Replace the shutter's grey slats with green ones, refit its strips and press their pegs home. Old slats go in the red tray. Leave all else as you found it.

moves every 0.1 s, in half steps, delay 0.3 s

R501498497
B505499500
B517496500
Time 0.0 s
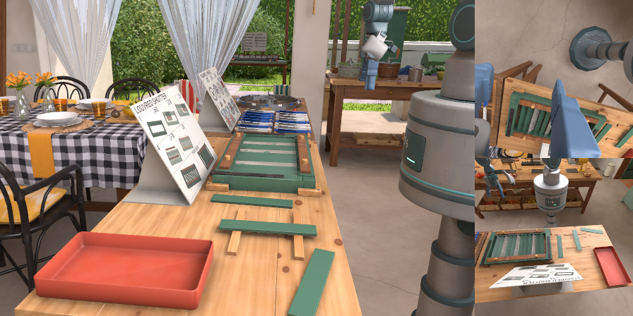C518 R617547604500600500490500400090e632408546

B529493500
B533493500
B525495500
R504496495
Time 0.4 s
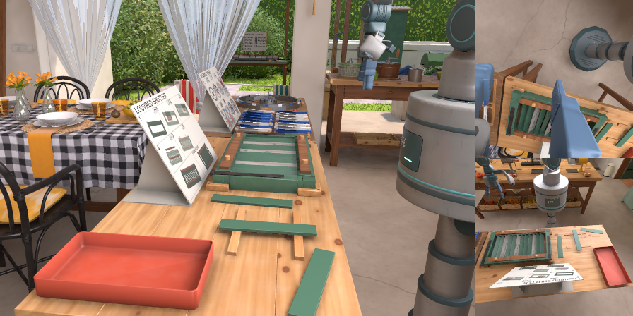C518 R614547605499600500490500400090e630408547

hold
hold
hold
hold
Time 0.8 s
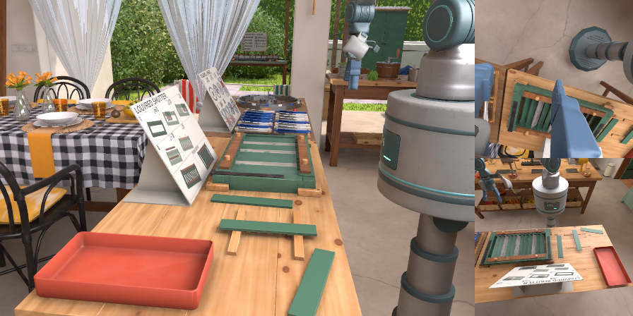C518 R604547608500600500491500400090e620408550

hold
hold
hold
R501500497
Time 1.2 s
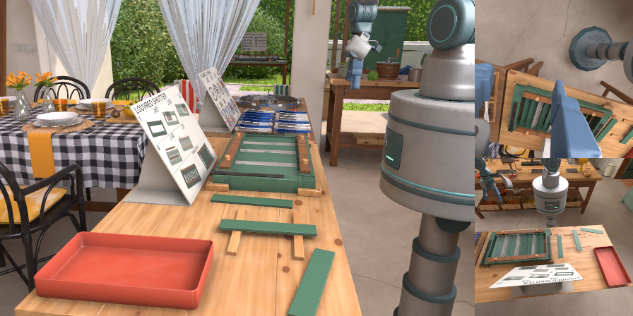C518 R605547608500600500490500400090e620408550

R501510497e499516503
R501526497e499530503
R504542498e500544504
R502552499e499550510
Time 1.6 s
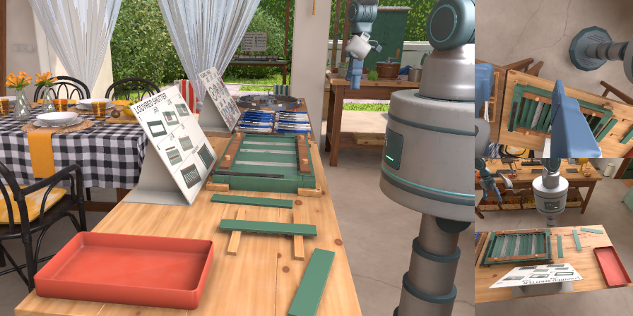C518 R605548608500600500490500400090e620408550

R502552499e498550508
R501544497e499546503
R503540496e500544500
R503538496e500544500
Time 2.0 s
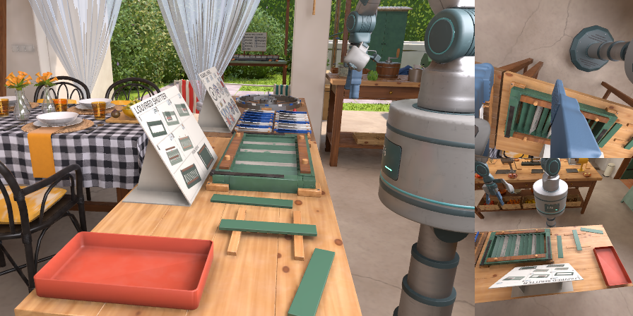C518 R605559608500600500490500400090e620418552

R502540499e501544502
R502540499e499544503
R501540497e499544503
R501534497e501542497
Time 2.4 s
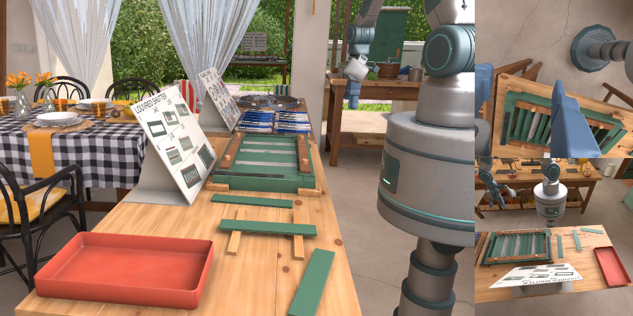C518 R605566608500600500490500400090e620425551

R501522497e502534492
hold
R504498498
hold
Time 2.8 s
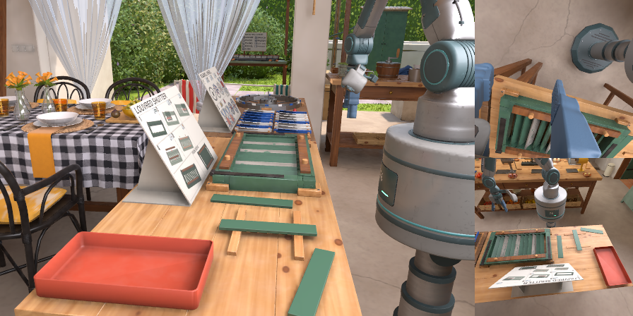C518 R605574608500600500490500400090e620433551

hold
hold
R483498507499480498460
R465500519500458496460
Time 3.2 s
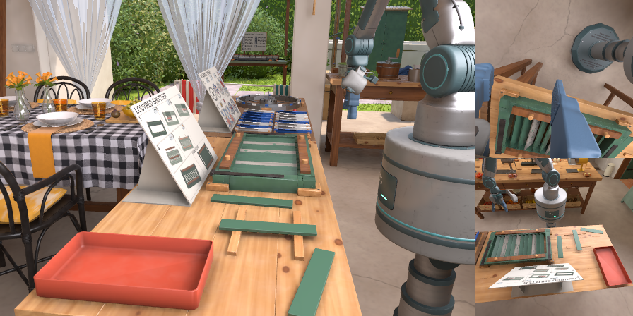C518 R605575608500600500490500400090e620435550

R446502530498438492460
R437504535497428490500
R433506540495422491500
R433510540493420492460
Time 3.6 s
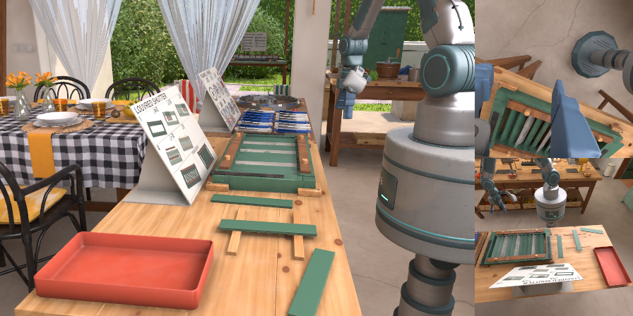C518 R600575611502600500509500400090e618436552

R433514540492420493479
R433518537492422493500
R437524535492424493500
R442528532492428493500
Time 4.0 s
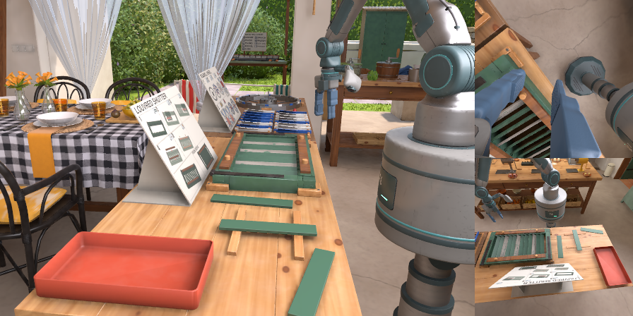C518 R585577620510599498566492425042e606446559

R453528526491438496500
R463524520494450497500
R475520514495462498500
R484514509497472499500
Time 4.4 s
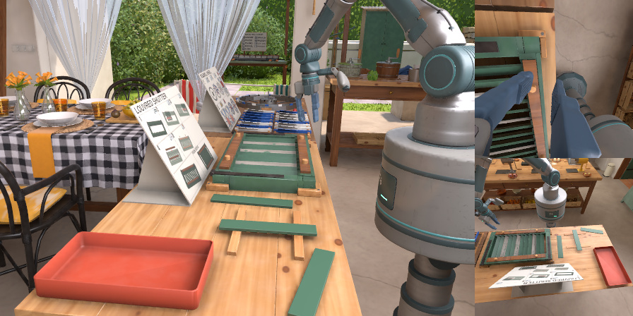C518 R573582626516599498592484463037e598453564

R493508504
R498500501500496500500
hold
hold
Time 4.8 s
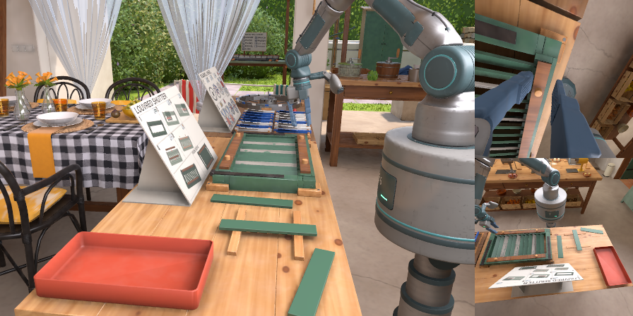C518 R568587629518598498598482488037e593460568

R501498497
hold
R503496496
R503494496
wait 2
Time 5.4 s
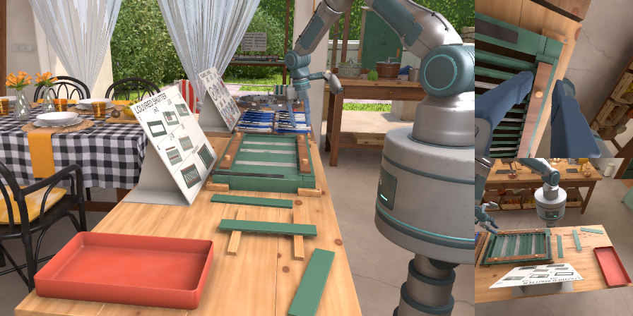C518 R568587629518598498598482489037e593461568

hold
R501520497
R501542497
R499550498
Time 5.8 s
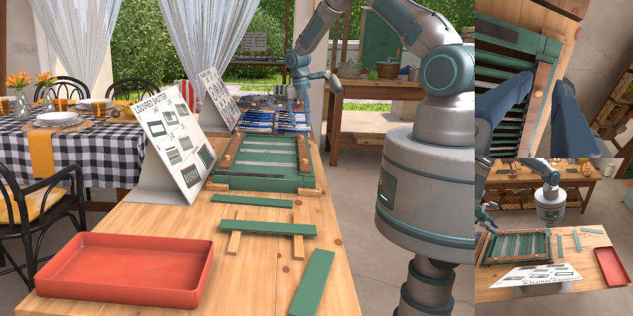C518 R568587629518598498598482489037e593461568

R500540500
R501526497
R501518497
R499514498
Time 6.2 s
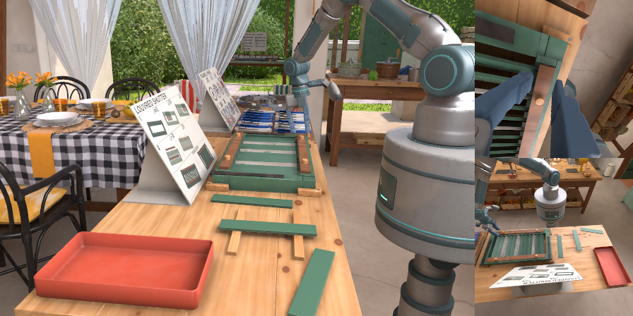C518 R568595629518598497598481488037e591466571

R500514500
R502508499
hold
hold
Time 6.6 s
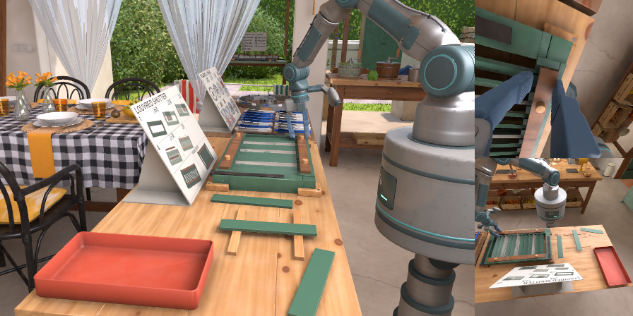C518 R567599629518598498598481489037e590468572

R501500497500500500463
hold
hold
hold
hold
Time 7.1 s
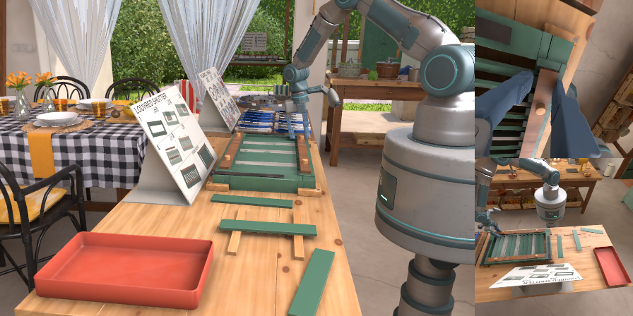C518 R567600629518598498598482488037e590469572

hold
R503498496
R501492497503500501500
R501486497
R501484497504500500500
R501480497
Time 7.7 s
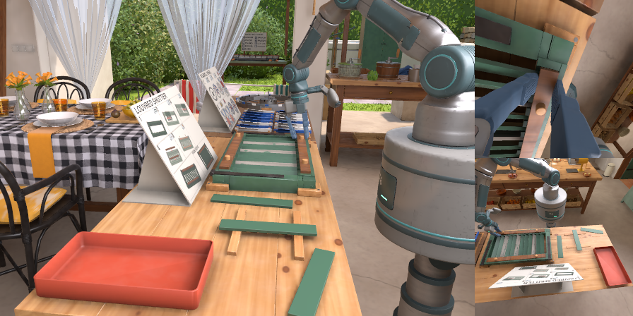C518 R567600629518598498598481489029e590469572

R501480497505500502500
R501478497
R501478497
R501474497504500500500
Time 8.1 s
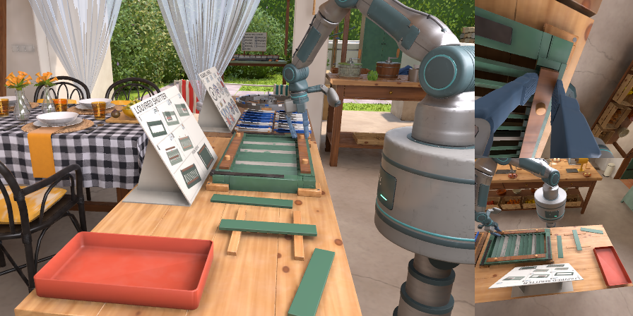C518 R567598629519598500597481488029e590467571

R499462498507500501500
R501466497
R501480497
hold
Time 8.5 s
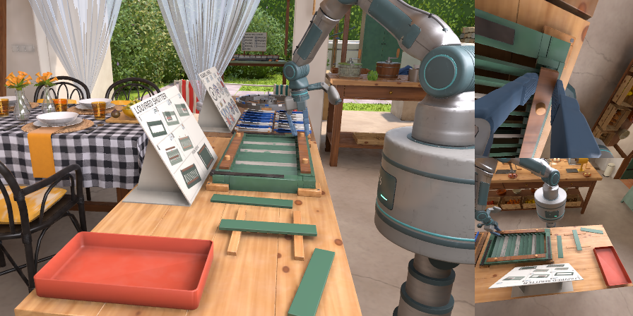C518 R567596629519598503597481488029e590464569

hold
hold
hold
R502470495507502501500
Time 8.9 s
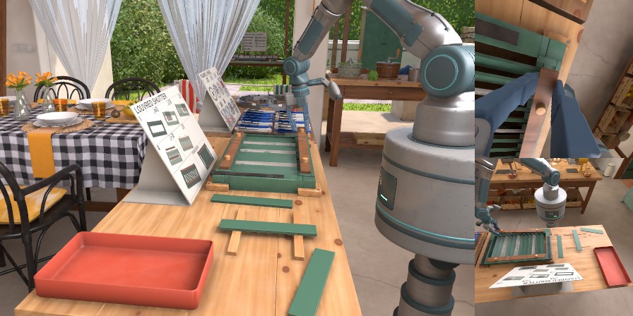C518 R567592629519598505598482488029e591462567

R501444490513502499500
R499426487520500498500
R499432487517502498500
R499440487515502498500
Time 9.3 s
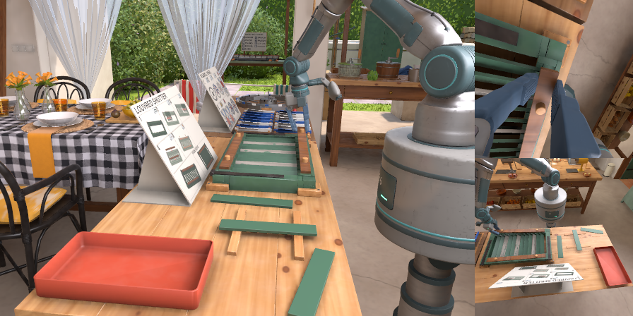C518 R567591629519598506597482487029e591460566

R500444488512502498500
R500452491511500499500
R501466497506500499500
R500498504500500500500
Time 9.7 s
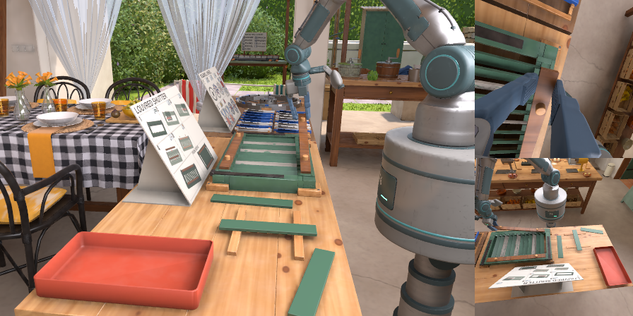C518 R567576626521596521597482485029e593448555

R501520511494500501500
R502544512488500502500
R504556511483500502500
R505566509480500502500
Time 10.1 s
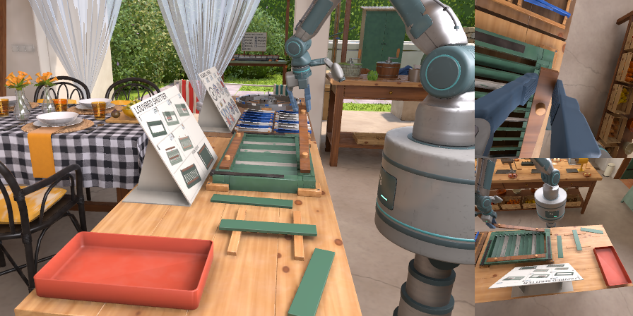C518 R567571626521595525597483484029e594446553

R502566508480500504500
R501560506481500503500
R503552505484500504500
R503540501488500502500
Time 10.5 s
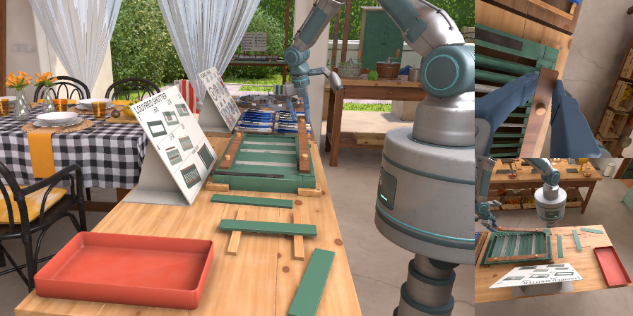C518 R567583629521597514597481486028e592455562

R502528499492500502500
R502522499494500501500
R502518499494500501500
R502510499
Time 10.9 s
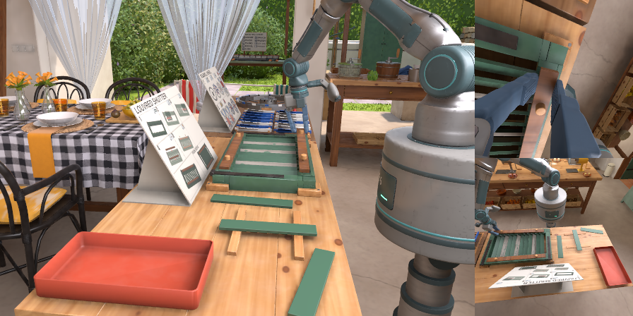C518 R567595631519598503598482488028e591465569

R503502496
hold
hold
hold
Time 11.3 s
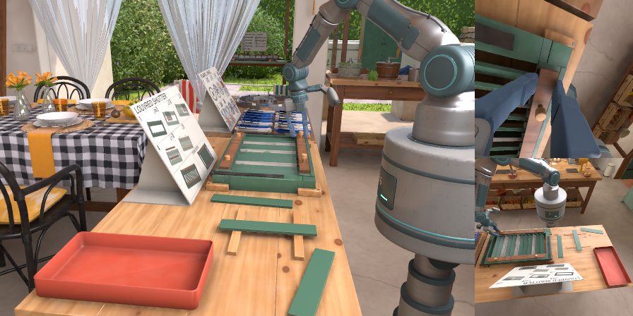C518 R567599631518598499598482488029e590468572

R502500499500500500510
hold
hold
R501498497
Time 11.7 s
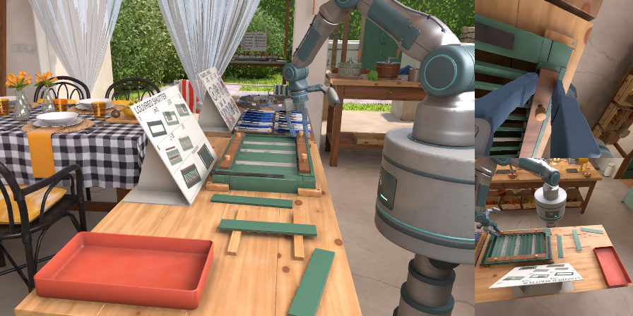C518 R567599631518598499598482488028e590468572

R501492497
R503468496
R506442494
R505424477
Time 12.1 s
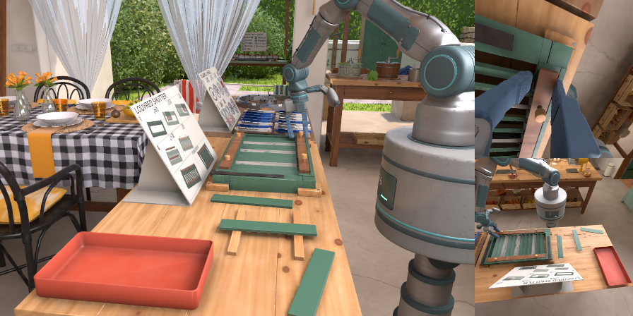C518 R567599631518598499598482488039e590469572

R502424453
R496436427
R493454408499500498500
R490474396
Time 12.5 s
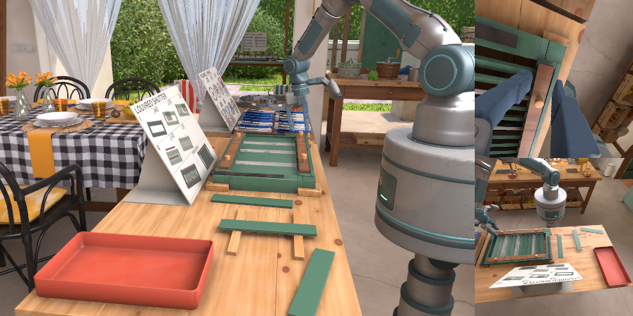C518 R568590629518598499598482488039e592462568

R487490393
R487506393497500499500
R489518397
R491528409497500499500
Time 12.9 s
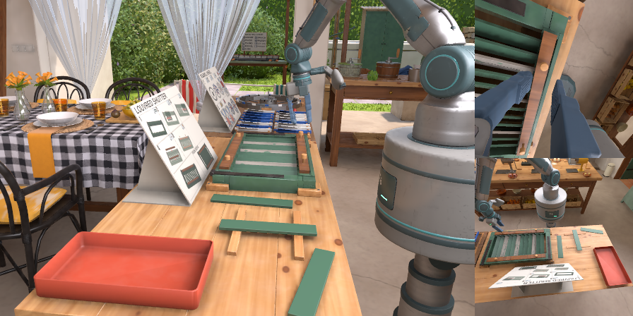C518 R566580612519598500598481488039e593450557

R492532424
R494528444497500499500
R497522458
R499512478
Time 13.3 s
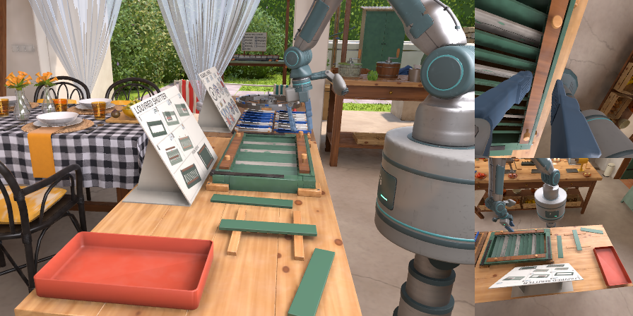C518 R563583592519598499597481488039e590445548

R501504490
hold
hold
hold
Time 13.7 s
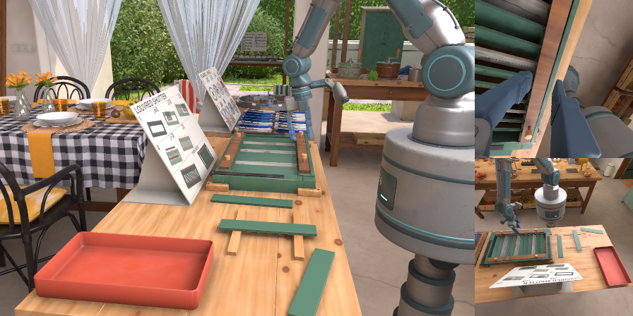C518 R562589583520598498597480489039e586446546

R499518498
R499538498
R499542498
R500532500
R502522499
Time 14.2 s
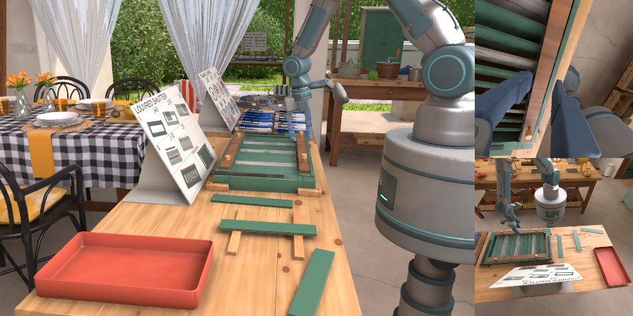C518 R562590583520598498597480489039e586447547

R501516497
R501508497
hold
hold
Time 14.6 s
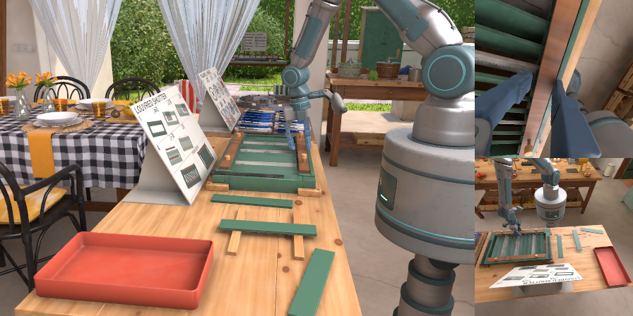C518 R562598584520598498597480489039e582452551

hold
R502496499500500500461
hold
hold
hold
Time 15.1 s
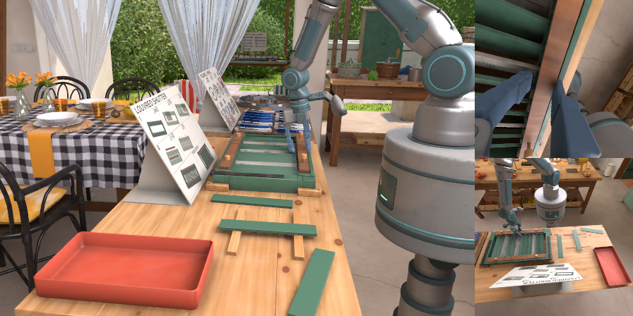C518 R562599584520598498597480489039e582453551

R503488496
R503470496
R510460497
R522464495
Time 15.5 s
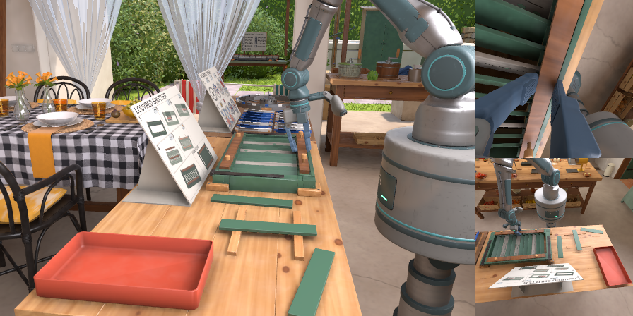C518 R562599584520598498597480489029e582452551

R529482495
R528500496
R520514496
R511518496
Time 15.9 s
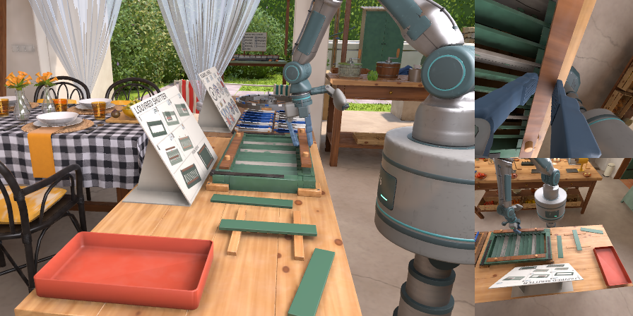C518 R564593583520598498597480489029e586447548

R503520496
R501520497
R501516497
hold
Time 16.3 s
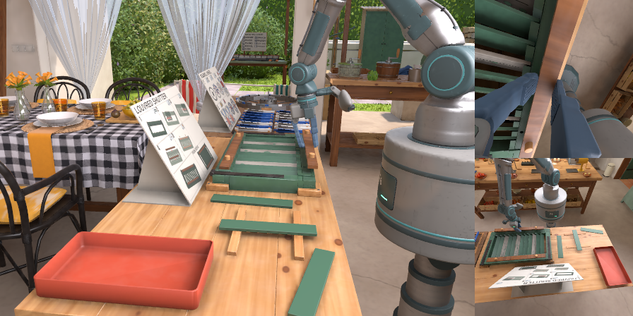C518 R567596583520598498597480489029e585449550

hold
hold
R502500499500502500510
R502500499500502500509
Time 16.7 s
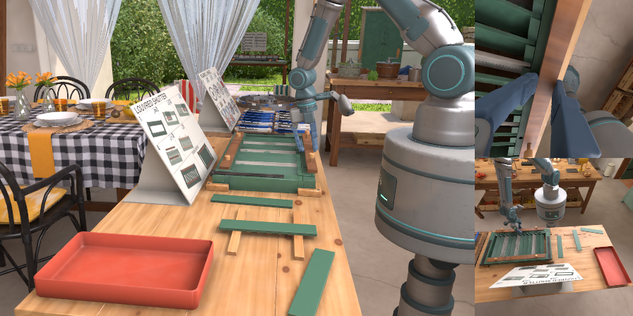C518 R567599583520598497597480489029e584451551

hold
hold
R502496499
R500474500503504501500
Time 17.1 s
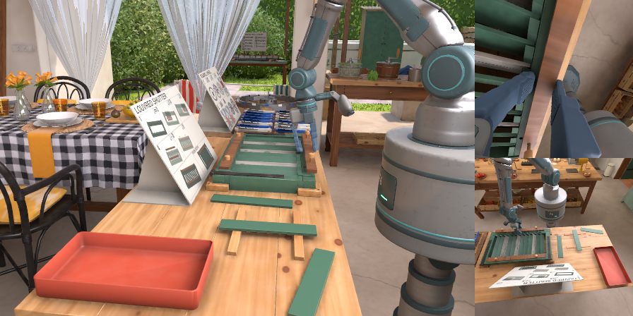C518 R567599583520598497597480488039e584451552

R497444504503510501500
R481436515506532503500
R459450534513560507500
R440468549516580507500
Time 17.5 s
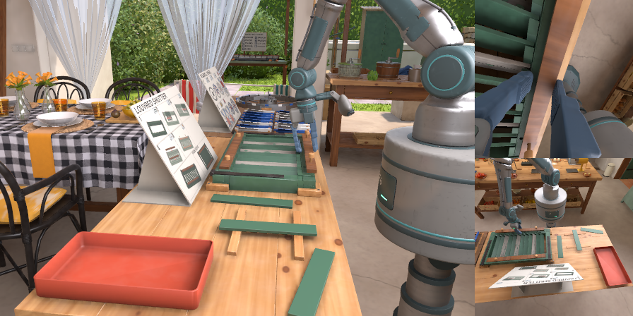C518 R567598583520598497597480487038e585450551

R435474552514586508500
R434476550512588509500
R435478552513588511500
R433482553510588510500
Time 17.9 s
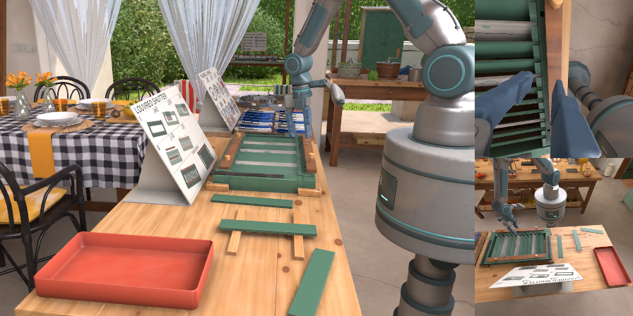C518 R560587589516599498586486452038e588446548

R433486553509586511500
R433490553507586512500
R433490553507588512500
R432494551504588511500
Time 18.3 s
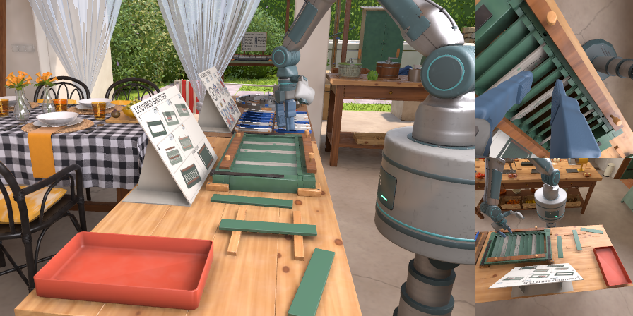C518 R546583600509600499542495409038e585450551

R432498551502586512500
R432500551502586512500
R433502553501588513500
R432506551498588513500
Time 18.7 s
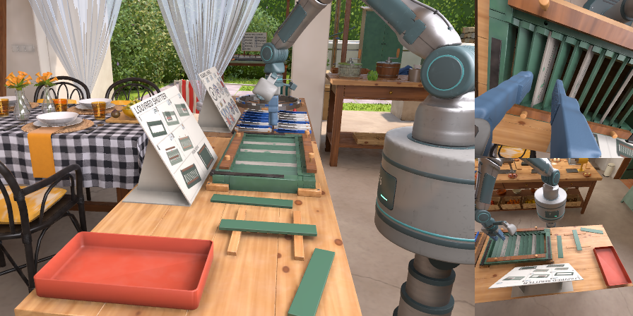C518 R532582611501600499481500402038e581457556

R433510553496588514500
R432514551496586514500
R436516549495582512500
R444518543492574511500
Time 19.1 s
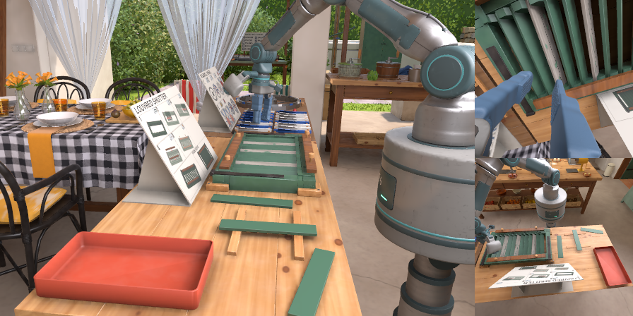C518 R518583622493600500427495432038e576468562

R452516538494564510500
R465514528496550509500
R476510518498536508500
R487504509498520505500
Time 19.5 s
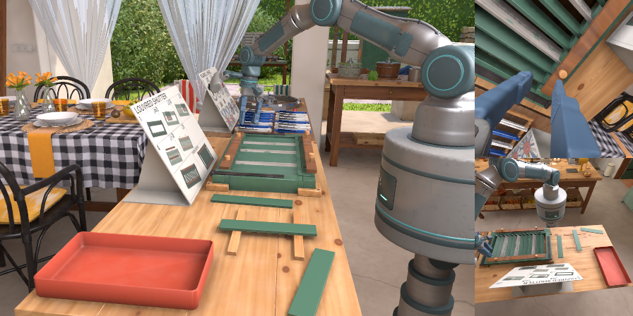C518 R504587633487599501402487484038e571483567

hold
hold
hold
hold
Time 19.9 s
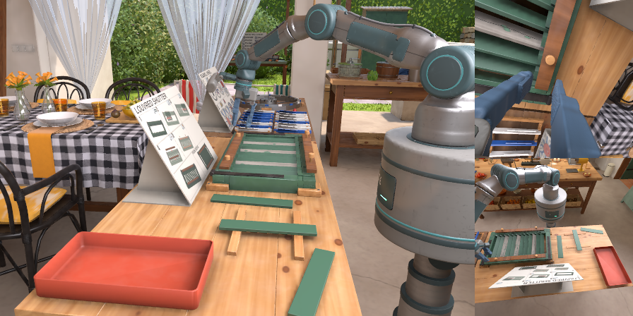C518 R498589637482598502402482512038e570492569

hold
R503520496
R502540495
R502546495
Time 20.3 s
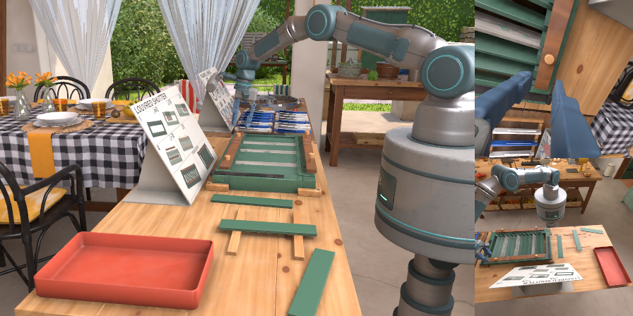C518 R498589637482598502402482512038e570491569

R502530495
R503520496
R504514495
R504510498
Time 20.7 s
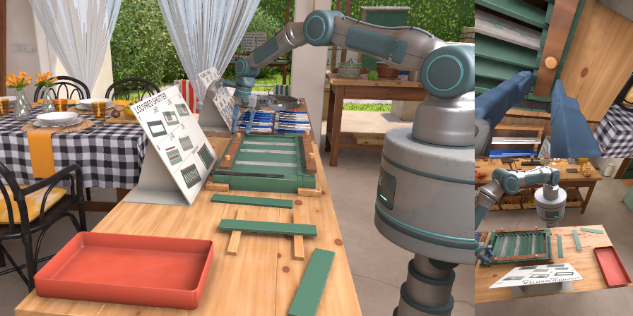C518 R498598637482598502402482512038e569496570

R504502498
hold
R504502498500502500500
hold
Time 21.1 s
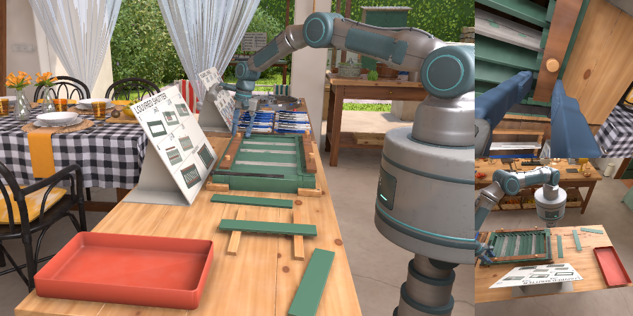C518 R498600637482598502402482512038e569497570

hold
R504502498500500500462
hold
hold
hold
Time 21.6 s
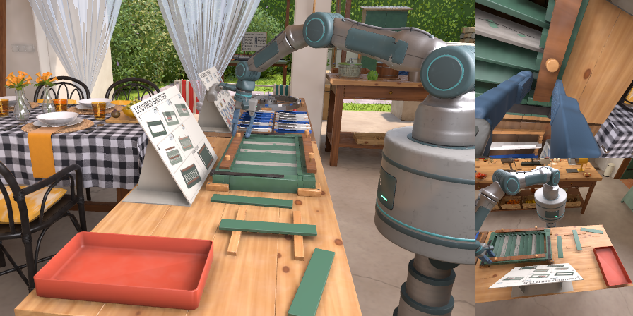C518 R498600637482598502402482512038e568497570

R504500498
R504496498
R504490498502500499500
R505486497504500498500
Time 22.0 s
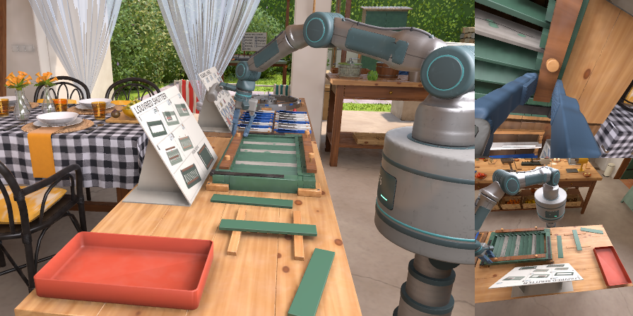C518 R498600637481598502403481512029e569497570

R505482497
R504478498504500500500
R504476498504500500500
R503474496
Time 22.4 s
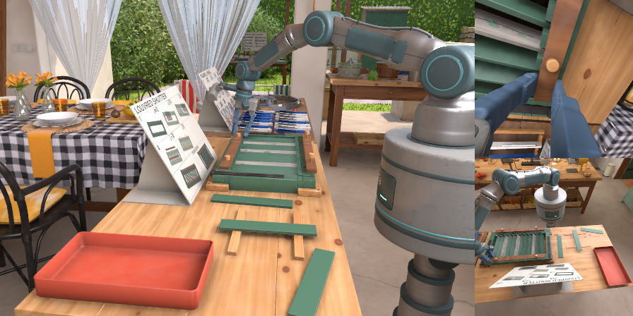C518 R499599637482598503402482512029e569495570

R503474496504500498500
R503468496506500499500
R504466495506500499500
R504472495504500498500
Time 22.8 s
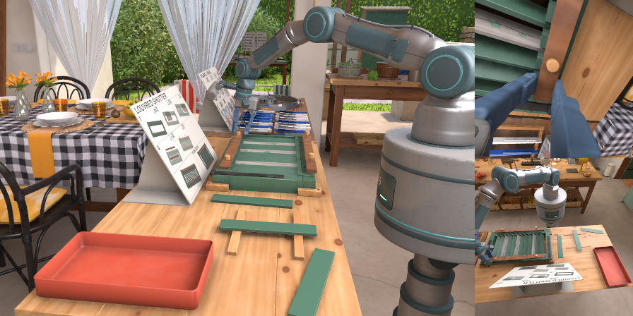C518 R499597637482598505402481511029e569493569

hold
hold
hold
hold
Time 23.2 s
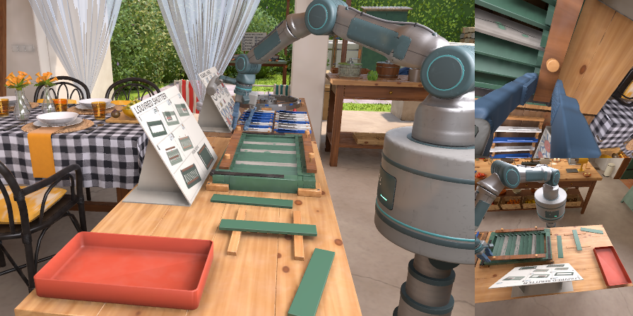C518 R499592637483598510402482510029e569487567

R502470495506500499500
R502444492513500499500
R500426488520500498500
R501432486517500498500
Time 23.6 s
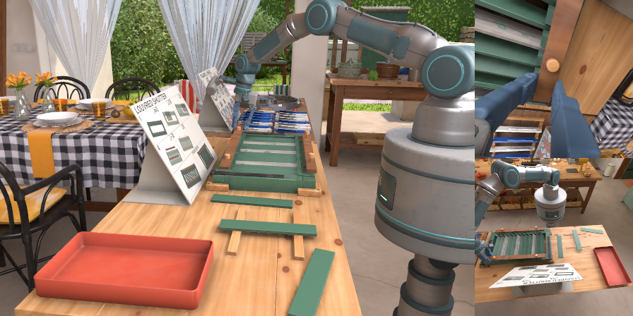C518 R499592637483598510402482511029e569487567

R501440486514500497500
R502446487512500498500
R502454492510500497500
R504466495506500499500
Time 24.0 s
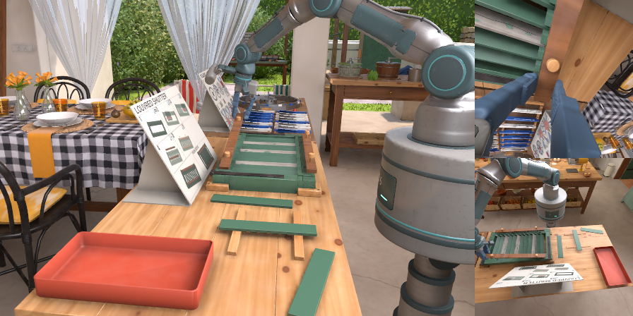C518 R498579635484596522402481508029e570475561

R504490503500500500500
R507514508494500501500
R507542512487500501500
R505558513483500502500
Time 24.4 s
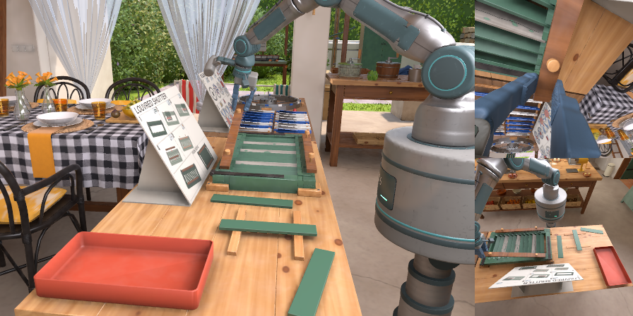C518 R499572634485594529402482507029e571468556

R503566510481500503500
R502564508480500504500
R503560505481500503500
R505554504483500502500
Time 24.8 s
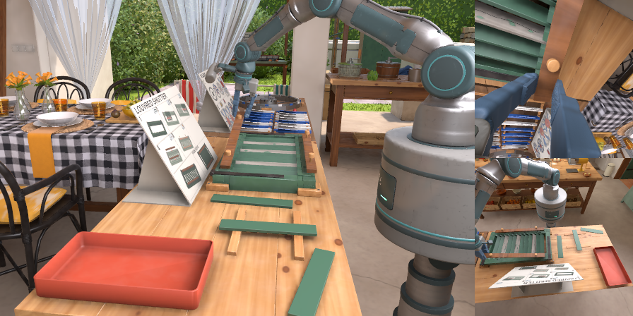C518 R499581637484597520402482509029e570475561

R503540501488500502500
R502526499492500502500
R503520496492500502500
R504518498
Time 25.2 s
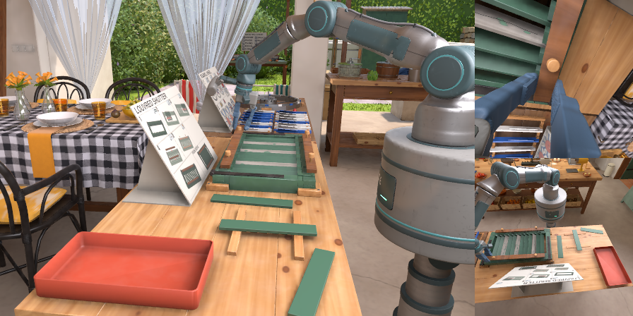C518 R499594638483598508402482511029e569489568

R504512498496500500500
R501500497498500501500
hold
hold
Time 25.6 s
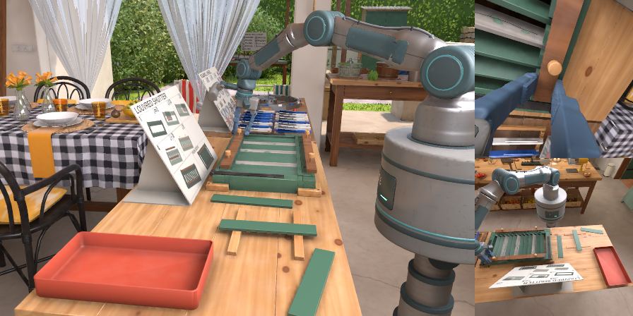C518 R499599639482598504402482512029e569495570

hold
R503500496500500500510
hold
hold
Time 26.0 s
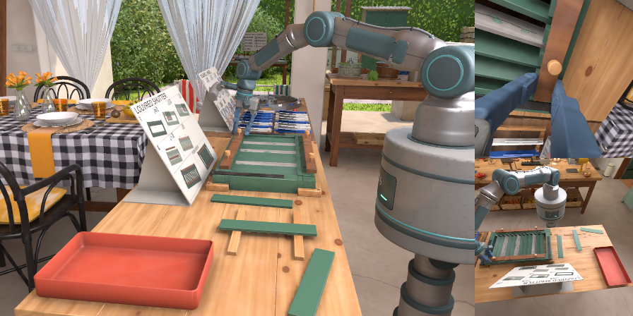C518 R499599639482598503402482512029e569496571

hold
R501484497
R499456498
R497432490
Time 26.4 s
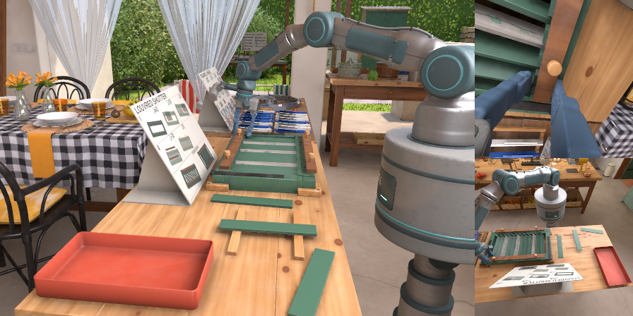C518 R499599638482598503402482512039e569496571

R494420469
R493428442498500501500
R489442419
R490462403
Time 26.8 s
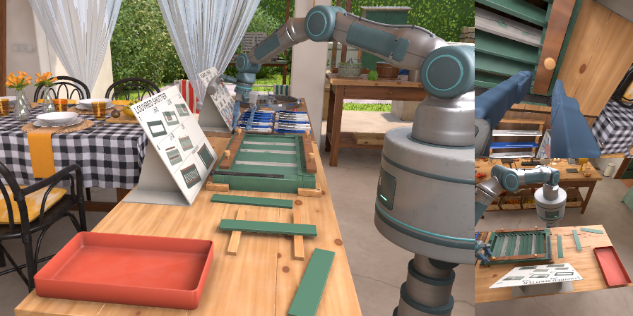C518 R498589636482598503402482512039e570488568

R488478392
R490494391
R491510393498500501500
R490522400
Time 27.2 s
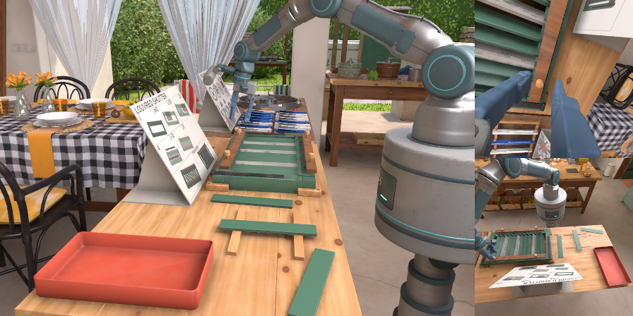C518 R496581621481598503403481512039e570475561

R492528415
R494528432
R498526451
R499518466
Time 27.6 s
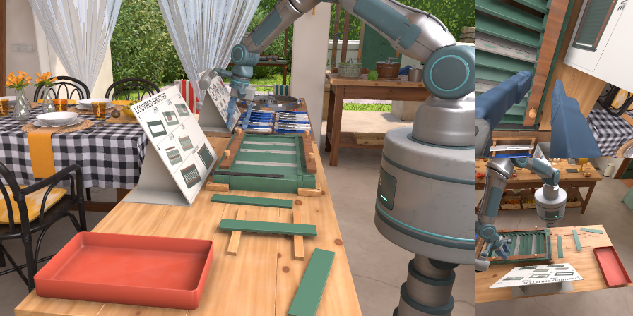C518 R494583600481598503403480512039e568465551

R500508484
R501500493
hold
hold
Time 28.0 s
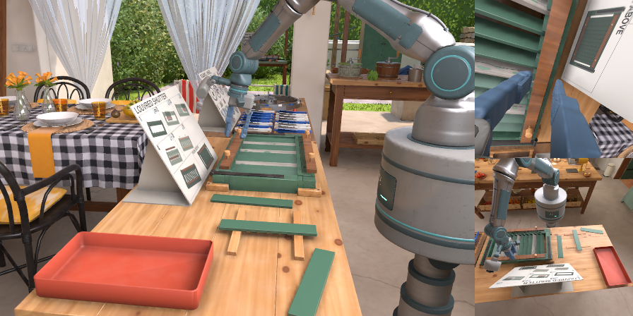C518 R493589591481598503403481512039e566464546

R504518498501500502500
R504538498
R505544497
R504532498
R504522498
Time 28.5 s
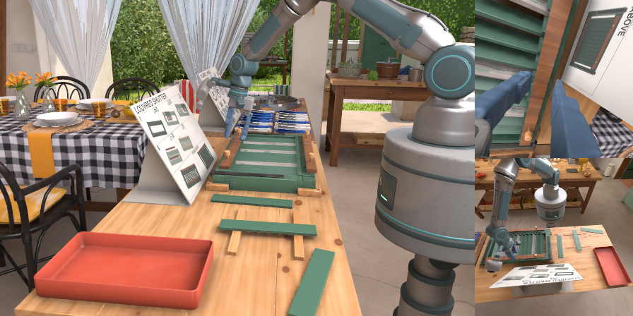C518 R493591591480598503403480512039e565465546

R504516498
hold
hold
hold
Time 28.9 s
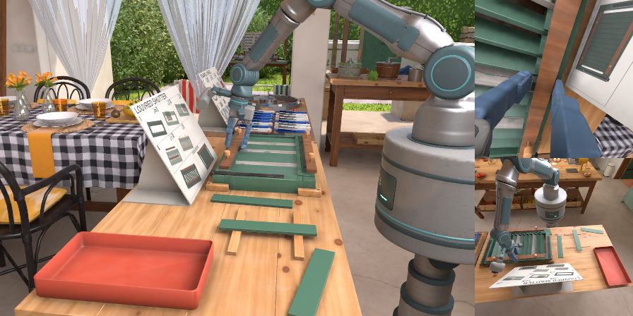C518 R493598591480598503403480512039e563469548

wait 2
R501498497500502500461
hold
R502498499500500500500
hold
R504496498
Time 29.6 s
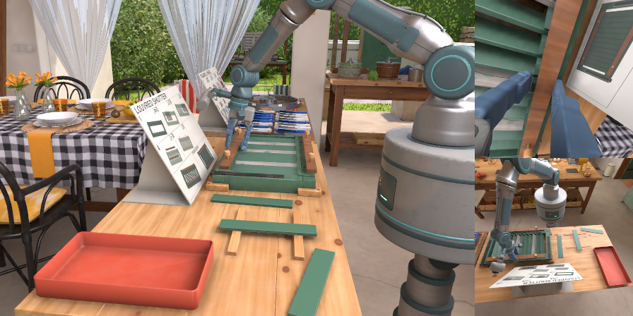C518 R493599591480598503403480513039e563470548

hold
R501486497
R501470497
R495460498
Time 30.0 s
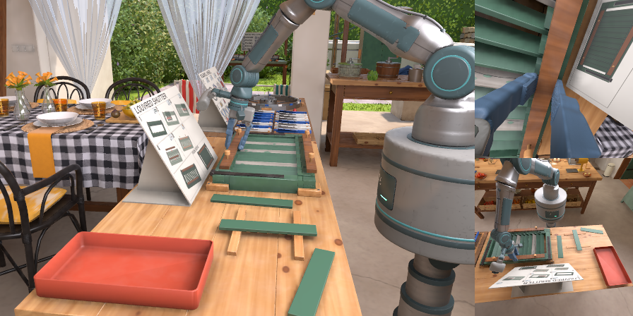C518 R494599591480598503403480513029e563470549

R484464500
R475480500500498500500
R476500502
R485512502
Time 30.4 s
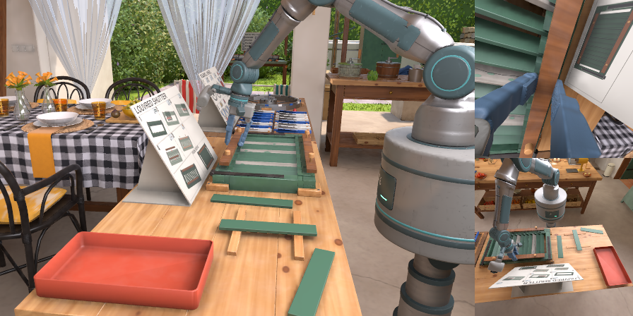C518 R493595591480598503403480513029e564468548

R495518498
R501518497
R504518498
R502512499
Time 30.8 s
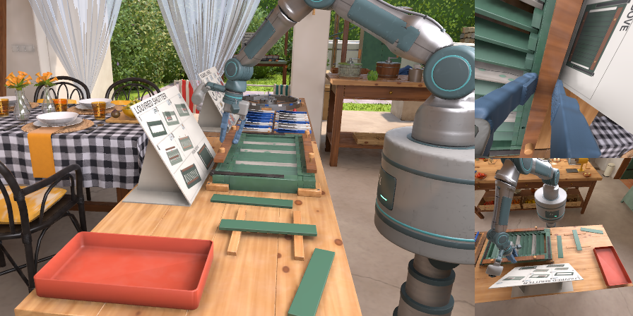C518 R488594592480598502403480512029e562470548

R502506499
hold
hold
hold
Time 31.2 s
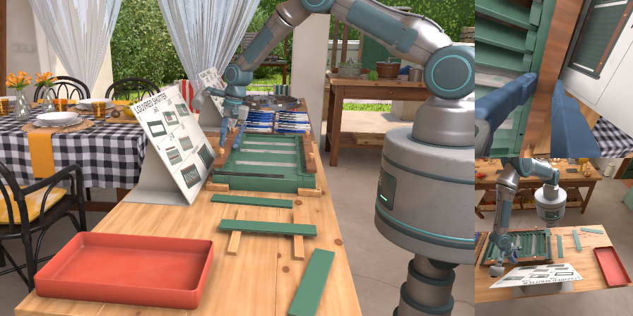C518 R488599592480598502403480512029e561473548

hold
R503498496502500499510
R503498496502500499509
hold
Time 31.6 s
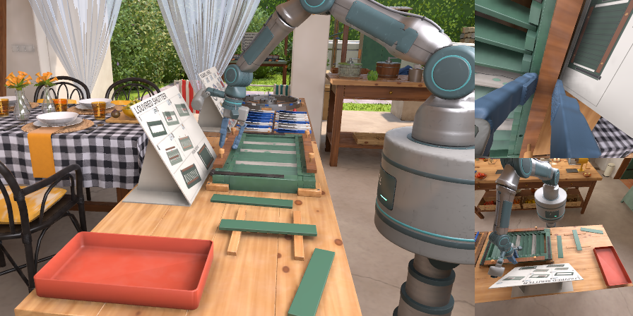C518 R488599592480598502403480512029e561473548

hold
R502480499
R501452502498502501500
R516436512490518499500
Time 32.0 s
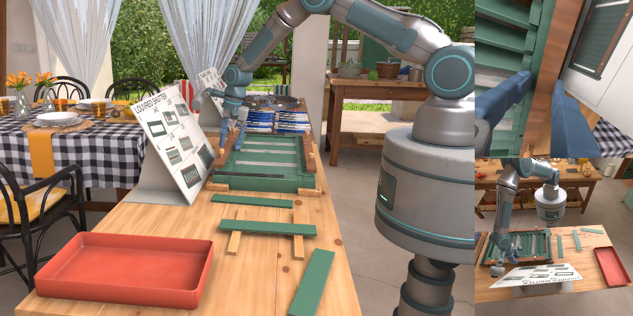C518 R488599592480598503403480512038e561473548

R541440532477544496500
R564458549467564491500
R573470558464572488500
R577484556464572484500
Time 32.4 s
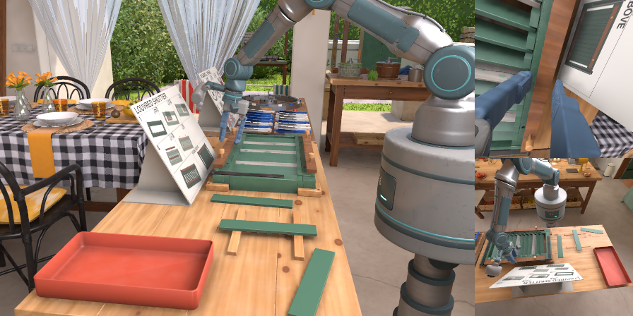C518 R490590593481598500404482521038e565468549

R578494558464572481500
R579506557465570478500
R579512557468570474500
R576520551469568474500
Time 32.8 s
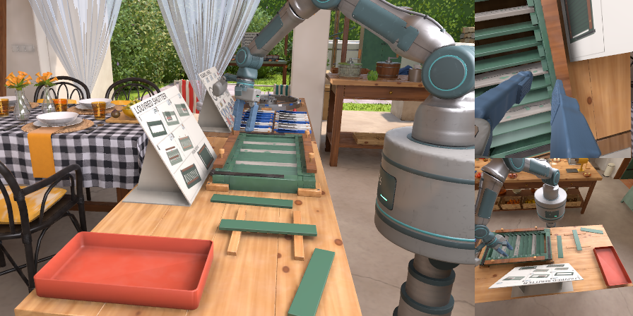C518 R502586604485598485422498562038e570470558

R574524546472564470500
R567528538475556471500
R558528530478548473500
R545524519484536479500
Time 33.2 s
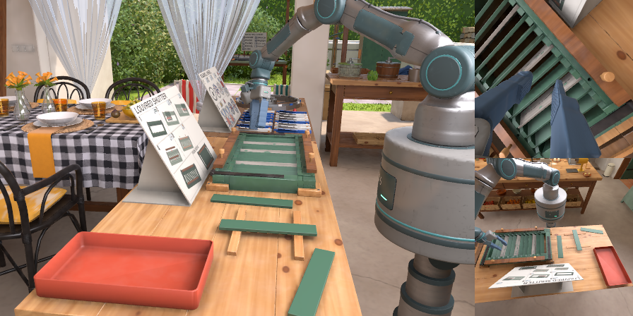C518 R518588616490594468463526589038e577481570

R534518511489526483500
R521510505494516489500
R512504500
hold
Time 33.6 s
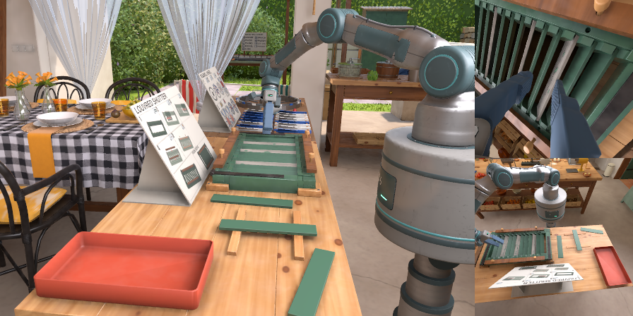C518 R530594623493589456502544590038e581494579

R501498497500500500500
hold
hold
R500516488500500500478
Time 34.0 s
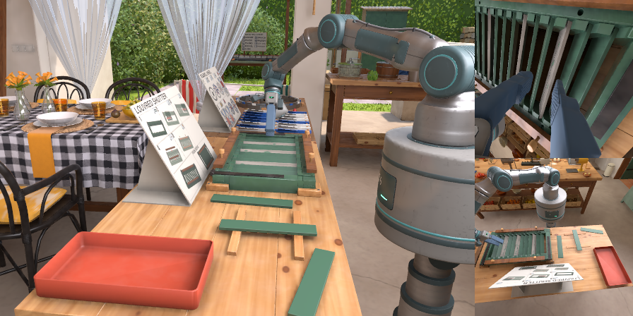C518 R532596624494588454511547588038e582497581

R499536478
R497544474
R497532479
R499520482
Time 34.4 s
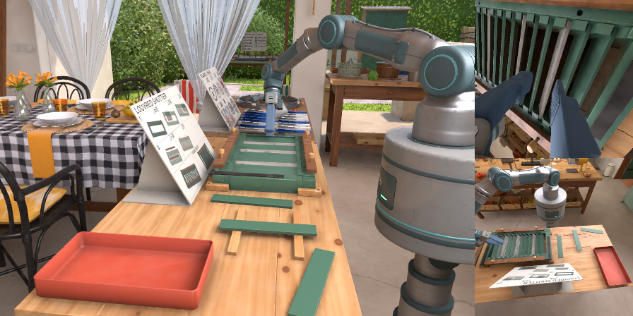C518 R532597623494588453511547588038e582498581

R500514484501500502500
R501512486
R500510488
R502506492
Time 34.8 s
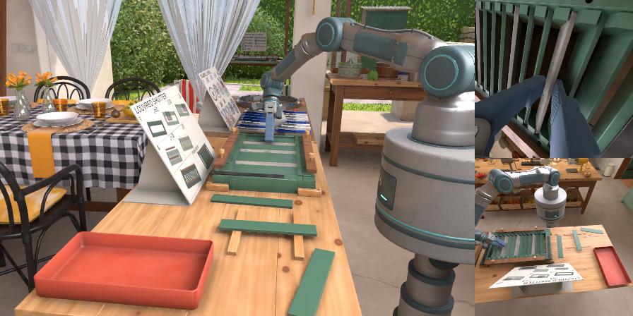C518 R531605619494588453511547587016e580500580

hold
R503498496
hold
R503498496500500500484
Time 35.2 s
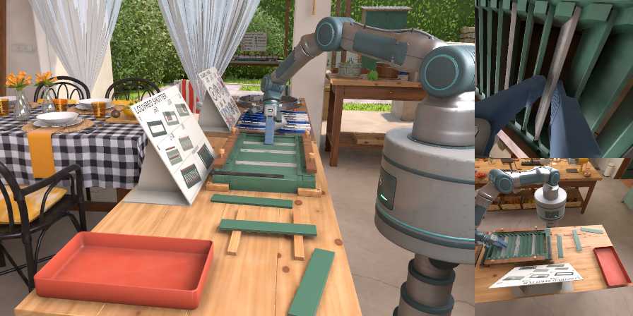C518 R531608617494588453511547588016e580500580

hold
hold
hold
R502498499
hold
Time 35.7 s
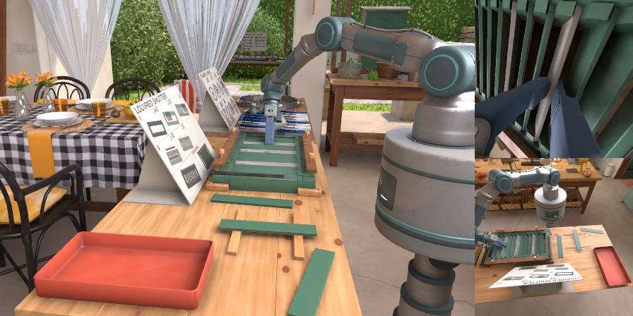C518 R531608617494588453511547588008e580500580

hold
R503488505
R505476513
R506460527
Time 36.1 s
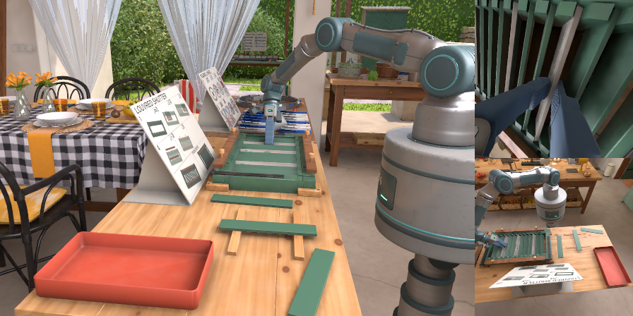C518 R531608617494588453510548587008e580500580

R508448535
R508440535
R505438525
R492436486
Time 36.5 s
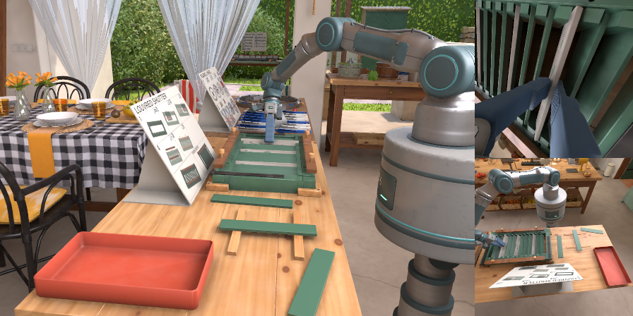C518 R531604620494588453510548587007e581500580

R477438442
R463452399
R457468377501496502500
R453480366501484506500
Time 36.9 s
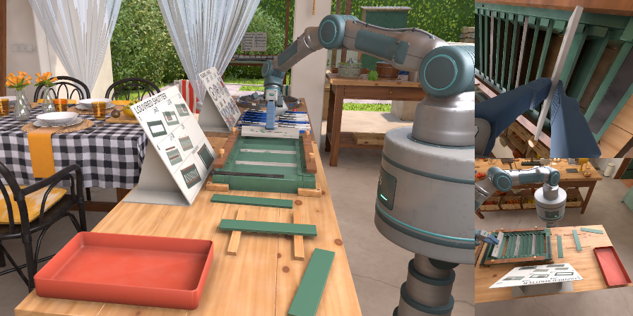C518 R532592624493588453511547587007e582496580

R453482366503470514500
R451484367507456521500
R454486368510446526500
R453488366515440526500
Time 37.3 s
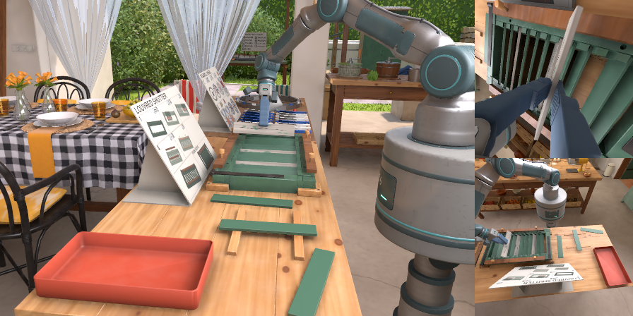C518 R522585598494589454503546589007e576473565

R452490369521438525500
R453490370524438523500
R453492370525438520500
R453494370525438516500
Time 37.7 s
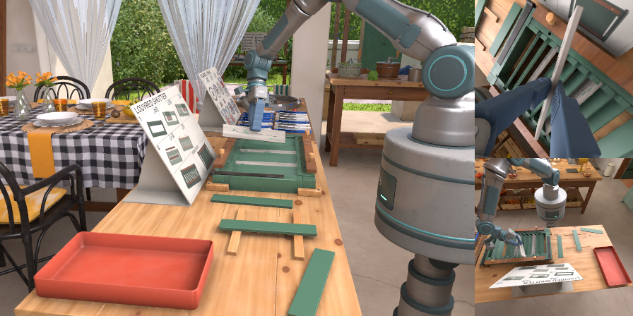C518 R513583575495591459468537587007e571463552

R453496370526436513500
R453496370522436511500
R452496369517436511500
R452498369512436509500
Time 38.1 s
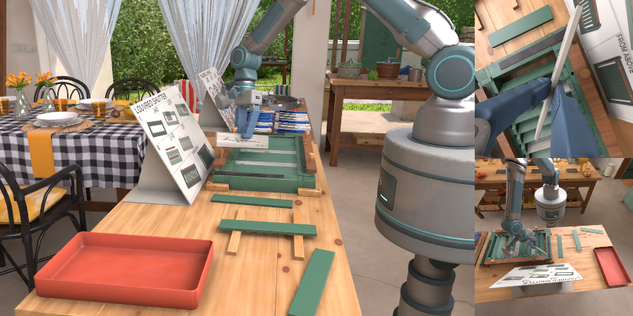C518 R503582548497597475428516568007e566454532

R452498369508436510500
R451500367500436509500
R453500366496434509500
R452502364488434511500
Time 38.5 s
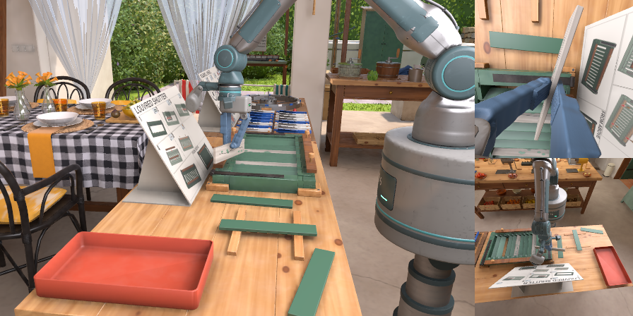C518 R493582522499599488405502530007e561452514

R452502364483436514500
R452504364475436516500
R451502362472436520500
R450504363470438524500
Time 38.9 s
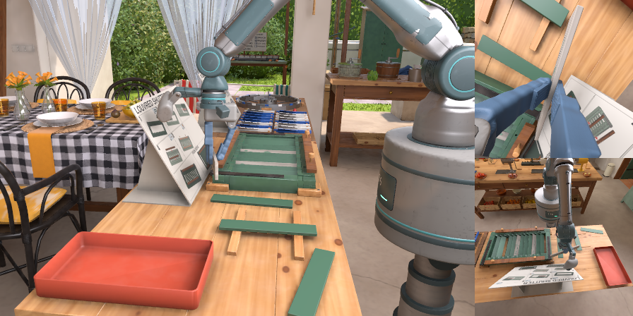C518 R483583494498599486402496483007e556455500

R451504362469438526500
R450506363468440529500
R451506365470440533500
R451508365474442535500
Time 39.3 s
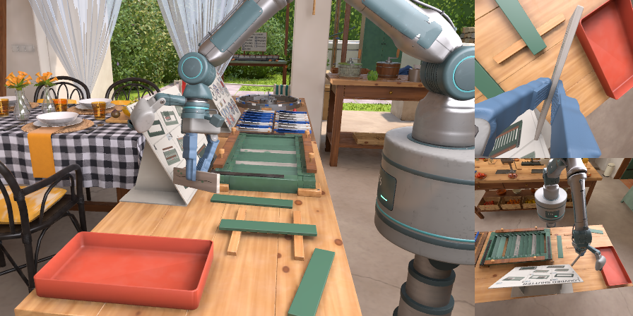C518 R473584466496595470420479444007e551463491

R451508367478444535500
R452510371486452533500
R453512378490462528500
R459512392494478517500
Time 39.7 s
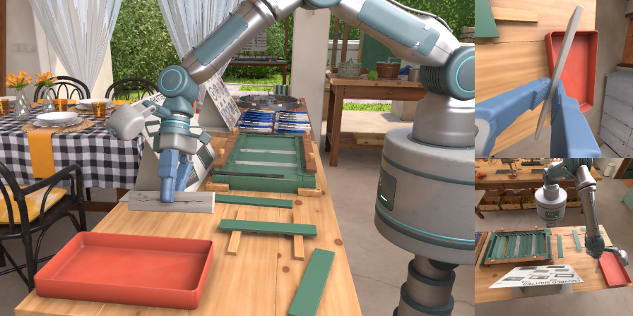C518 R463586438495587451458454422007e544475482

R465510412496492509500
R474506437
R483504457
R491500480
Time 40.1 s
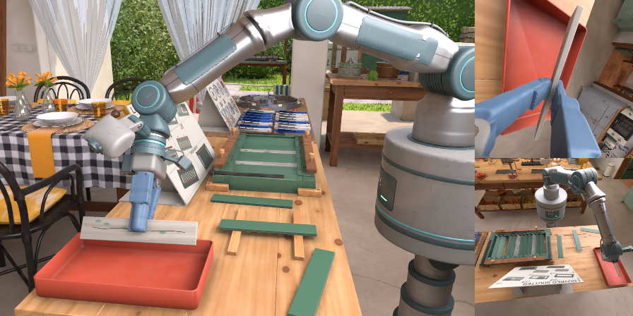C518 R454590412495583444490444418007e540492471

hold
hold
hold
hold
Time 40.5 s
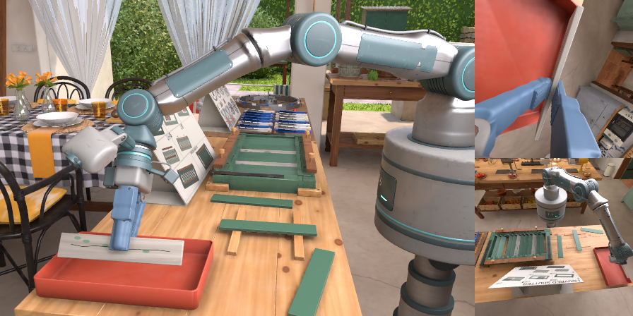C518 R450591402493582444491443418007e539502466

hold
hold
R504496507
hold
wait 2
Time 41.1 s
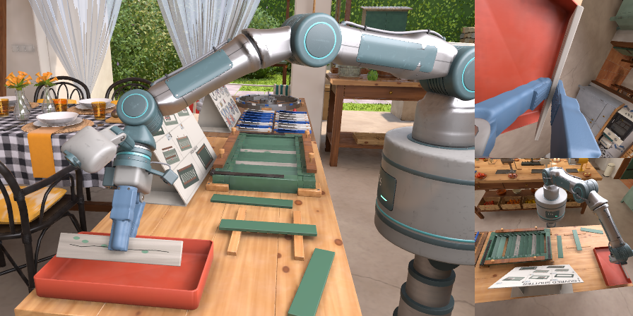C518 R450591402493582443491443418007e539502466

R505520502500498500500
R507544501500496500500
R507556501
R503544501
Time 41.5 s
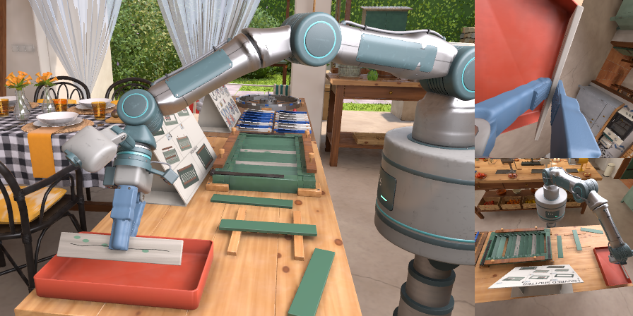C518 R450592402493582443491443418007e539503466

R504532503
R504522503
R504510503
hold
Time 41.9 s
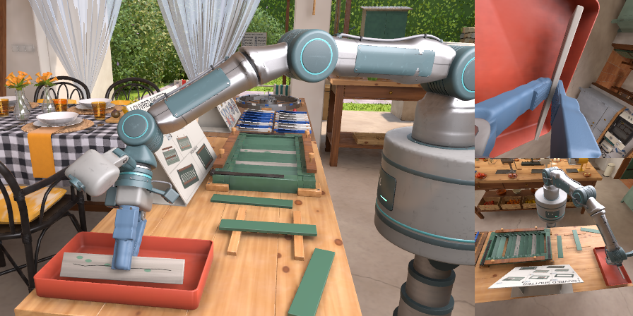C518 R450602402495582443492443418007e538510466

hold
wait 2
R503496501500500500512
hold
R505496502
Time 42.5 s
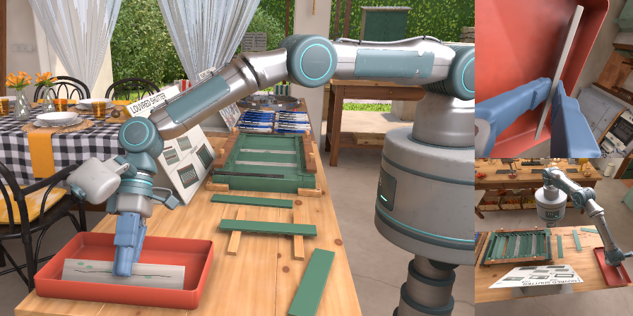C518 R450604402494582443492443418007e537512466

hold
R504478503
R504448503
R511422512
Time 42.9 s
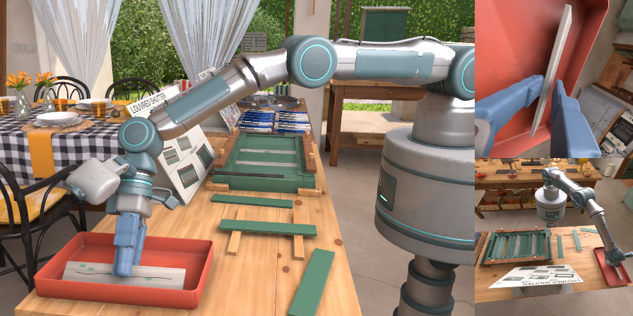C518 R450605402494582443492443418019e537513466

R525418532503500501500
R543432556506500499500
R557450578510502497500
R567464593512502498500
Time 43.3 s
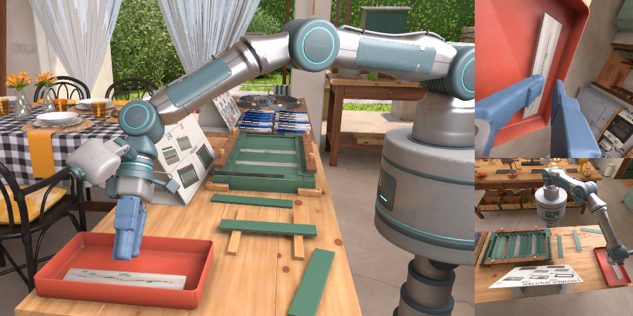C518 R452593405494582444492443418019e539498467

R572472597514500497500
R573476599514500497500
R571480600514500497500
R572484602512500498500
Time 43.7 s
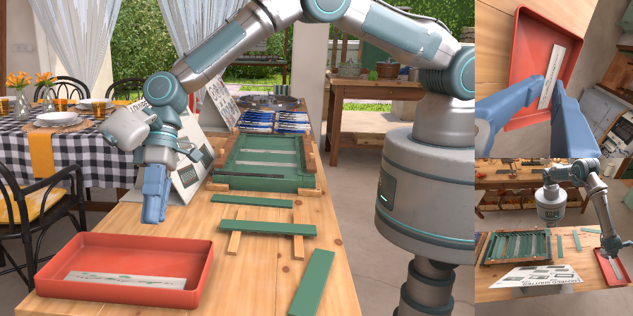C518 R462585419494586449491449415019e544480472

R574486601514500497500
R574490601514500497500
R571492600514500497500
R572496602513500495500
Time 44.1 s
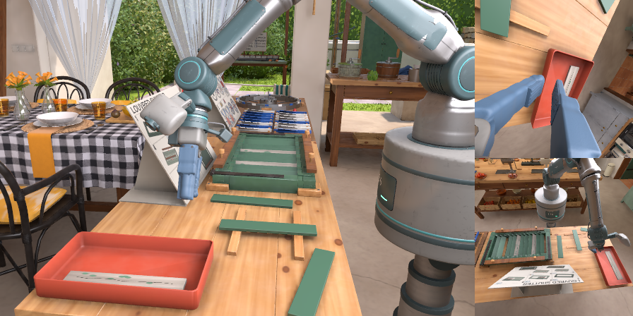C518 R478581442494590458489457410019e553460482

R571498603513500495500
R572502602514500497500
R571506600512502498500
R571512600512502498500
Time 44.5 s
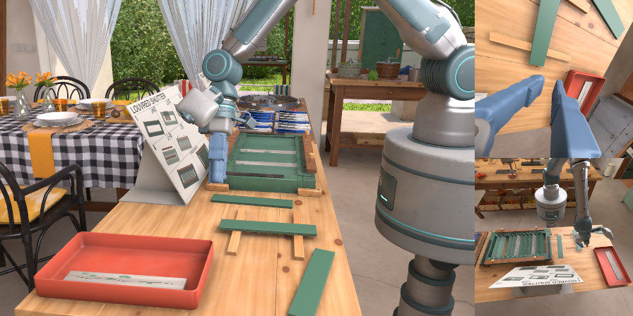C518 R491580459496593464489464407019e559452488

R571516600514500497500
R567518596514500497500
R560520583512500498500
R549520569511502499500
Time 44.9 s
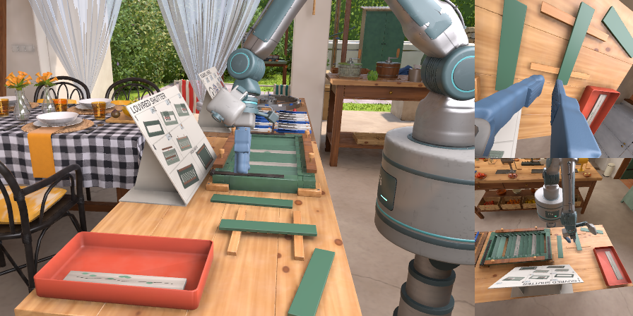C518 R505582479496596472487472405019e566445496

R537518550509500500500
R522510531506500499500
R510504515
hold
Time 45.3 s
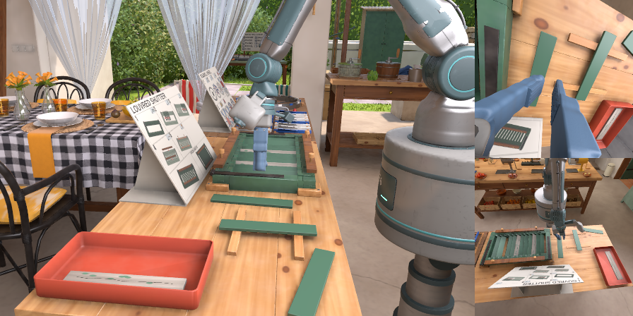C518 R516586495497598479487479403019e569442503

hold
hold
hold
hold
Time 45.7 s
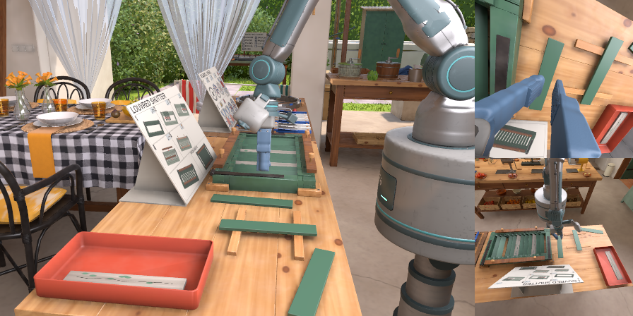C518 R518587498497598481487481403019e569442504

R501500497
hold
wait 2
R489526492503502501534
R473556485504504500500
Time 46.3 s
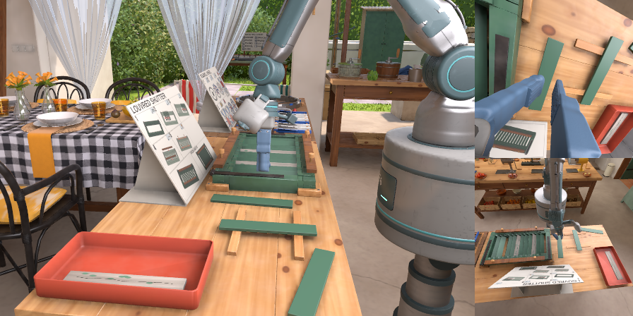C518 R518588498498598481487481403019e569443504

R466576480504504498500
R468574483504504500500
R481564490
R494550497
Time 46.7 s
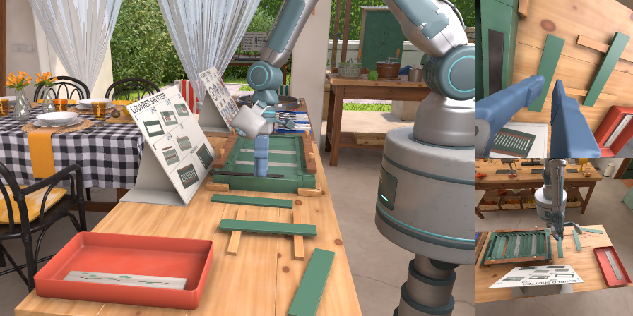C518 R514595496498599483485483403025e561450502

R500536500
R501524502
R501512502
hold
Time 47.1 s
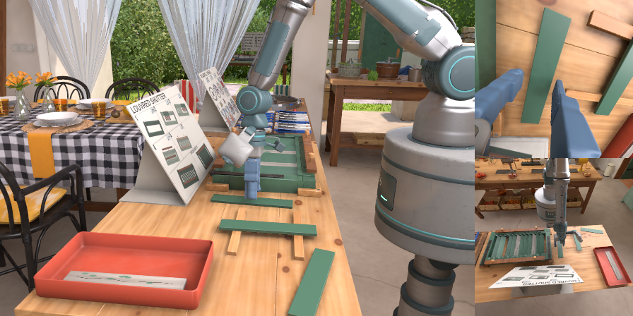C518 R510607494498599485484485403053e554457501

hold
R502502499500500500460
R502500499498500501460
R502500499497500499460
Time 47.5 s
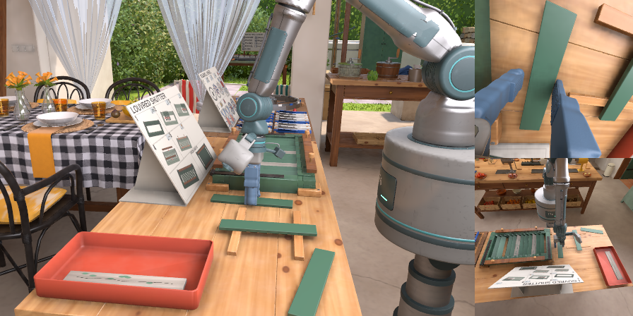C518 R510610494497599485483485403052e553460501

hold
R502500499498500501460
hold
R502500499500500500500
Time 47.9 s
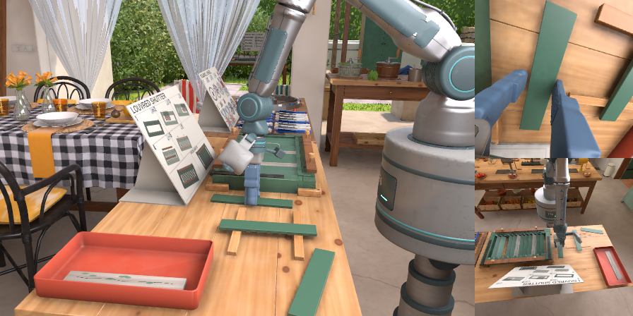C518 R510610494497599485483485403041e553460501

hold
hold
hold
hold
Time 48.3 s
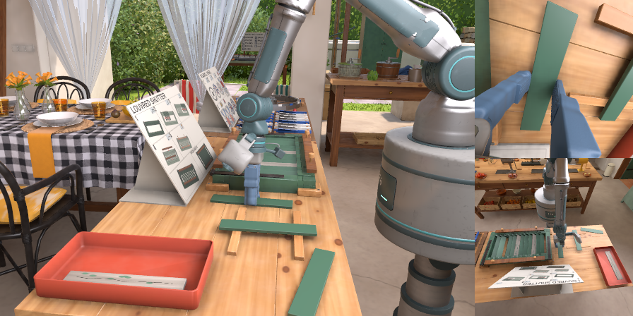C518 R510610494497599485483485403041e552460502

hold
R503474501
R503446505
R508420527506500499500
R513416552512500498500
R516424578515498498500
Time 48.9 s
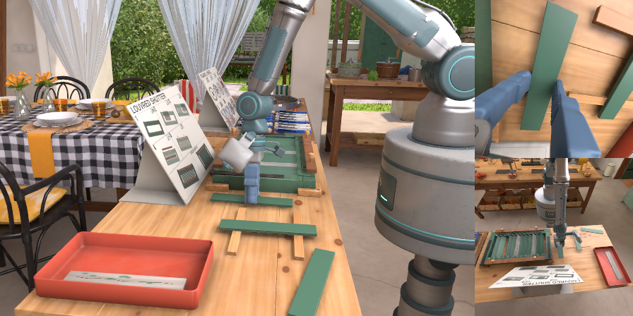C518 R510608494497599485483484403041e553459502

R517436596517498498500
R521448607518500495500
R521456612518500495500
R522464614519498497500
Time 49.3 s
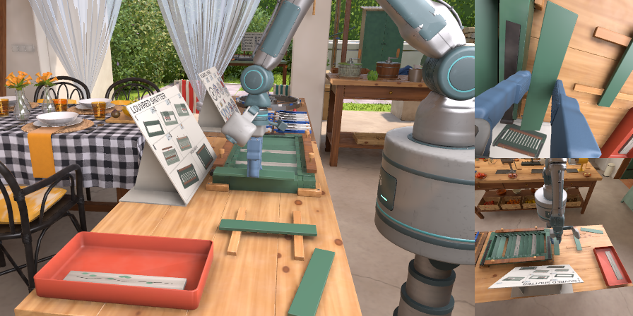C518 R512592506498600492484492402041e563448504

R522470614519498497500
R523474615519500497500
R523478615519500497500
R521480616519498497500
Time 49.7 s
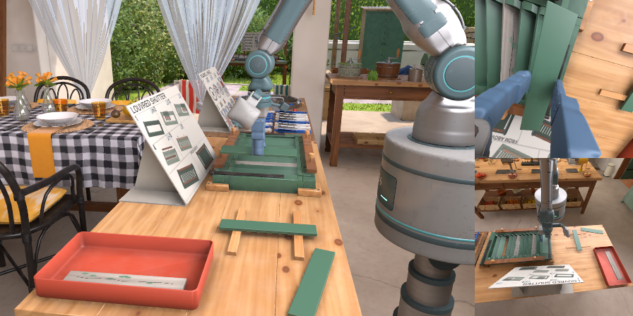C518 R516584528500600503485503401041e570443511

R521484616519498497500
R522488618519500497500
R524492617520500498500
R521494616520498498500
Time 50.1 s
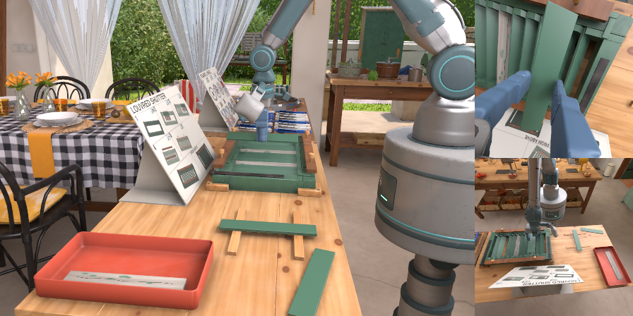C518 R520580551502599514486515402041e574441519

R523498615519498497500
R521502616519500497500
R521506616519500497500
R520510615519498497500
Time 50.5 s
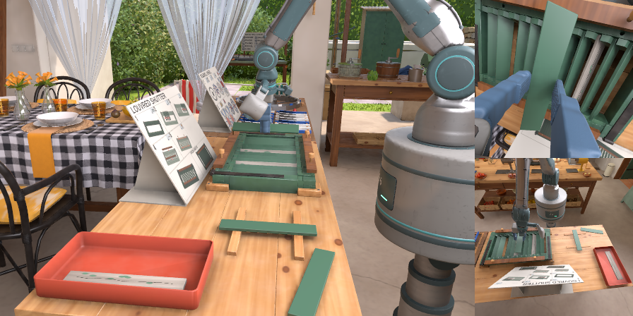C518 R525579578504596527487527405041e576444530

R522516614519498497500
R523524611520500498500
R520532606520500498500
R518542591517498498500
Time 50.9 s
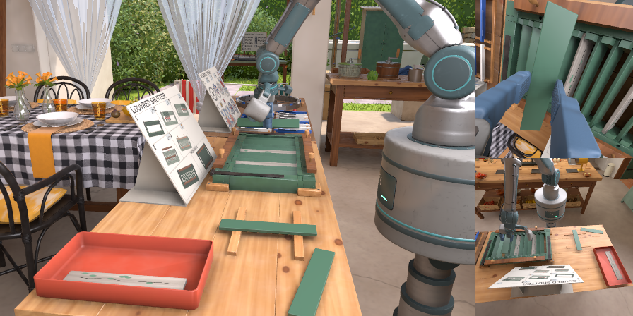C518 R529582602506592538489538408041e575450540

R515546572515498498500
R510544547511498499500
R506534527509500500500
R501520511
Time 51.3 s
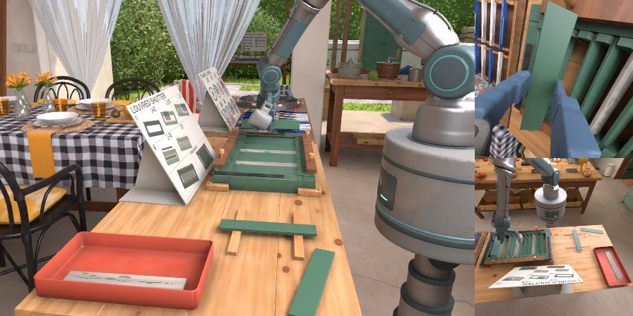C518 R532590621508588547490548413041e573459550

hold
hold
hold
hold
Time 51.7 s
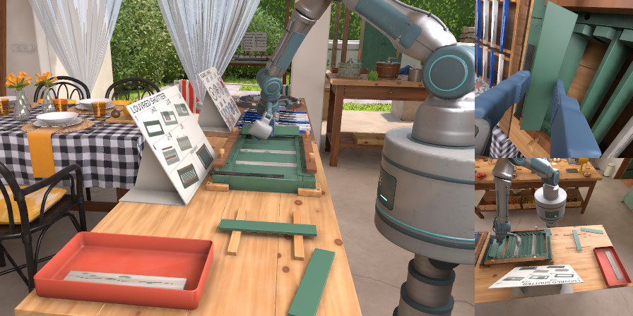C518 R533595625508586551490551415041e571464553

hold
R503496496
hold
R503496496
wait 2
R503508485499498498500
R503518473500498496500
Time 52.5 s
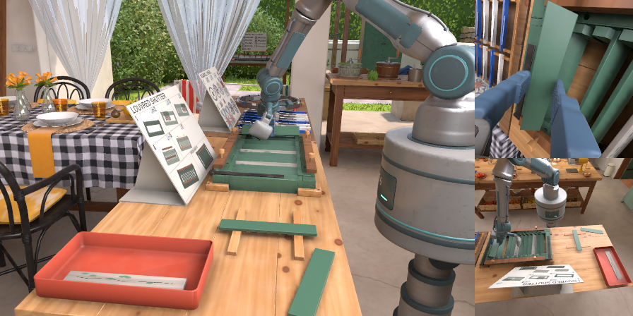C518 R533595624508586551490551415041e571464553

R501522472
R499514482499500498500
R497508490
R494500497
R492500498501500502500
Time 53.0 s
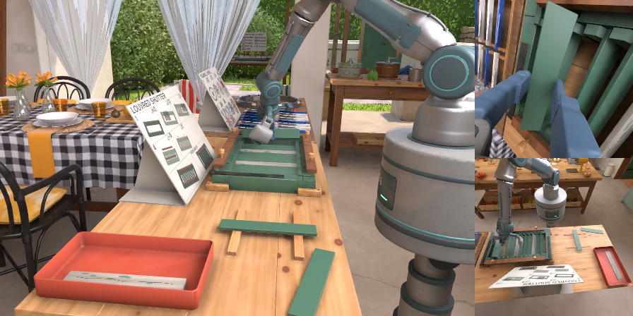C518 R533599620509586551492551415041e569466552

R496502497500500504500
R498506496501498506500
R499508494501498506500
R500508491
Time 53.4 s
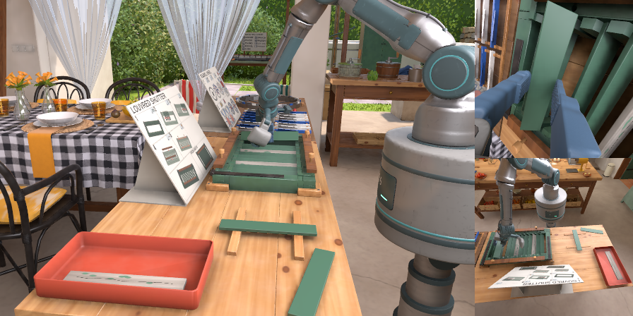C518 R532600620510586550492551414041e568466552

R501508486503498501500
R501508486504500500500
R501508486506500499500
hold
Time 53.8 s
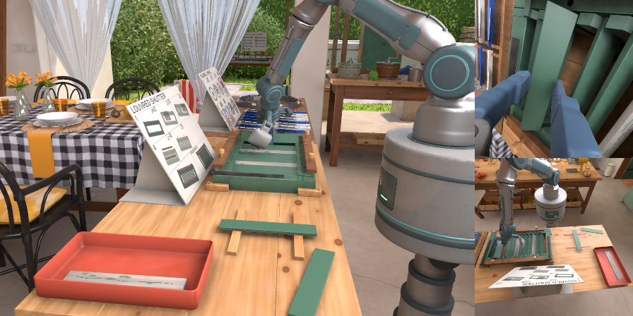C518 R532602619506586551490551415041e568467552

hold
hold
R503500494498500501510
R503498496500500500509
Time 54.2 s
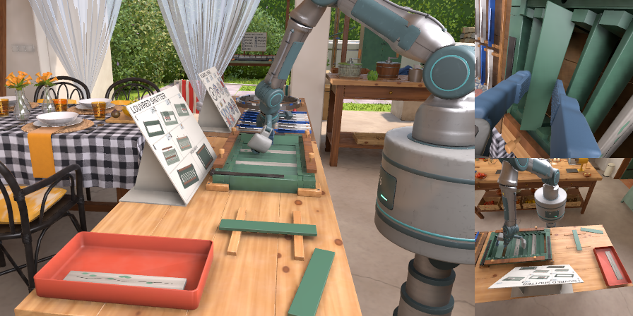C518 R531604617507584554490554417041e566468551

hold
R504496498
R505490497498500501500
R503484494
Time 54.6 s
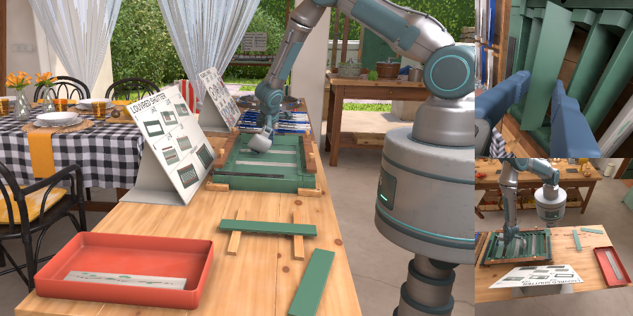C518 R531604617507584554490554417050e566468551

R502476487
R501470486
R499464487
R500466488
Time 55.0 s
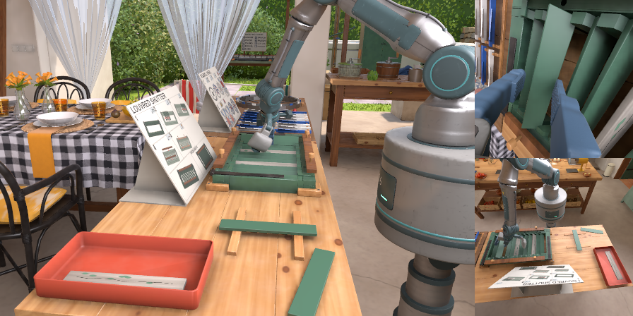C518 R532602617506584553490554416050e567467551

R501478493
R503490496
hold
hold
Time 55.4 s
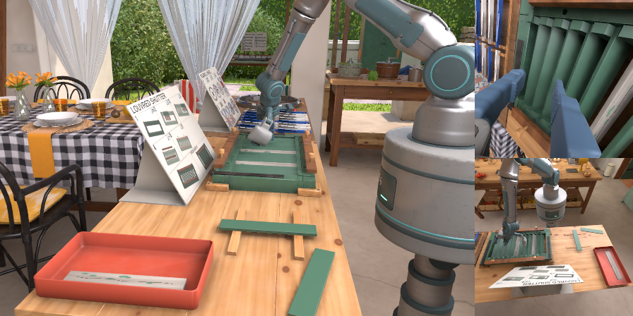C518 R531596614506584553490554416050e569462548

R501494493495518512466
R501492490488538525500
R500490488483558535500
R501490486477570538500
R500490484476576536500
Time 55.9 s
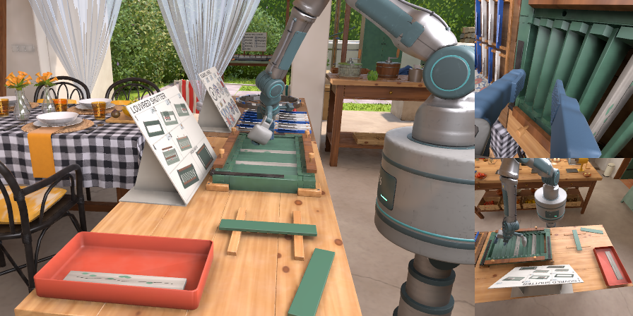C518 R531595614506586551481551416038e570460548

R499488482475576534500
R501490481475578530500
R501488481473580526500
R500490479473582522500
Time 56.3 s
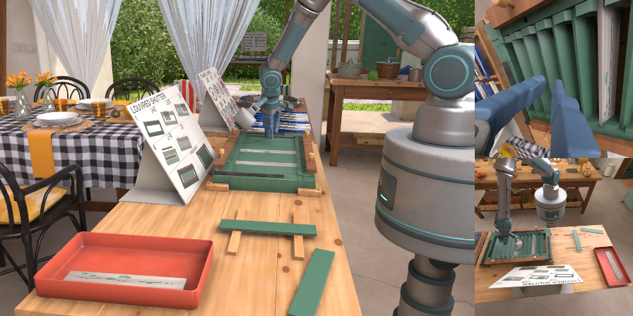C518 R531594611505594535432528432016e574458550

R499492478474582519500
R499496478473582513500
R499498478473582508500
R497500479472582504500
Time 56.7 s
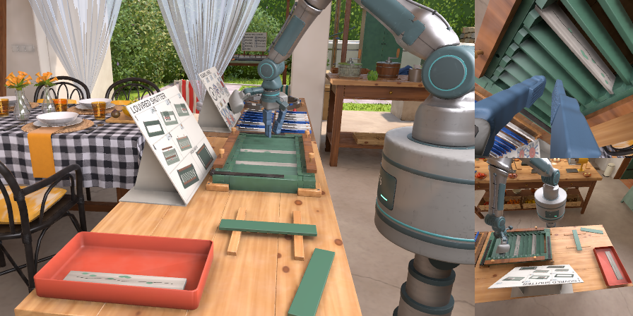C518 R531592608502599515402505479016e577458553

R500502479473584501500
R501502481471584498500
R500504479471582493500
R499506482470580487500
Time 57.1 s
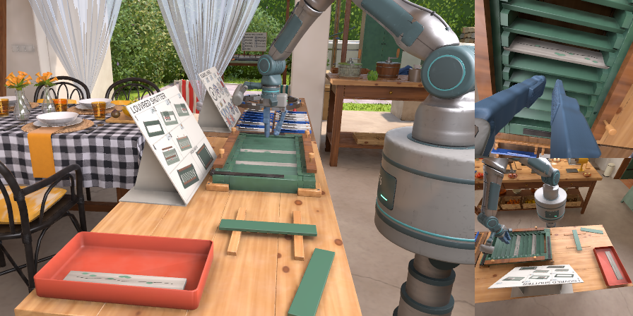C518 R530592605500600498405501530016e578461556

R499506482471580484500
R500508484471578480500
R501506486472574479500
R499506487474562478500
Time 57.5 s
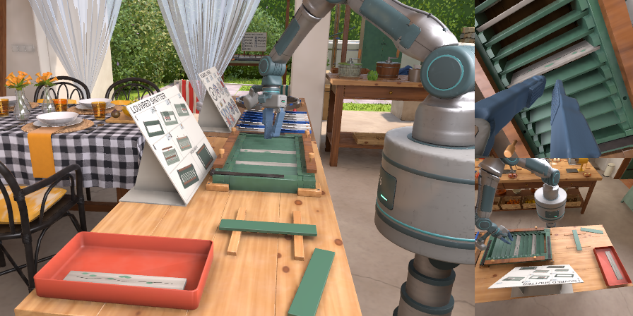C518 R530594601498597475444519580016e578468563

R500504488478552480500
R501504490482538485500
R503500494489526488500
R502498495494514494500
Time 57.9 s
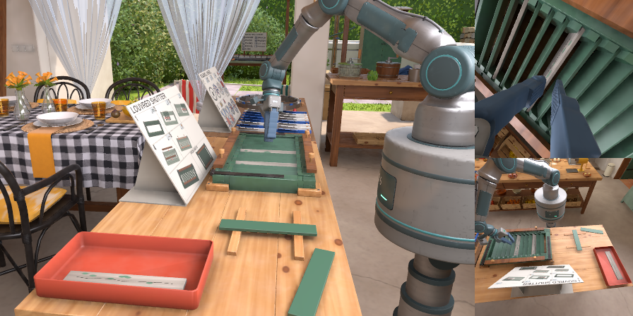C518 R529595599495592460487539591016e578474567

hold
hold
hold
R500518491
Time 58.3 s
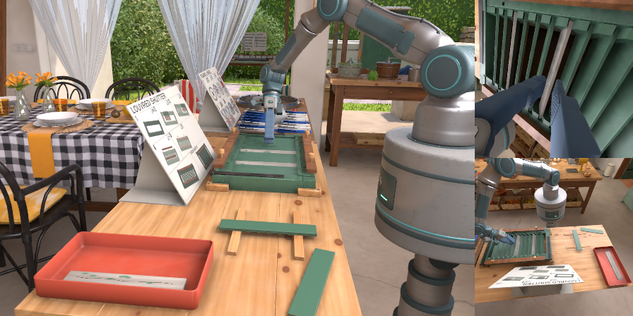C518 R529596597494588453510547587016e578478570

R498538480
R498544476
R498532480
R498522485
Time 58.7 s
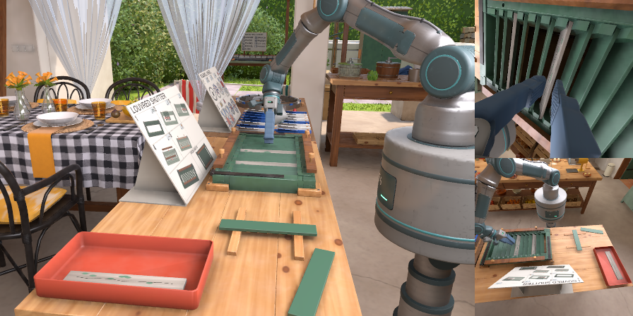C518 R529597597494588453510547587016e578478570

R501516486
R501514486
R500510488
R501506493
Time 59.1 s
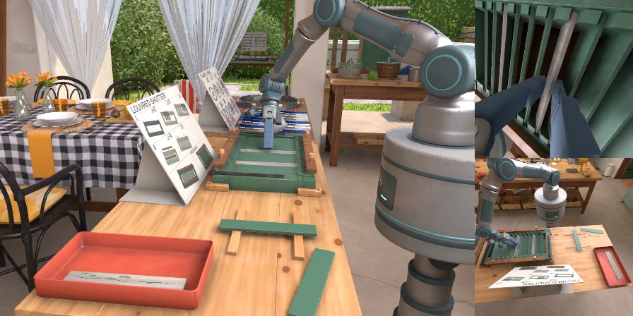C518 R528605593494588453510548587016e576482570

hold
hold
R501498497502500499484
hold
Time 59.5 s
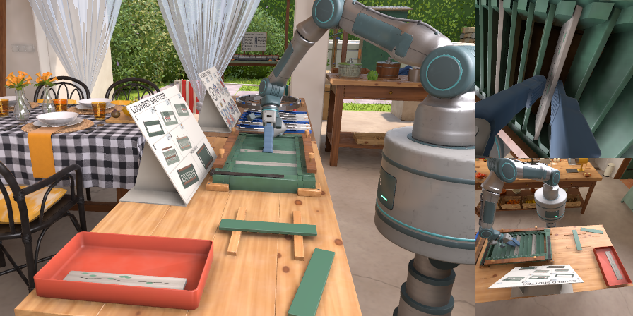C518 R528608591494588453510547587016e575482570

hold
hold
hold
R502498499
hold
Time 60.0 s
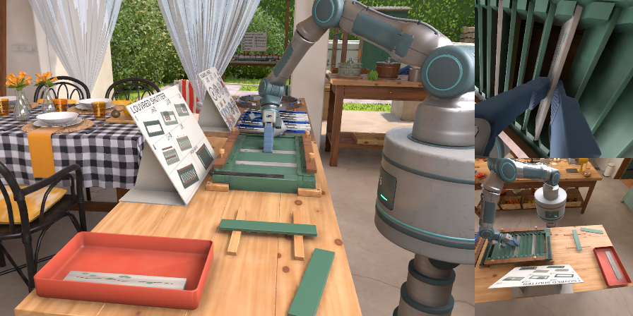C518 R528608591494588453511547588008e575482569

hold
R503488505
R505476513
R506462527
R508452535
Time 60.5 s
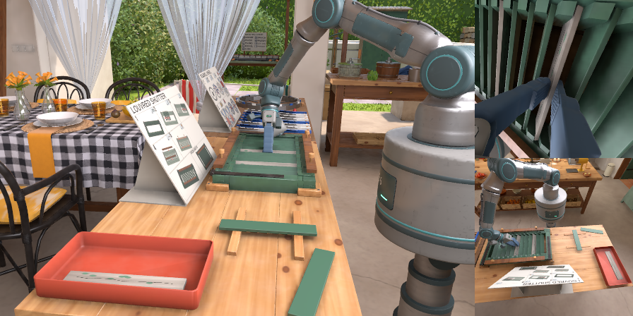C518 R528607591494588453510547587008e575482570

R509444536
R504440528
R494436494
R482436455500500500500
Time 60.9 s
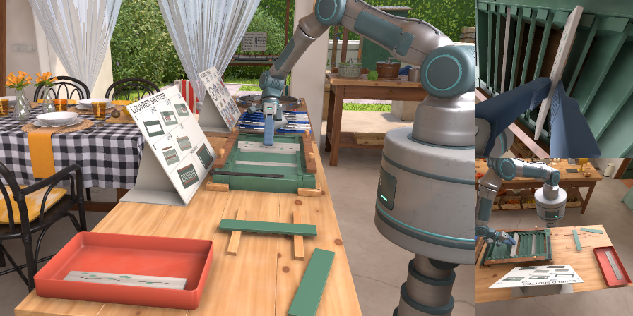C518 R529600597494588453510547587007e577480570

R465448412
R453466386499496503500
R447478371501478511500
R448482373504458520500
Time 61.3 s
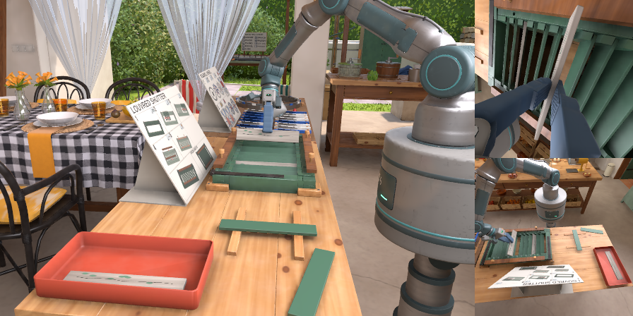C518 R525587591494589454511546588007e577469564

R448484373511444528500
R449486375516436530500
R449488375523430529500
R449490375525428525500
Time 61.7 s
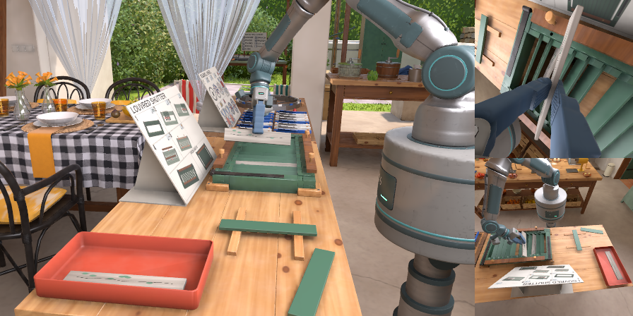C518 R514584565495590456483542589007e571460549

R449492375528428521500
R450494377529428519500
R448494378526426518500
R450496377521426513500
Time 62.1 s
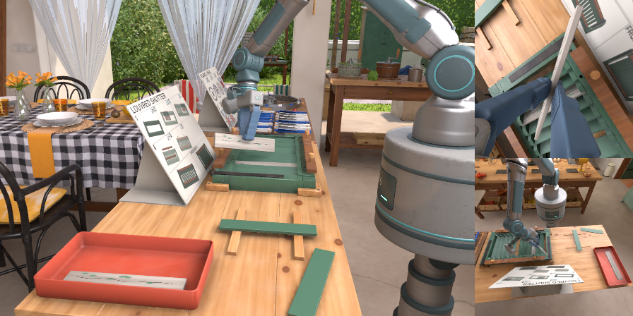C518 R505583543497595469440524577007e567454535

R447498376517426511500
R448500373510426510500
R448500373501424511500
R450500372493424513500
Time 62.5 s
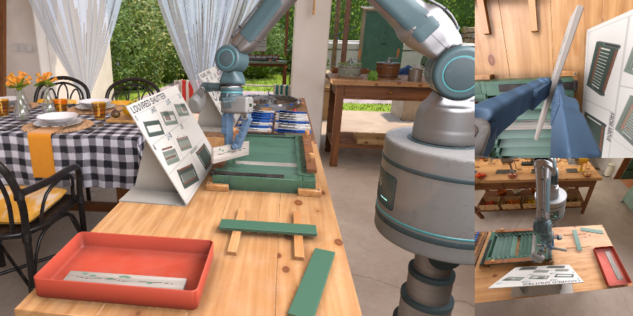C518 R494582518499599485407505538007e562451515

R447502371484426516500
R448504369477426517500
R448504369470428521500
R447504367465428524500
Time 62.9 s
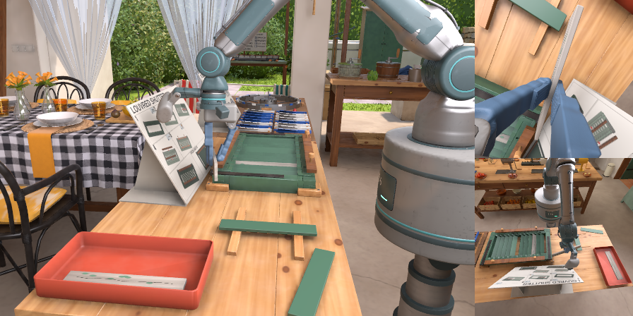C518 R484583492499599487401497484007e557454500

R448506369464428529500
R446506370464430534500
R446508370467432536500
R445508372471436539500
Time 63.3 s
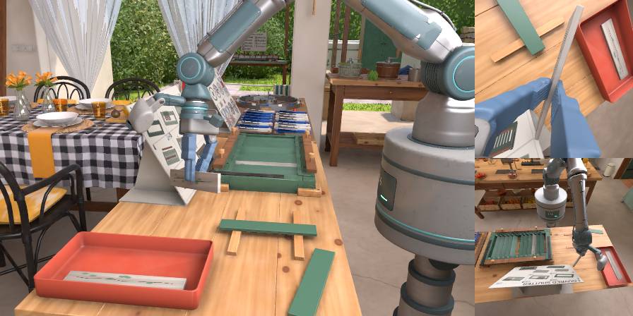C518 R473584465497594467424477440007e551462492

R449512375478440539500
R451514383485450536500
R457514398492470523500
R463512417495488512500
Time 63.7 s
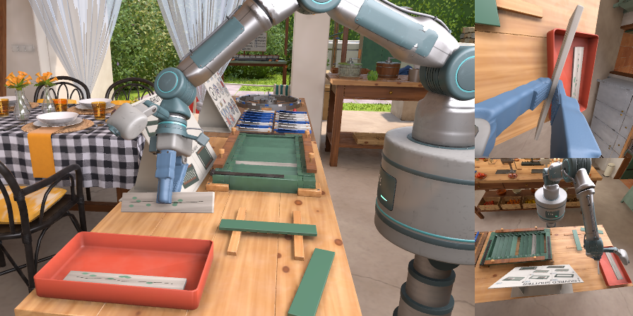C518 R461587435495584446474447419007e542479482

R473506439
R480504461
R490500482
R498498496
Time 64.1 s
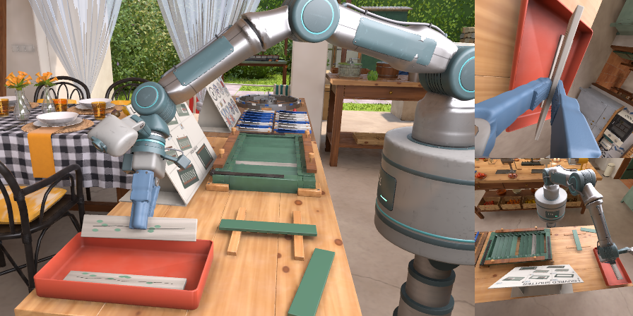C518 R454590417495582443493443418007e539490475

hold
hold
hold
hold
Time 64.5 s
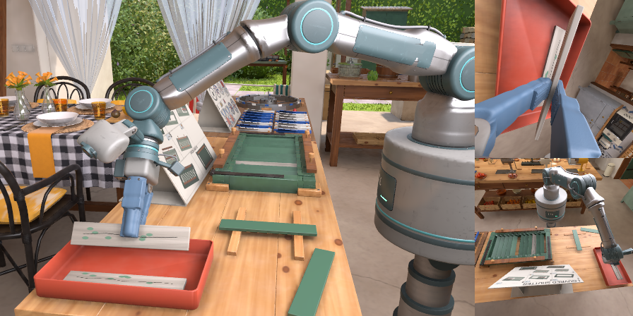C518 R452591413494582443492443419007e539495472

R502496504
R503496505
R503496505
hold
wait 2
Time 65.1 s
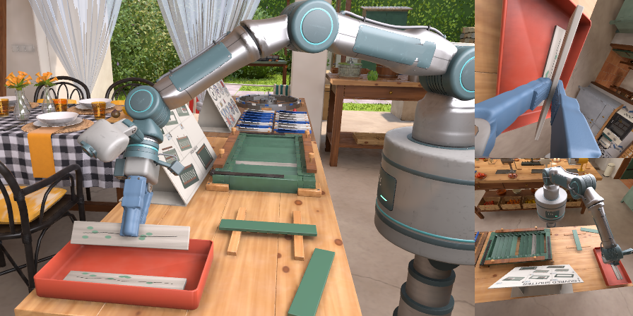C518 R451591414494582443492443419007e539495472

R503522501
R503546501
R504556500
R503544501500500500500
R504532503
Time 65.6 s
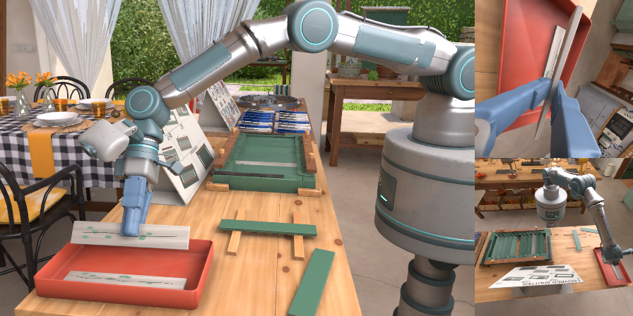C518 R451592414494582443492443419007e538496472

R504524503
R504512503
hold
hold
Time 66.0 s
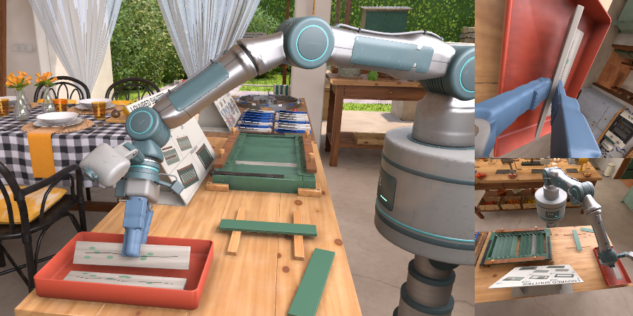C518 R451603414495582443492443418007e537505472

R503496501
hold
R503496501500500500512
R504496503
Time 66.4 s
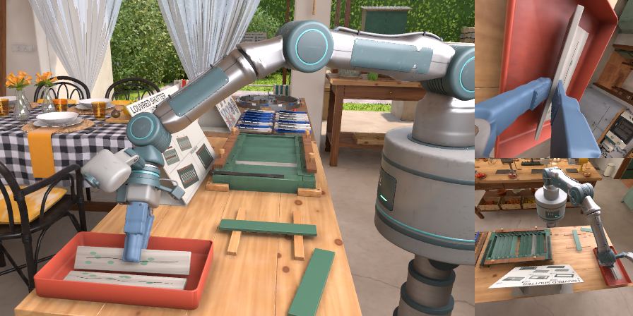C518 R451605414495582443492443418007e537505472

hold
hold
hold
hold
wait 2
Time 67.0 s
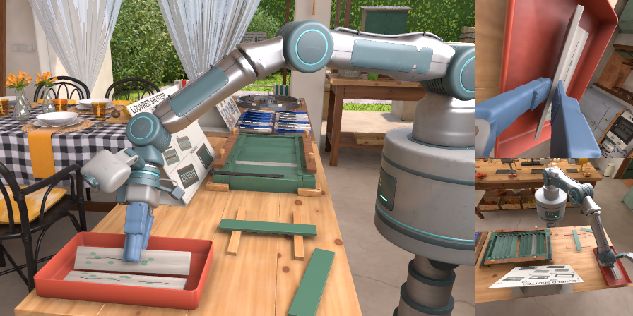C518 R451605414495582443492443418007e537505472

R503480501
R503452501
R510426506
R527418515504500500500
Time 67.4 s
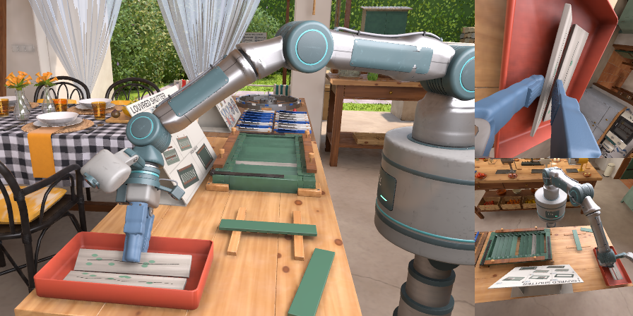C518 R451605414495582443492443418019e537505472

R549428527509500500500
R575444541512500498500
R591460553514500497500
R597466556517500498500
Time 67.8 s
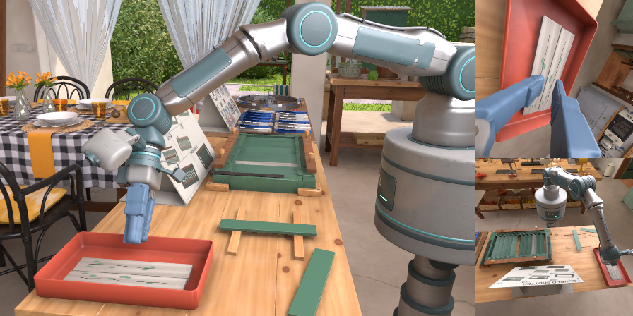C518 R454591416494583444492444417019e541488473

R600472557517500498500
R602478556517500498500
R600484557516500496500
R600490557518500495500
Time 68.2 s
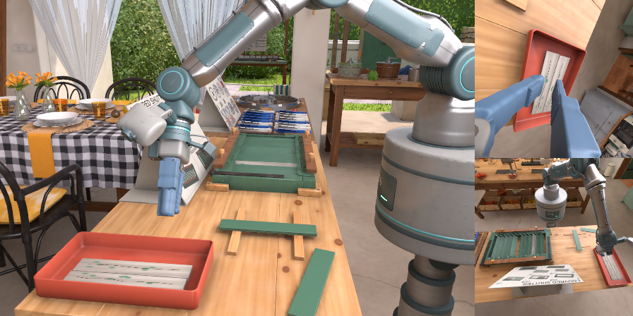C518 R469584424494587452491451413019e548471475

R601496558518500495500
R603500558517500498500
R601506558517500498500
R601514558517500498500
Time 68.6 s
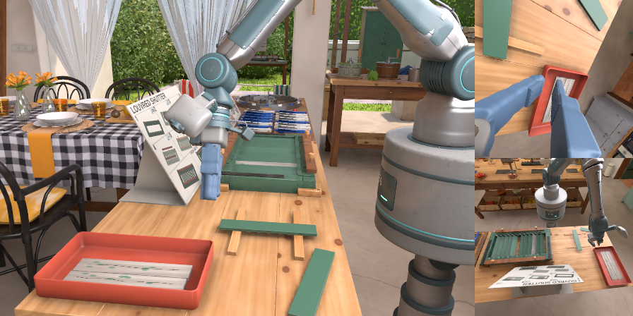C518 R489580435495592461490461408019e559454477

R594520553516500496500
R582524546514500497500
R564522538512500498500
R548518528510500497500
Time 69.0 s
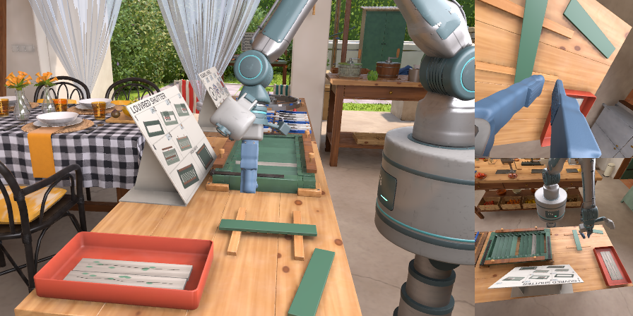C518 R509582447496596472489472405019e569444480

R530512518
R516506509
hold
hold
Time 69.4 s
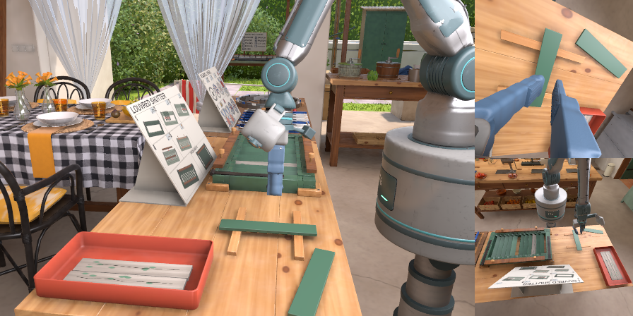C518 R523586454497598480489480403019e572441480

hold
R491524491501500502534
R479552482
R472572479
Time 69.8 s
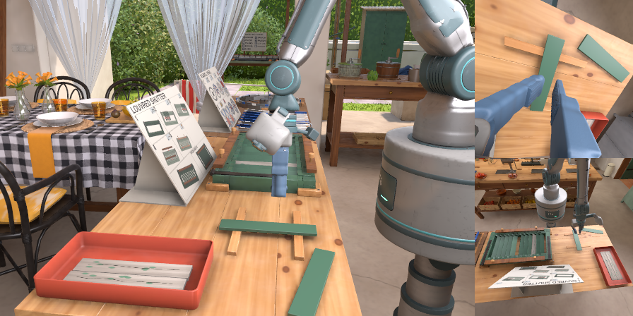C518 R524587455498598481488481403019e572441480

R475570484
R486558492
R495544498
R501530502
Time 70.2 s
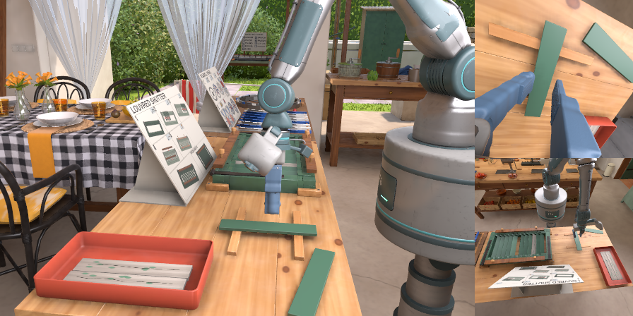C518 R519600452498598481488481402053e562451476

R501522502
R501510502
hold
hold
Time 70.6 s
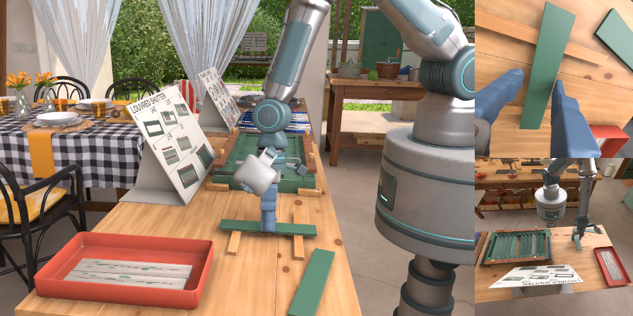C518 R519608451498598481489481402053e557457474

R503498501500500500460
R503498501500500500460
R501498502500500500460
R501496502500500500460
R501498502500500500490
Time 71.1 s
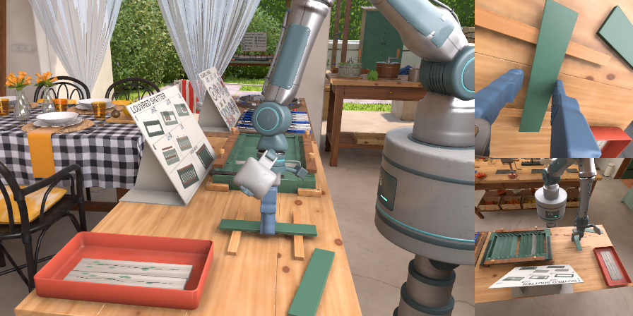C518 R519609451498598481488481402053e557458474

R503498501500500500490
R503498501500500500490
hold
hold
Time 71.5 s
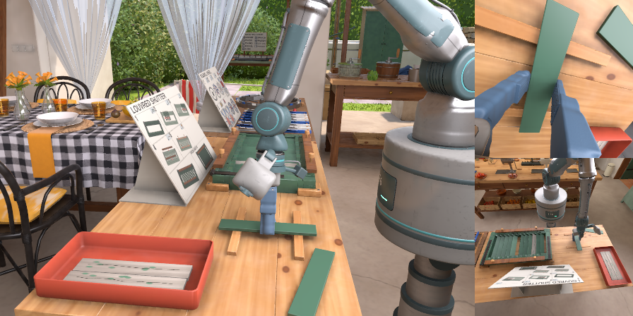C518 R518609451498598481488481402041e557458474

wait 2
R503470505
R503444514
R507434549506500499500
R511448585512500498500
R509460612517500498500
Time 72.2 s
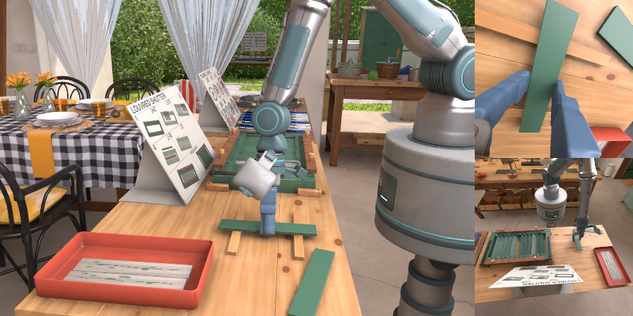C518 R518605452498598481489481402041e560454476

R511466619517500498500
R512470621517500498500
R513472623519502497500
R511476624519500497500
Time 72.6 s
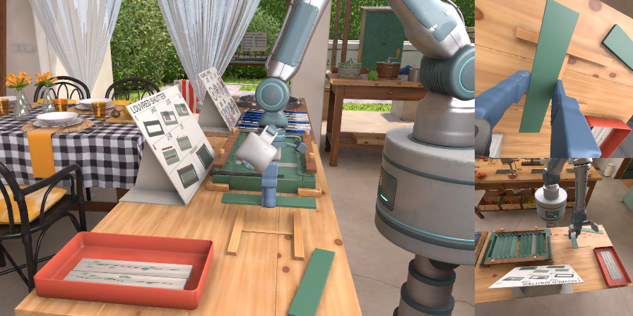C518 R520595469499599489489489401041e565446485

R511478624519500497500
R511482624519500497500
R511484624520500498500
R511486624520500498500
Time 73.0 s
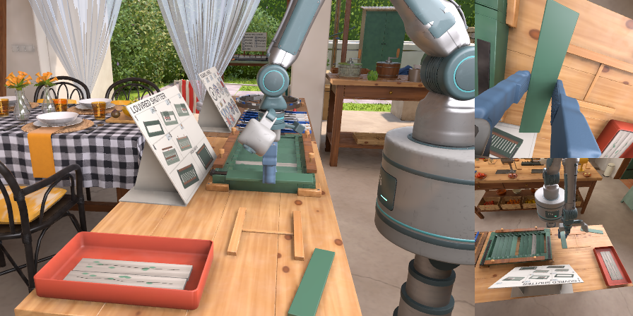C518 R521591490500600498488498401041e568443493

R513490623519500497500
R511492624519500497500
R511494624519500497500
R511496624520500498500
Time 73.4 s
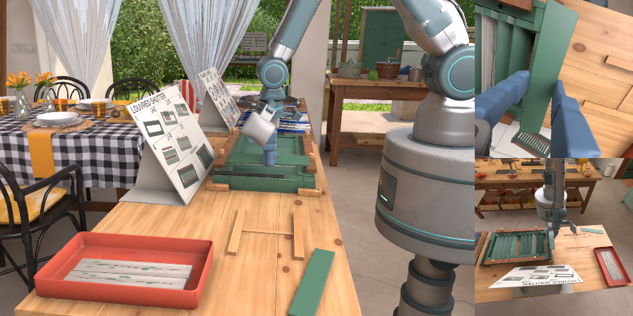C518 R524588518502599511488511401041e571441506

R511500624520500498500
R510502622520500498500
R510504622519500497500
R512508621519500497500
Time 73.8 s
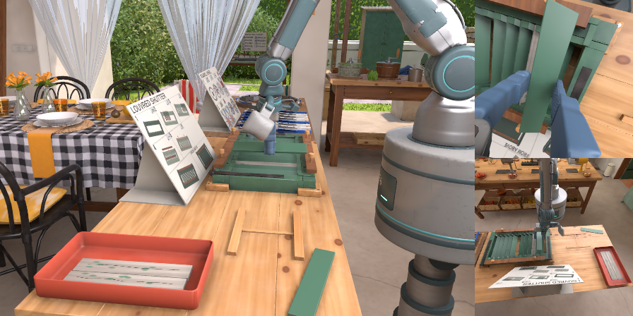C518 R526587543504597522489523403041e571443516

R510512622520500498500
R511518619520500498500
R509520616517500498500
R509522607517500498500
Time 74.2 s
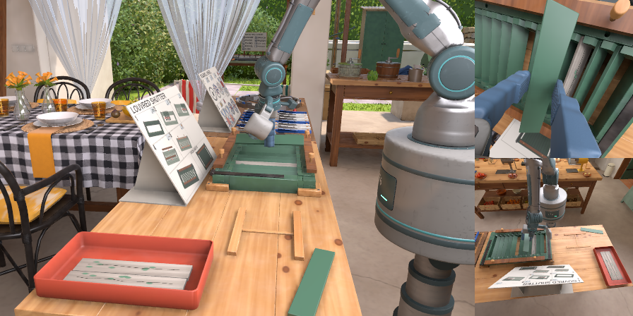C518 R528589567506594533490534407041e570447526

R507522592515500498500
R506518570513500499500
R506514547509500500500
R504506523
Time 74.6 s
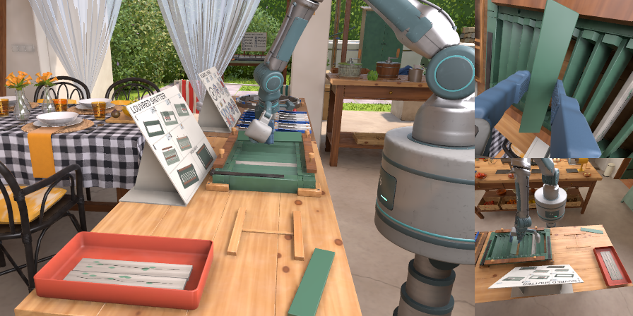C518 R529593590508590543490544411041e568455537

R502502508
hold
hold
hold
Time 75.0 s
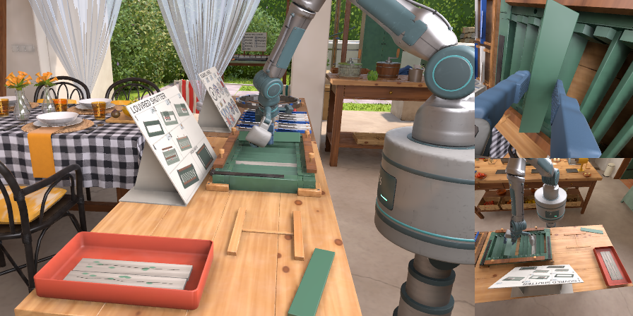C518 R530596599508588548490548413041e567458541

hold
R502498495
R501498493
hold
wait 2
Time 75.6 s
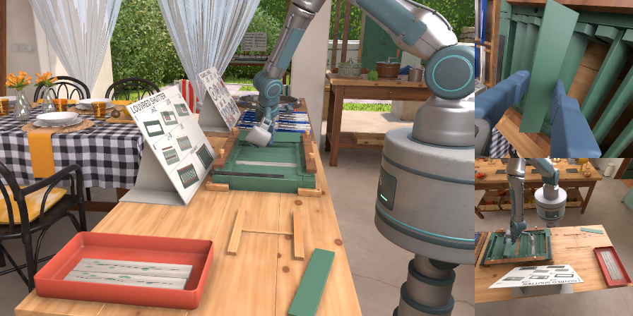C518 R530596599508588548490548413041e567458541

R503508485499498498500
R504518475500498496500
R503520473
R500514479
R497508490
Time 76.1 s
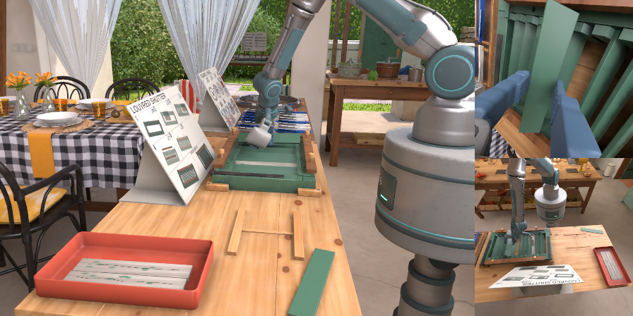C518 R530598596509588547492548413041e565459540

R494502497
R495500498499500503500
R496502497500500504500
R498506496501500506500
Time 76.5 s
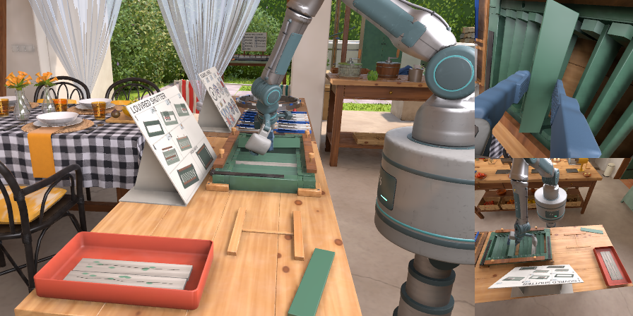C518 R529601594509588547492548413041e563461539

R499508494501500506500
R500508491
R500508488503498501500
R501508486504498500500
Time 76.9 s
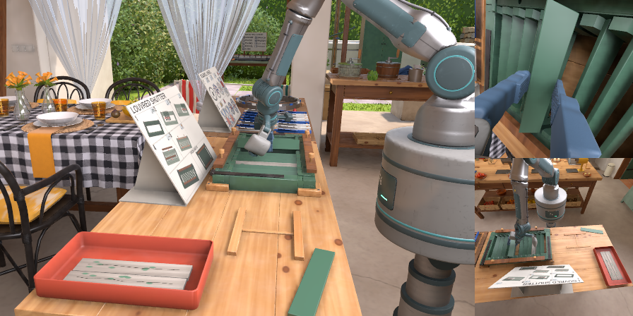C518 R529602594506588548489548413041e563461539

R501508486506500499500
R501504490504500500500
hold
hold
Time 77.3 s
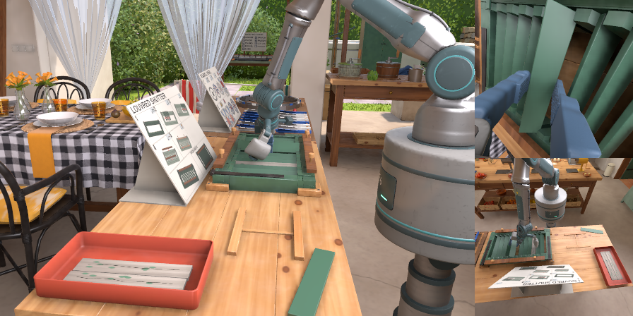C518 R529604592506587550490550414041e562462539

hold
R502498495498500501510
R503498496498500501508
hold
R504494500
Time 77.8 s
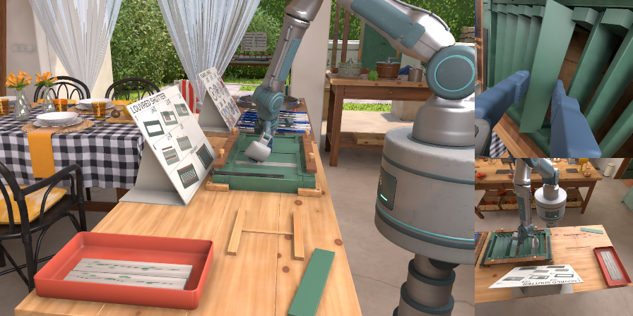C518 R529605592506586551490552415041e561463538

R504488498
R503482494
R500476488
R501470486
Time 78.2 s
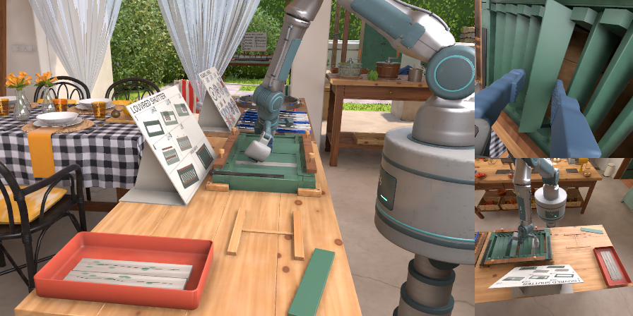C518 R529604592506586551490551415050e561463538

R499466487
R500466488
R501478493
R503490496
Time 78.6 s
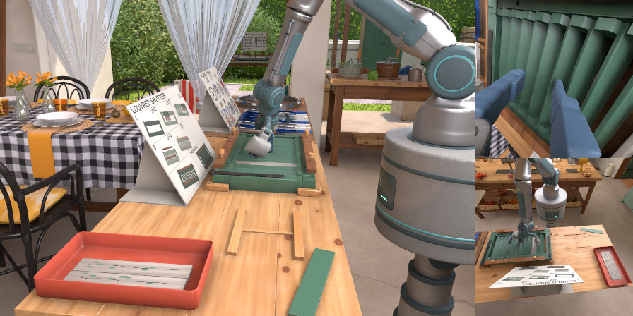C518 R528600590506586551490551415050e563460536

hold
hold
R501494493494518510466
R501490486488540523500
R501486481483560532500
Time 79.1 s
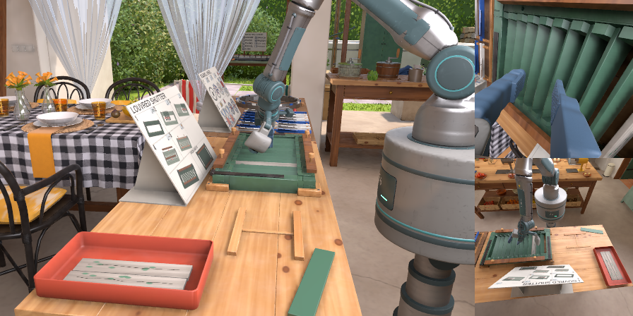C518 R528596589506586551490551415050e565456534

R501486477481570536500
R500486475478576535500
R500486475476578531500
R497486474474578528500
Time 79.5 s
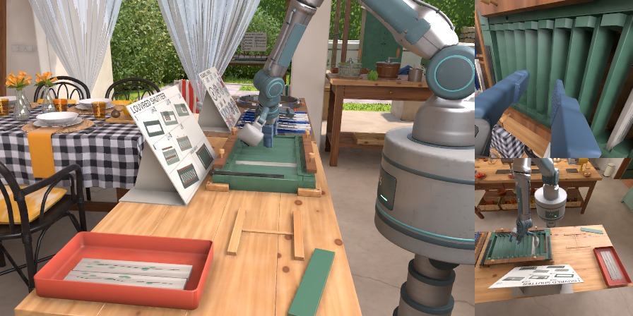C518 R528595587506590543463542417033e567454535

R498488471474580523500
R498488471474582519500
R498490471475582516500
R500492470475582512500
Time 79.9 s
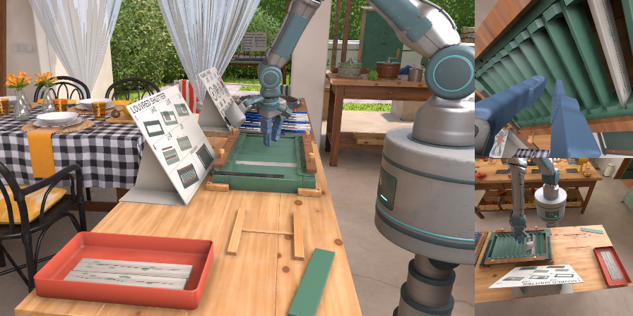C518 R528592582503597523413514452016e572451537

R499494469473582508500
R497496470472584504500
R497500470472584499500
R499504469472582495500
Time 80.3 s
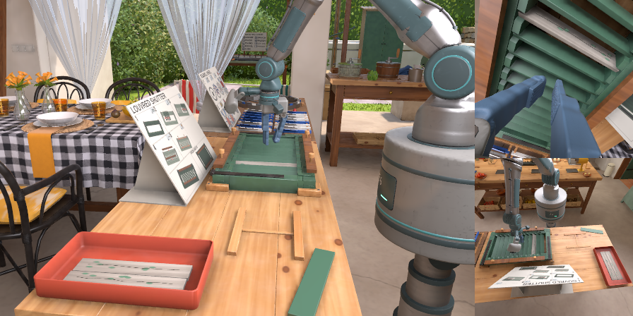C518 R527591577501600506400501501016e574450539

R498506471471582493500
R499508473471580489500
R500508475471580484500
R500510475471578480500
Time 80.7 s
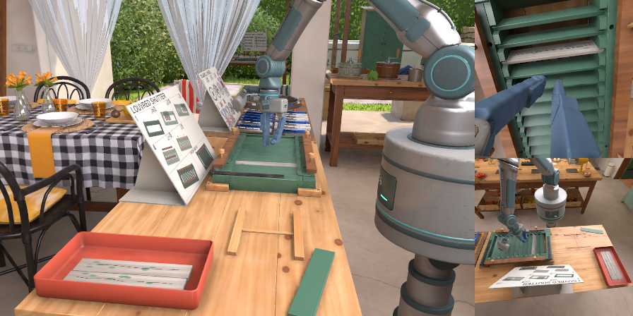C518 R526591571499599487418507557016e574453543

R498508476471574477500
R500508479474562478500
R500508484479552479500
R500506488484538484500
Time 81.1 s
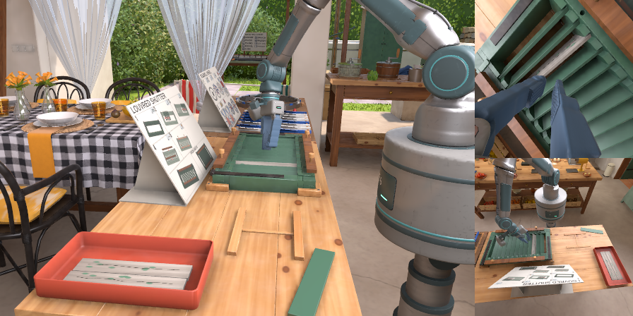C518 R526594566496594466470532590016e573459550

R500502491489526488500
R502500495494512494500
hold
R504498498500500500500
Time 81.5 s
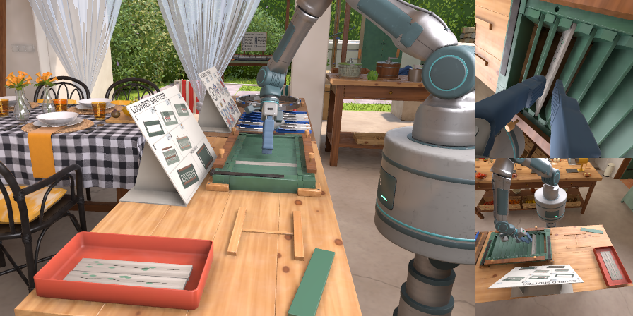C518 R525596563494589454506546589016e572463553

hold
R501500497
R499518489
R498536480
R498542476
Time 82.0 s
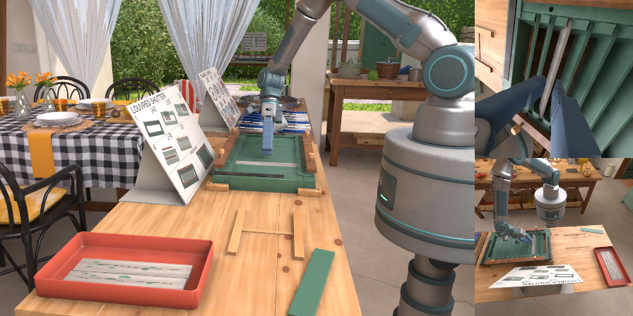C518 R525596563495588453511547587016e572463554

R498532480
R500522484501502502500
R501516486
R499512487
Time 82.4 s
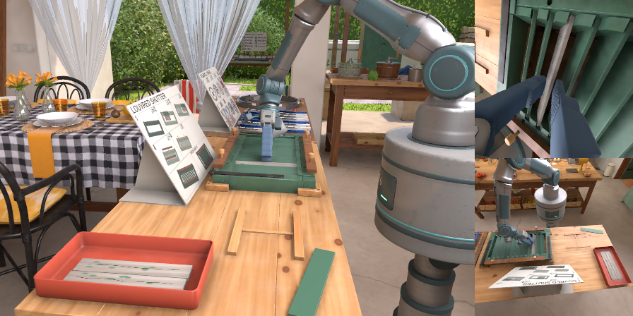C518 R525603560495588453510547587016e569468554

R500510488
R501506493
hold
hold
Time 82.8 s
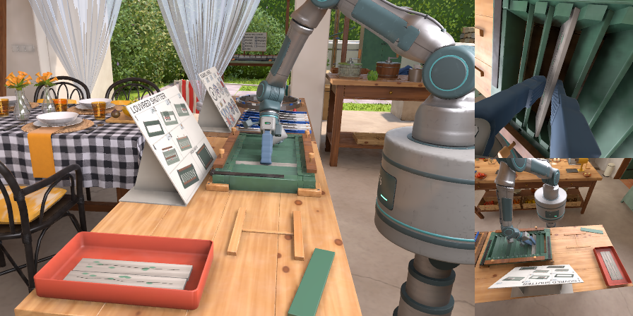C518 R524607557494588453511547587016e568469554

R501498497502500499484
hold
R501498497500500500500
hold
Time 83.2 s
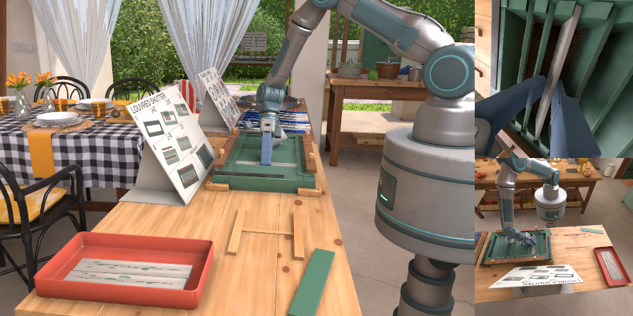C518 R524607557494588453511547587016e567470554

hold
hold
R503490505
R506478515
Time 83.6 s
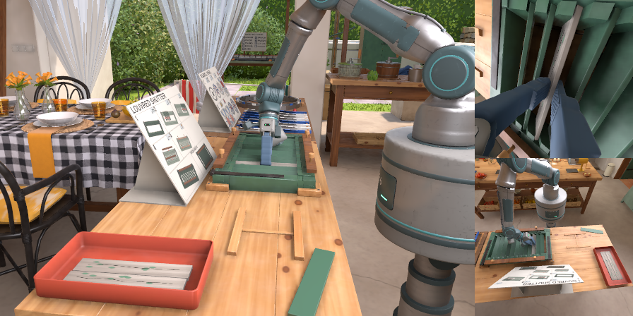C518 R524607556494588453511547587008e567470554

R507462526
R508452535
R507444537
R505438529503498501500
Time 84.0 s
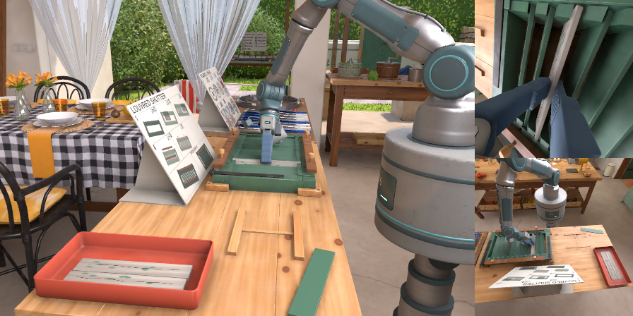C518 R525604559494588453511548587007e569468554

R496426500501488506500
R481418462501474513500
R463430420501456522500
R449450391500444530500
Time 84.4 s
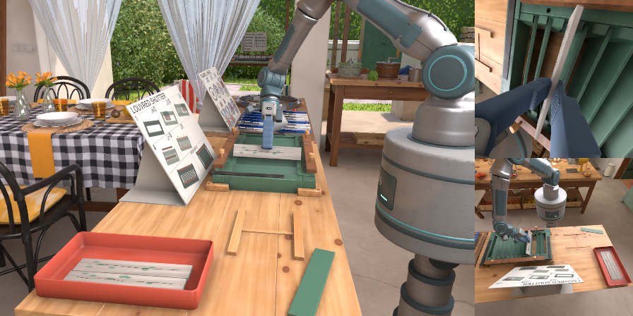C518 R525594565494588454510547588007e573463554

R442468374501438534500
R441474373501438534500
R443478372500438537500
R443482372500438537500
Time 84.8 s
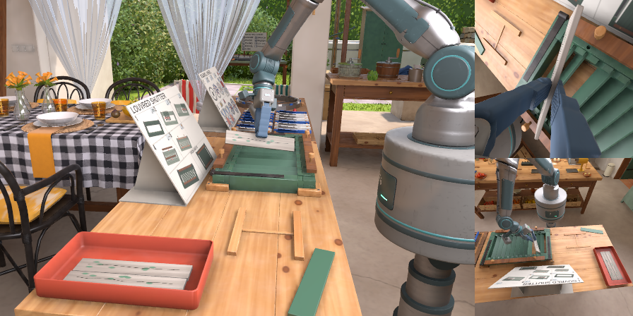C518 R517582548495588453473545586007e573454543

R443486372500438537500
R440488371500438537500
R439490369498438538500
R440492371498438538500
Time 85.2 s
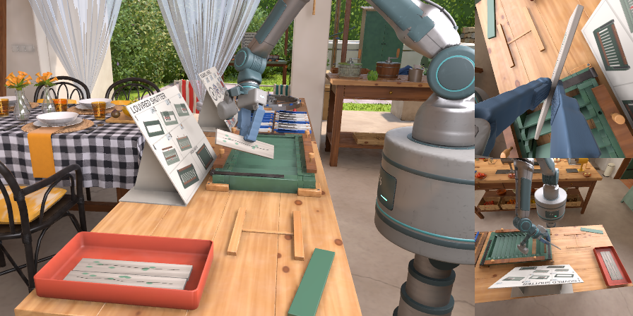C518 R505578522495587451430532564007e568451529

R440496371499438539500
R440498371499440539500
R440500371499440539500
R440500371499440539500
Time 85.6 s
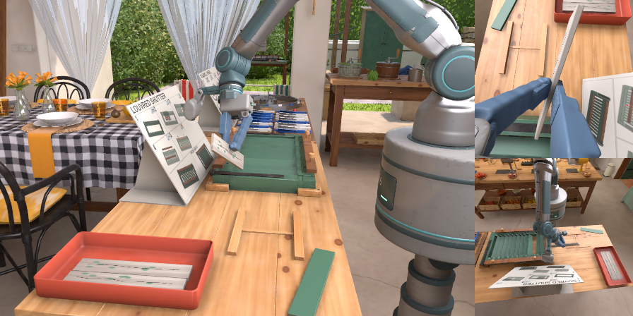C518 R493577496496586449404510526007e561452515

R440502371499440539500
R440504371499440539500
R439506374499440539500
R439508374499440539500
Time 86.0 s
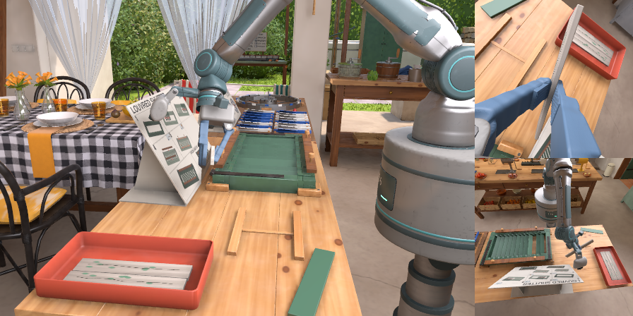C518 R479577467495585448405481477007e554458499

R439512374498440542500
R442516374498442542500
R442518379497444540500
R444522382499444539500
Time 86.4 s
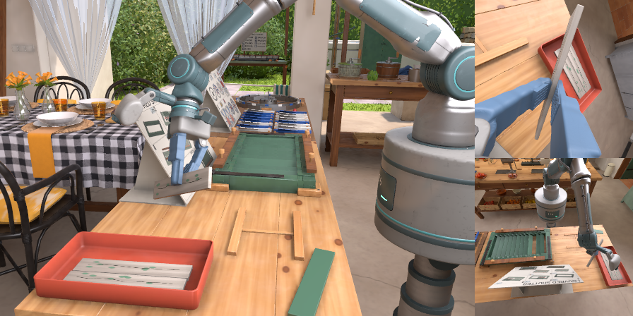C518 R468579444496584446427461444007e549466489

R451526399499450535500
R461528417499460530500
R471526443497470524500
R481522462498480517500
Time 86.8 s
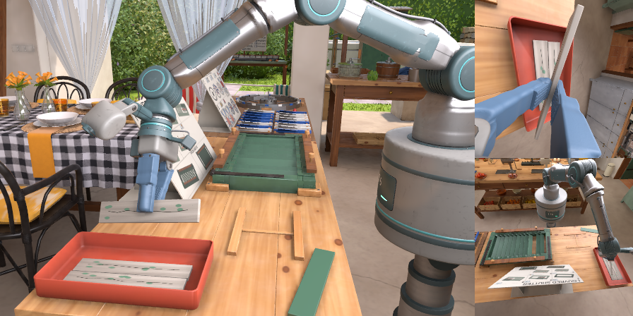C518 R455584416496583445472446421007e541486473

R491512484499490510500
hold
hold
hold
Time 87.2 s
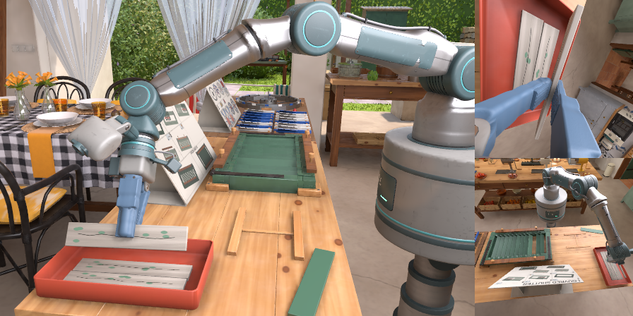C518 R451589407495582443491443418007e539497469

hold
hold
R503498505
hold
R503496505
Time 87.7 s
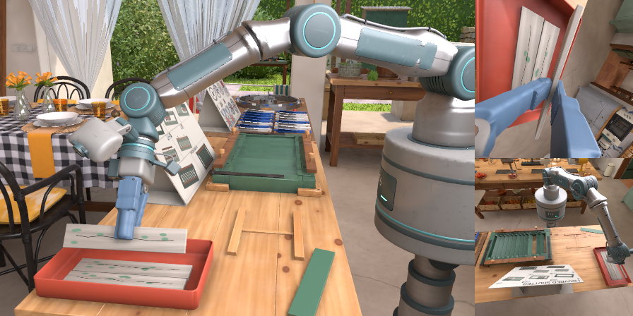C518 R451589407495582443492443418007e539497469

hold
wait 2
R504522503
R505546504
R505558504
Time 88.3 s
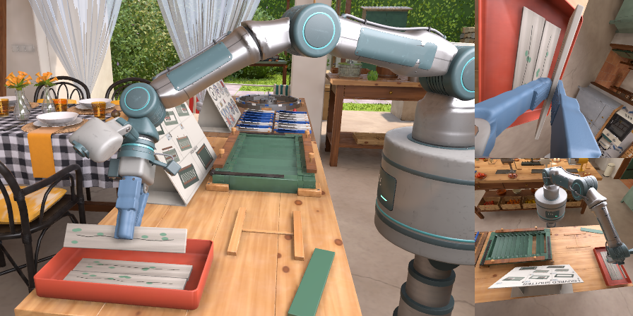C518 R451589408495582443492443418007e539497469

R502544504498502501500
R503532501
R504522503
R503510501
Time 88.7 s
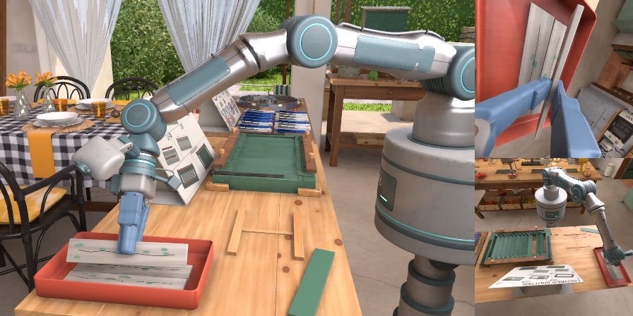C518 R451598408495582443492443418007e538503469

R504502503
hold
hold
hold
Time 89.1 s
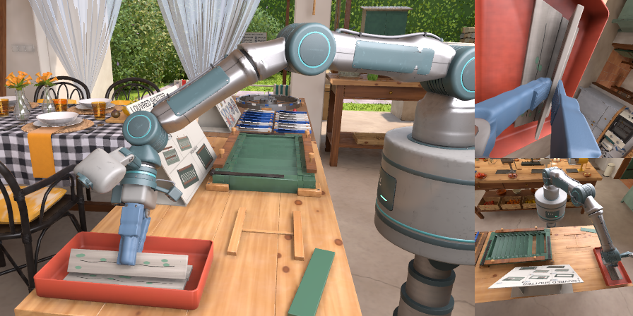C518 R451603408494582443492442419007e537506469

hold
hold
hold
hold
R504494500500500500512
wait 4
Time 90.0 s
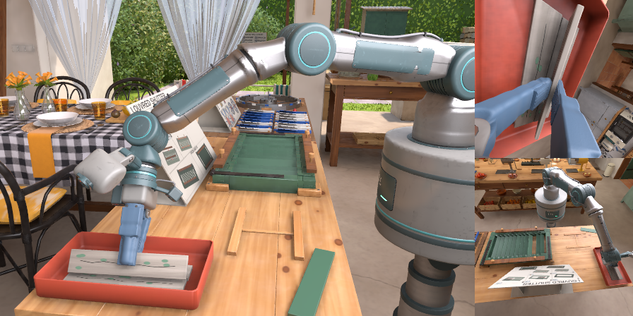C518 R451603408494582443492443419007e537506469

hold
hold
hold
R504480503
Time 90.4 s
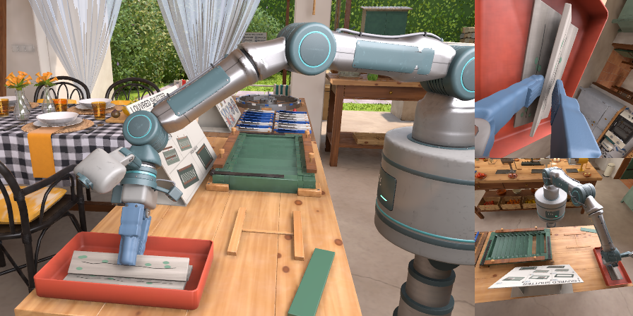C518 R451602408494582443492443419019e537506469

R504448503
R514422504503496501500
R532418505507488505500
R555434504509480509500
R575452504513472511500
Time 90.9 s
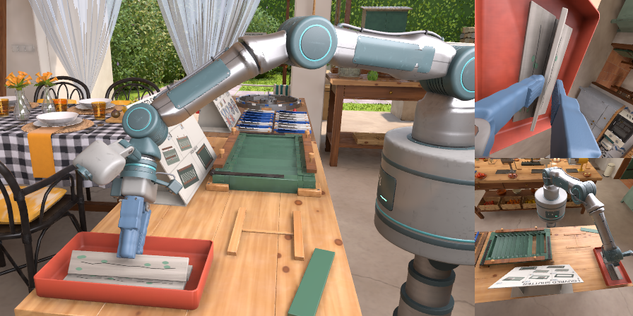C518 R451596408494582443492443419019e538503469

R589468508516468512500
R593476508518466513500
R593480508517466511500
R593482508516464509500
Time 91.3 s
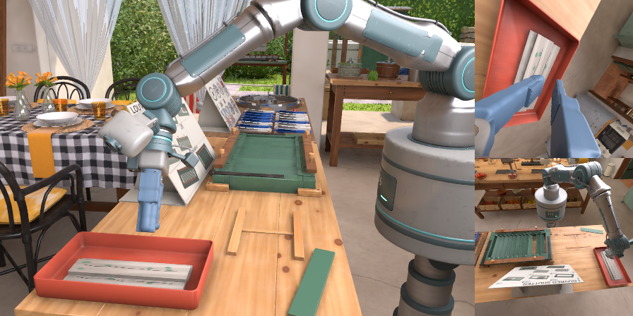C518 R463585409497586449508449414019e543484468

R596486509517464506500
R596490509517464506500
R598494508516464507500
R596498509515462506500
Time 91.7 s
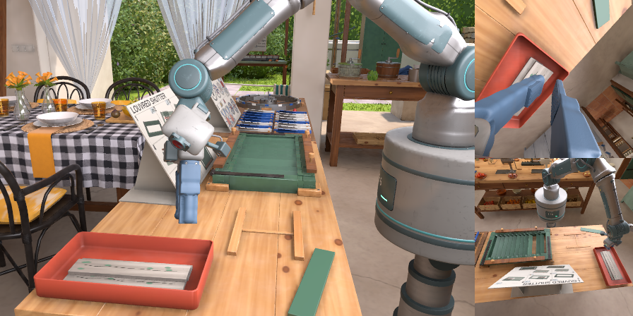C518 R481581410500591458533461414019e553468465

R596500509515462503500
R593502508515462503500
R595506507515462503500
R595510507514462501500
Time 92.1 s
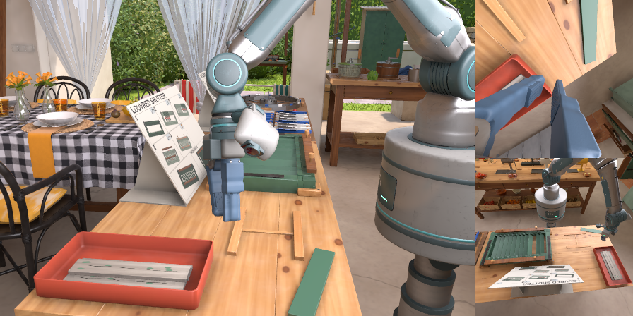C518 R500581411504595469556472422019e562457463

R594514510513462499500
R592516509512462498500
R587518509511464499500
R579520507510468497500
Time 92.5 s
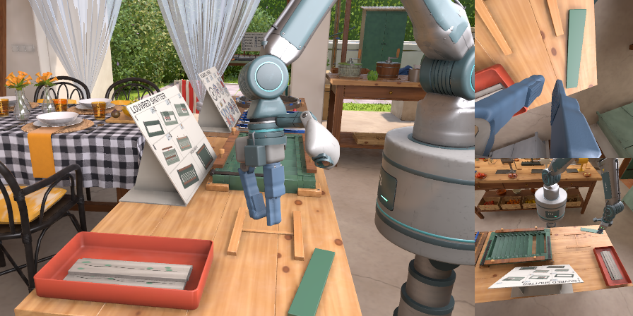C518 R519583413509598481576481437019e570451459

R565518505508474498500
R546514504505480497500
R530508504504488498500
R514502504
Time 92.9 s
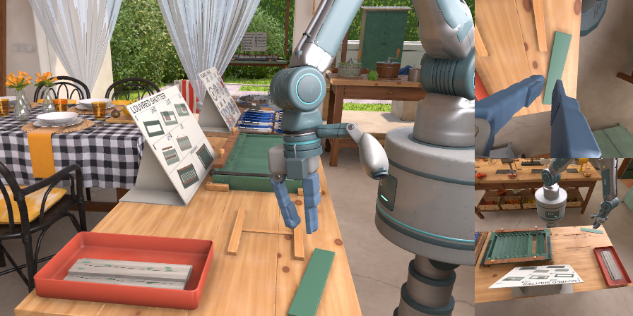C518 R536587414513599491589484456019e575448455

hold
hold
hold
hold
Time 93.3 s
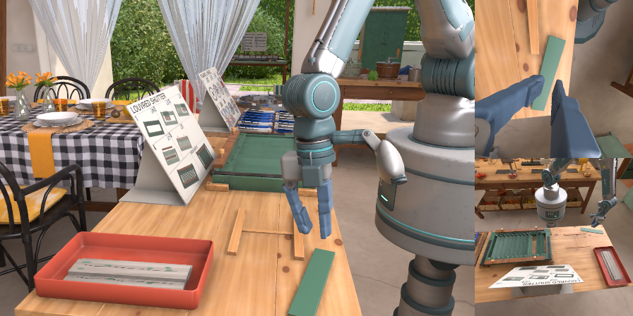C518 R541589414514599494591485462019e577448453

hold
R501498502
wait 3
R509526488500500500534
R515552473
R517572468
R511570471
R509560484
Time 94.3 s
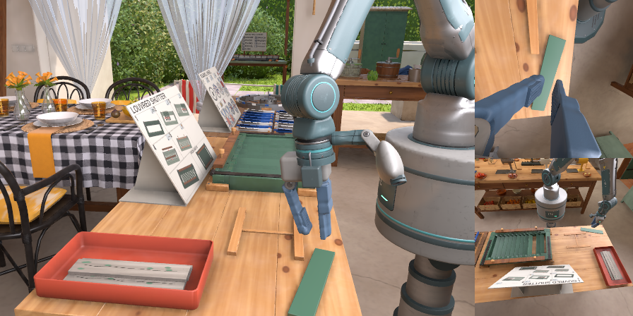C518 R541591414514599494591484462019e576449452

R503544494
R500530500
R501522502
R501512502
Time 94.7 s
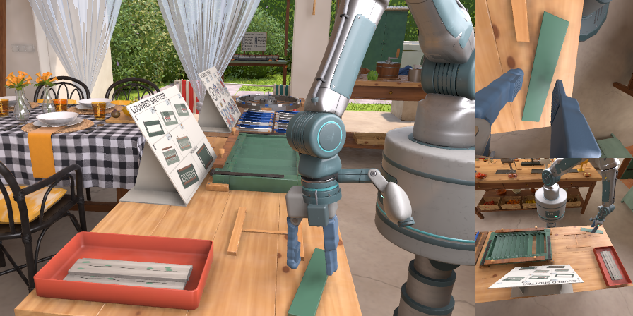C518 R544605408515599495591484462053e572460443

hold
hold
R503502501499500498460
R503502501499500498460
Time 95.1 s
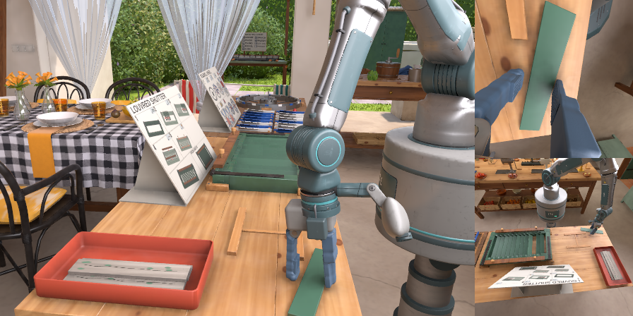C518 R543610407514599494591485462052e570463442

R503500501499500498460
R504500500499500498490
R504500500499500498490
R504500503499500498490
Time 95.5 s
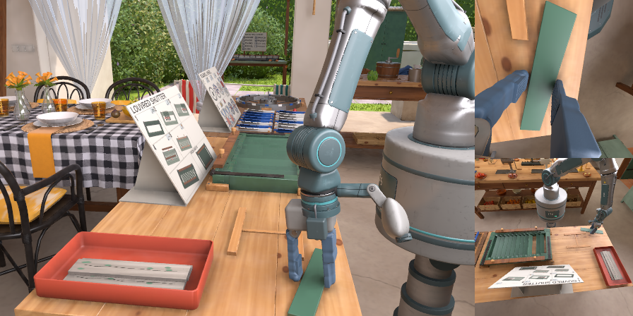C518 R543610408514599494591485462041e570463442

hold
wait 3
R504472503
R503444510502502499500
R497424540507510501500
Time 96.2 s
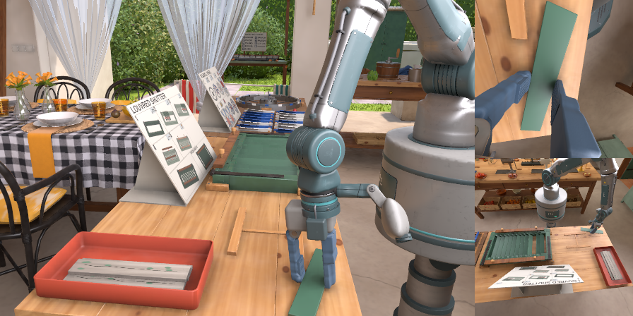C518 R543610407514599494591485462041e570463442

R495426574512518500500
R492438601516524500500
R489450613519526501500
R490462618519528501500
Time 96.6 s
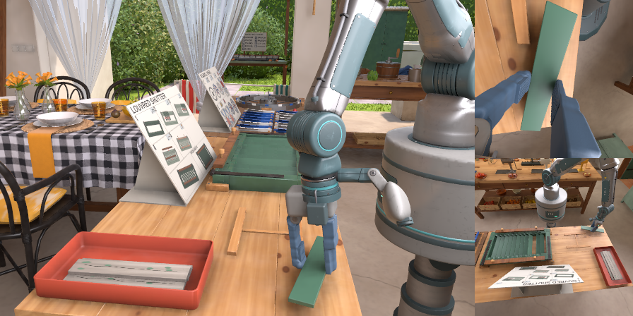C518 R543602410514599496590485459041e573457446

R489466620517528502500
R490472622518526504500
R489476625519526505500
R489480625521526505500
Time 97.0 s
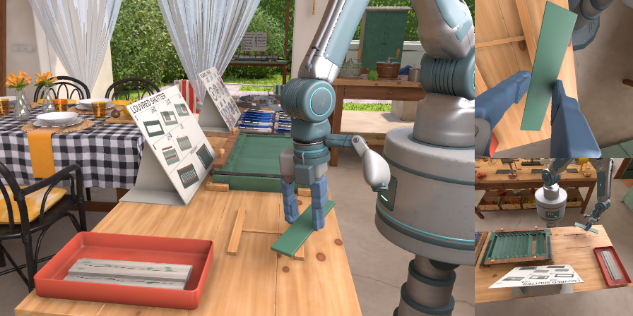C518 R541591431514599503581491443041e575447458

R489482625519526505500
R488484623519526505500
R489486625520526507500
R489488625520526507500
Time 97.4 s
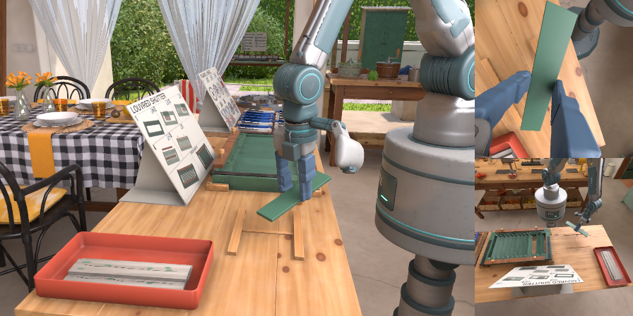C518 R538587456513598512569500428041e575442469

R489488625518526508500
R489490625518526508500
R489494625519526510500
R489498625519524510500
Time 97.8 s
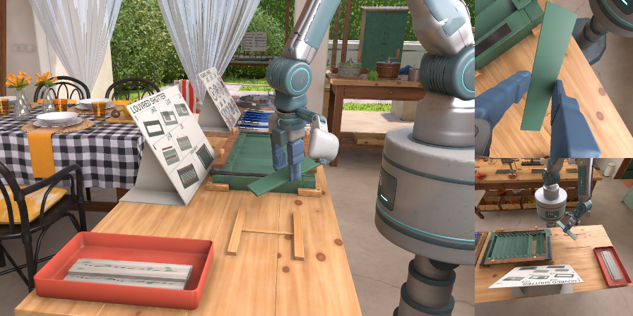C518 R535584481512597521554512417041e575439480

R487498626517524511500
R487500626518524513500
R489502625518526513500
R488506623518524513500
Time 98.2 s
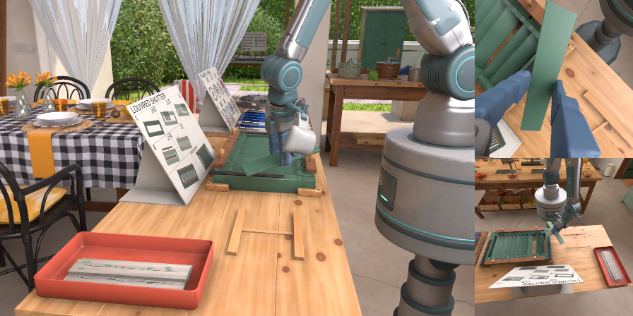C518 R533583505511595530537524410041e573439491

R485510622518524513500
R485516622519524514500
R485520618518524515500
R487526605517520514500
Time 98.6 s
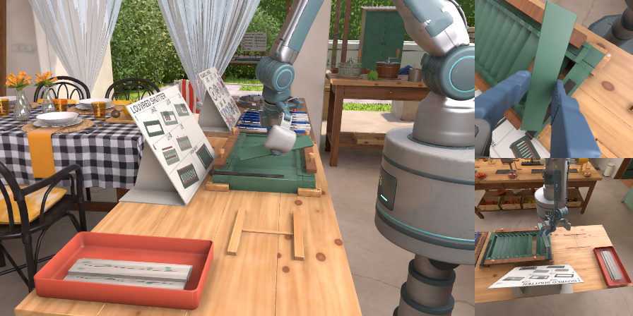C518 R530584531510592538519536409041e570441502

R489532588514518513500
R491534562512514509500
R494530540509510509500
R498518517
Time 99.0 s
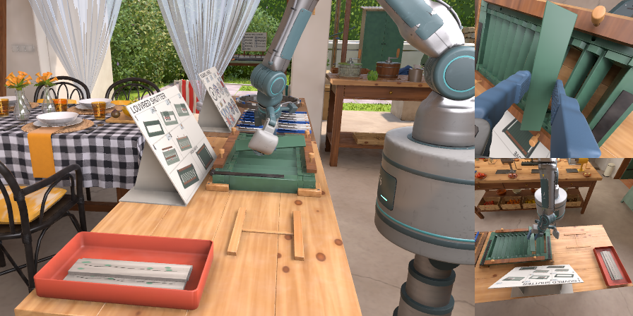C518 R527589554509588546500546411041e565448513

hold
hold
hold
R500498500
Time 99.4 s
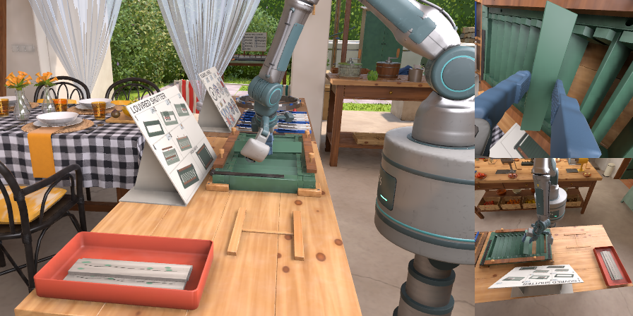C518 R526595564509586551490551415041e560454519

hold
R502504492
R505514479499500498500
R503520473498500496500
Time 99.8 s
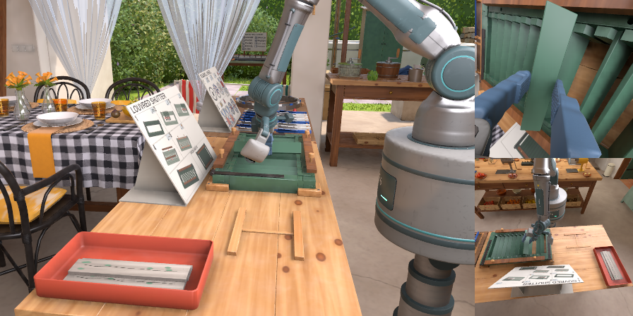C518 R526595564508586551491552415041e560454519

R501518477
R497512486
R494506494
R492502498
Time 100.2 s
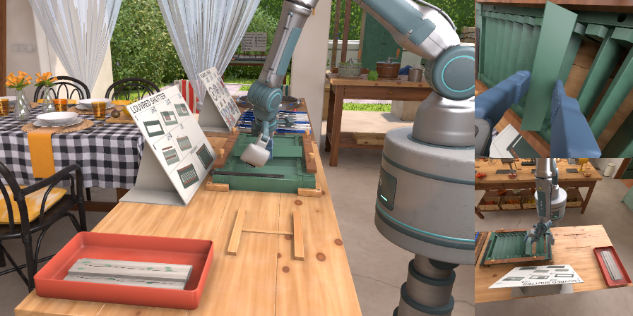C518 R526599560510586550491551414041e558456517

R495502498502498504500
R496504497501498506500
R498506496
R499508494500500504500
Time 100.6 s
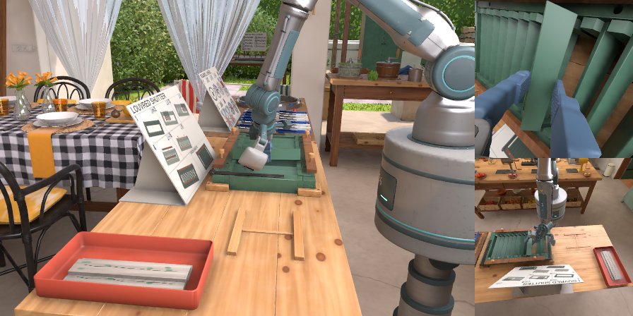C518 R525600559510586550491551414041e557458517

R500510488
R499510487503498501500
R500510488506498499500
R501506490
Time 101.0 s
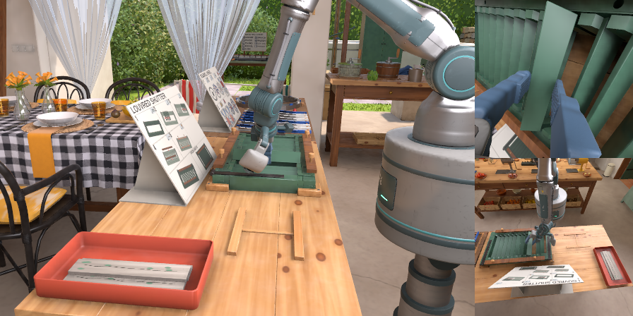C518 R525602558506586551489551415041e556458516

R501504493
hold
hold
R501500497498500501510
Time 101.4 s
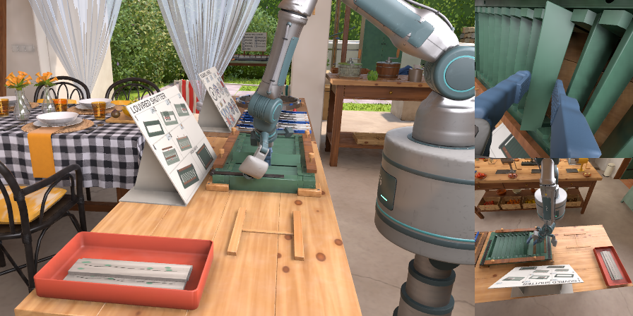C518 R525604557507584554490555417041e554460514

R502500499498500501509
R503498501
R505494502500498500500
R504490498
R502486495
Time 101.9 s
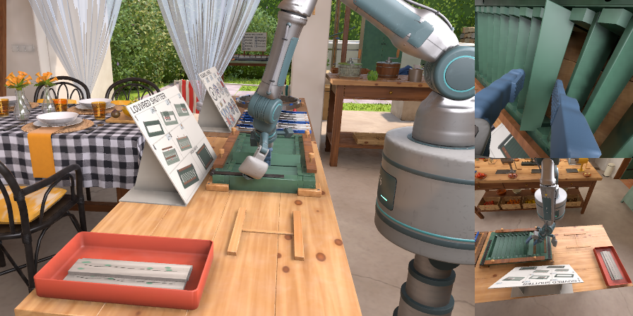C518 R524604556507584554490554417050e554461514

R501478490
R502472487
R501466486
R500464488
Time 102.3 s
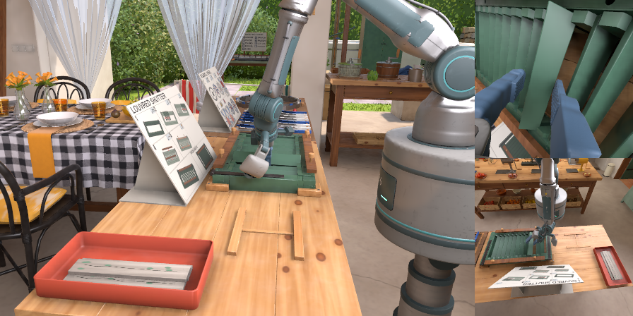C518 R525603556506584554490554416050e555459514

R501474493
hold
hold
hold
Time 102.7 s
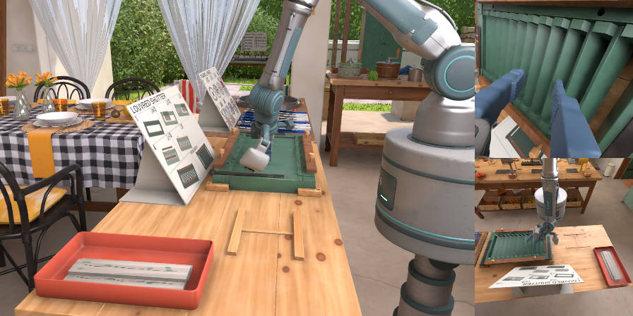C518 R524596554506584554490554416050e559454511

hold
hold
R501498497
hold
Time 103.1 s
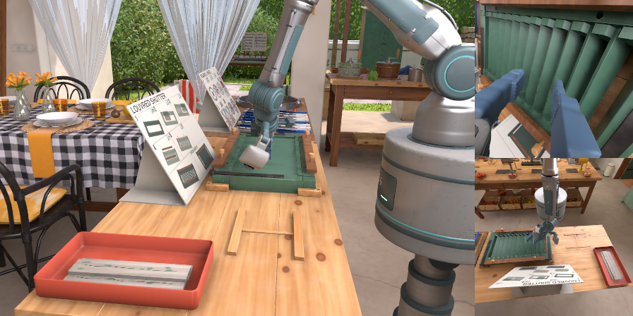C518 R524595554506584554490554416050e559454511

hold
hold
R486492517494518515488
R469484535486536528500
R453476556479554541500
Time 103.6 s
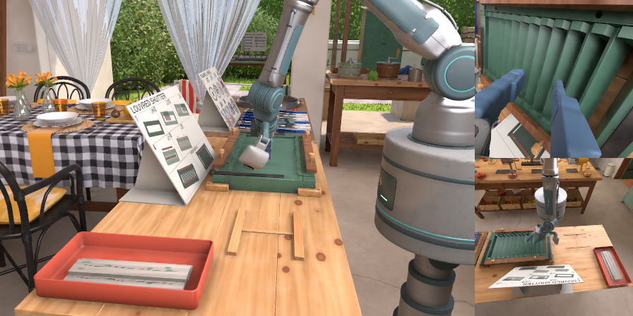C518 R524596553506584554490554417050e558454511

R445472562477562545500
R439470568472570545500
R437470567471572543500
R438472569469572540500
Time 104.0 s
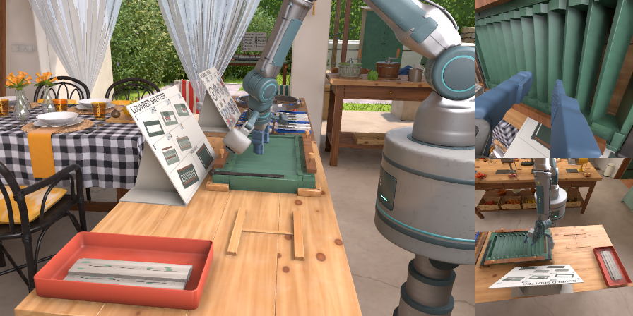C518 R517593561502590544457540419038e561452517

R438476566467572536500
R437480564466572533500
R440486561465570528500
R447496552469562522500
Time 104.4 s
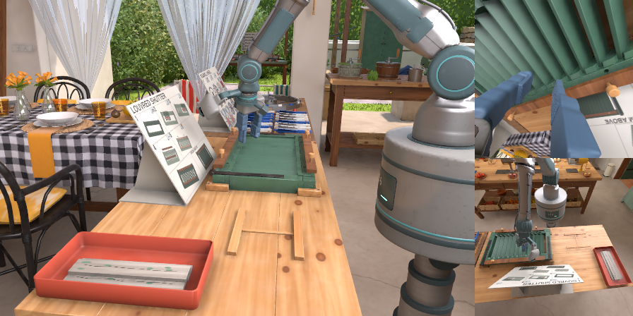C518 R502587577491597523411503454038e566454532

R457504542472550515500
R472512527481538511500
R485516518486526508500
R494510506493514504500
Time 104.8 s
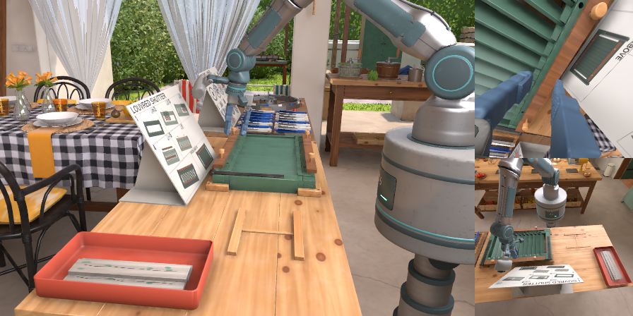C518 R491586589483598506401483498038e565463543

hold
R501496497501500502500
hold
hold
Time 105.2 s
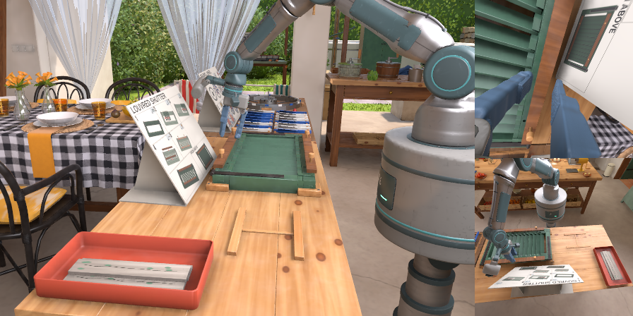C518 R488588592481598501403481512038e564467547

R502518499
R500538500
R500544500502500499500
R500532500
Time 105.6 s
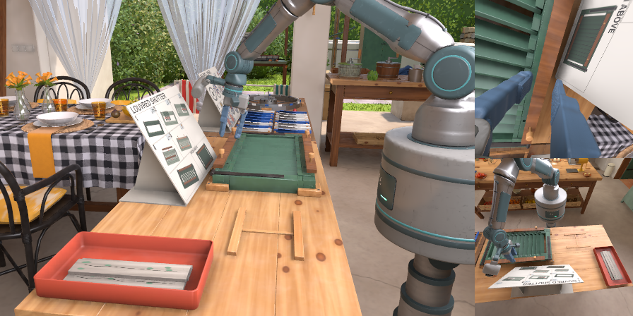C518 R488589592480598502403480512038e563467547

R503522496
R504516498
R504508498
hold
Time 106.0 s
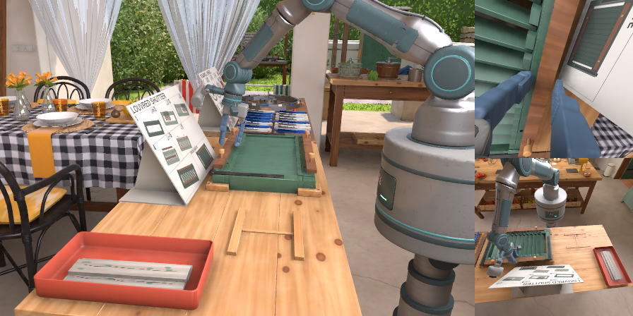C518 R488597592481598502403480512038e561472548

hold
hold
hold
R501496497500500500462
hold
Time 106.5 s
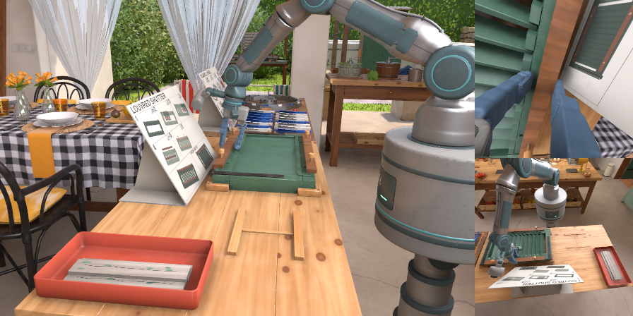C518 R488599592480598502403480512038e561473548

hold
R504498498
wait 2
R502494499
R504476498
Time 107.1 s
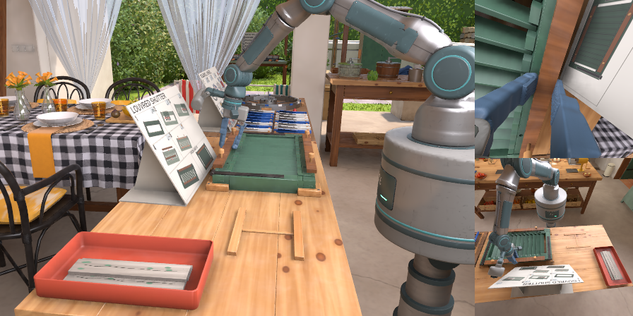C518 R488599592480598502403480512029e561473548

R510460497
R527466494
R540486494
R531508494
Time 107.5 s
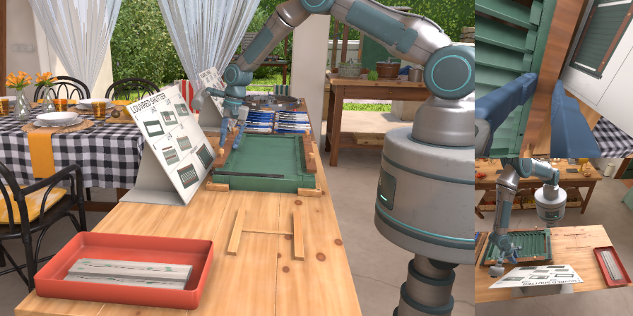C518 R488597592480598502403480512029e562470548

R514518497
R504526495
R503524496
R501514493
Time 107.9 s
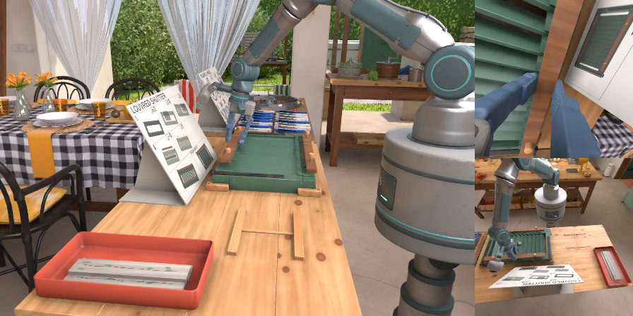C518 R494594592480598503403480512029e565467548

R499506489
R499504487
R499504489
R495504496
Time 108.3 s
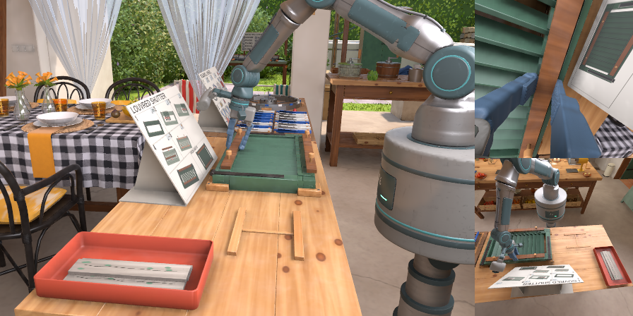C518 R494599591480598503403480512029e563470548

R493504499
hold
R497504499
hold
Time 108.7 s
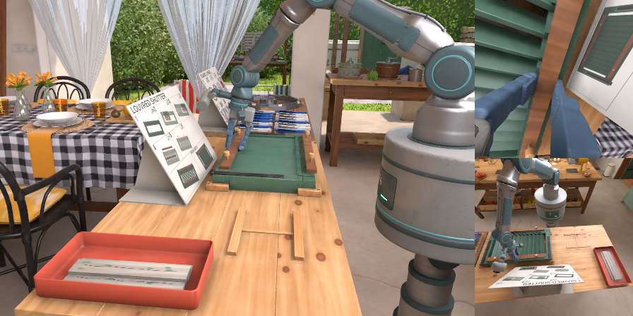C518 R494599590480598503403480512029e562470548

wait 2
R499504498499500503510
R499504498499500503509
hold
R499504498500500500500
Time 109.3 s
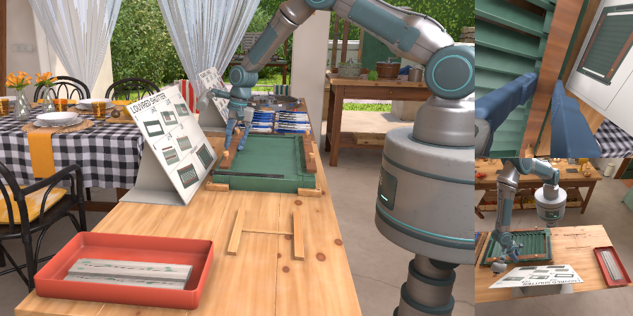C518 R493599590481598503403481512029e562470548

R502486499500498500500
R504454498502494499500
R519434497505476497500
R546440493510446492500
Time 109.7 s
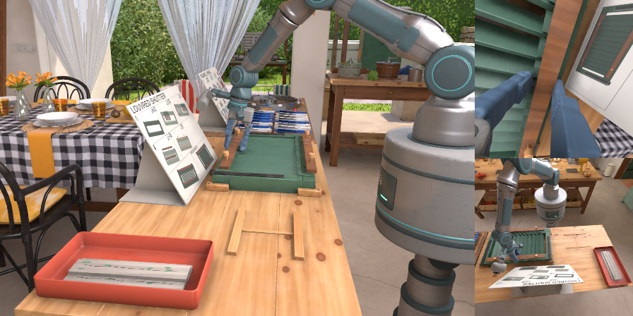C518 R493599590480598503403480511038e562470548

R566462491511424487500
R573470492511414487500
R574474489508412486500
R577476490507412487500
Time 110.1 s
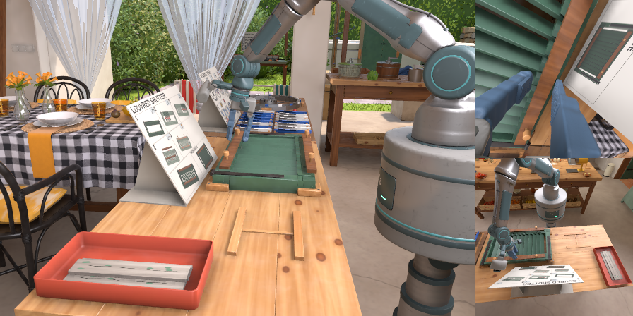C518 R496590590482598503402482493038e566463546

R577480490506412485500
R578482491504412486500
R577484490502412487500
R579486490500412488500
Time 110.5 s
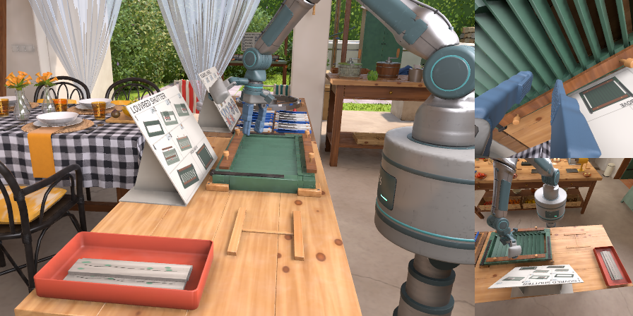C518 R511585588490599501423493436038e573455544

R578490489499412487500
R578494489498412488500
R579496490495412487500
R579500490495412487500
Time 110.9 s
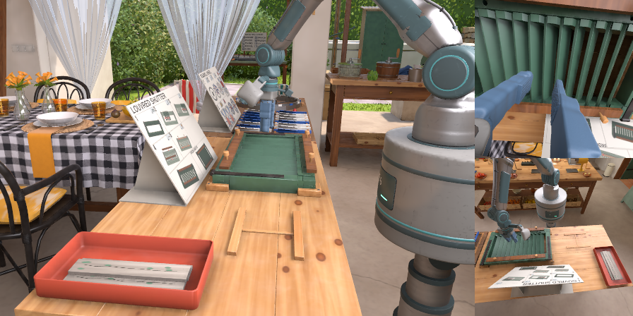C518 R526582587497600500476500403038e579449543

R579504490493414488500
R578508489491414489500
R577510490489414488500
R572512490487414489500
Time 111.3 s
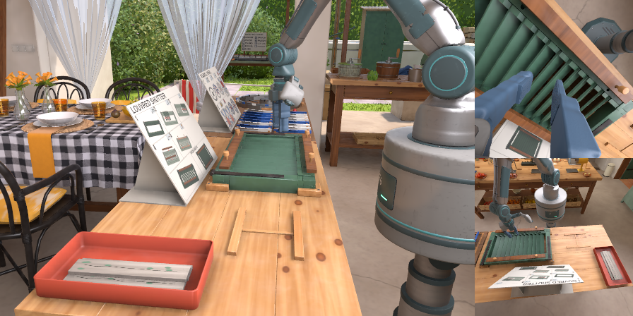C518 R544582585507600499544497410038e585444543

R566516491488422491500
R558516493489434492500
R546514493491448491500
R531510494492462493500
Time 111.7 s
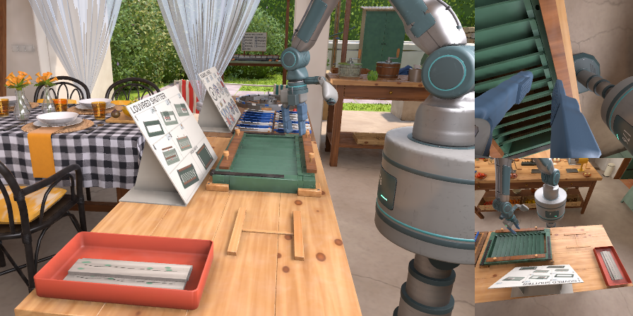C518 R559585583514599498587486453038e589443545

R520506496495476496500
hold
R504498498
hold
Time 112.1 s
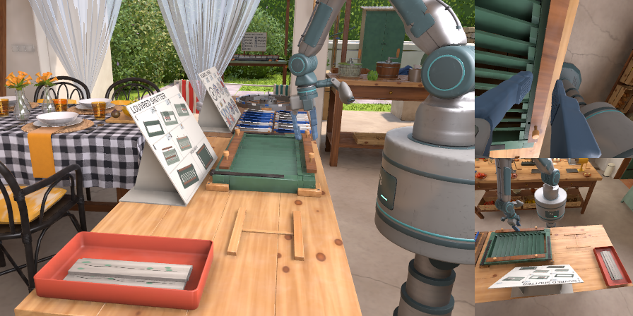C518 R567588582519598497597481484038e589444546

hold
hold
R502518499
R500538500
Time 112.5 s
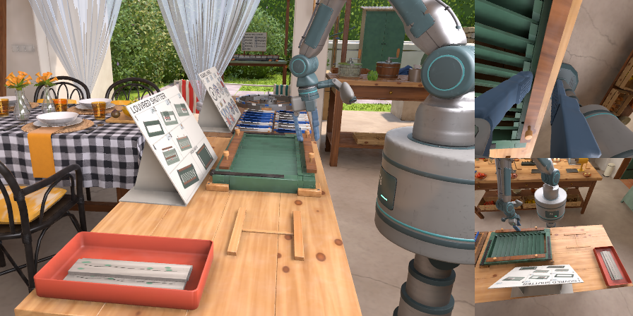C518 R568588582520598497597480488038e589444546

R498542501
R498530501
R502520499
R502516499
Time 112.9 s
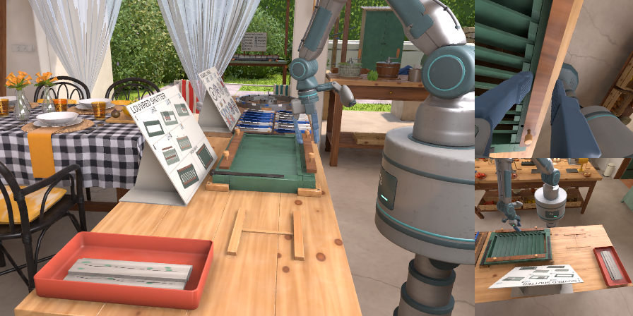C518 R568594583520598497597480488038e586448550

hold
R501502497
hold
hold
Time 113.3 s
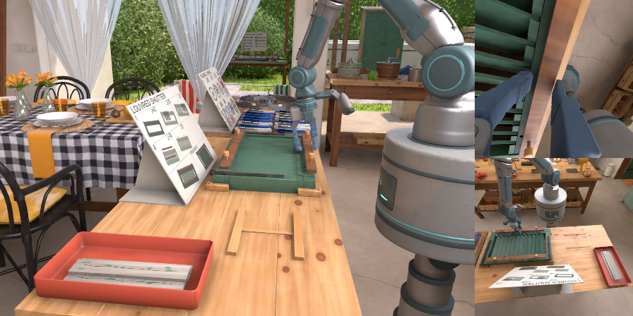C518 R567598583520598497597480488038e585450551

R502498499500500500462
hold
hold
hold
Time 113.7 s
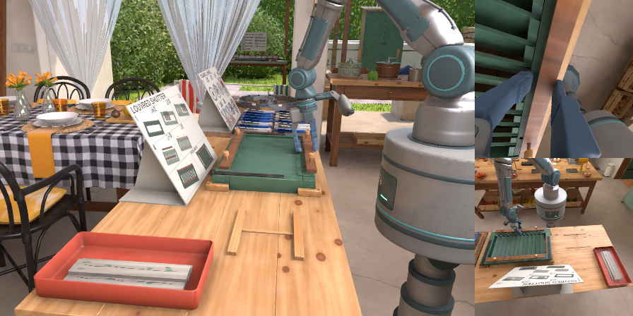C518 R567598583520598497597480488038e584451551

R501494497
R499476498
R495460498
R479466500
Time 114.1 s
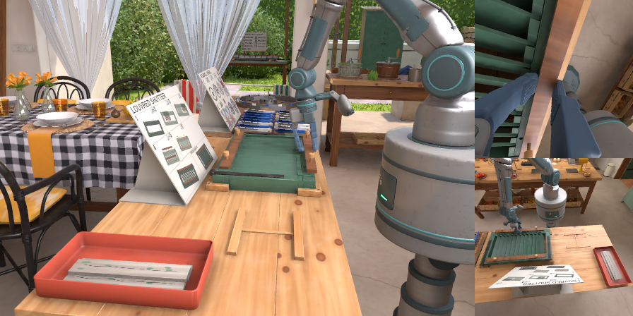C518 R567599583520598497597480488029e584451551

R465488503
R470510503
R487522501
R501526497501500502500
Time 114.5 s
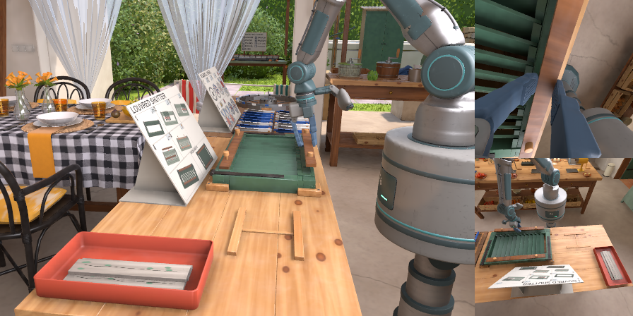C518 R566593583520598498597480488029e586448549

R503522496
R503514494
R501508490
R502502487
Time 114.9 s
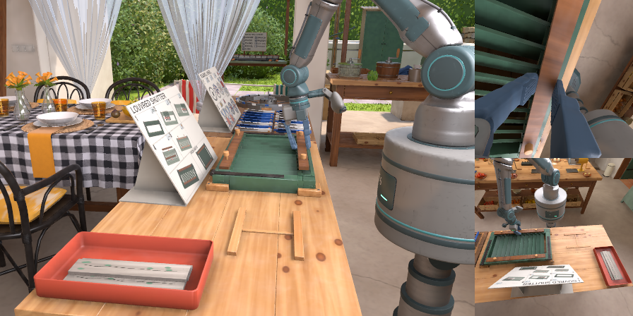C518 R561598584520598497597480488029e582452551

R505502488
R510502492
R512500498
hold
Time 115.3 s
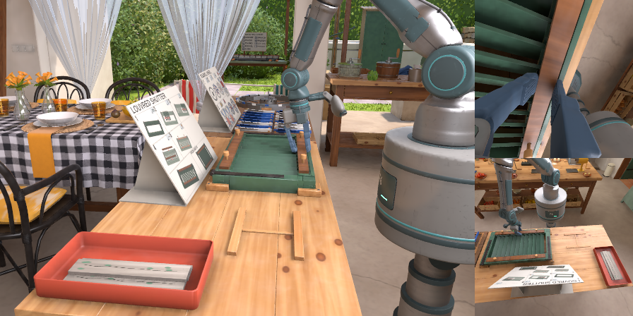C518 R561599582520598498597480488029e581452551

R506500499
hold
hold
R504500500502500499510
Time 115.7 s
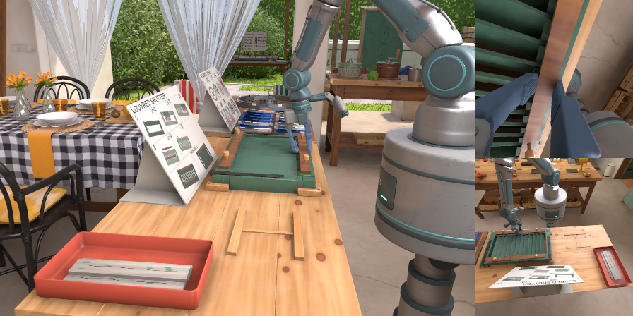C518 R562599582520598497597480488029e582452551

R504500500502500499509
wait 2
R504500498500500500500
hold
R504484498
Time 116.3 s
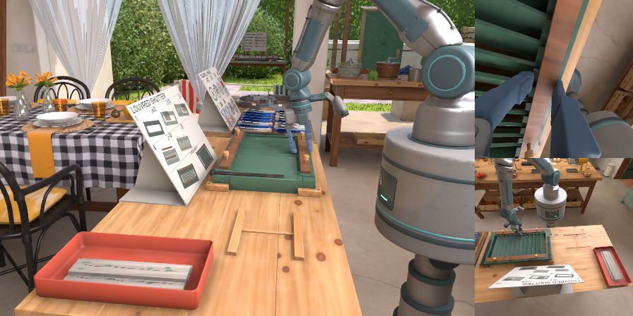C518 R563600582520598498597480488038e582452551

R505456497
R498432480502500504500
R490424453502500508500
R483430427501500511500
R478440414501500513500
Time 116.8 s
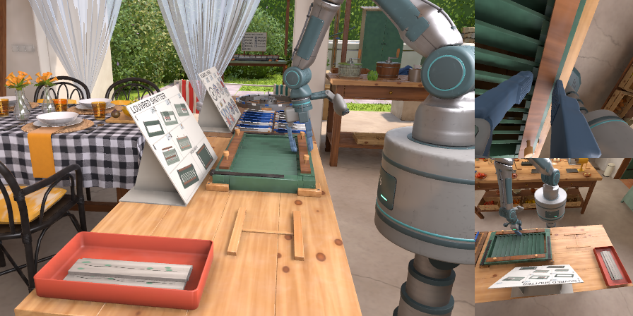C518 R563594582520598498597480488038e585447547

R476456406502500515500
R473472401501500513500
R475492404499500514500
R478510419498500513500
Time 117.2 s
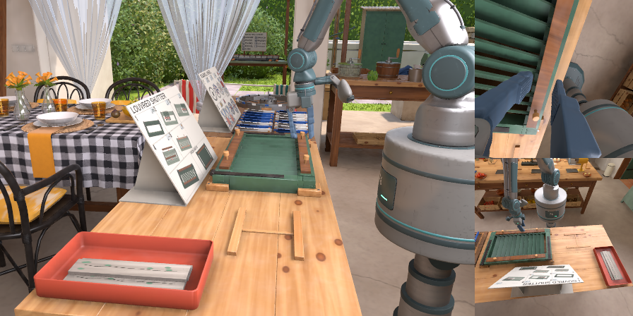C518 R560582570513599499598487488038e590438536

R484522438499500510500
R486524455499500507500
R492518473
R499508487499500503500
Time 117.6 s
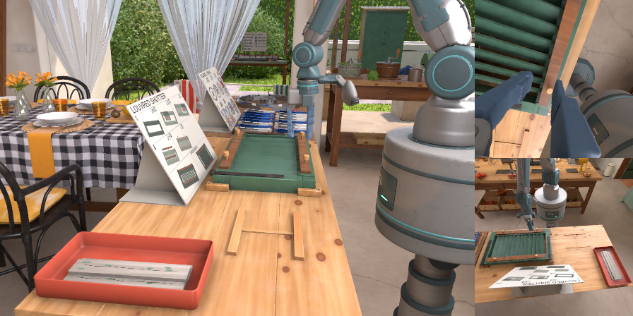C518 R554581550503600500599497488038e590433524

hold
hold
hold
R501520497500500500462
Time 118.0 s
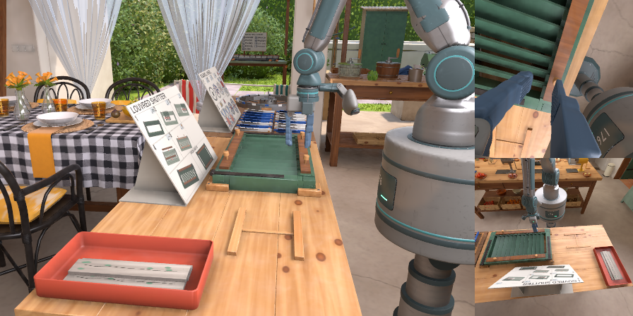C518 R553584545500600501599500488038e588434524

R501538497
R500542500
R500530500
R501524497
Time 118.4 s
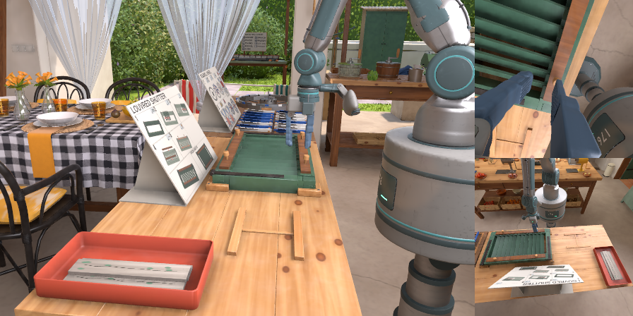C518 R553587545500600500599500488032e585436526

R503524496
R503526496
R505520497
R507512496
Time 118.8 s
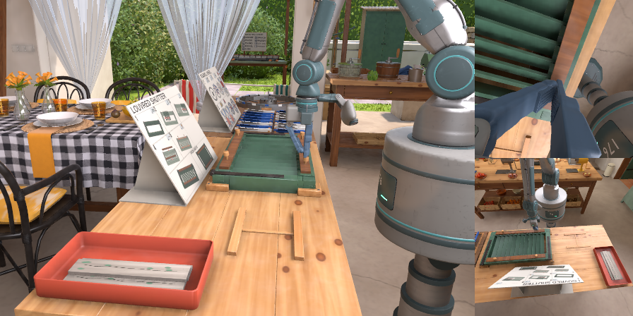C518 R552592546500600500599500488000e582439528

hold
hold
R507482496
R508454502
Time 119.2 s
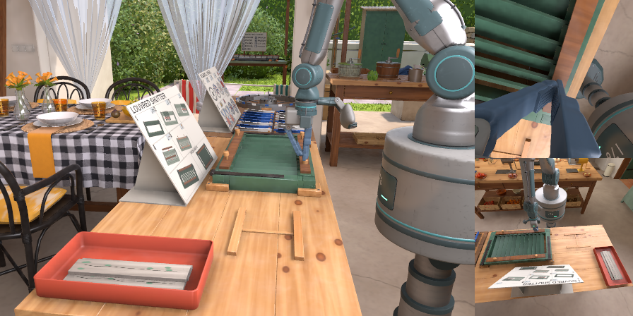C518 R552594546500600501599500488000e580440529

R508442532
R513454566
R514474595
R514488609
R515496610500500500500
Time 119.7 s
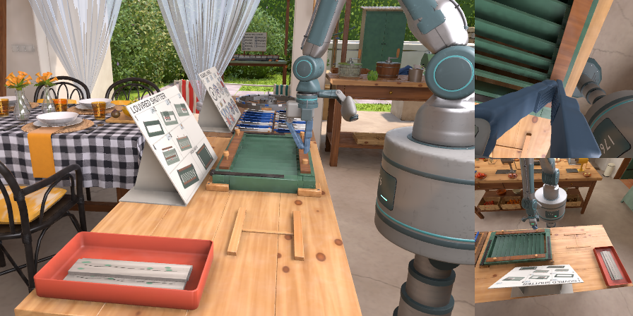C518 R553588548500600500599500488000e586436527

R516496612
R517496609
R515496610
R515496610
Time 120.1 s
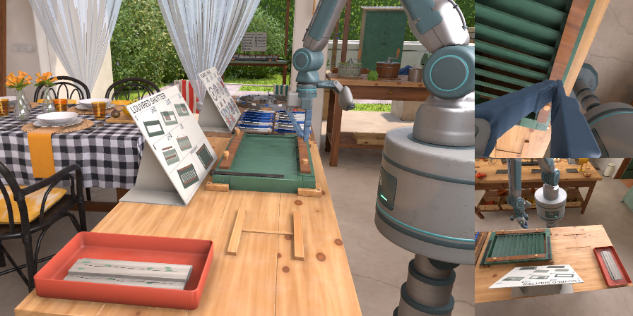C518 R555584569500600499599500488000e591437536

R516496612
R518496611
R516498608
R514504595
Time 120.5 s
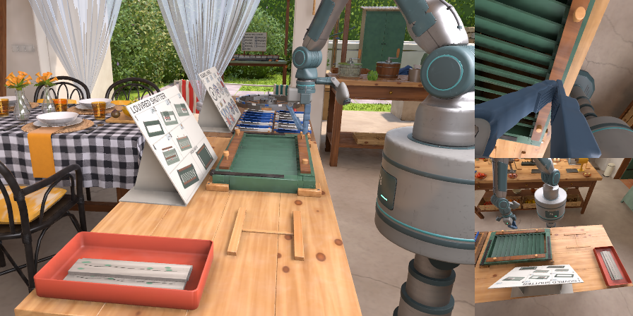C518 R558584592500600499599500488000e594443548

R511512578
R507524546
R503532519
R500532500
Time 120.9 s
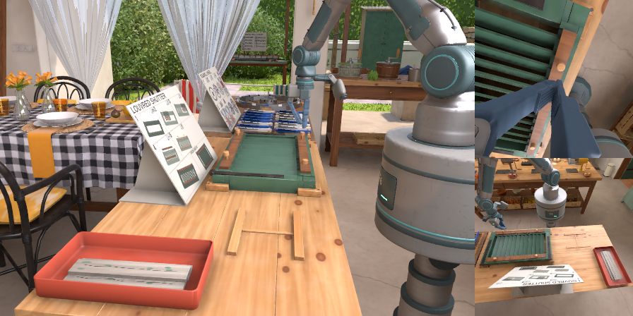C518 R561585616500600499599500488000e596452561

R500526496
R500522496
R500524496
R501524497
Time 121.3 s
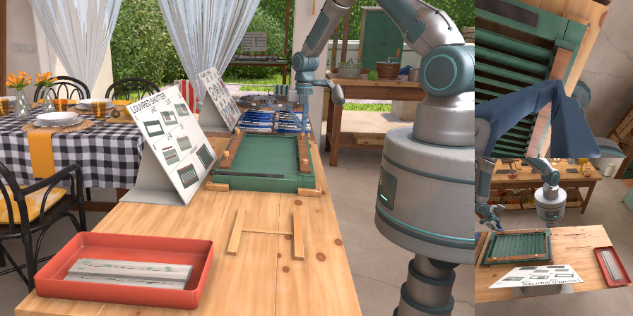C518 R562591620500600500599500488000e594456565

R501520497
R503512496
hold
hold
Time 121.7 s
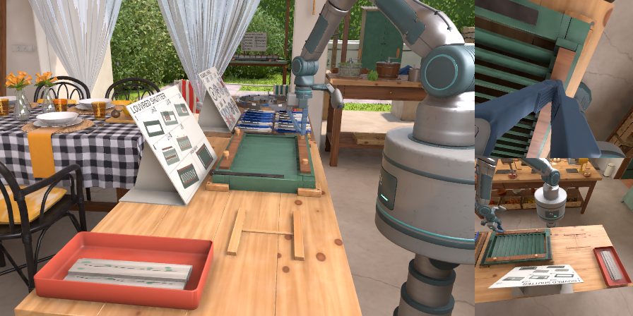C518 R561594620500600500599500488000e594458566

R502480495
R495454496
R466440501
R434452505
R407472510
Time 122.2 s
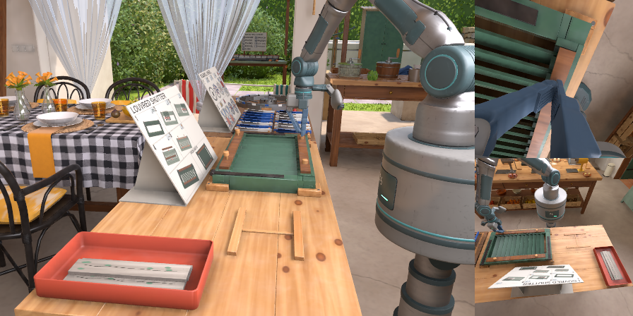C518 R561592620500600500599500488000e594456564

R397488511
R392496512
R392496512
R392496512
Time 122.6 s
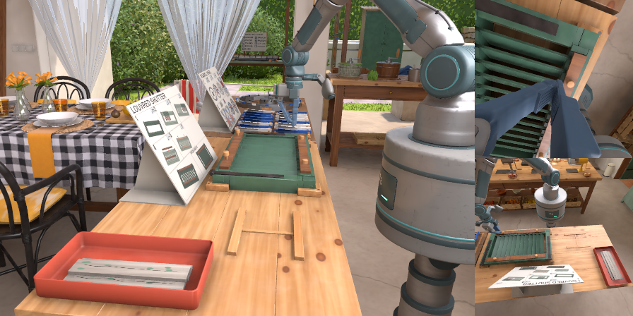C518 R547584622500600500599500488000e587459562

R392494512
R392496512
R395496512
R407504510
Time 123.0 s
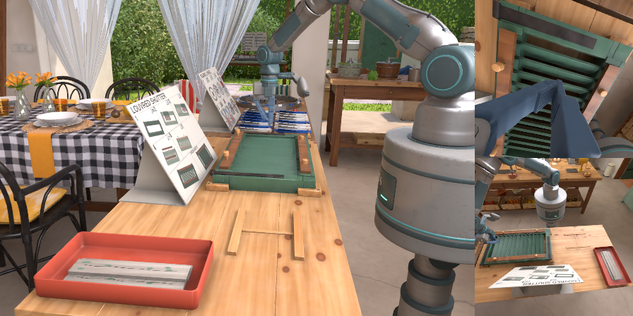C518 R527584624501600500599499488000e579467563

R426514507
R458526503
R487532501
R502530499
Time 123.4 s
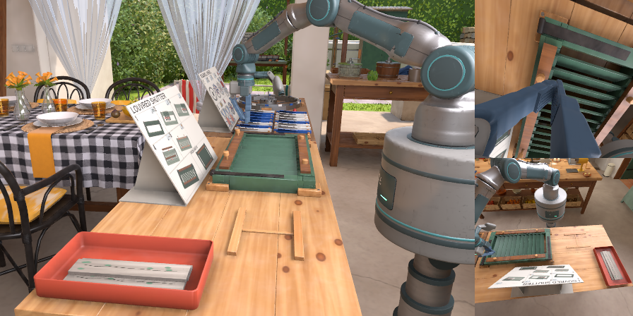C518 R504585627501600500599499488000e566487564

R506526499
R507524496
R507532496
R507536496
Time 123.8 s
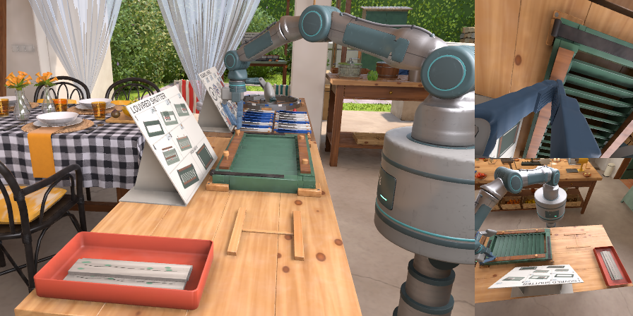C518 R500590628500600500599500488000e564492565

R504540495
R506540494
hold
hold
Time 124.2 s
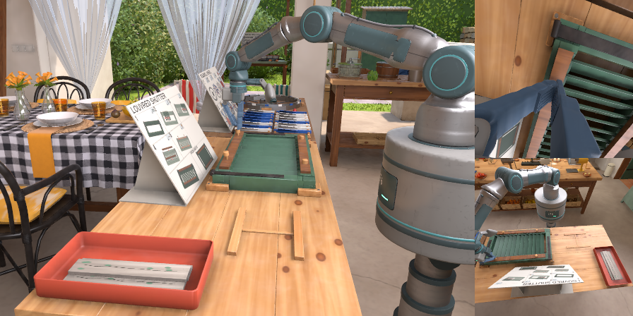C518 R500591628499600501599501488000e564493565

R507510492497500499539
R507480492497504499500
R505460497498524501500
R504446500502548504500
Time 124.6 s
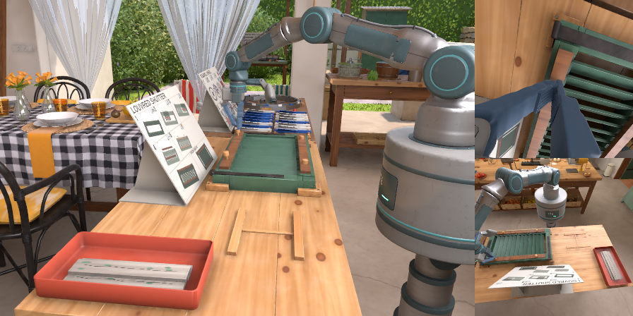C518 R500591628499600501599501488000e564493565

R504456500500568504500
R501472502498578505500
R501484506498584505500
R500484509498584505500
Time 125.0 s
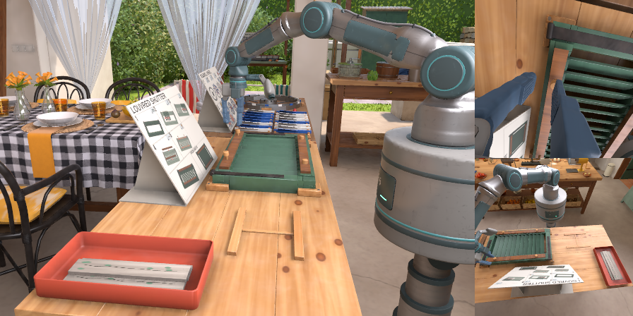C518 R501585628499600500596501472039e566488564

R502486508497582506500
R500488509497582506500
R500492512496584505500
R498496513496584505500
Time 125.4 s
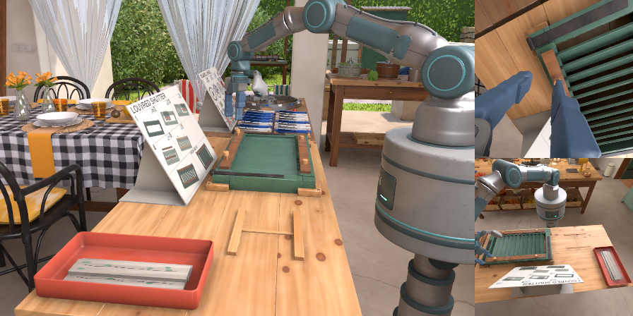C518 R500581629496600501565503424039e567486564

R500502512494582506500
R501504511495582507500
R501508511493582508500
R499510507492584507500
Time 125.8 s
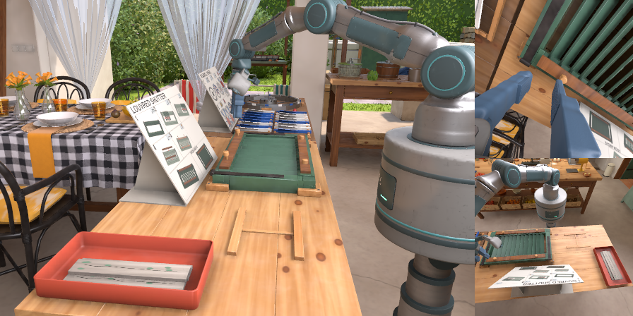C518 R500580632493600501512502401039e568487566

R499510507492584507500
R500510504492582507500
R501510506490582508500
R500510504490582508500
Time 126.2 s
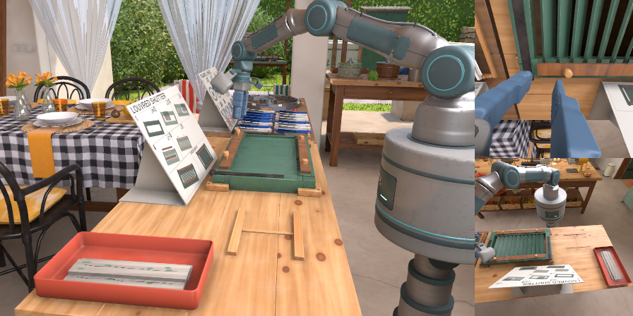C518 R499582635489599501454496411039e569488567

R501510506490580508500
R502510504489576506500
R502508504491566505500
R500506500493554504500
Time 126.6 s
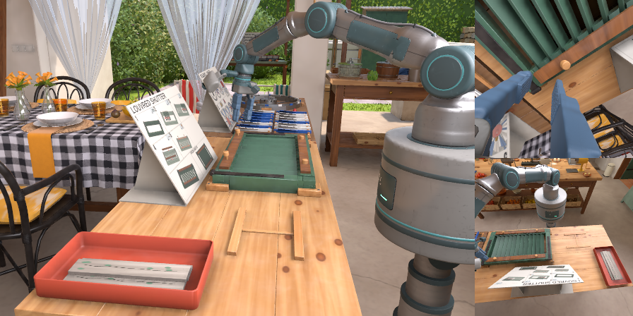C518 R499585637485599502410487459039e569489569

R500504500495540503500
R502502499495528503500
R502500499497514504500
hold
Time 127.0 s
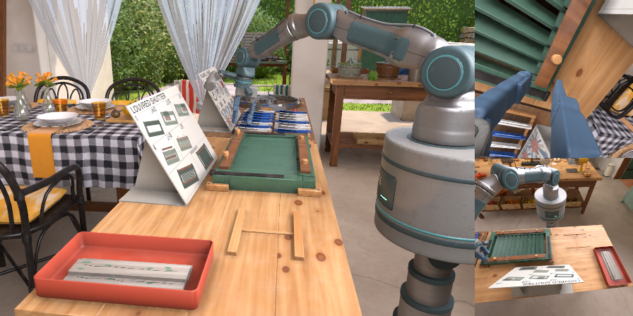C518 R499587638483599502401483499039e570490569

hold
R503496496502500499500
hold
hold
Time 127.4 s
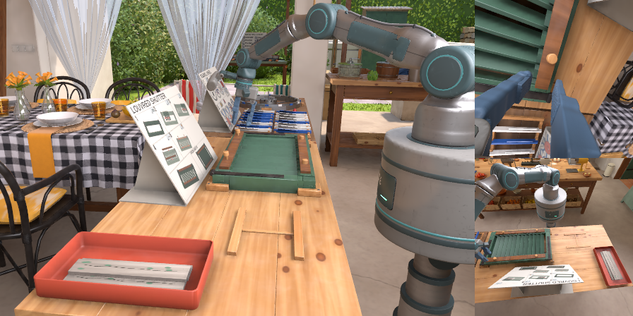C518 R499588638481598502403481512039e570490569

hold
hold
R503496496
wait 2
R503496496
hold
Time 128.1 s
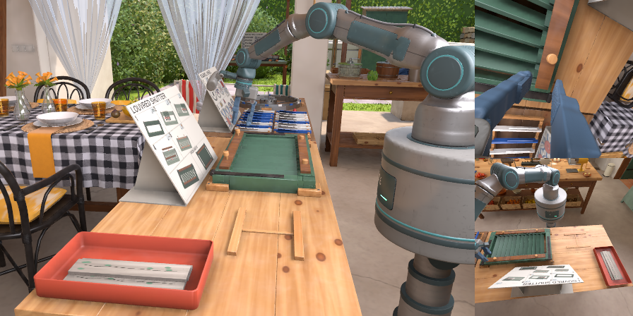C518 R499588638482598503402482512039e570490569

hold
R501520497
R499542498
R499550498
R499536498
R503524496
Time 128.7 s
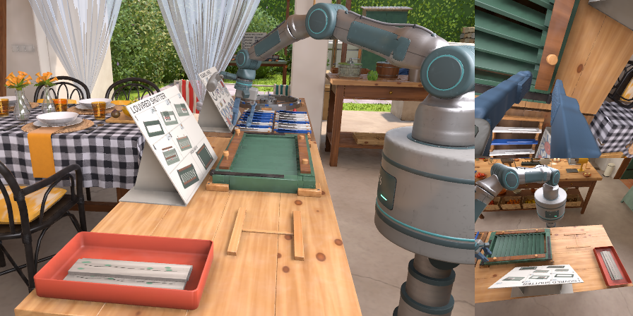C518 R499591638482598503402482512039e570490569

R503516496
R504508498
hold
hold
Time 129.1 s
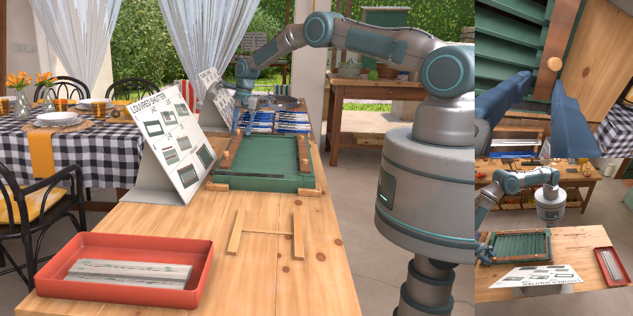C518 R498598638482598502402482512039e569496570

R503496496
hold
R503496496500500500461
hold
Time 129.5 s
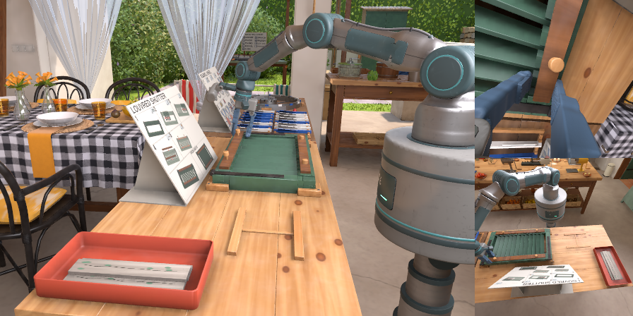C518 R498599638482598503402482512039e569497571

hold
hold
hold
hold
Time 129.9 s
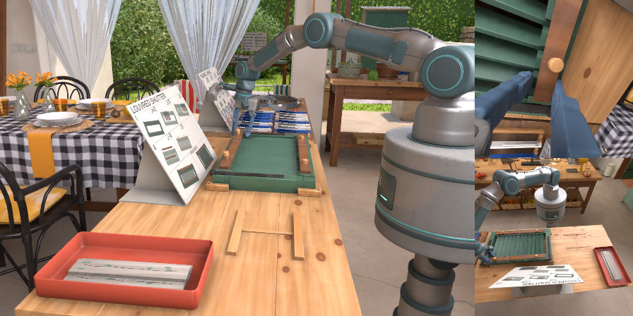C518 R498599638482598502402482512031e569497570

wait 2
R505498497
R510500497
R511500491
R508500489
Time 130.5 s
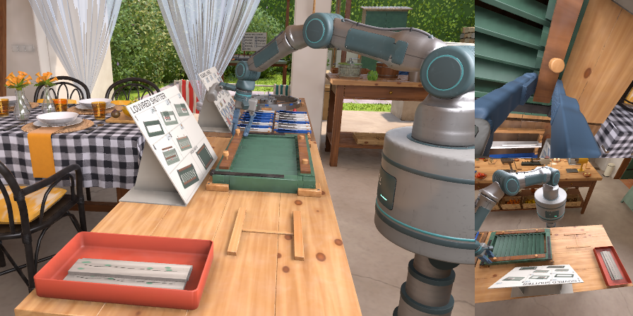C518 R498599638482598502402482512029e569497570

R502500487
R500500491
R496498493
R493498495
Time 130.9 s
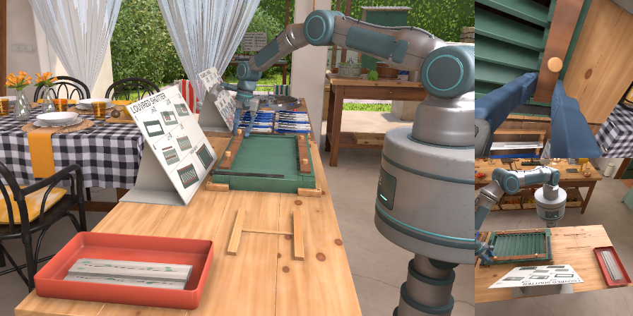C518 R499600637481598503403481512029e569495570

R495500496
hold
hold
R500500496498500501510
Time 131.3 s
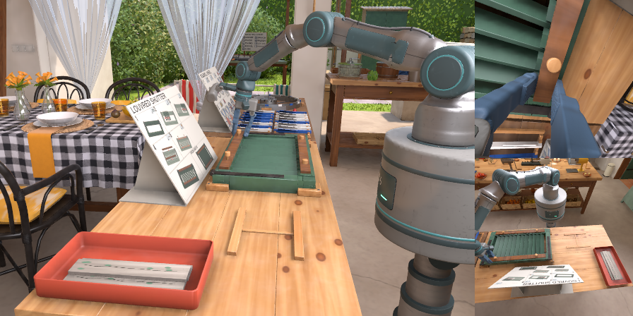C518 R498600637482598503402482512029e569496570

hold
hold
hold
R500494496
R502466495
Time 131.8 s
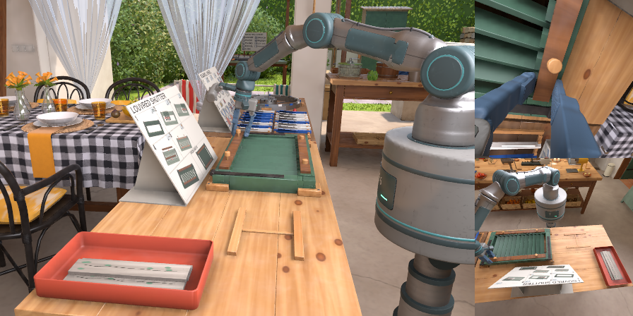C518 R498600637482598502402482512039e568497570

R503432494501500497500
R511400483500502491500
R517396468499502482500
R520428457497500479500
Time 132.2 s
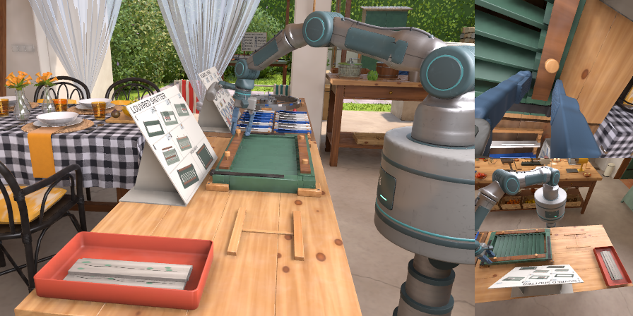C518 R498596637482598502402482512039e568496570

R520474450497498479500
R517514461496500484500
R512526475499500489500
R508522489
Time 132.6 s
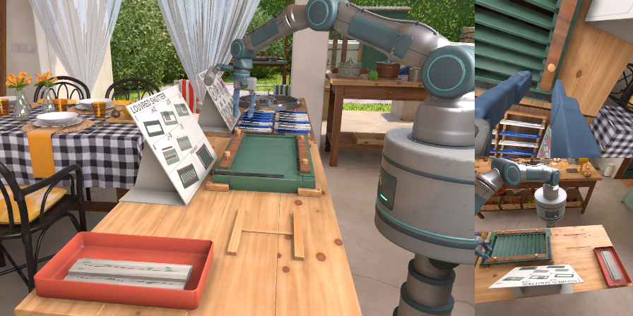C518 R501580630493600501401493512039e569484565

R503508494
hold
hold
R501518497500500500461
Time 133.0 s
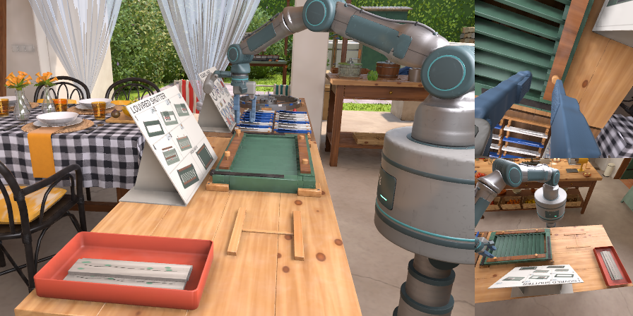C518 R502584626500600500401500512039e566485563

R501538497
R503544496
R504530498500500500500
R505524497
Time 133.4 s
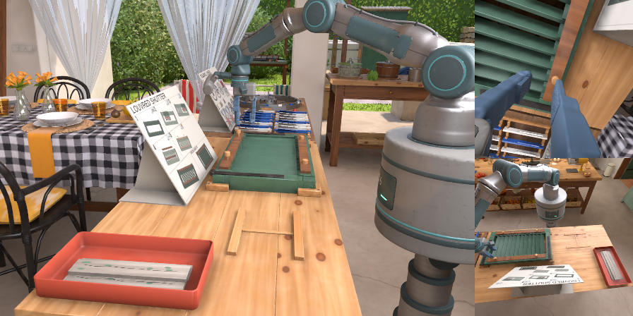C518 R502587626500600500401500512039e566486564

R505526497
R504528495
R506526494
R505516493
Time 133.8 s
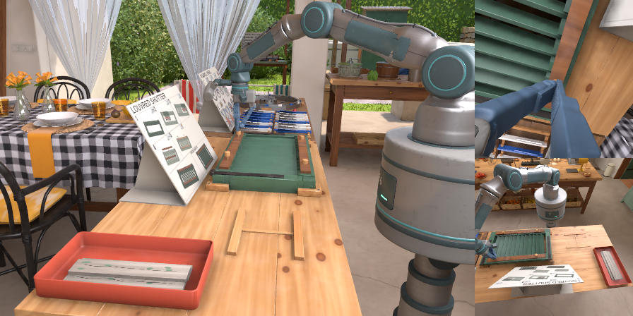C518 R502593627499600501401499512000e565490565

hold
hold
R505482493
R506454485
R498440460
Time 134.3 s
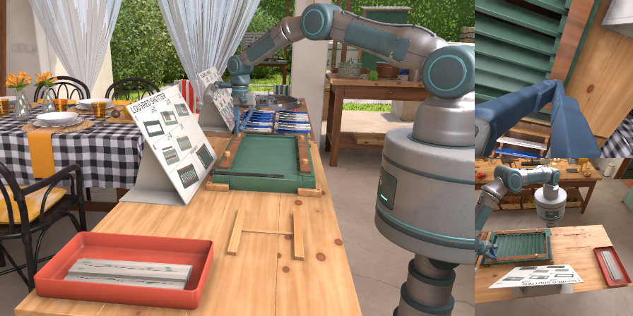C518 R502594627499600501401499512000e565491565

R495450425
R490472400
R487488390
R487496386
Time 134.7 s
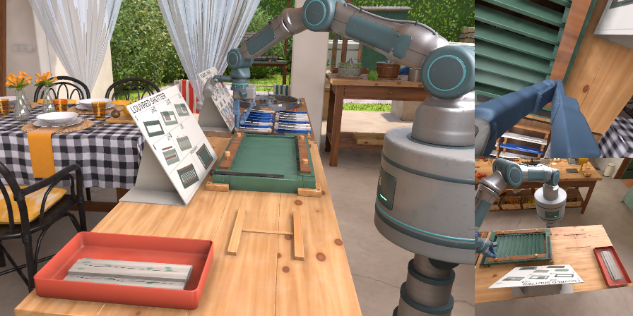C518 R502587622500600500401500512000e566485563

R487496386
R487494386
R487494386
R487496386
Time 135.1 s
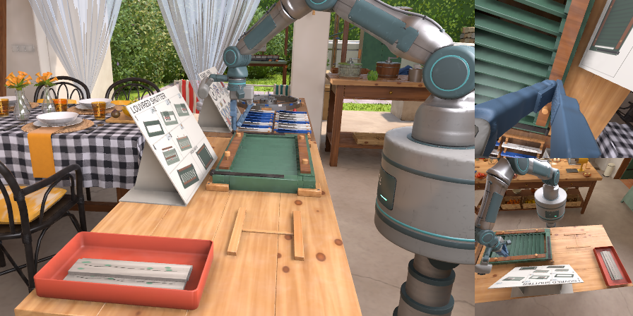C518 R499585600500600500401500512000e564471551

R487496386
R488496388
R489496389
R489502401
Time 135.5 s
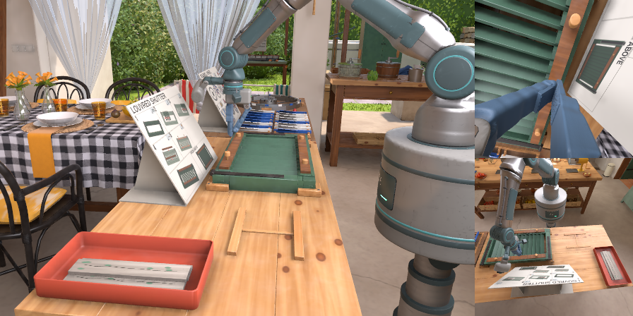C518 R496585574500600501401500512000e562461537

R491512418
R495524450
R500534479
R503532496
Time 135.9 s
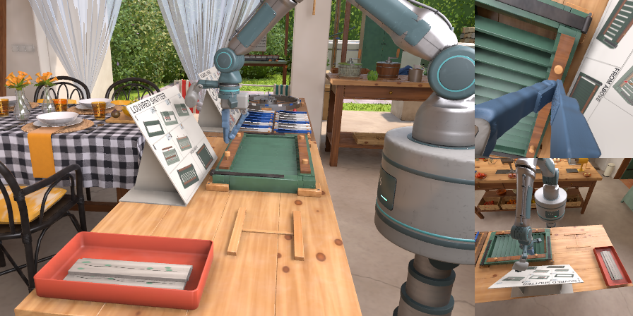C518 R494585556500600501401500512000e561458529

R504526500
R505522497
R505526497
R504528495
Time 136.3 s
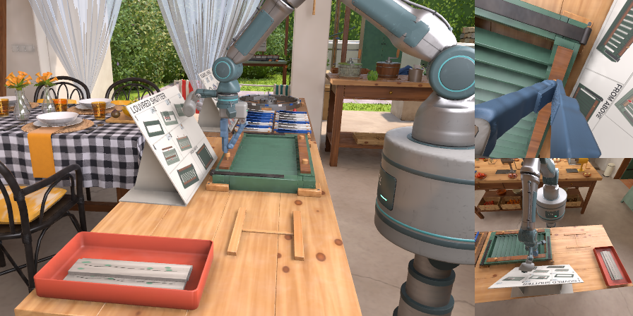C518 R493592552500600500401500512000e558460526

R504522495
hold
R506514494
hold
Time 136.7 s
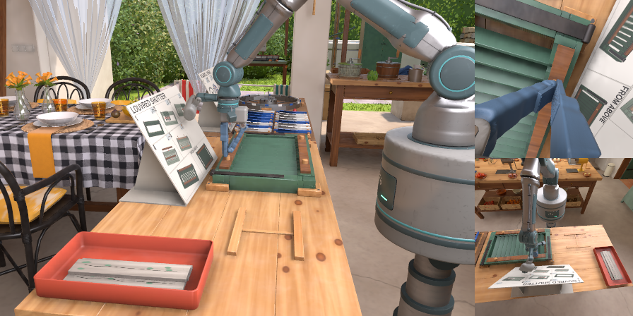C518 R493594552499600500401499512000e557462527

hold
R506480494499500498540
R509446495499500498540
R516412496500500500540
R531402494500500500540
R559412490500500500540
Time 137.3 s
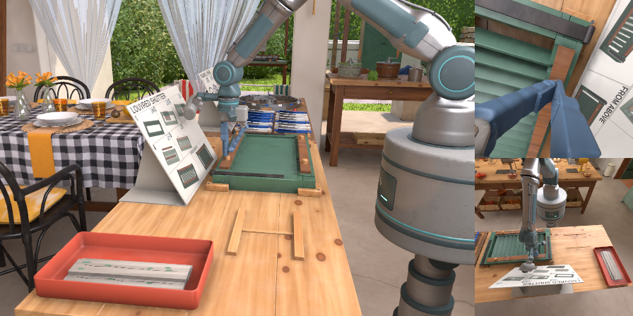C518 R493590552500600500401500512012e558459526

R582426487499500498538
R598436487
R598438487
R592446488
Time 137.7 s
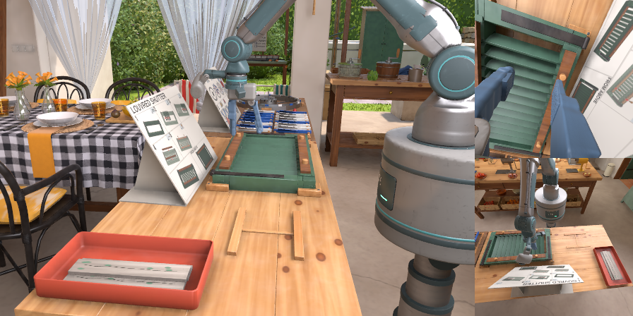C518 R502575551499600500401499512078e567449524

R578452489
R561464491
R544474492
R525486495
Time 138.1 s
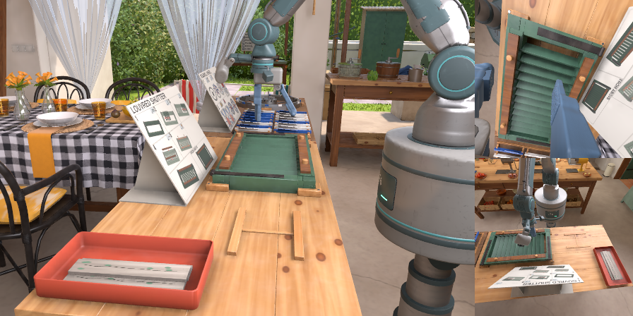C518 R522562548499600500401499512090e587433518

hold
hold
hold
hold
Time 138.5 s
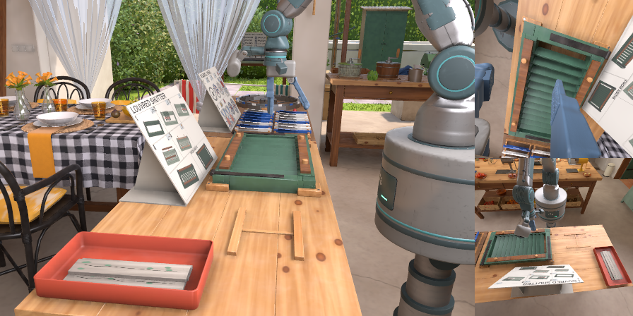C518 R528559547500600500401500512090e592430517

hold
hold
hold
hold
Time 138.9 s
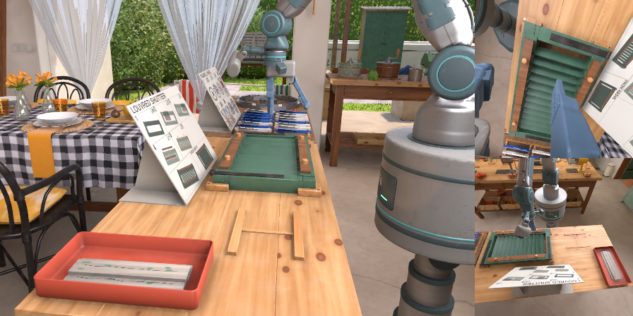C518 R528559548500600500401500512090e592430517

hold
hold
hold
hold
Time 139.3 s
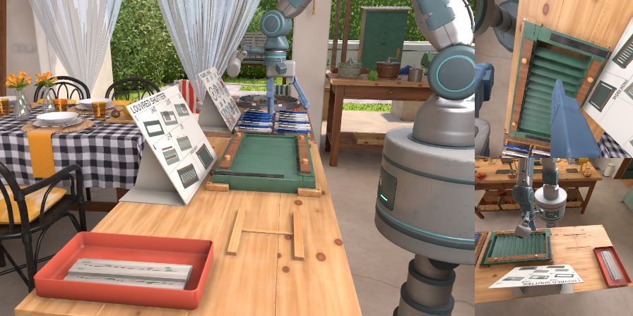C518 R528559548500600500401500512090e592430517

hold
hold
hold
hold
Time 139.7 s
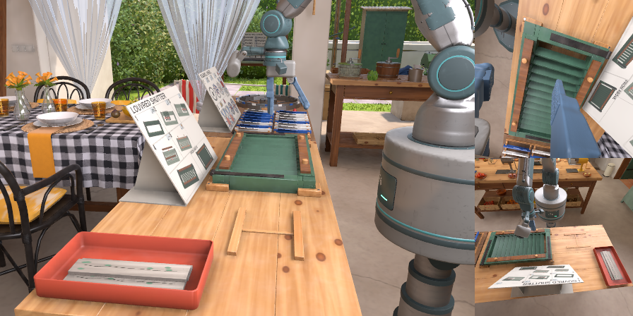C518 R528559548500600500401500512090e591430517

done
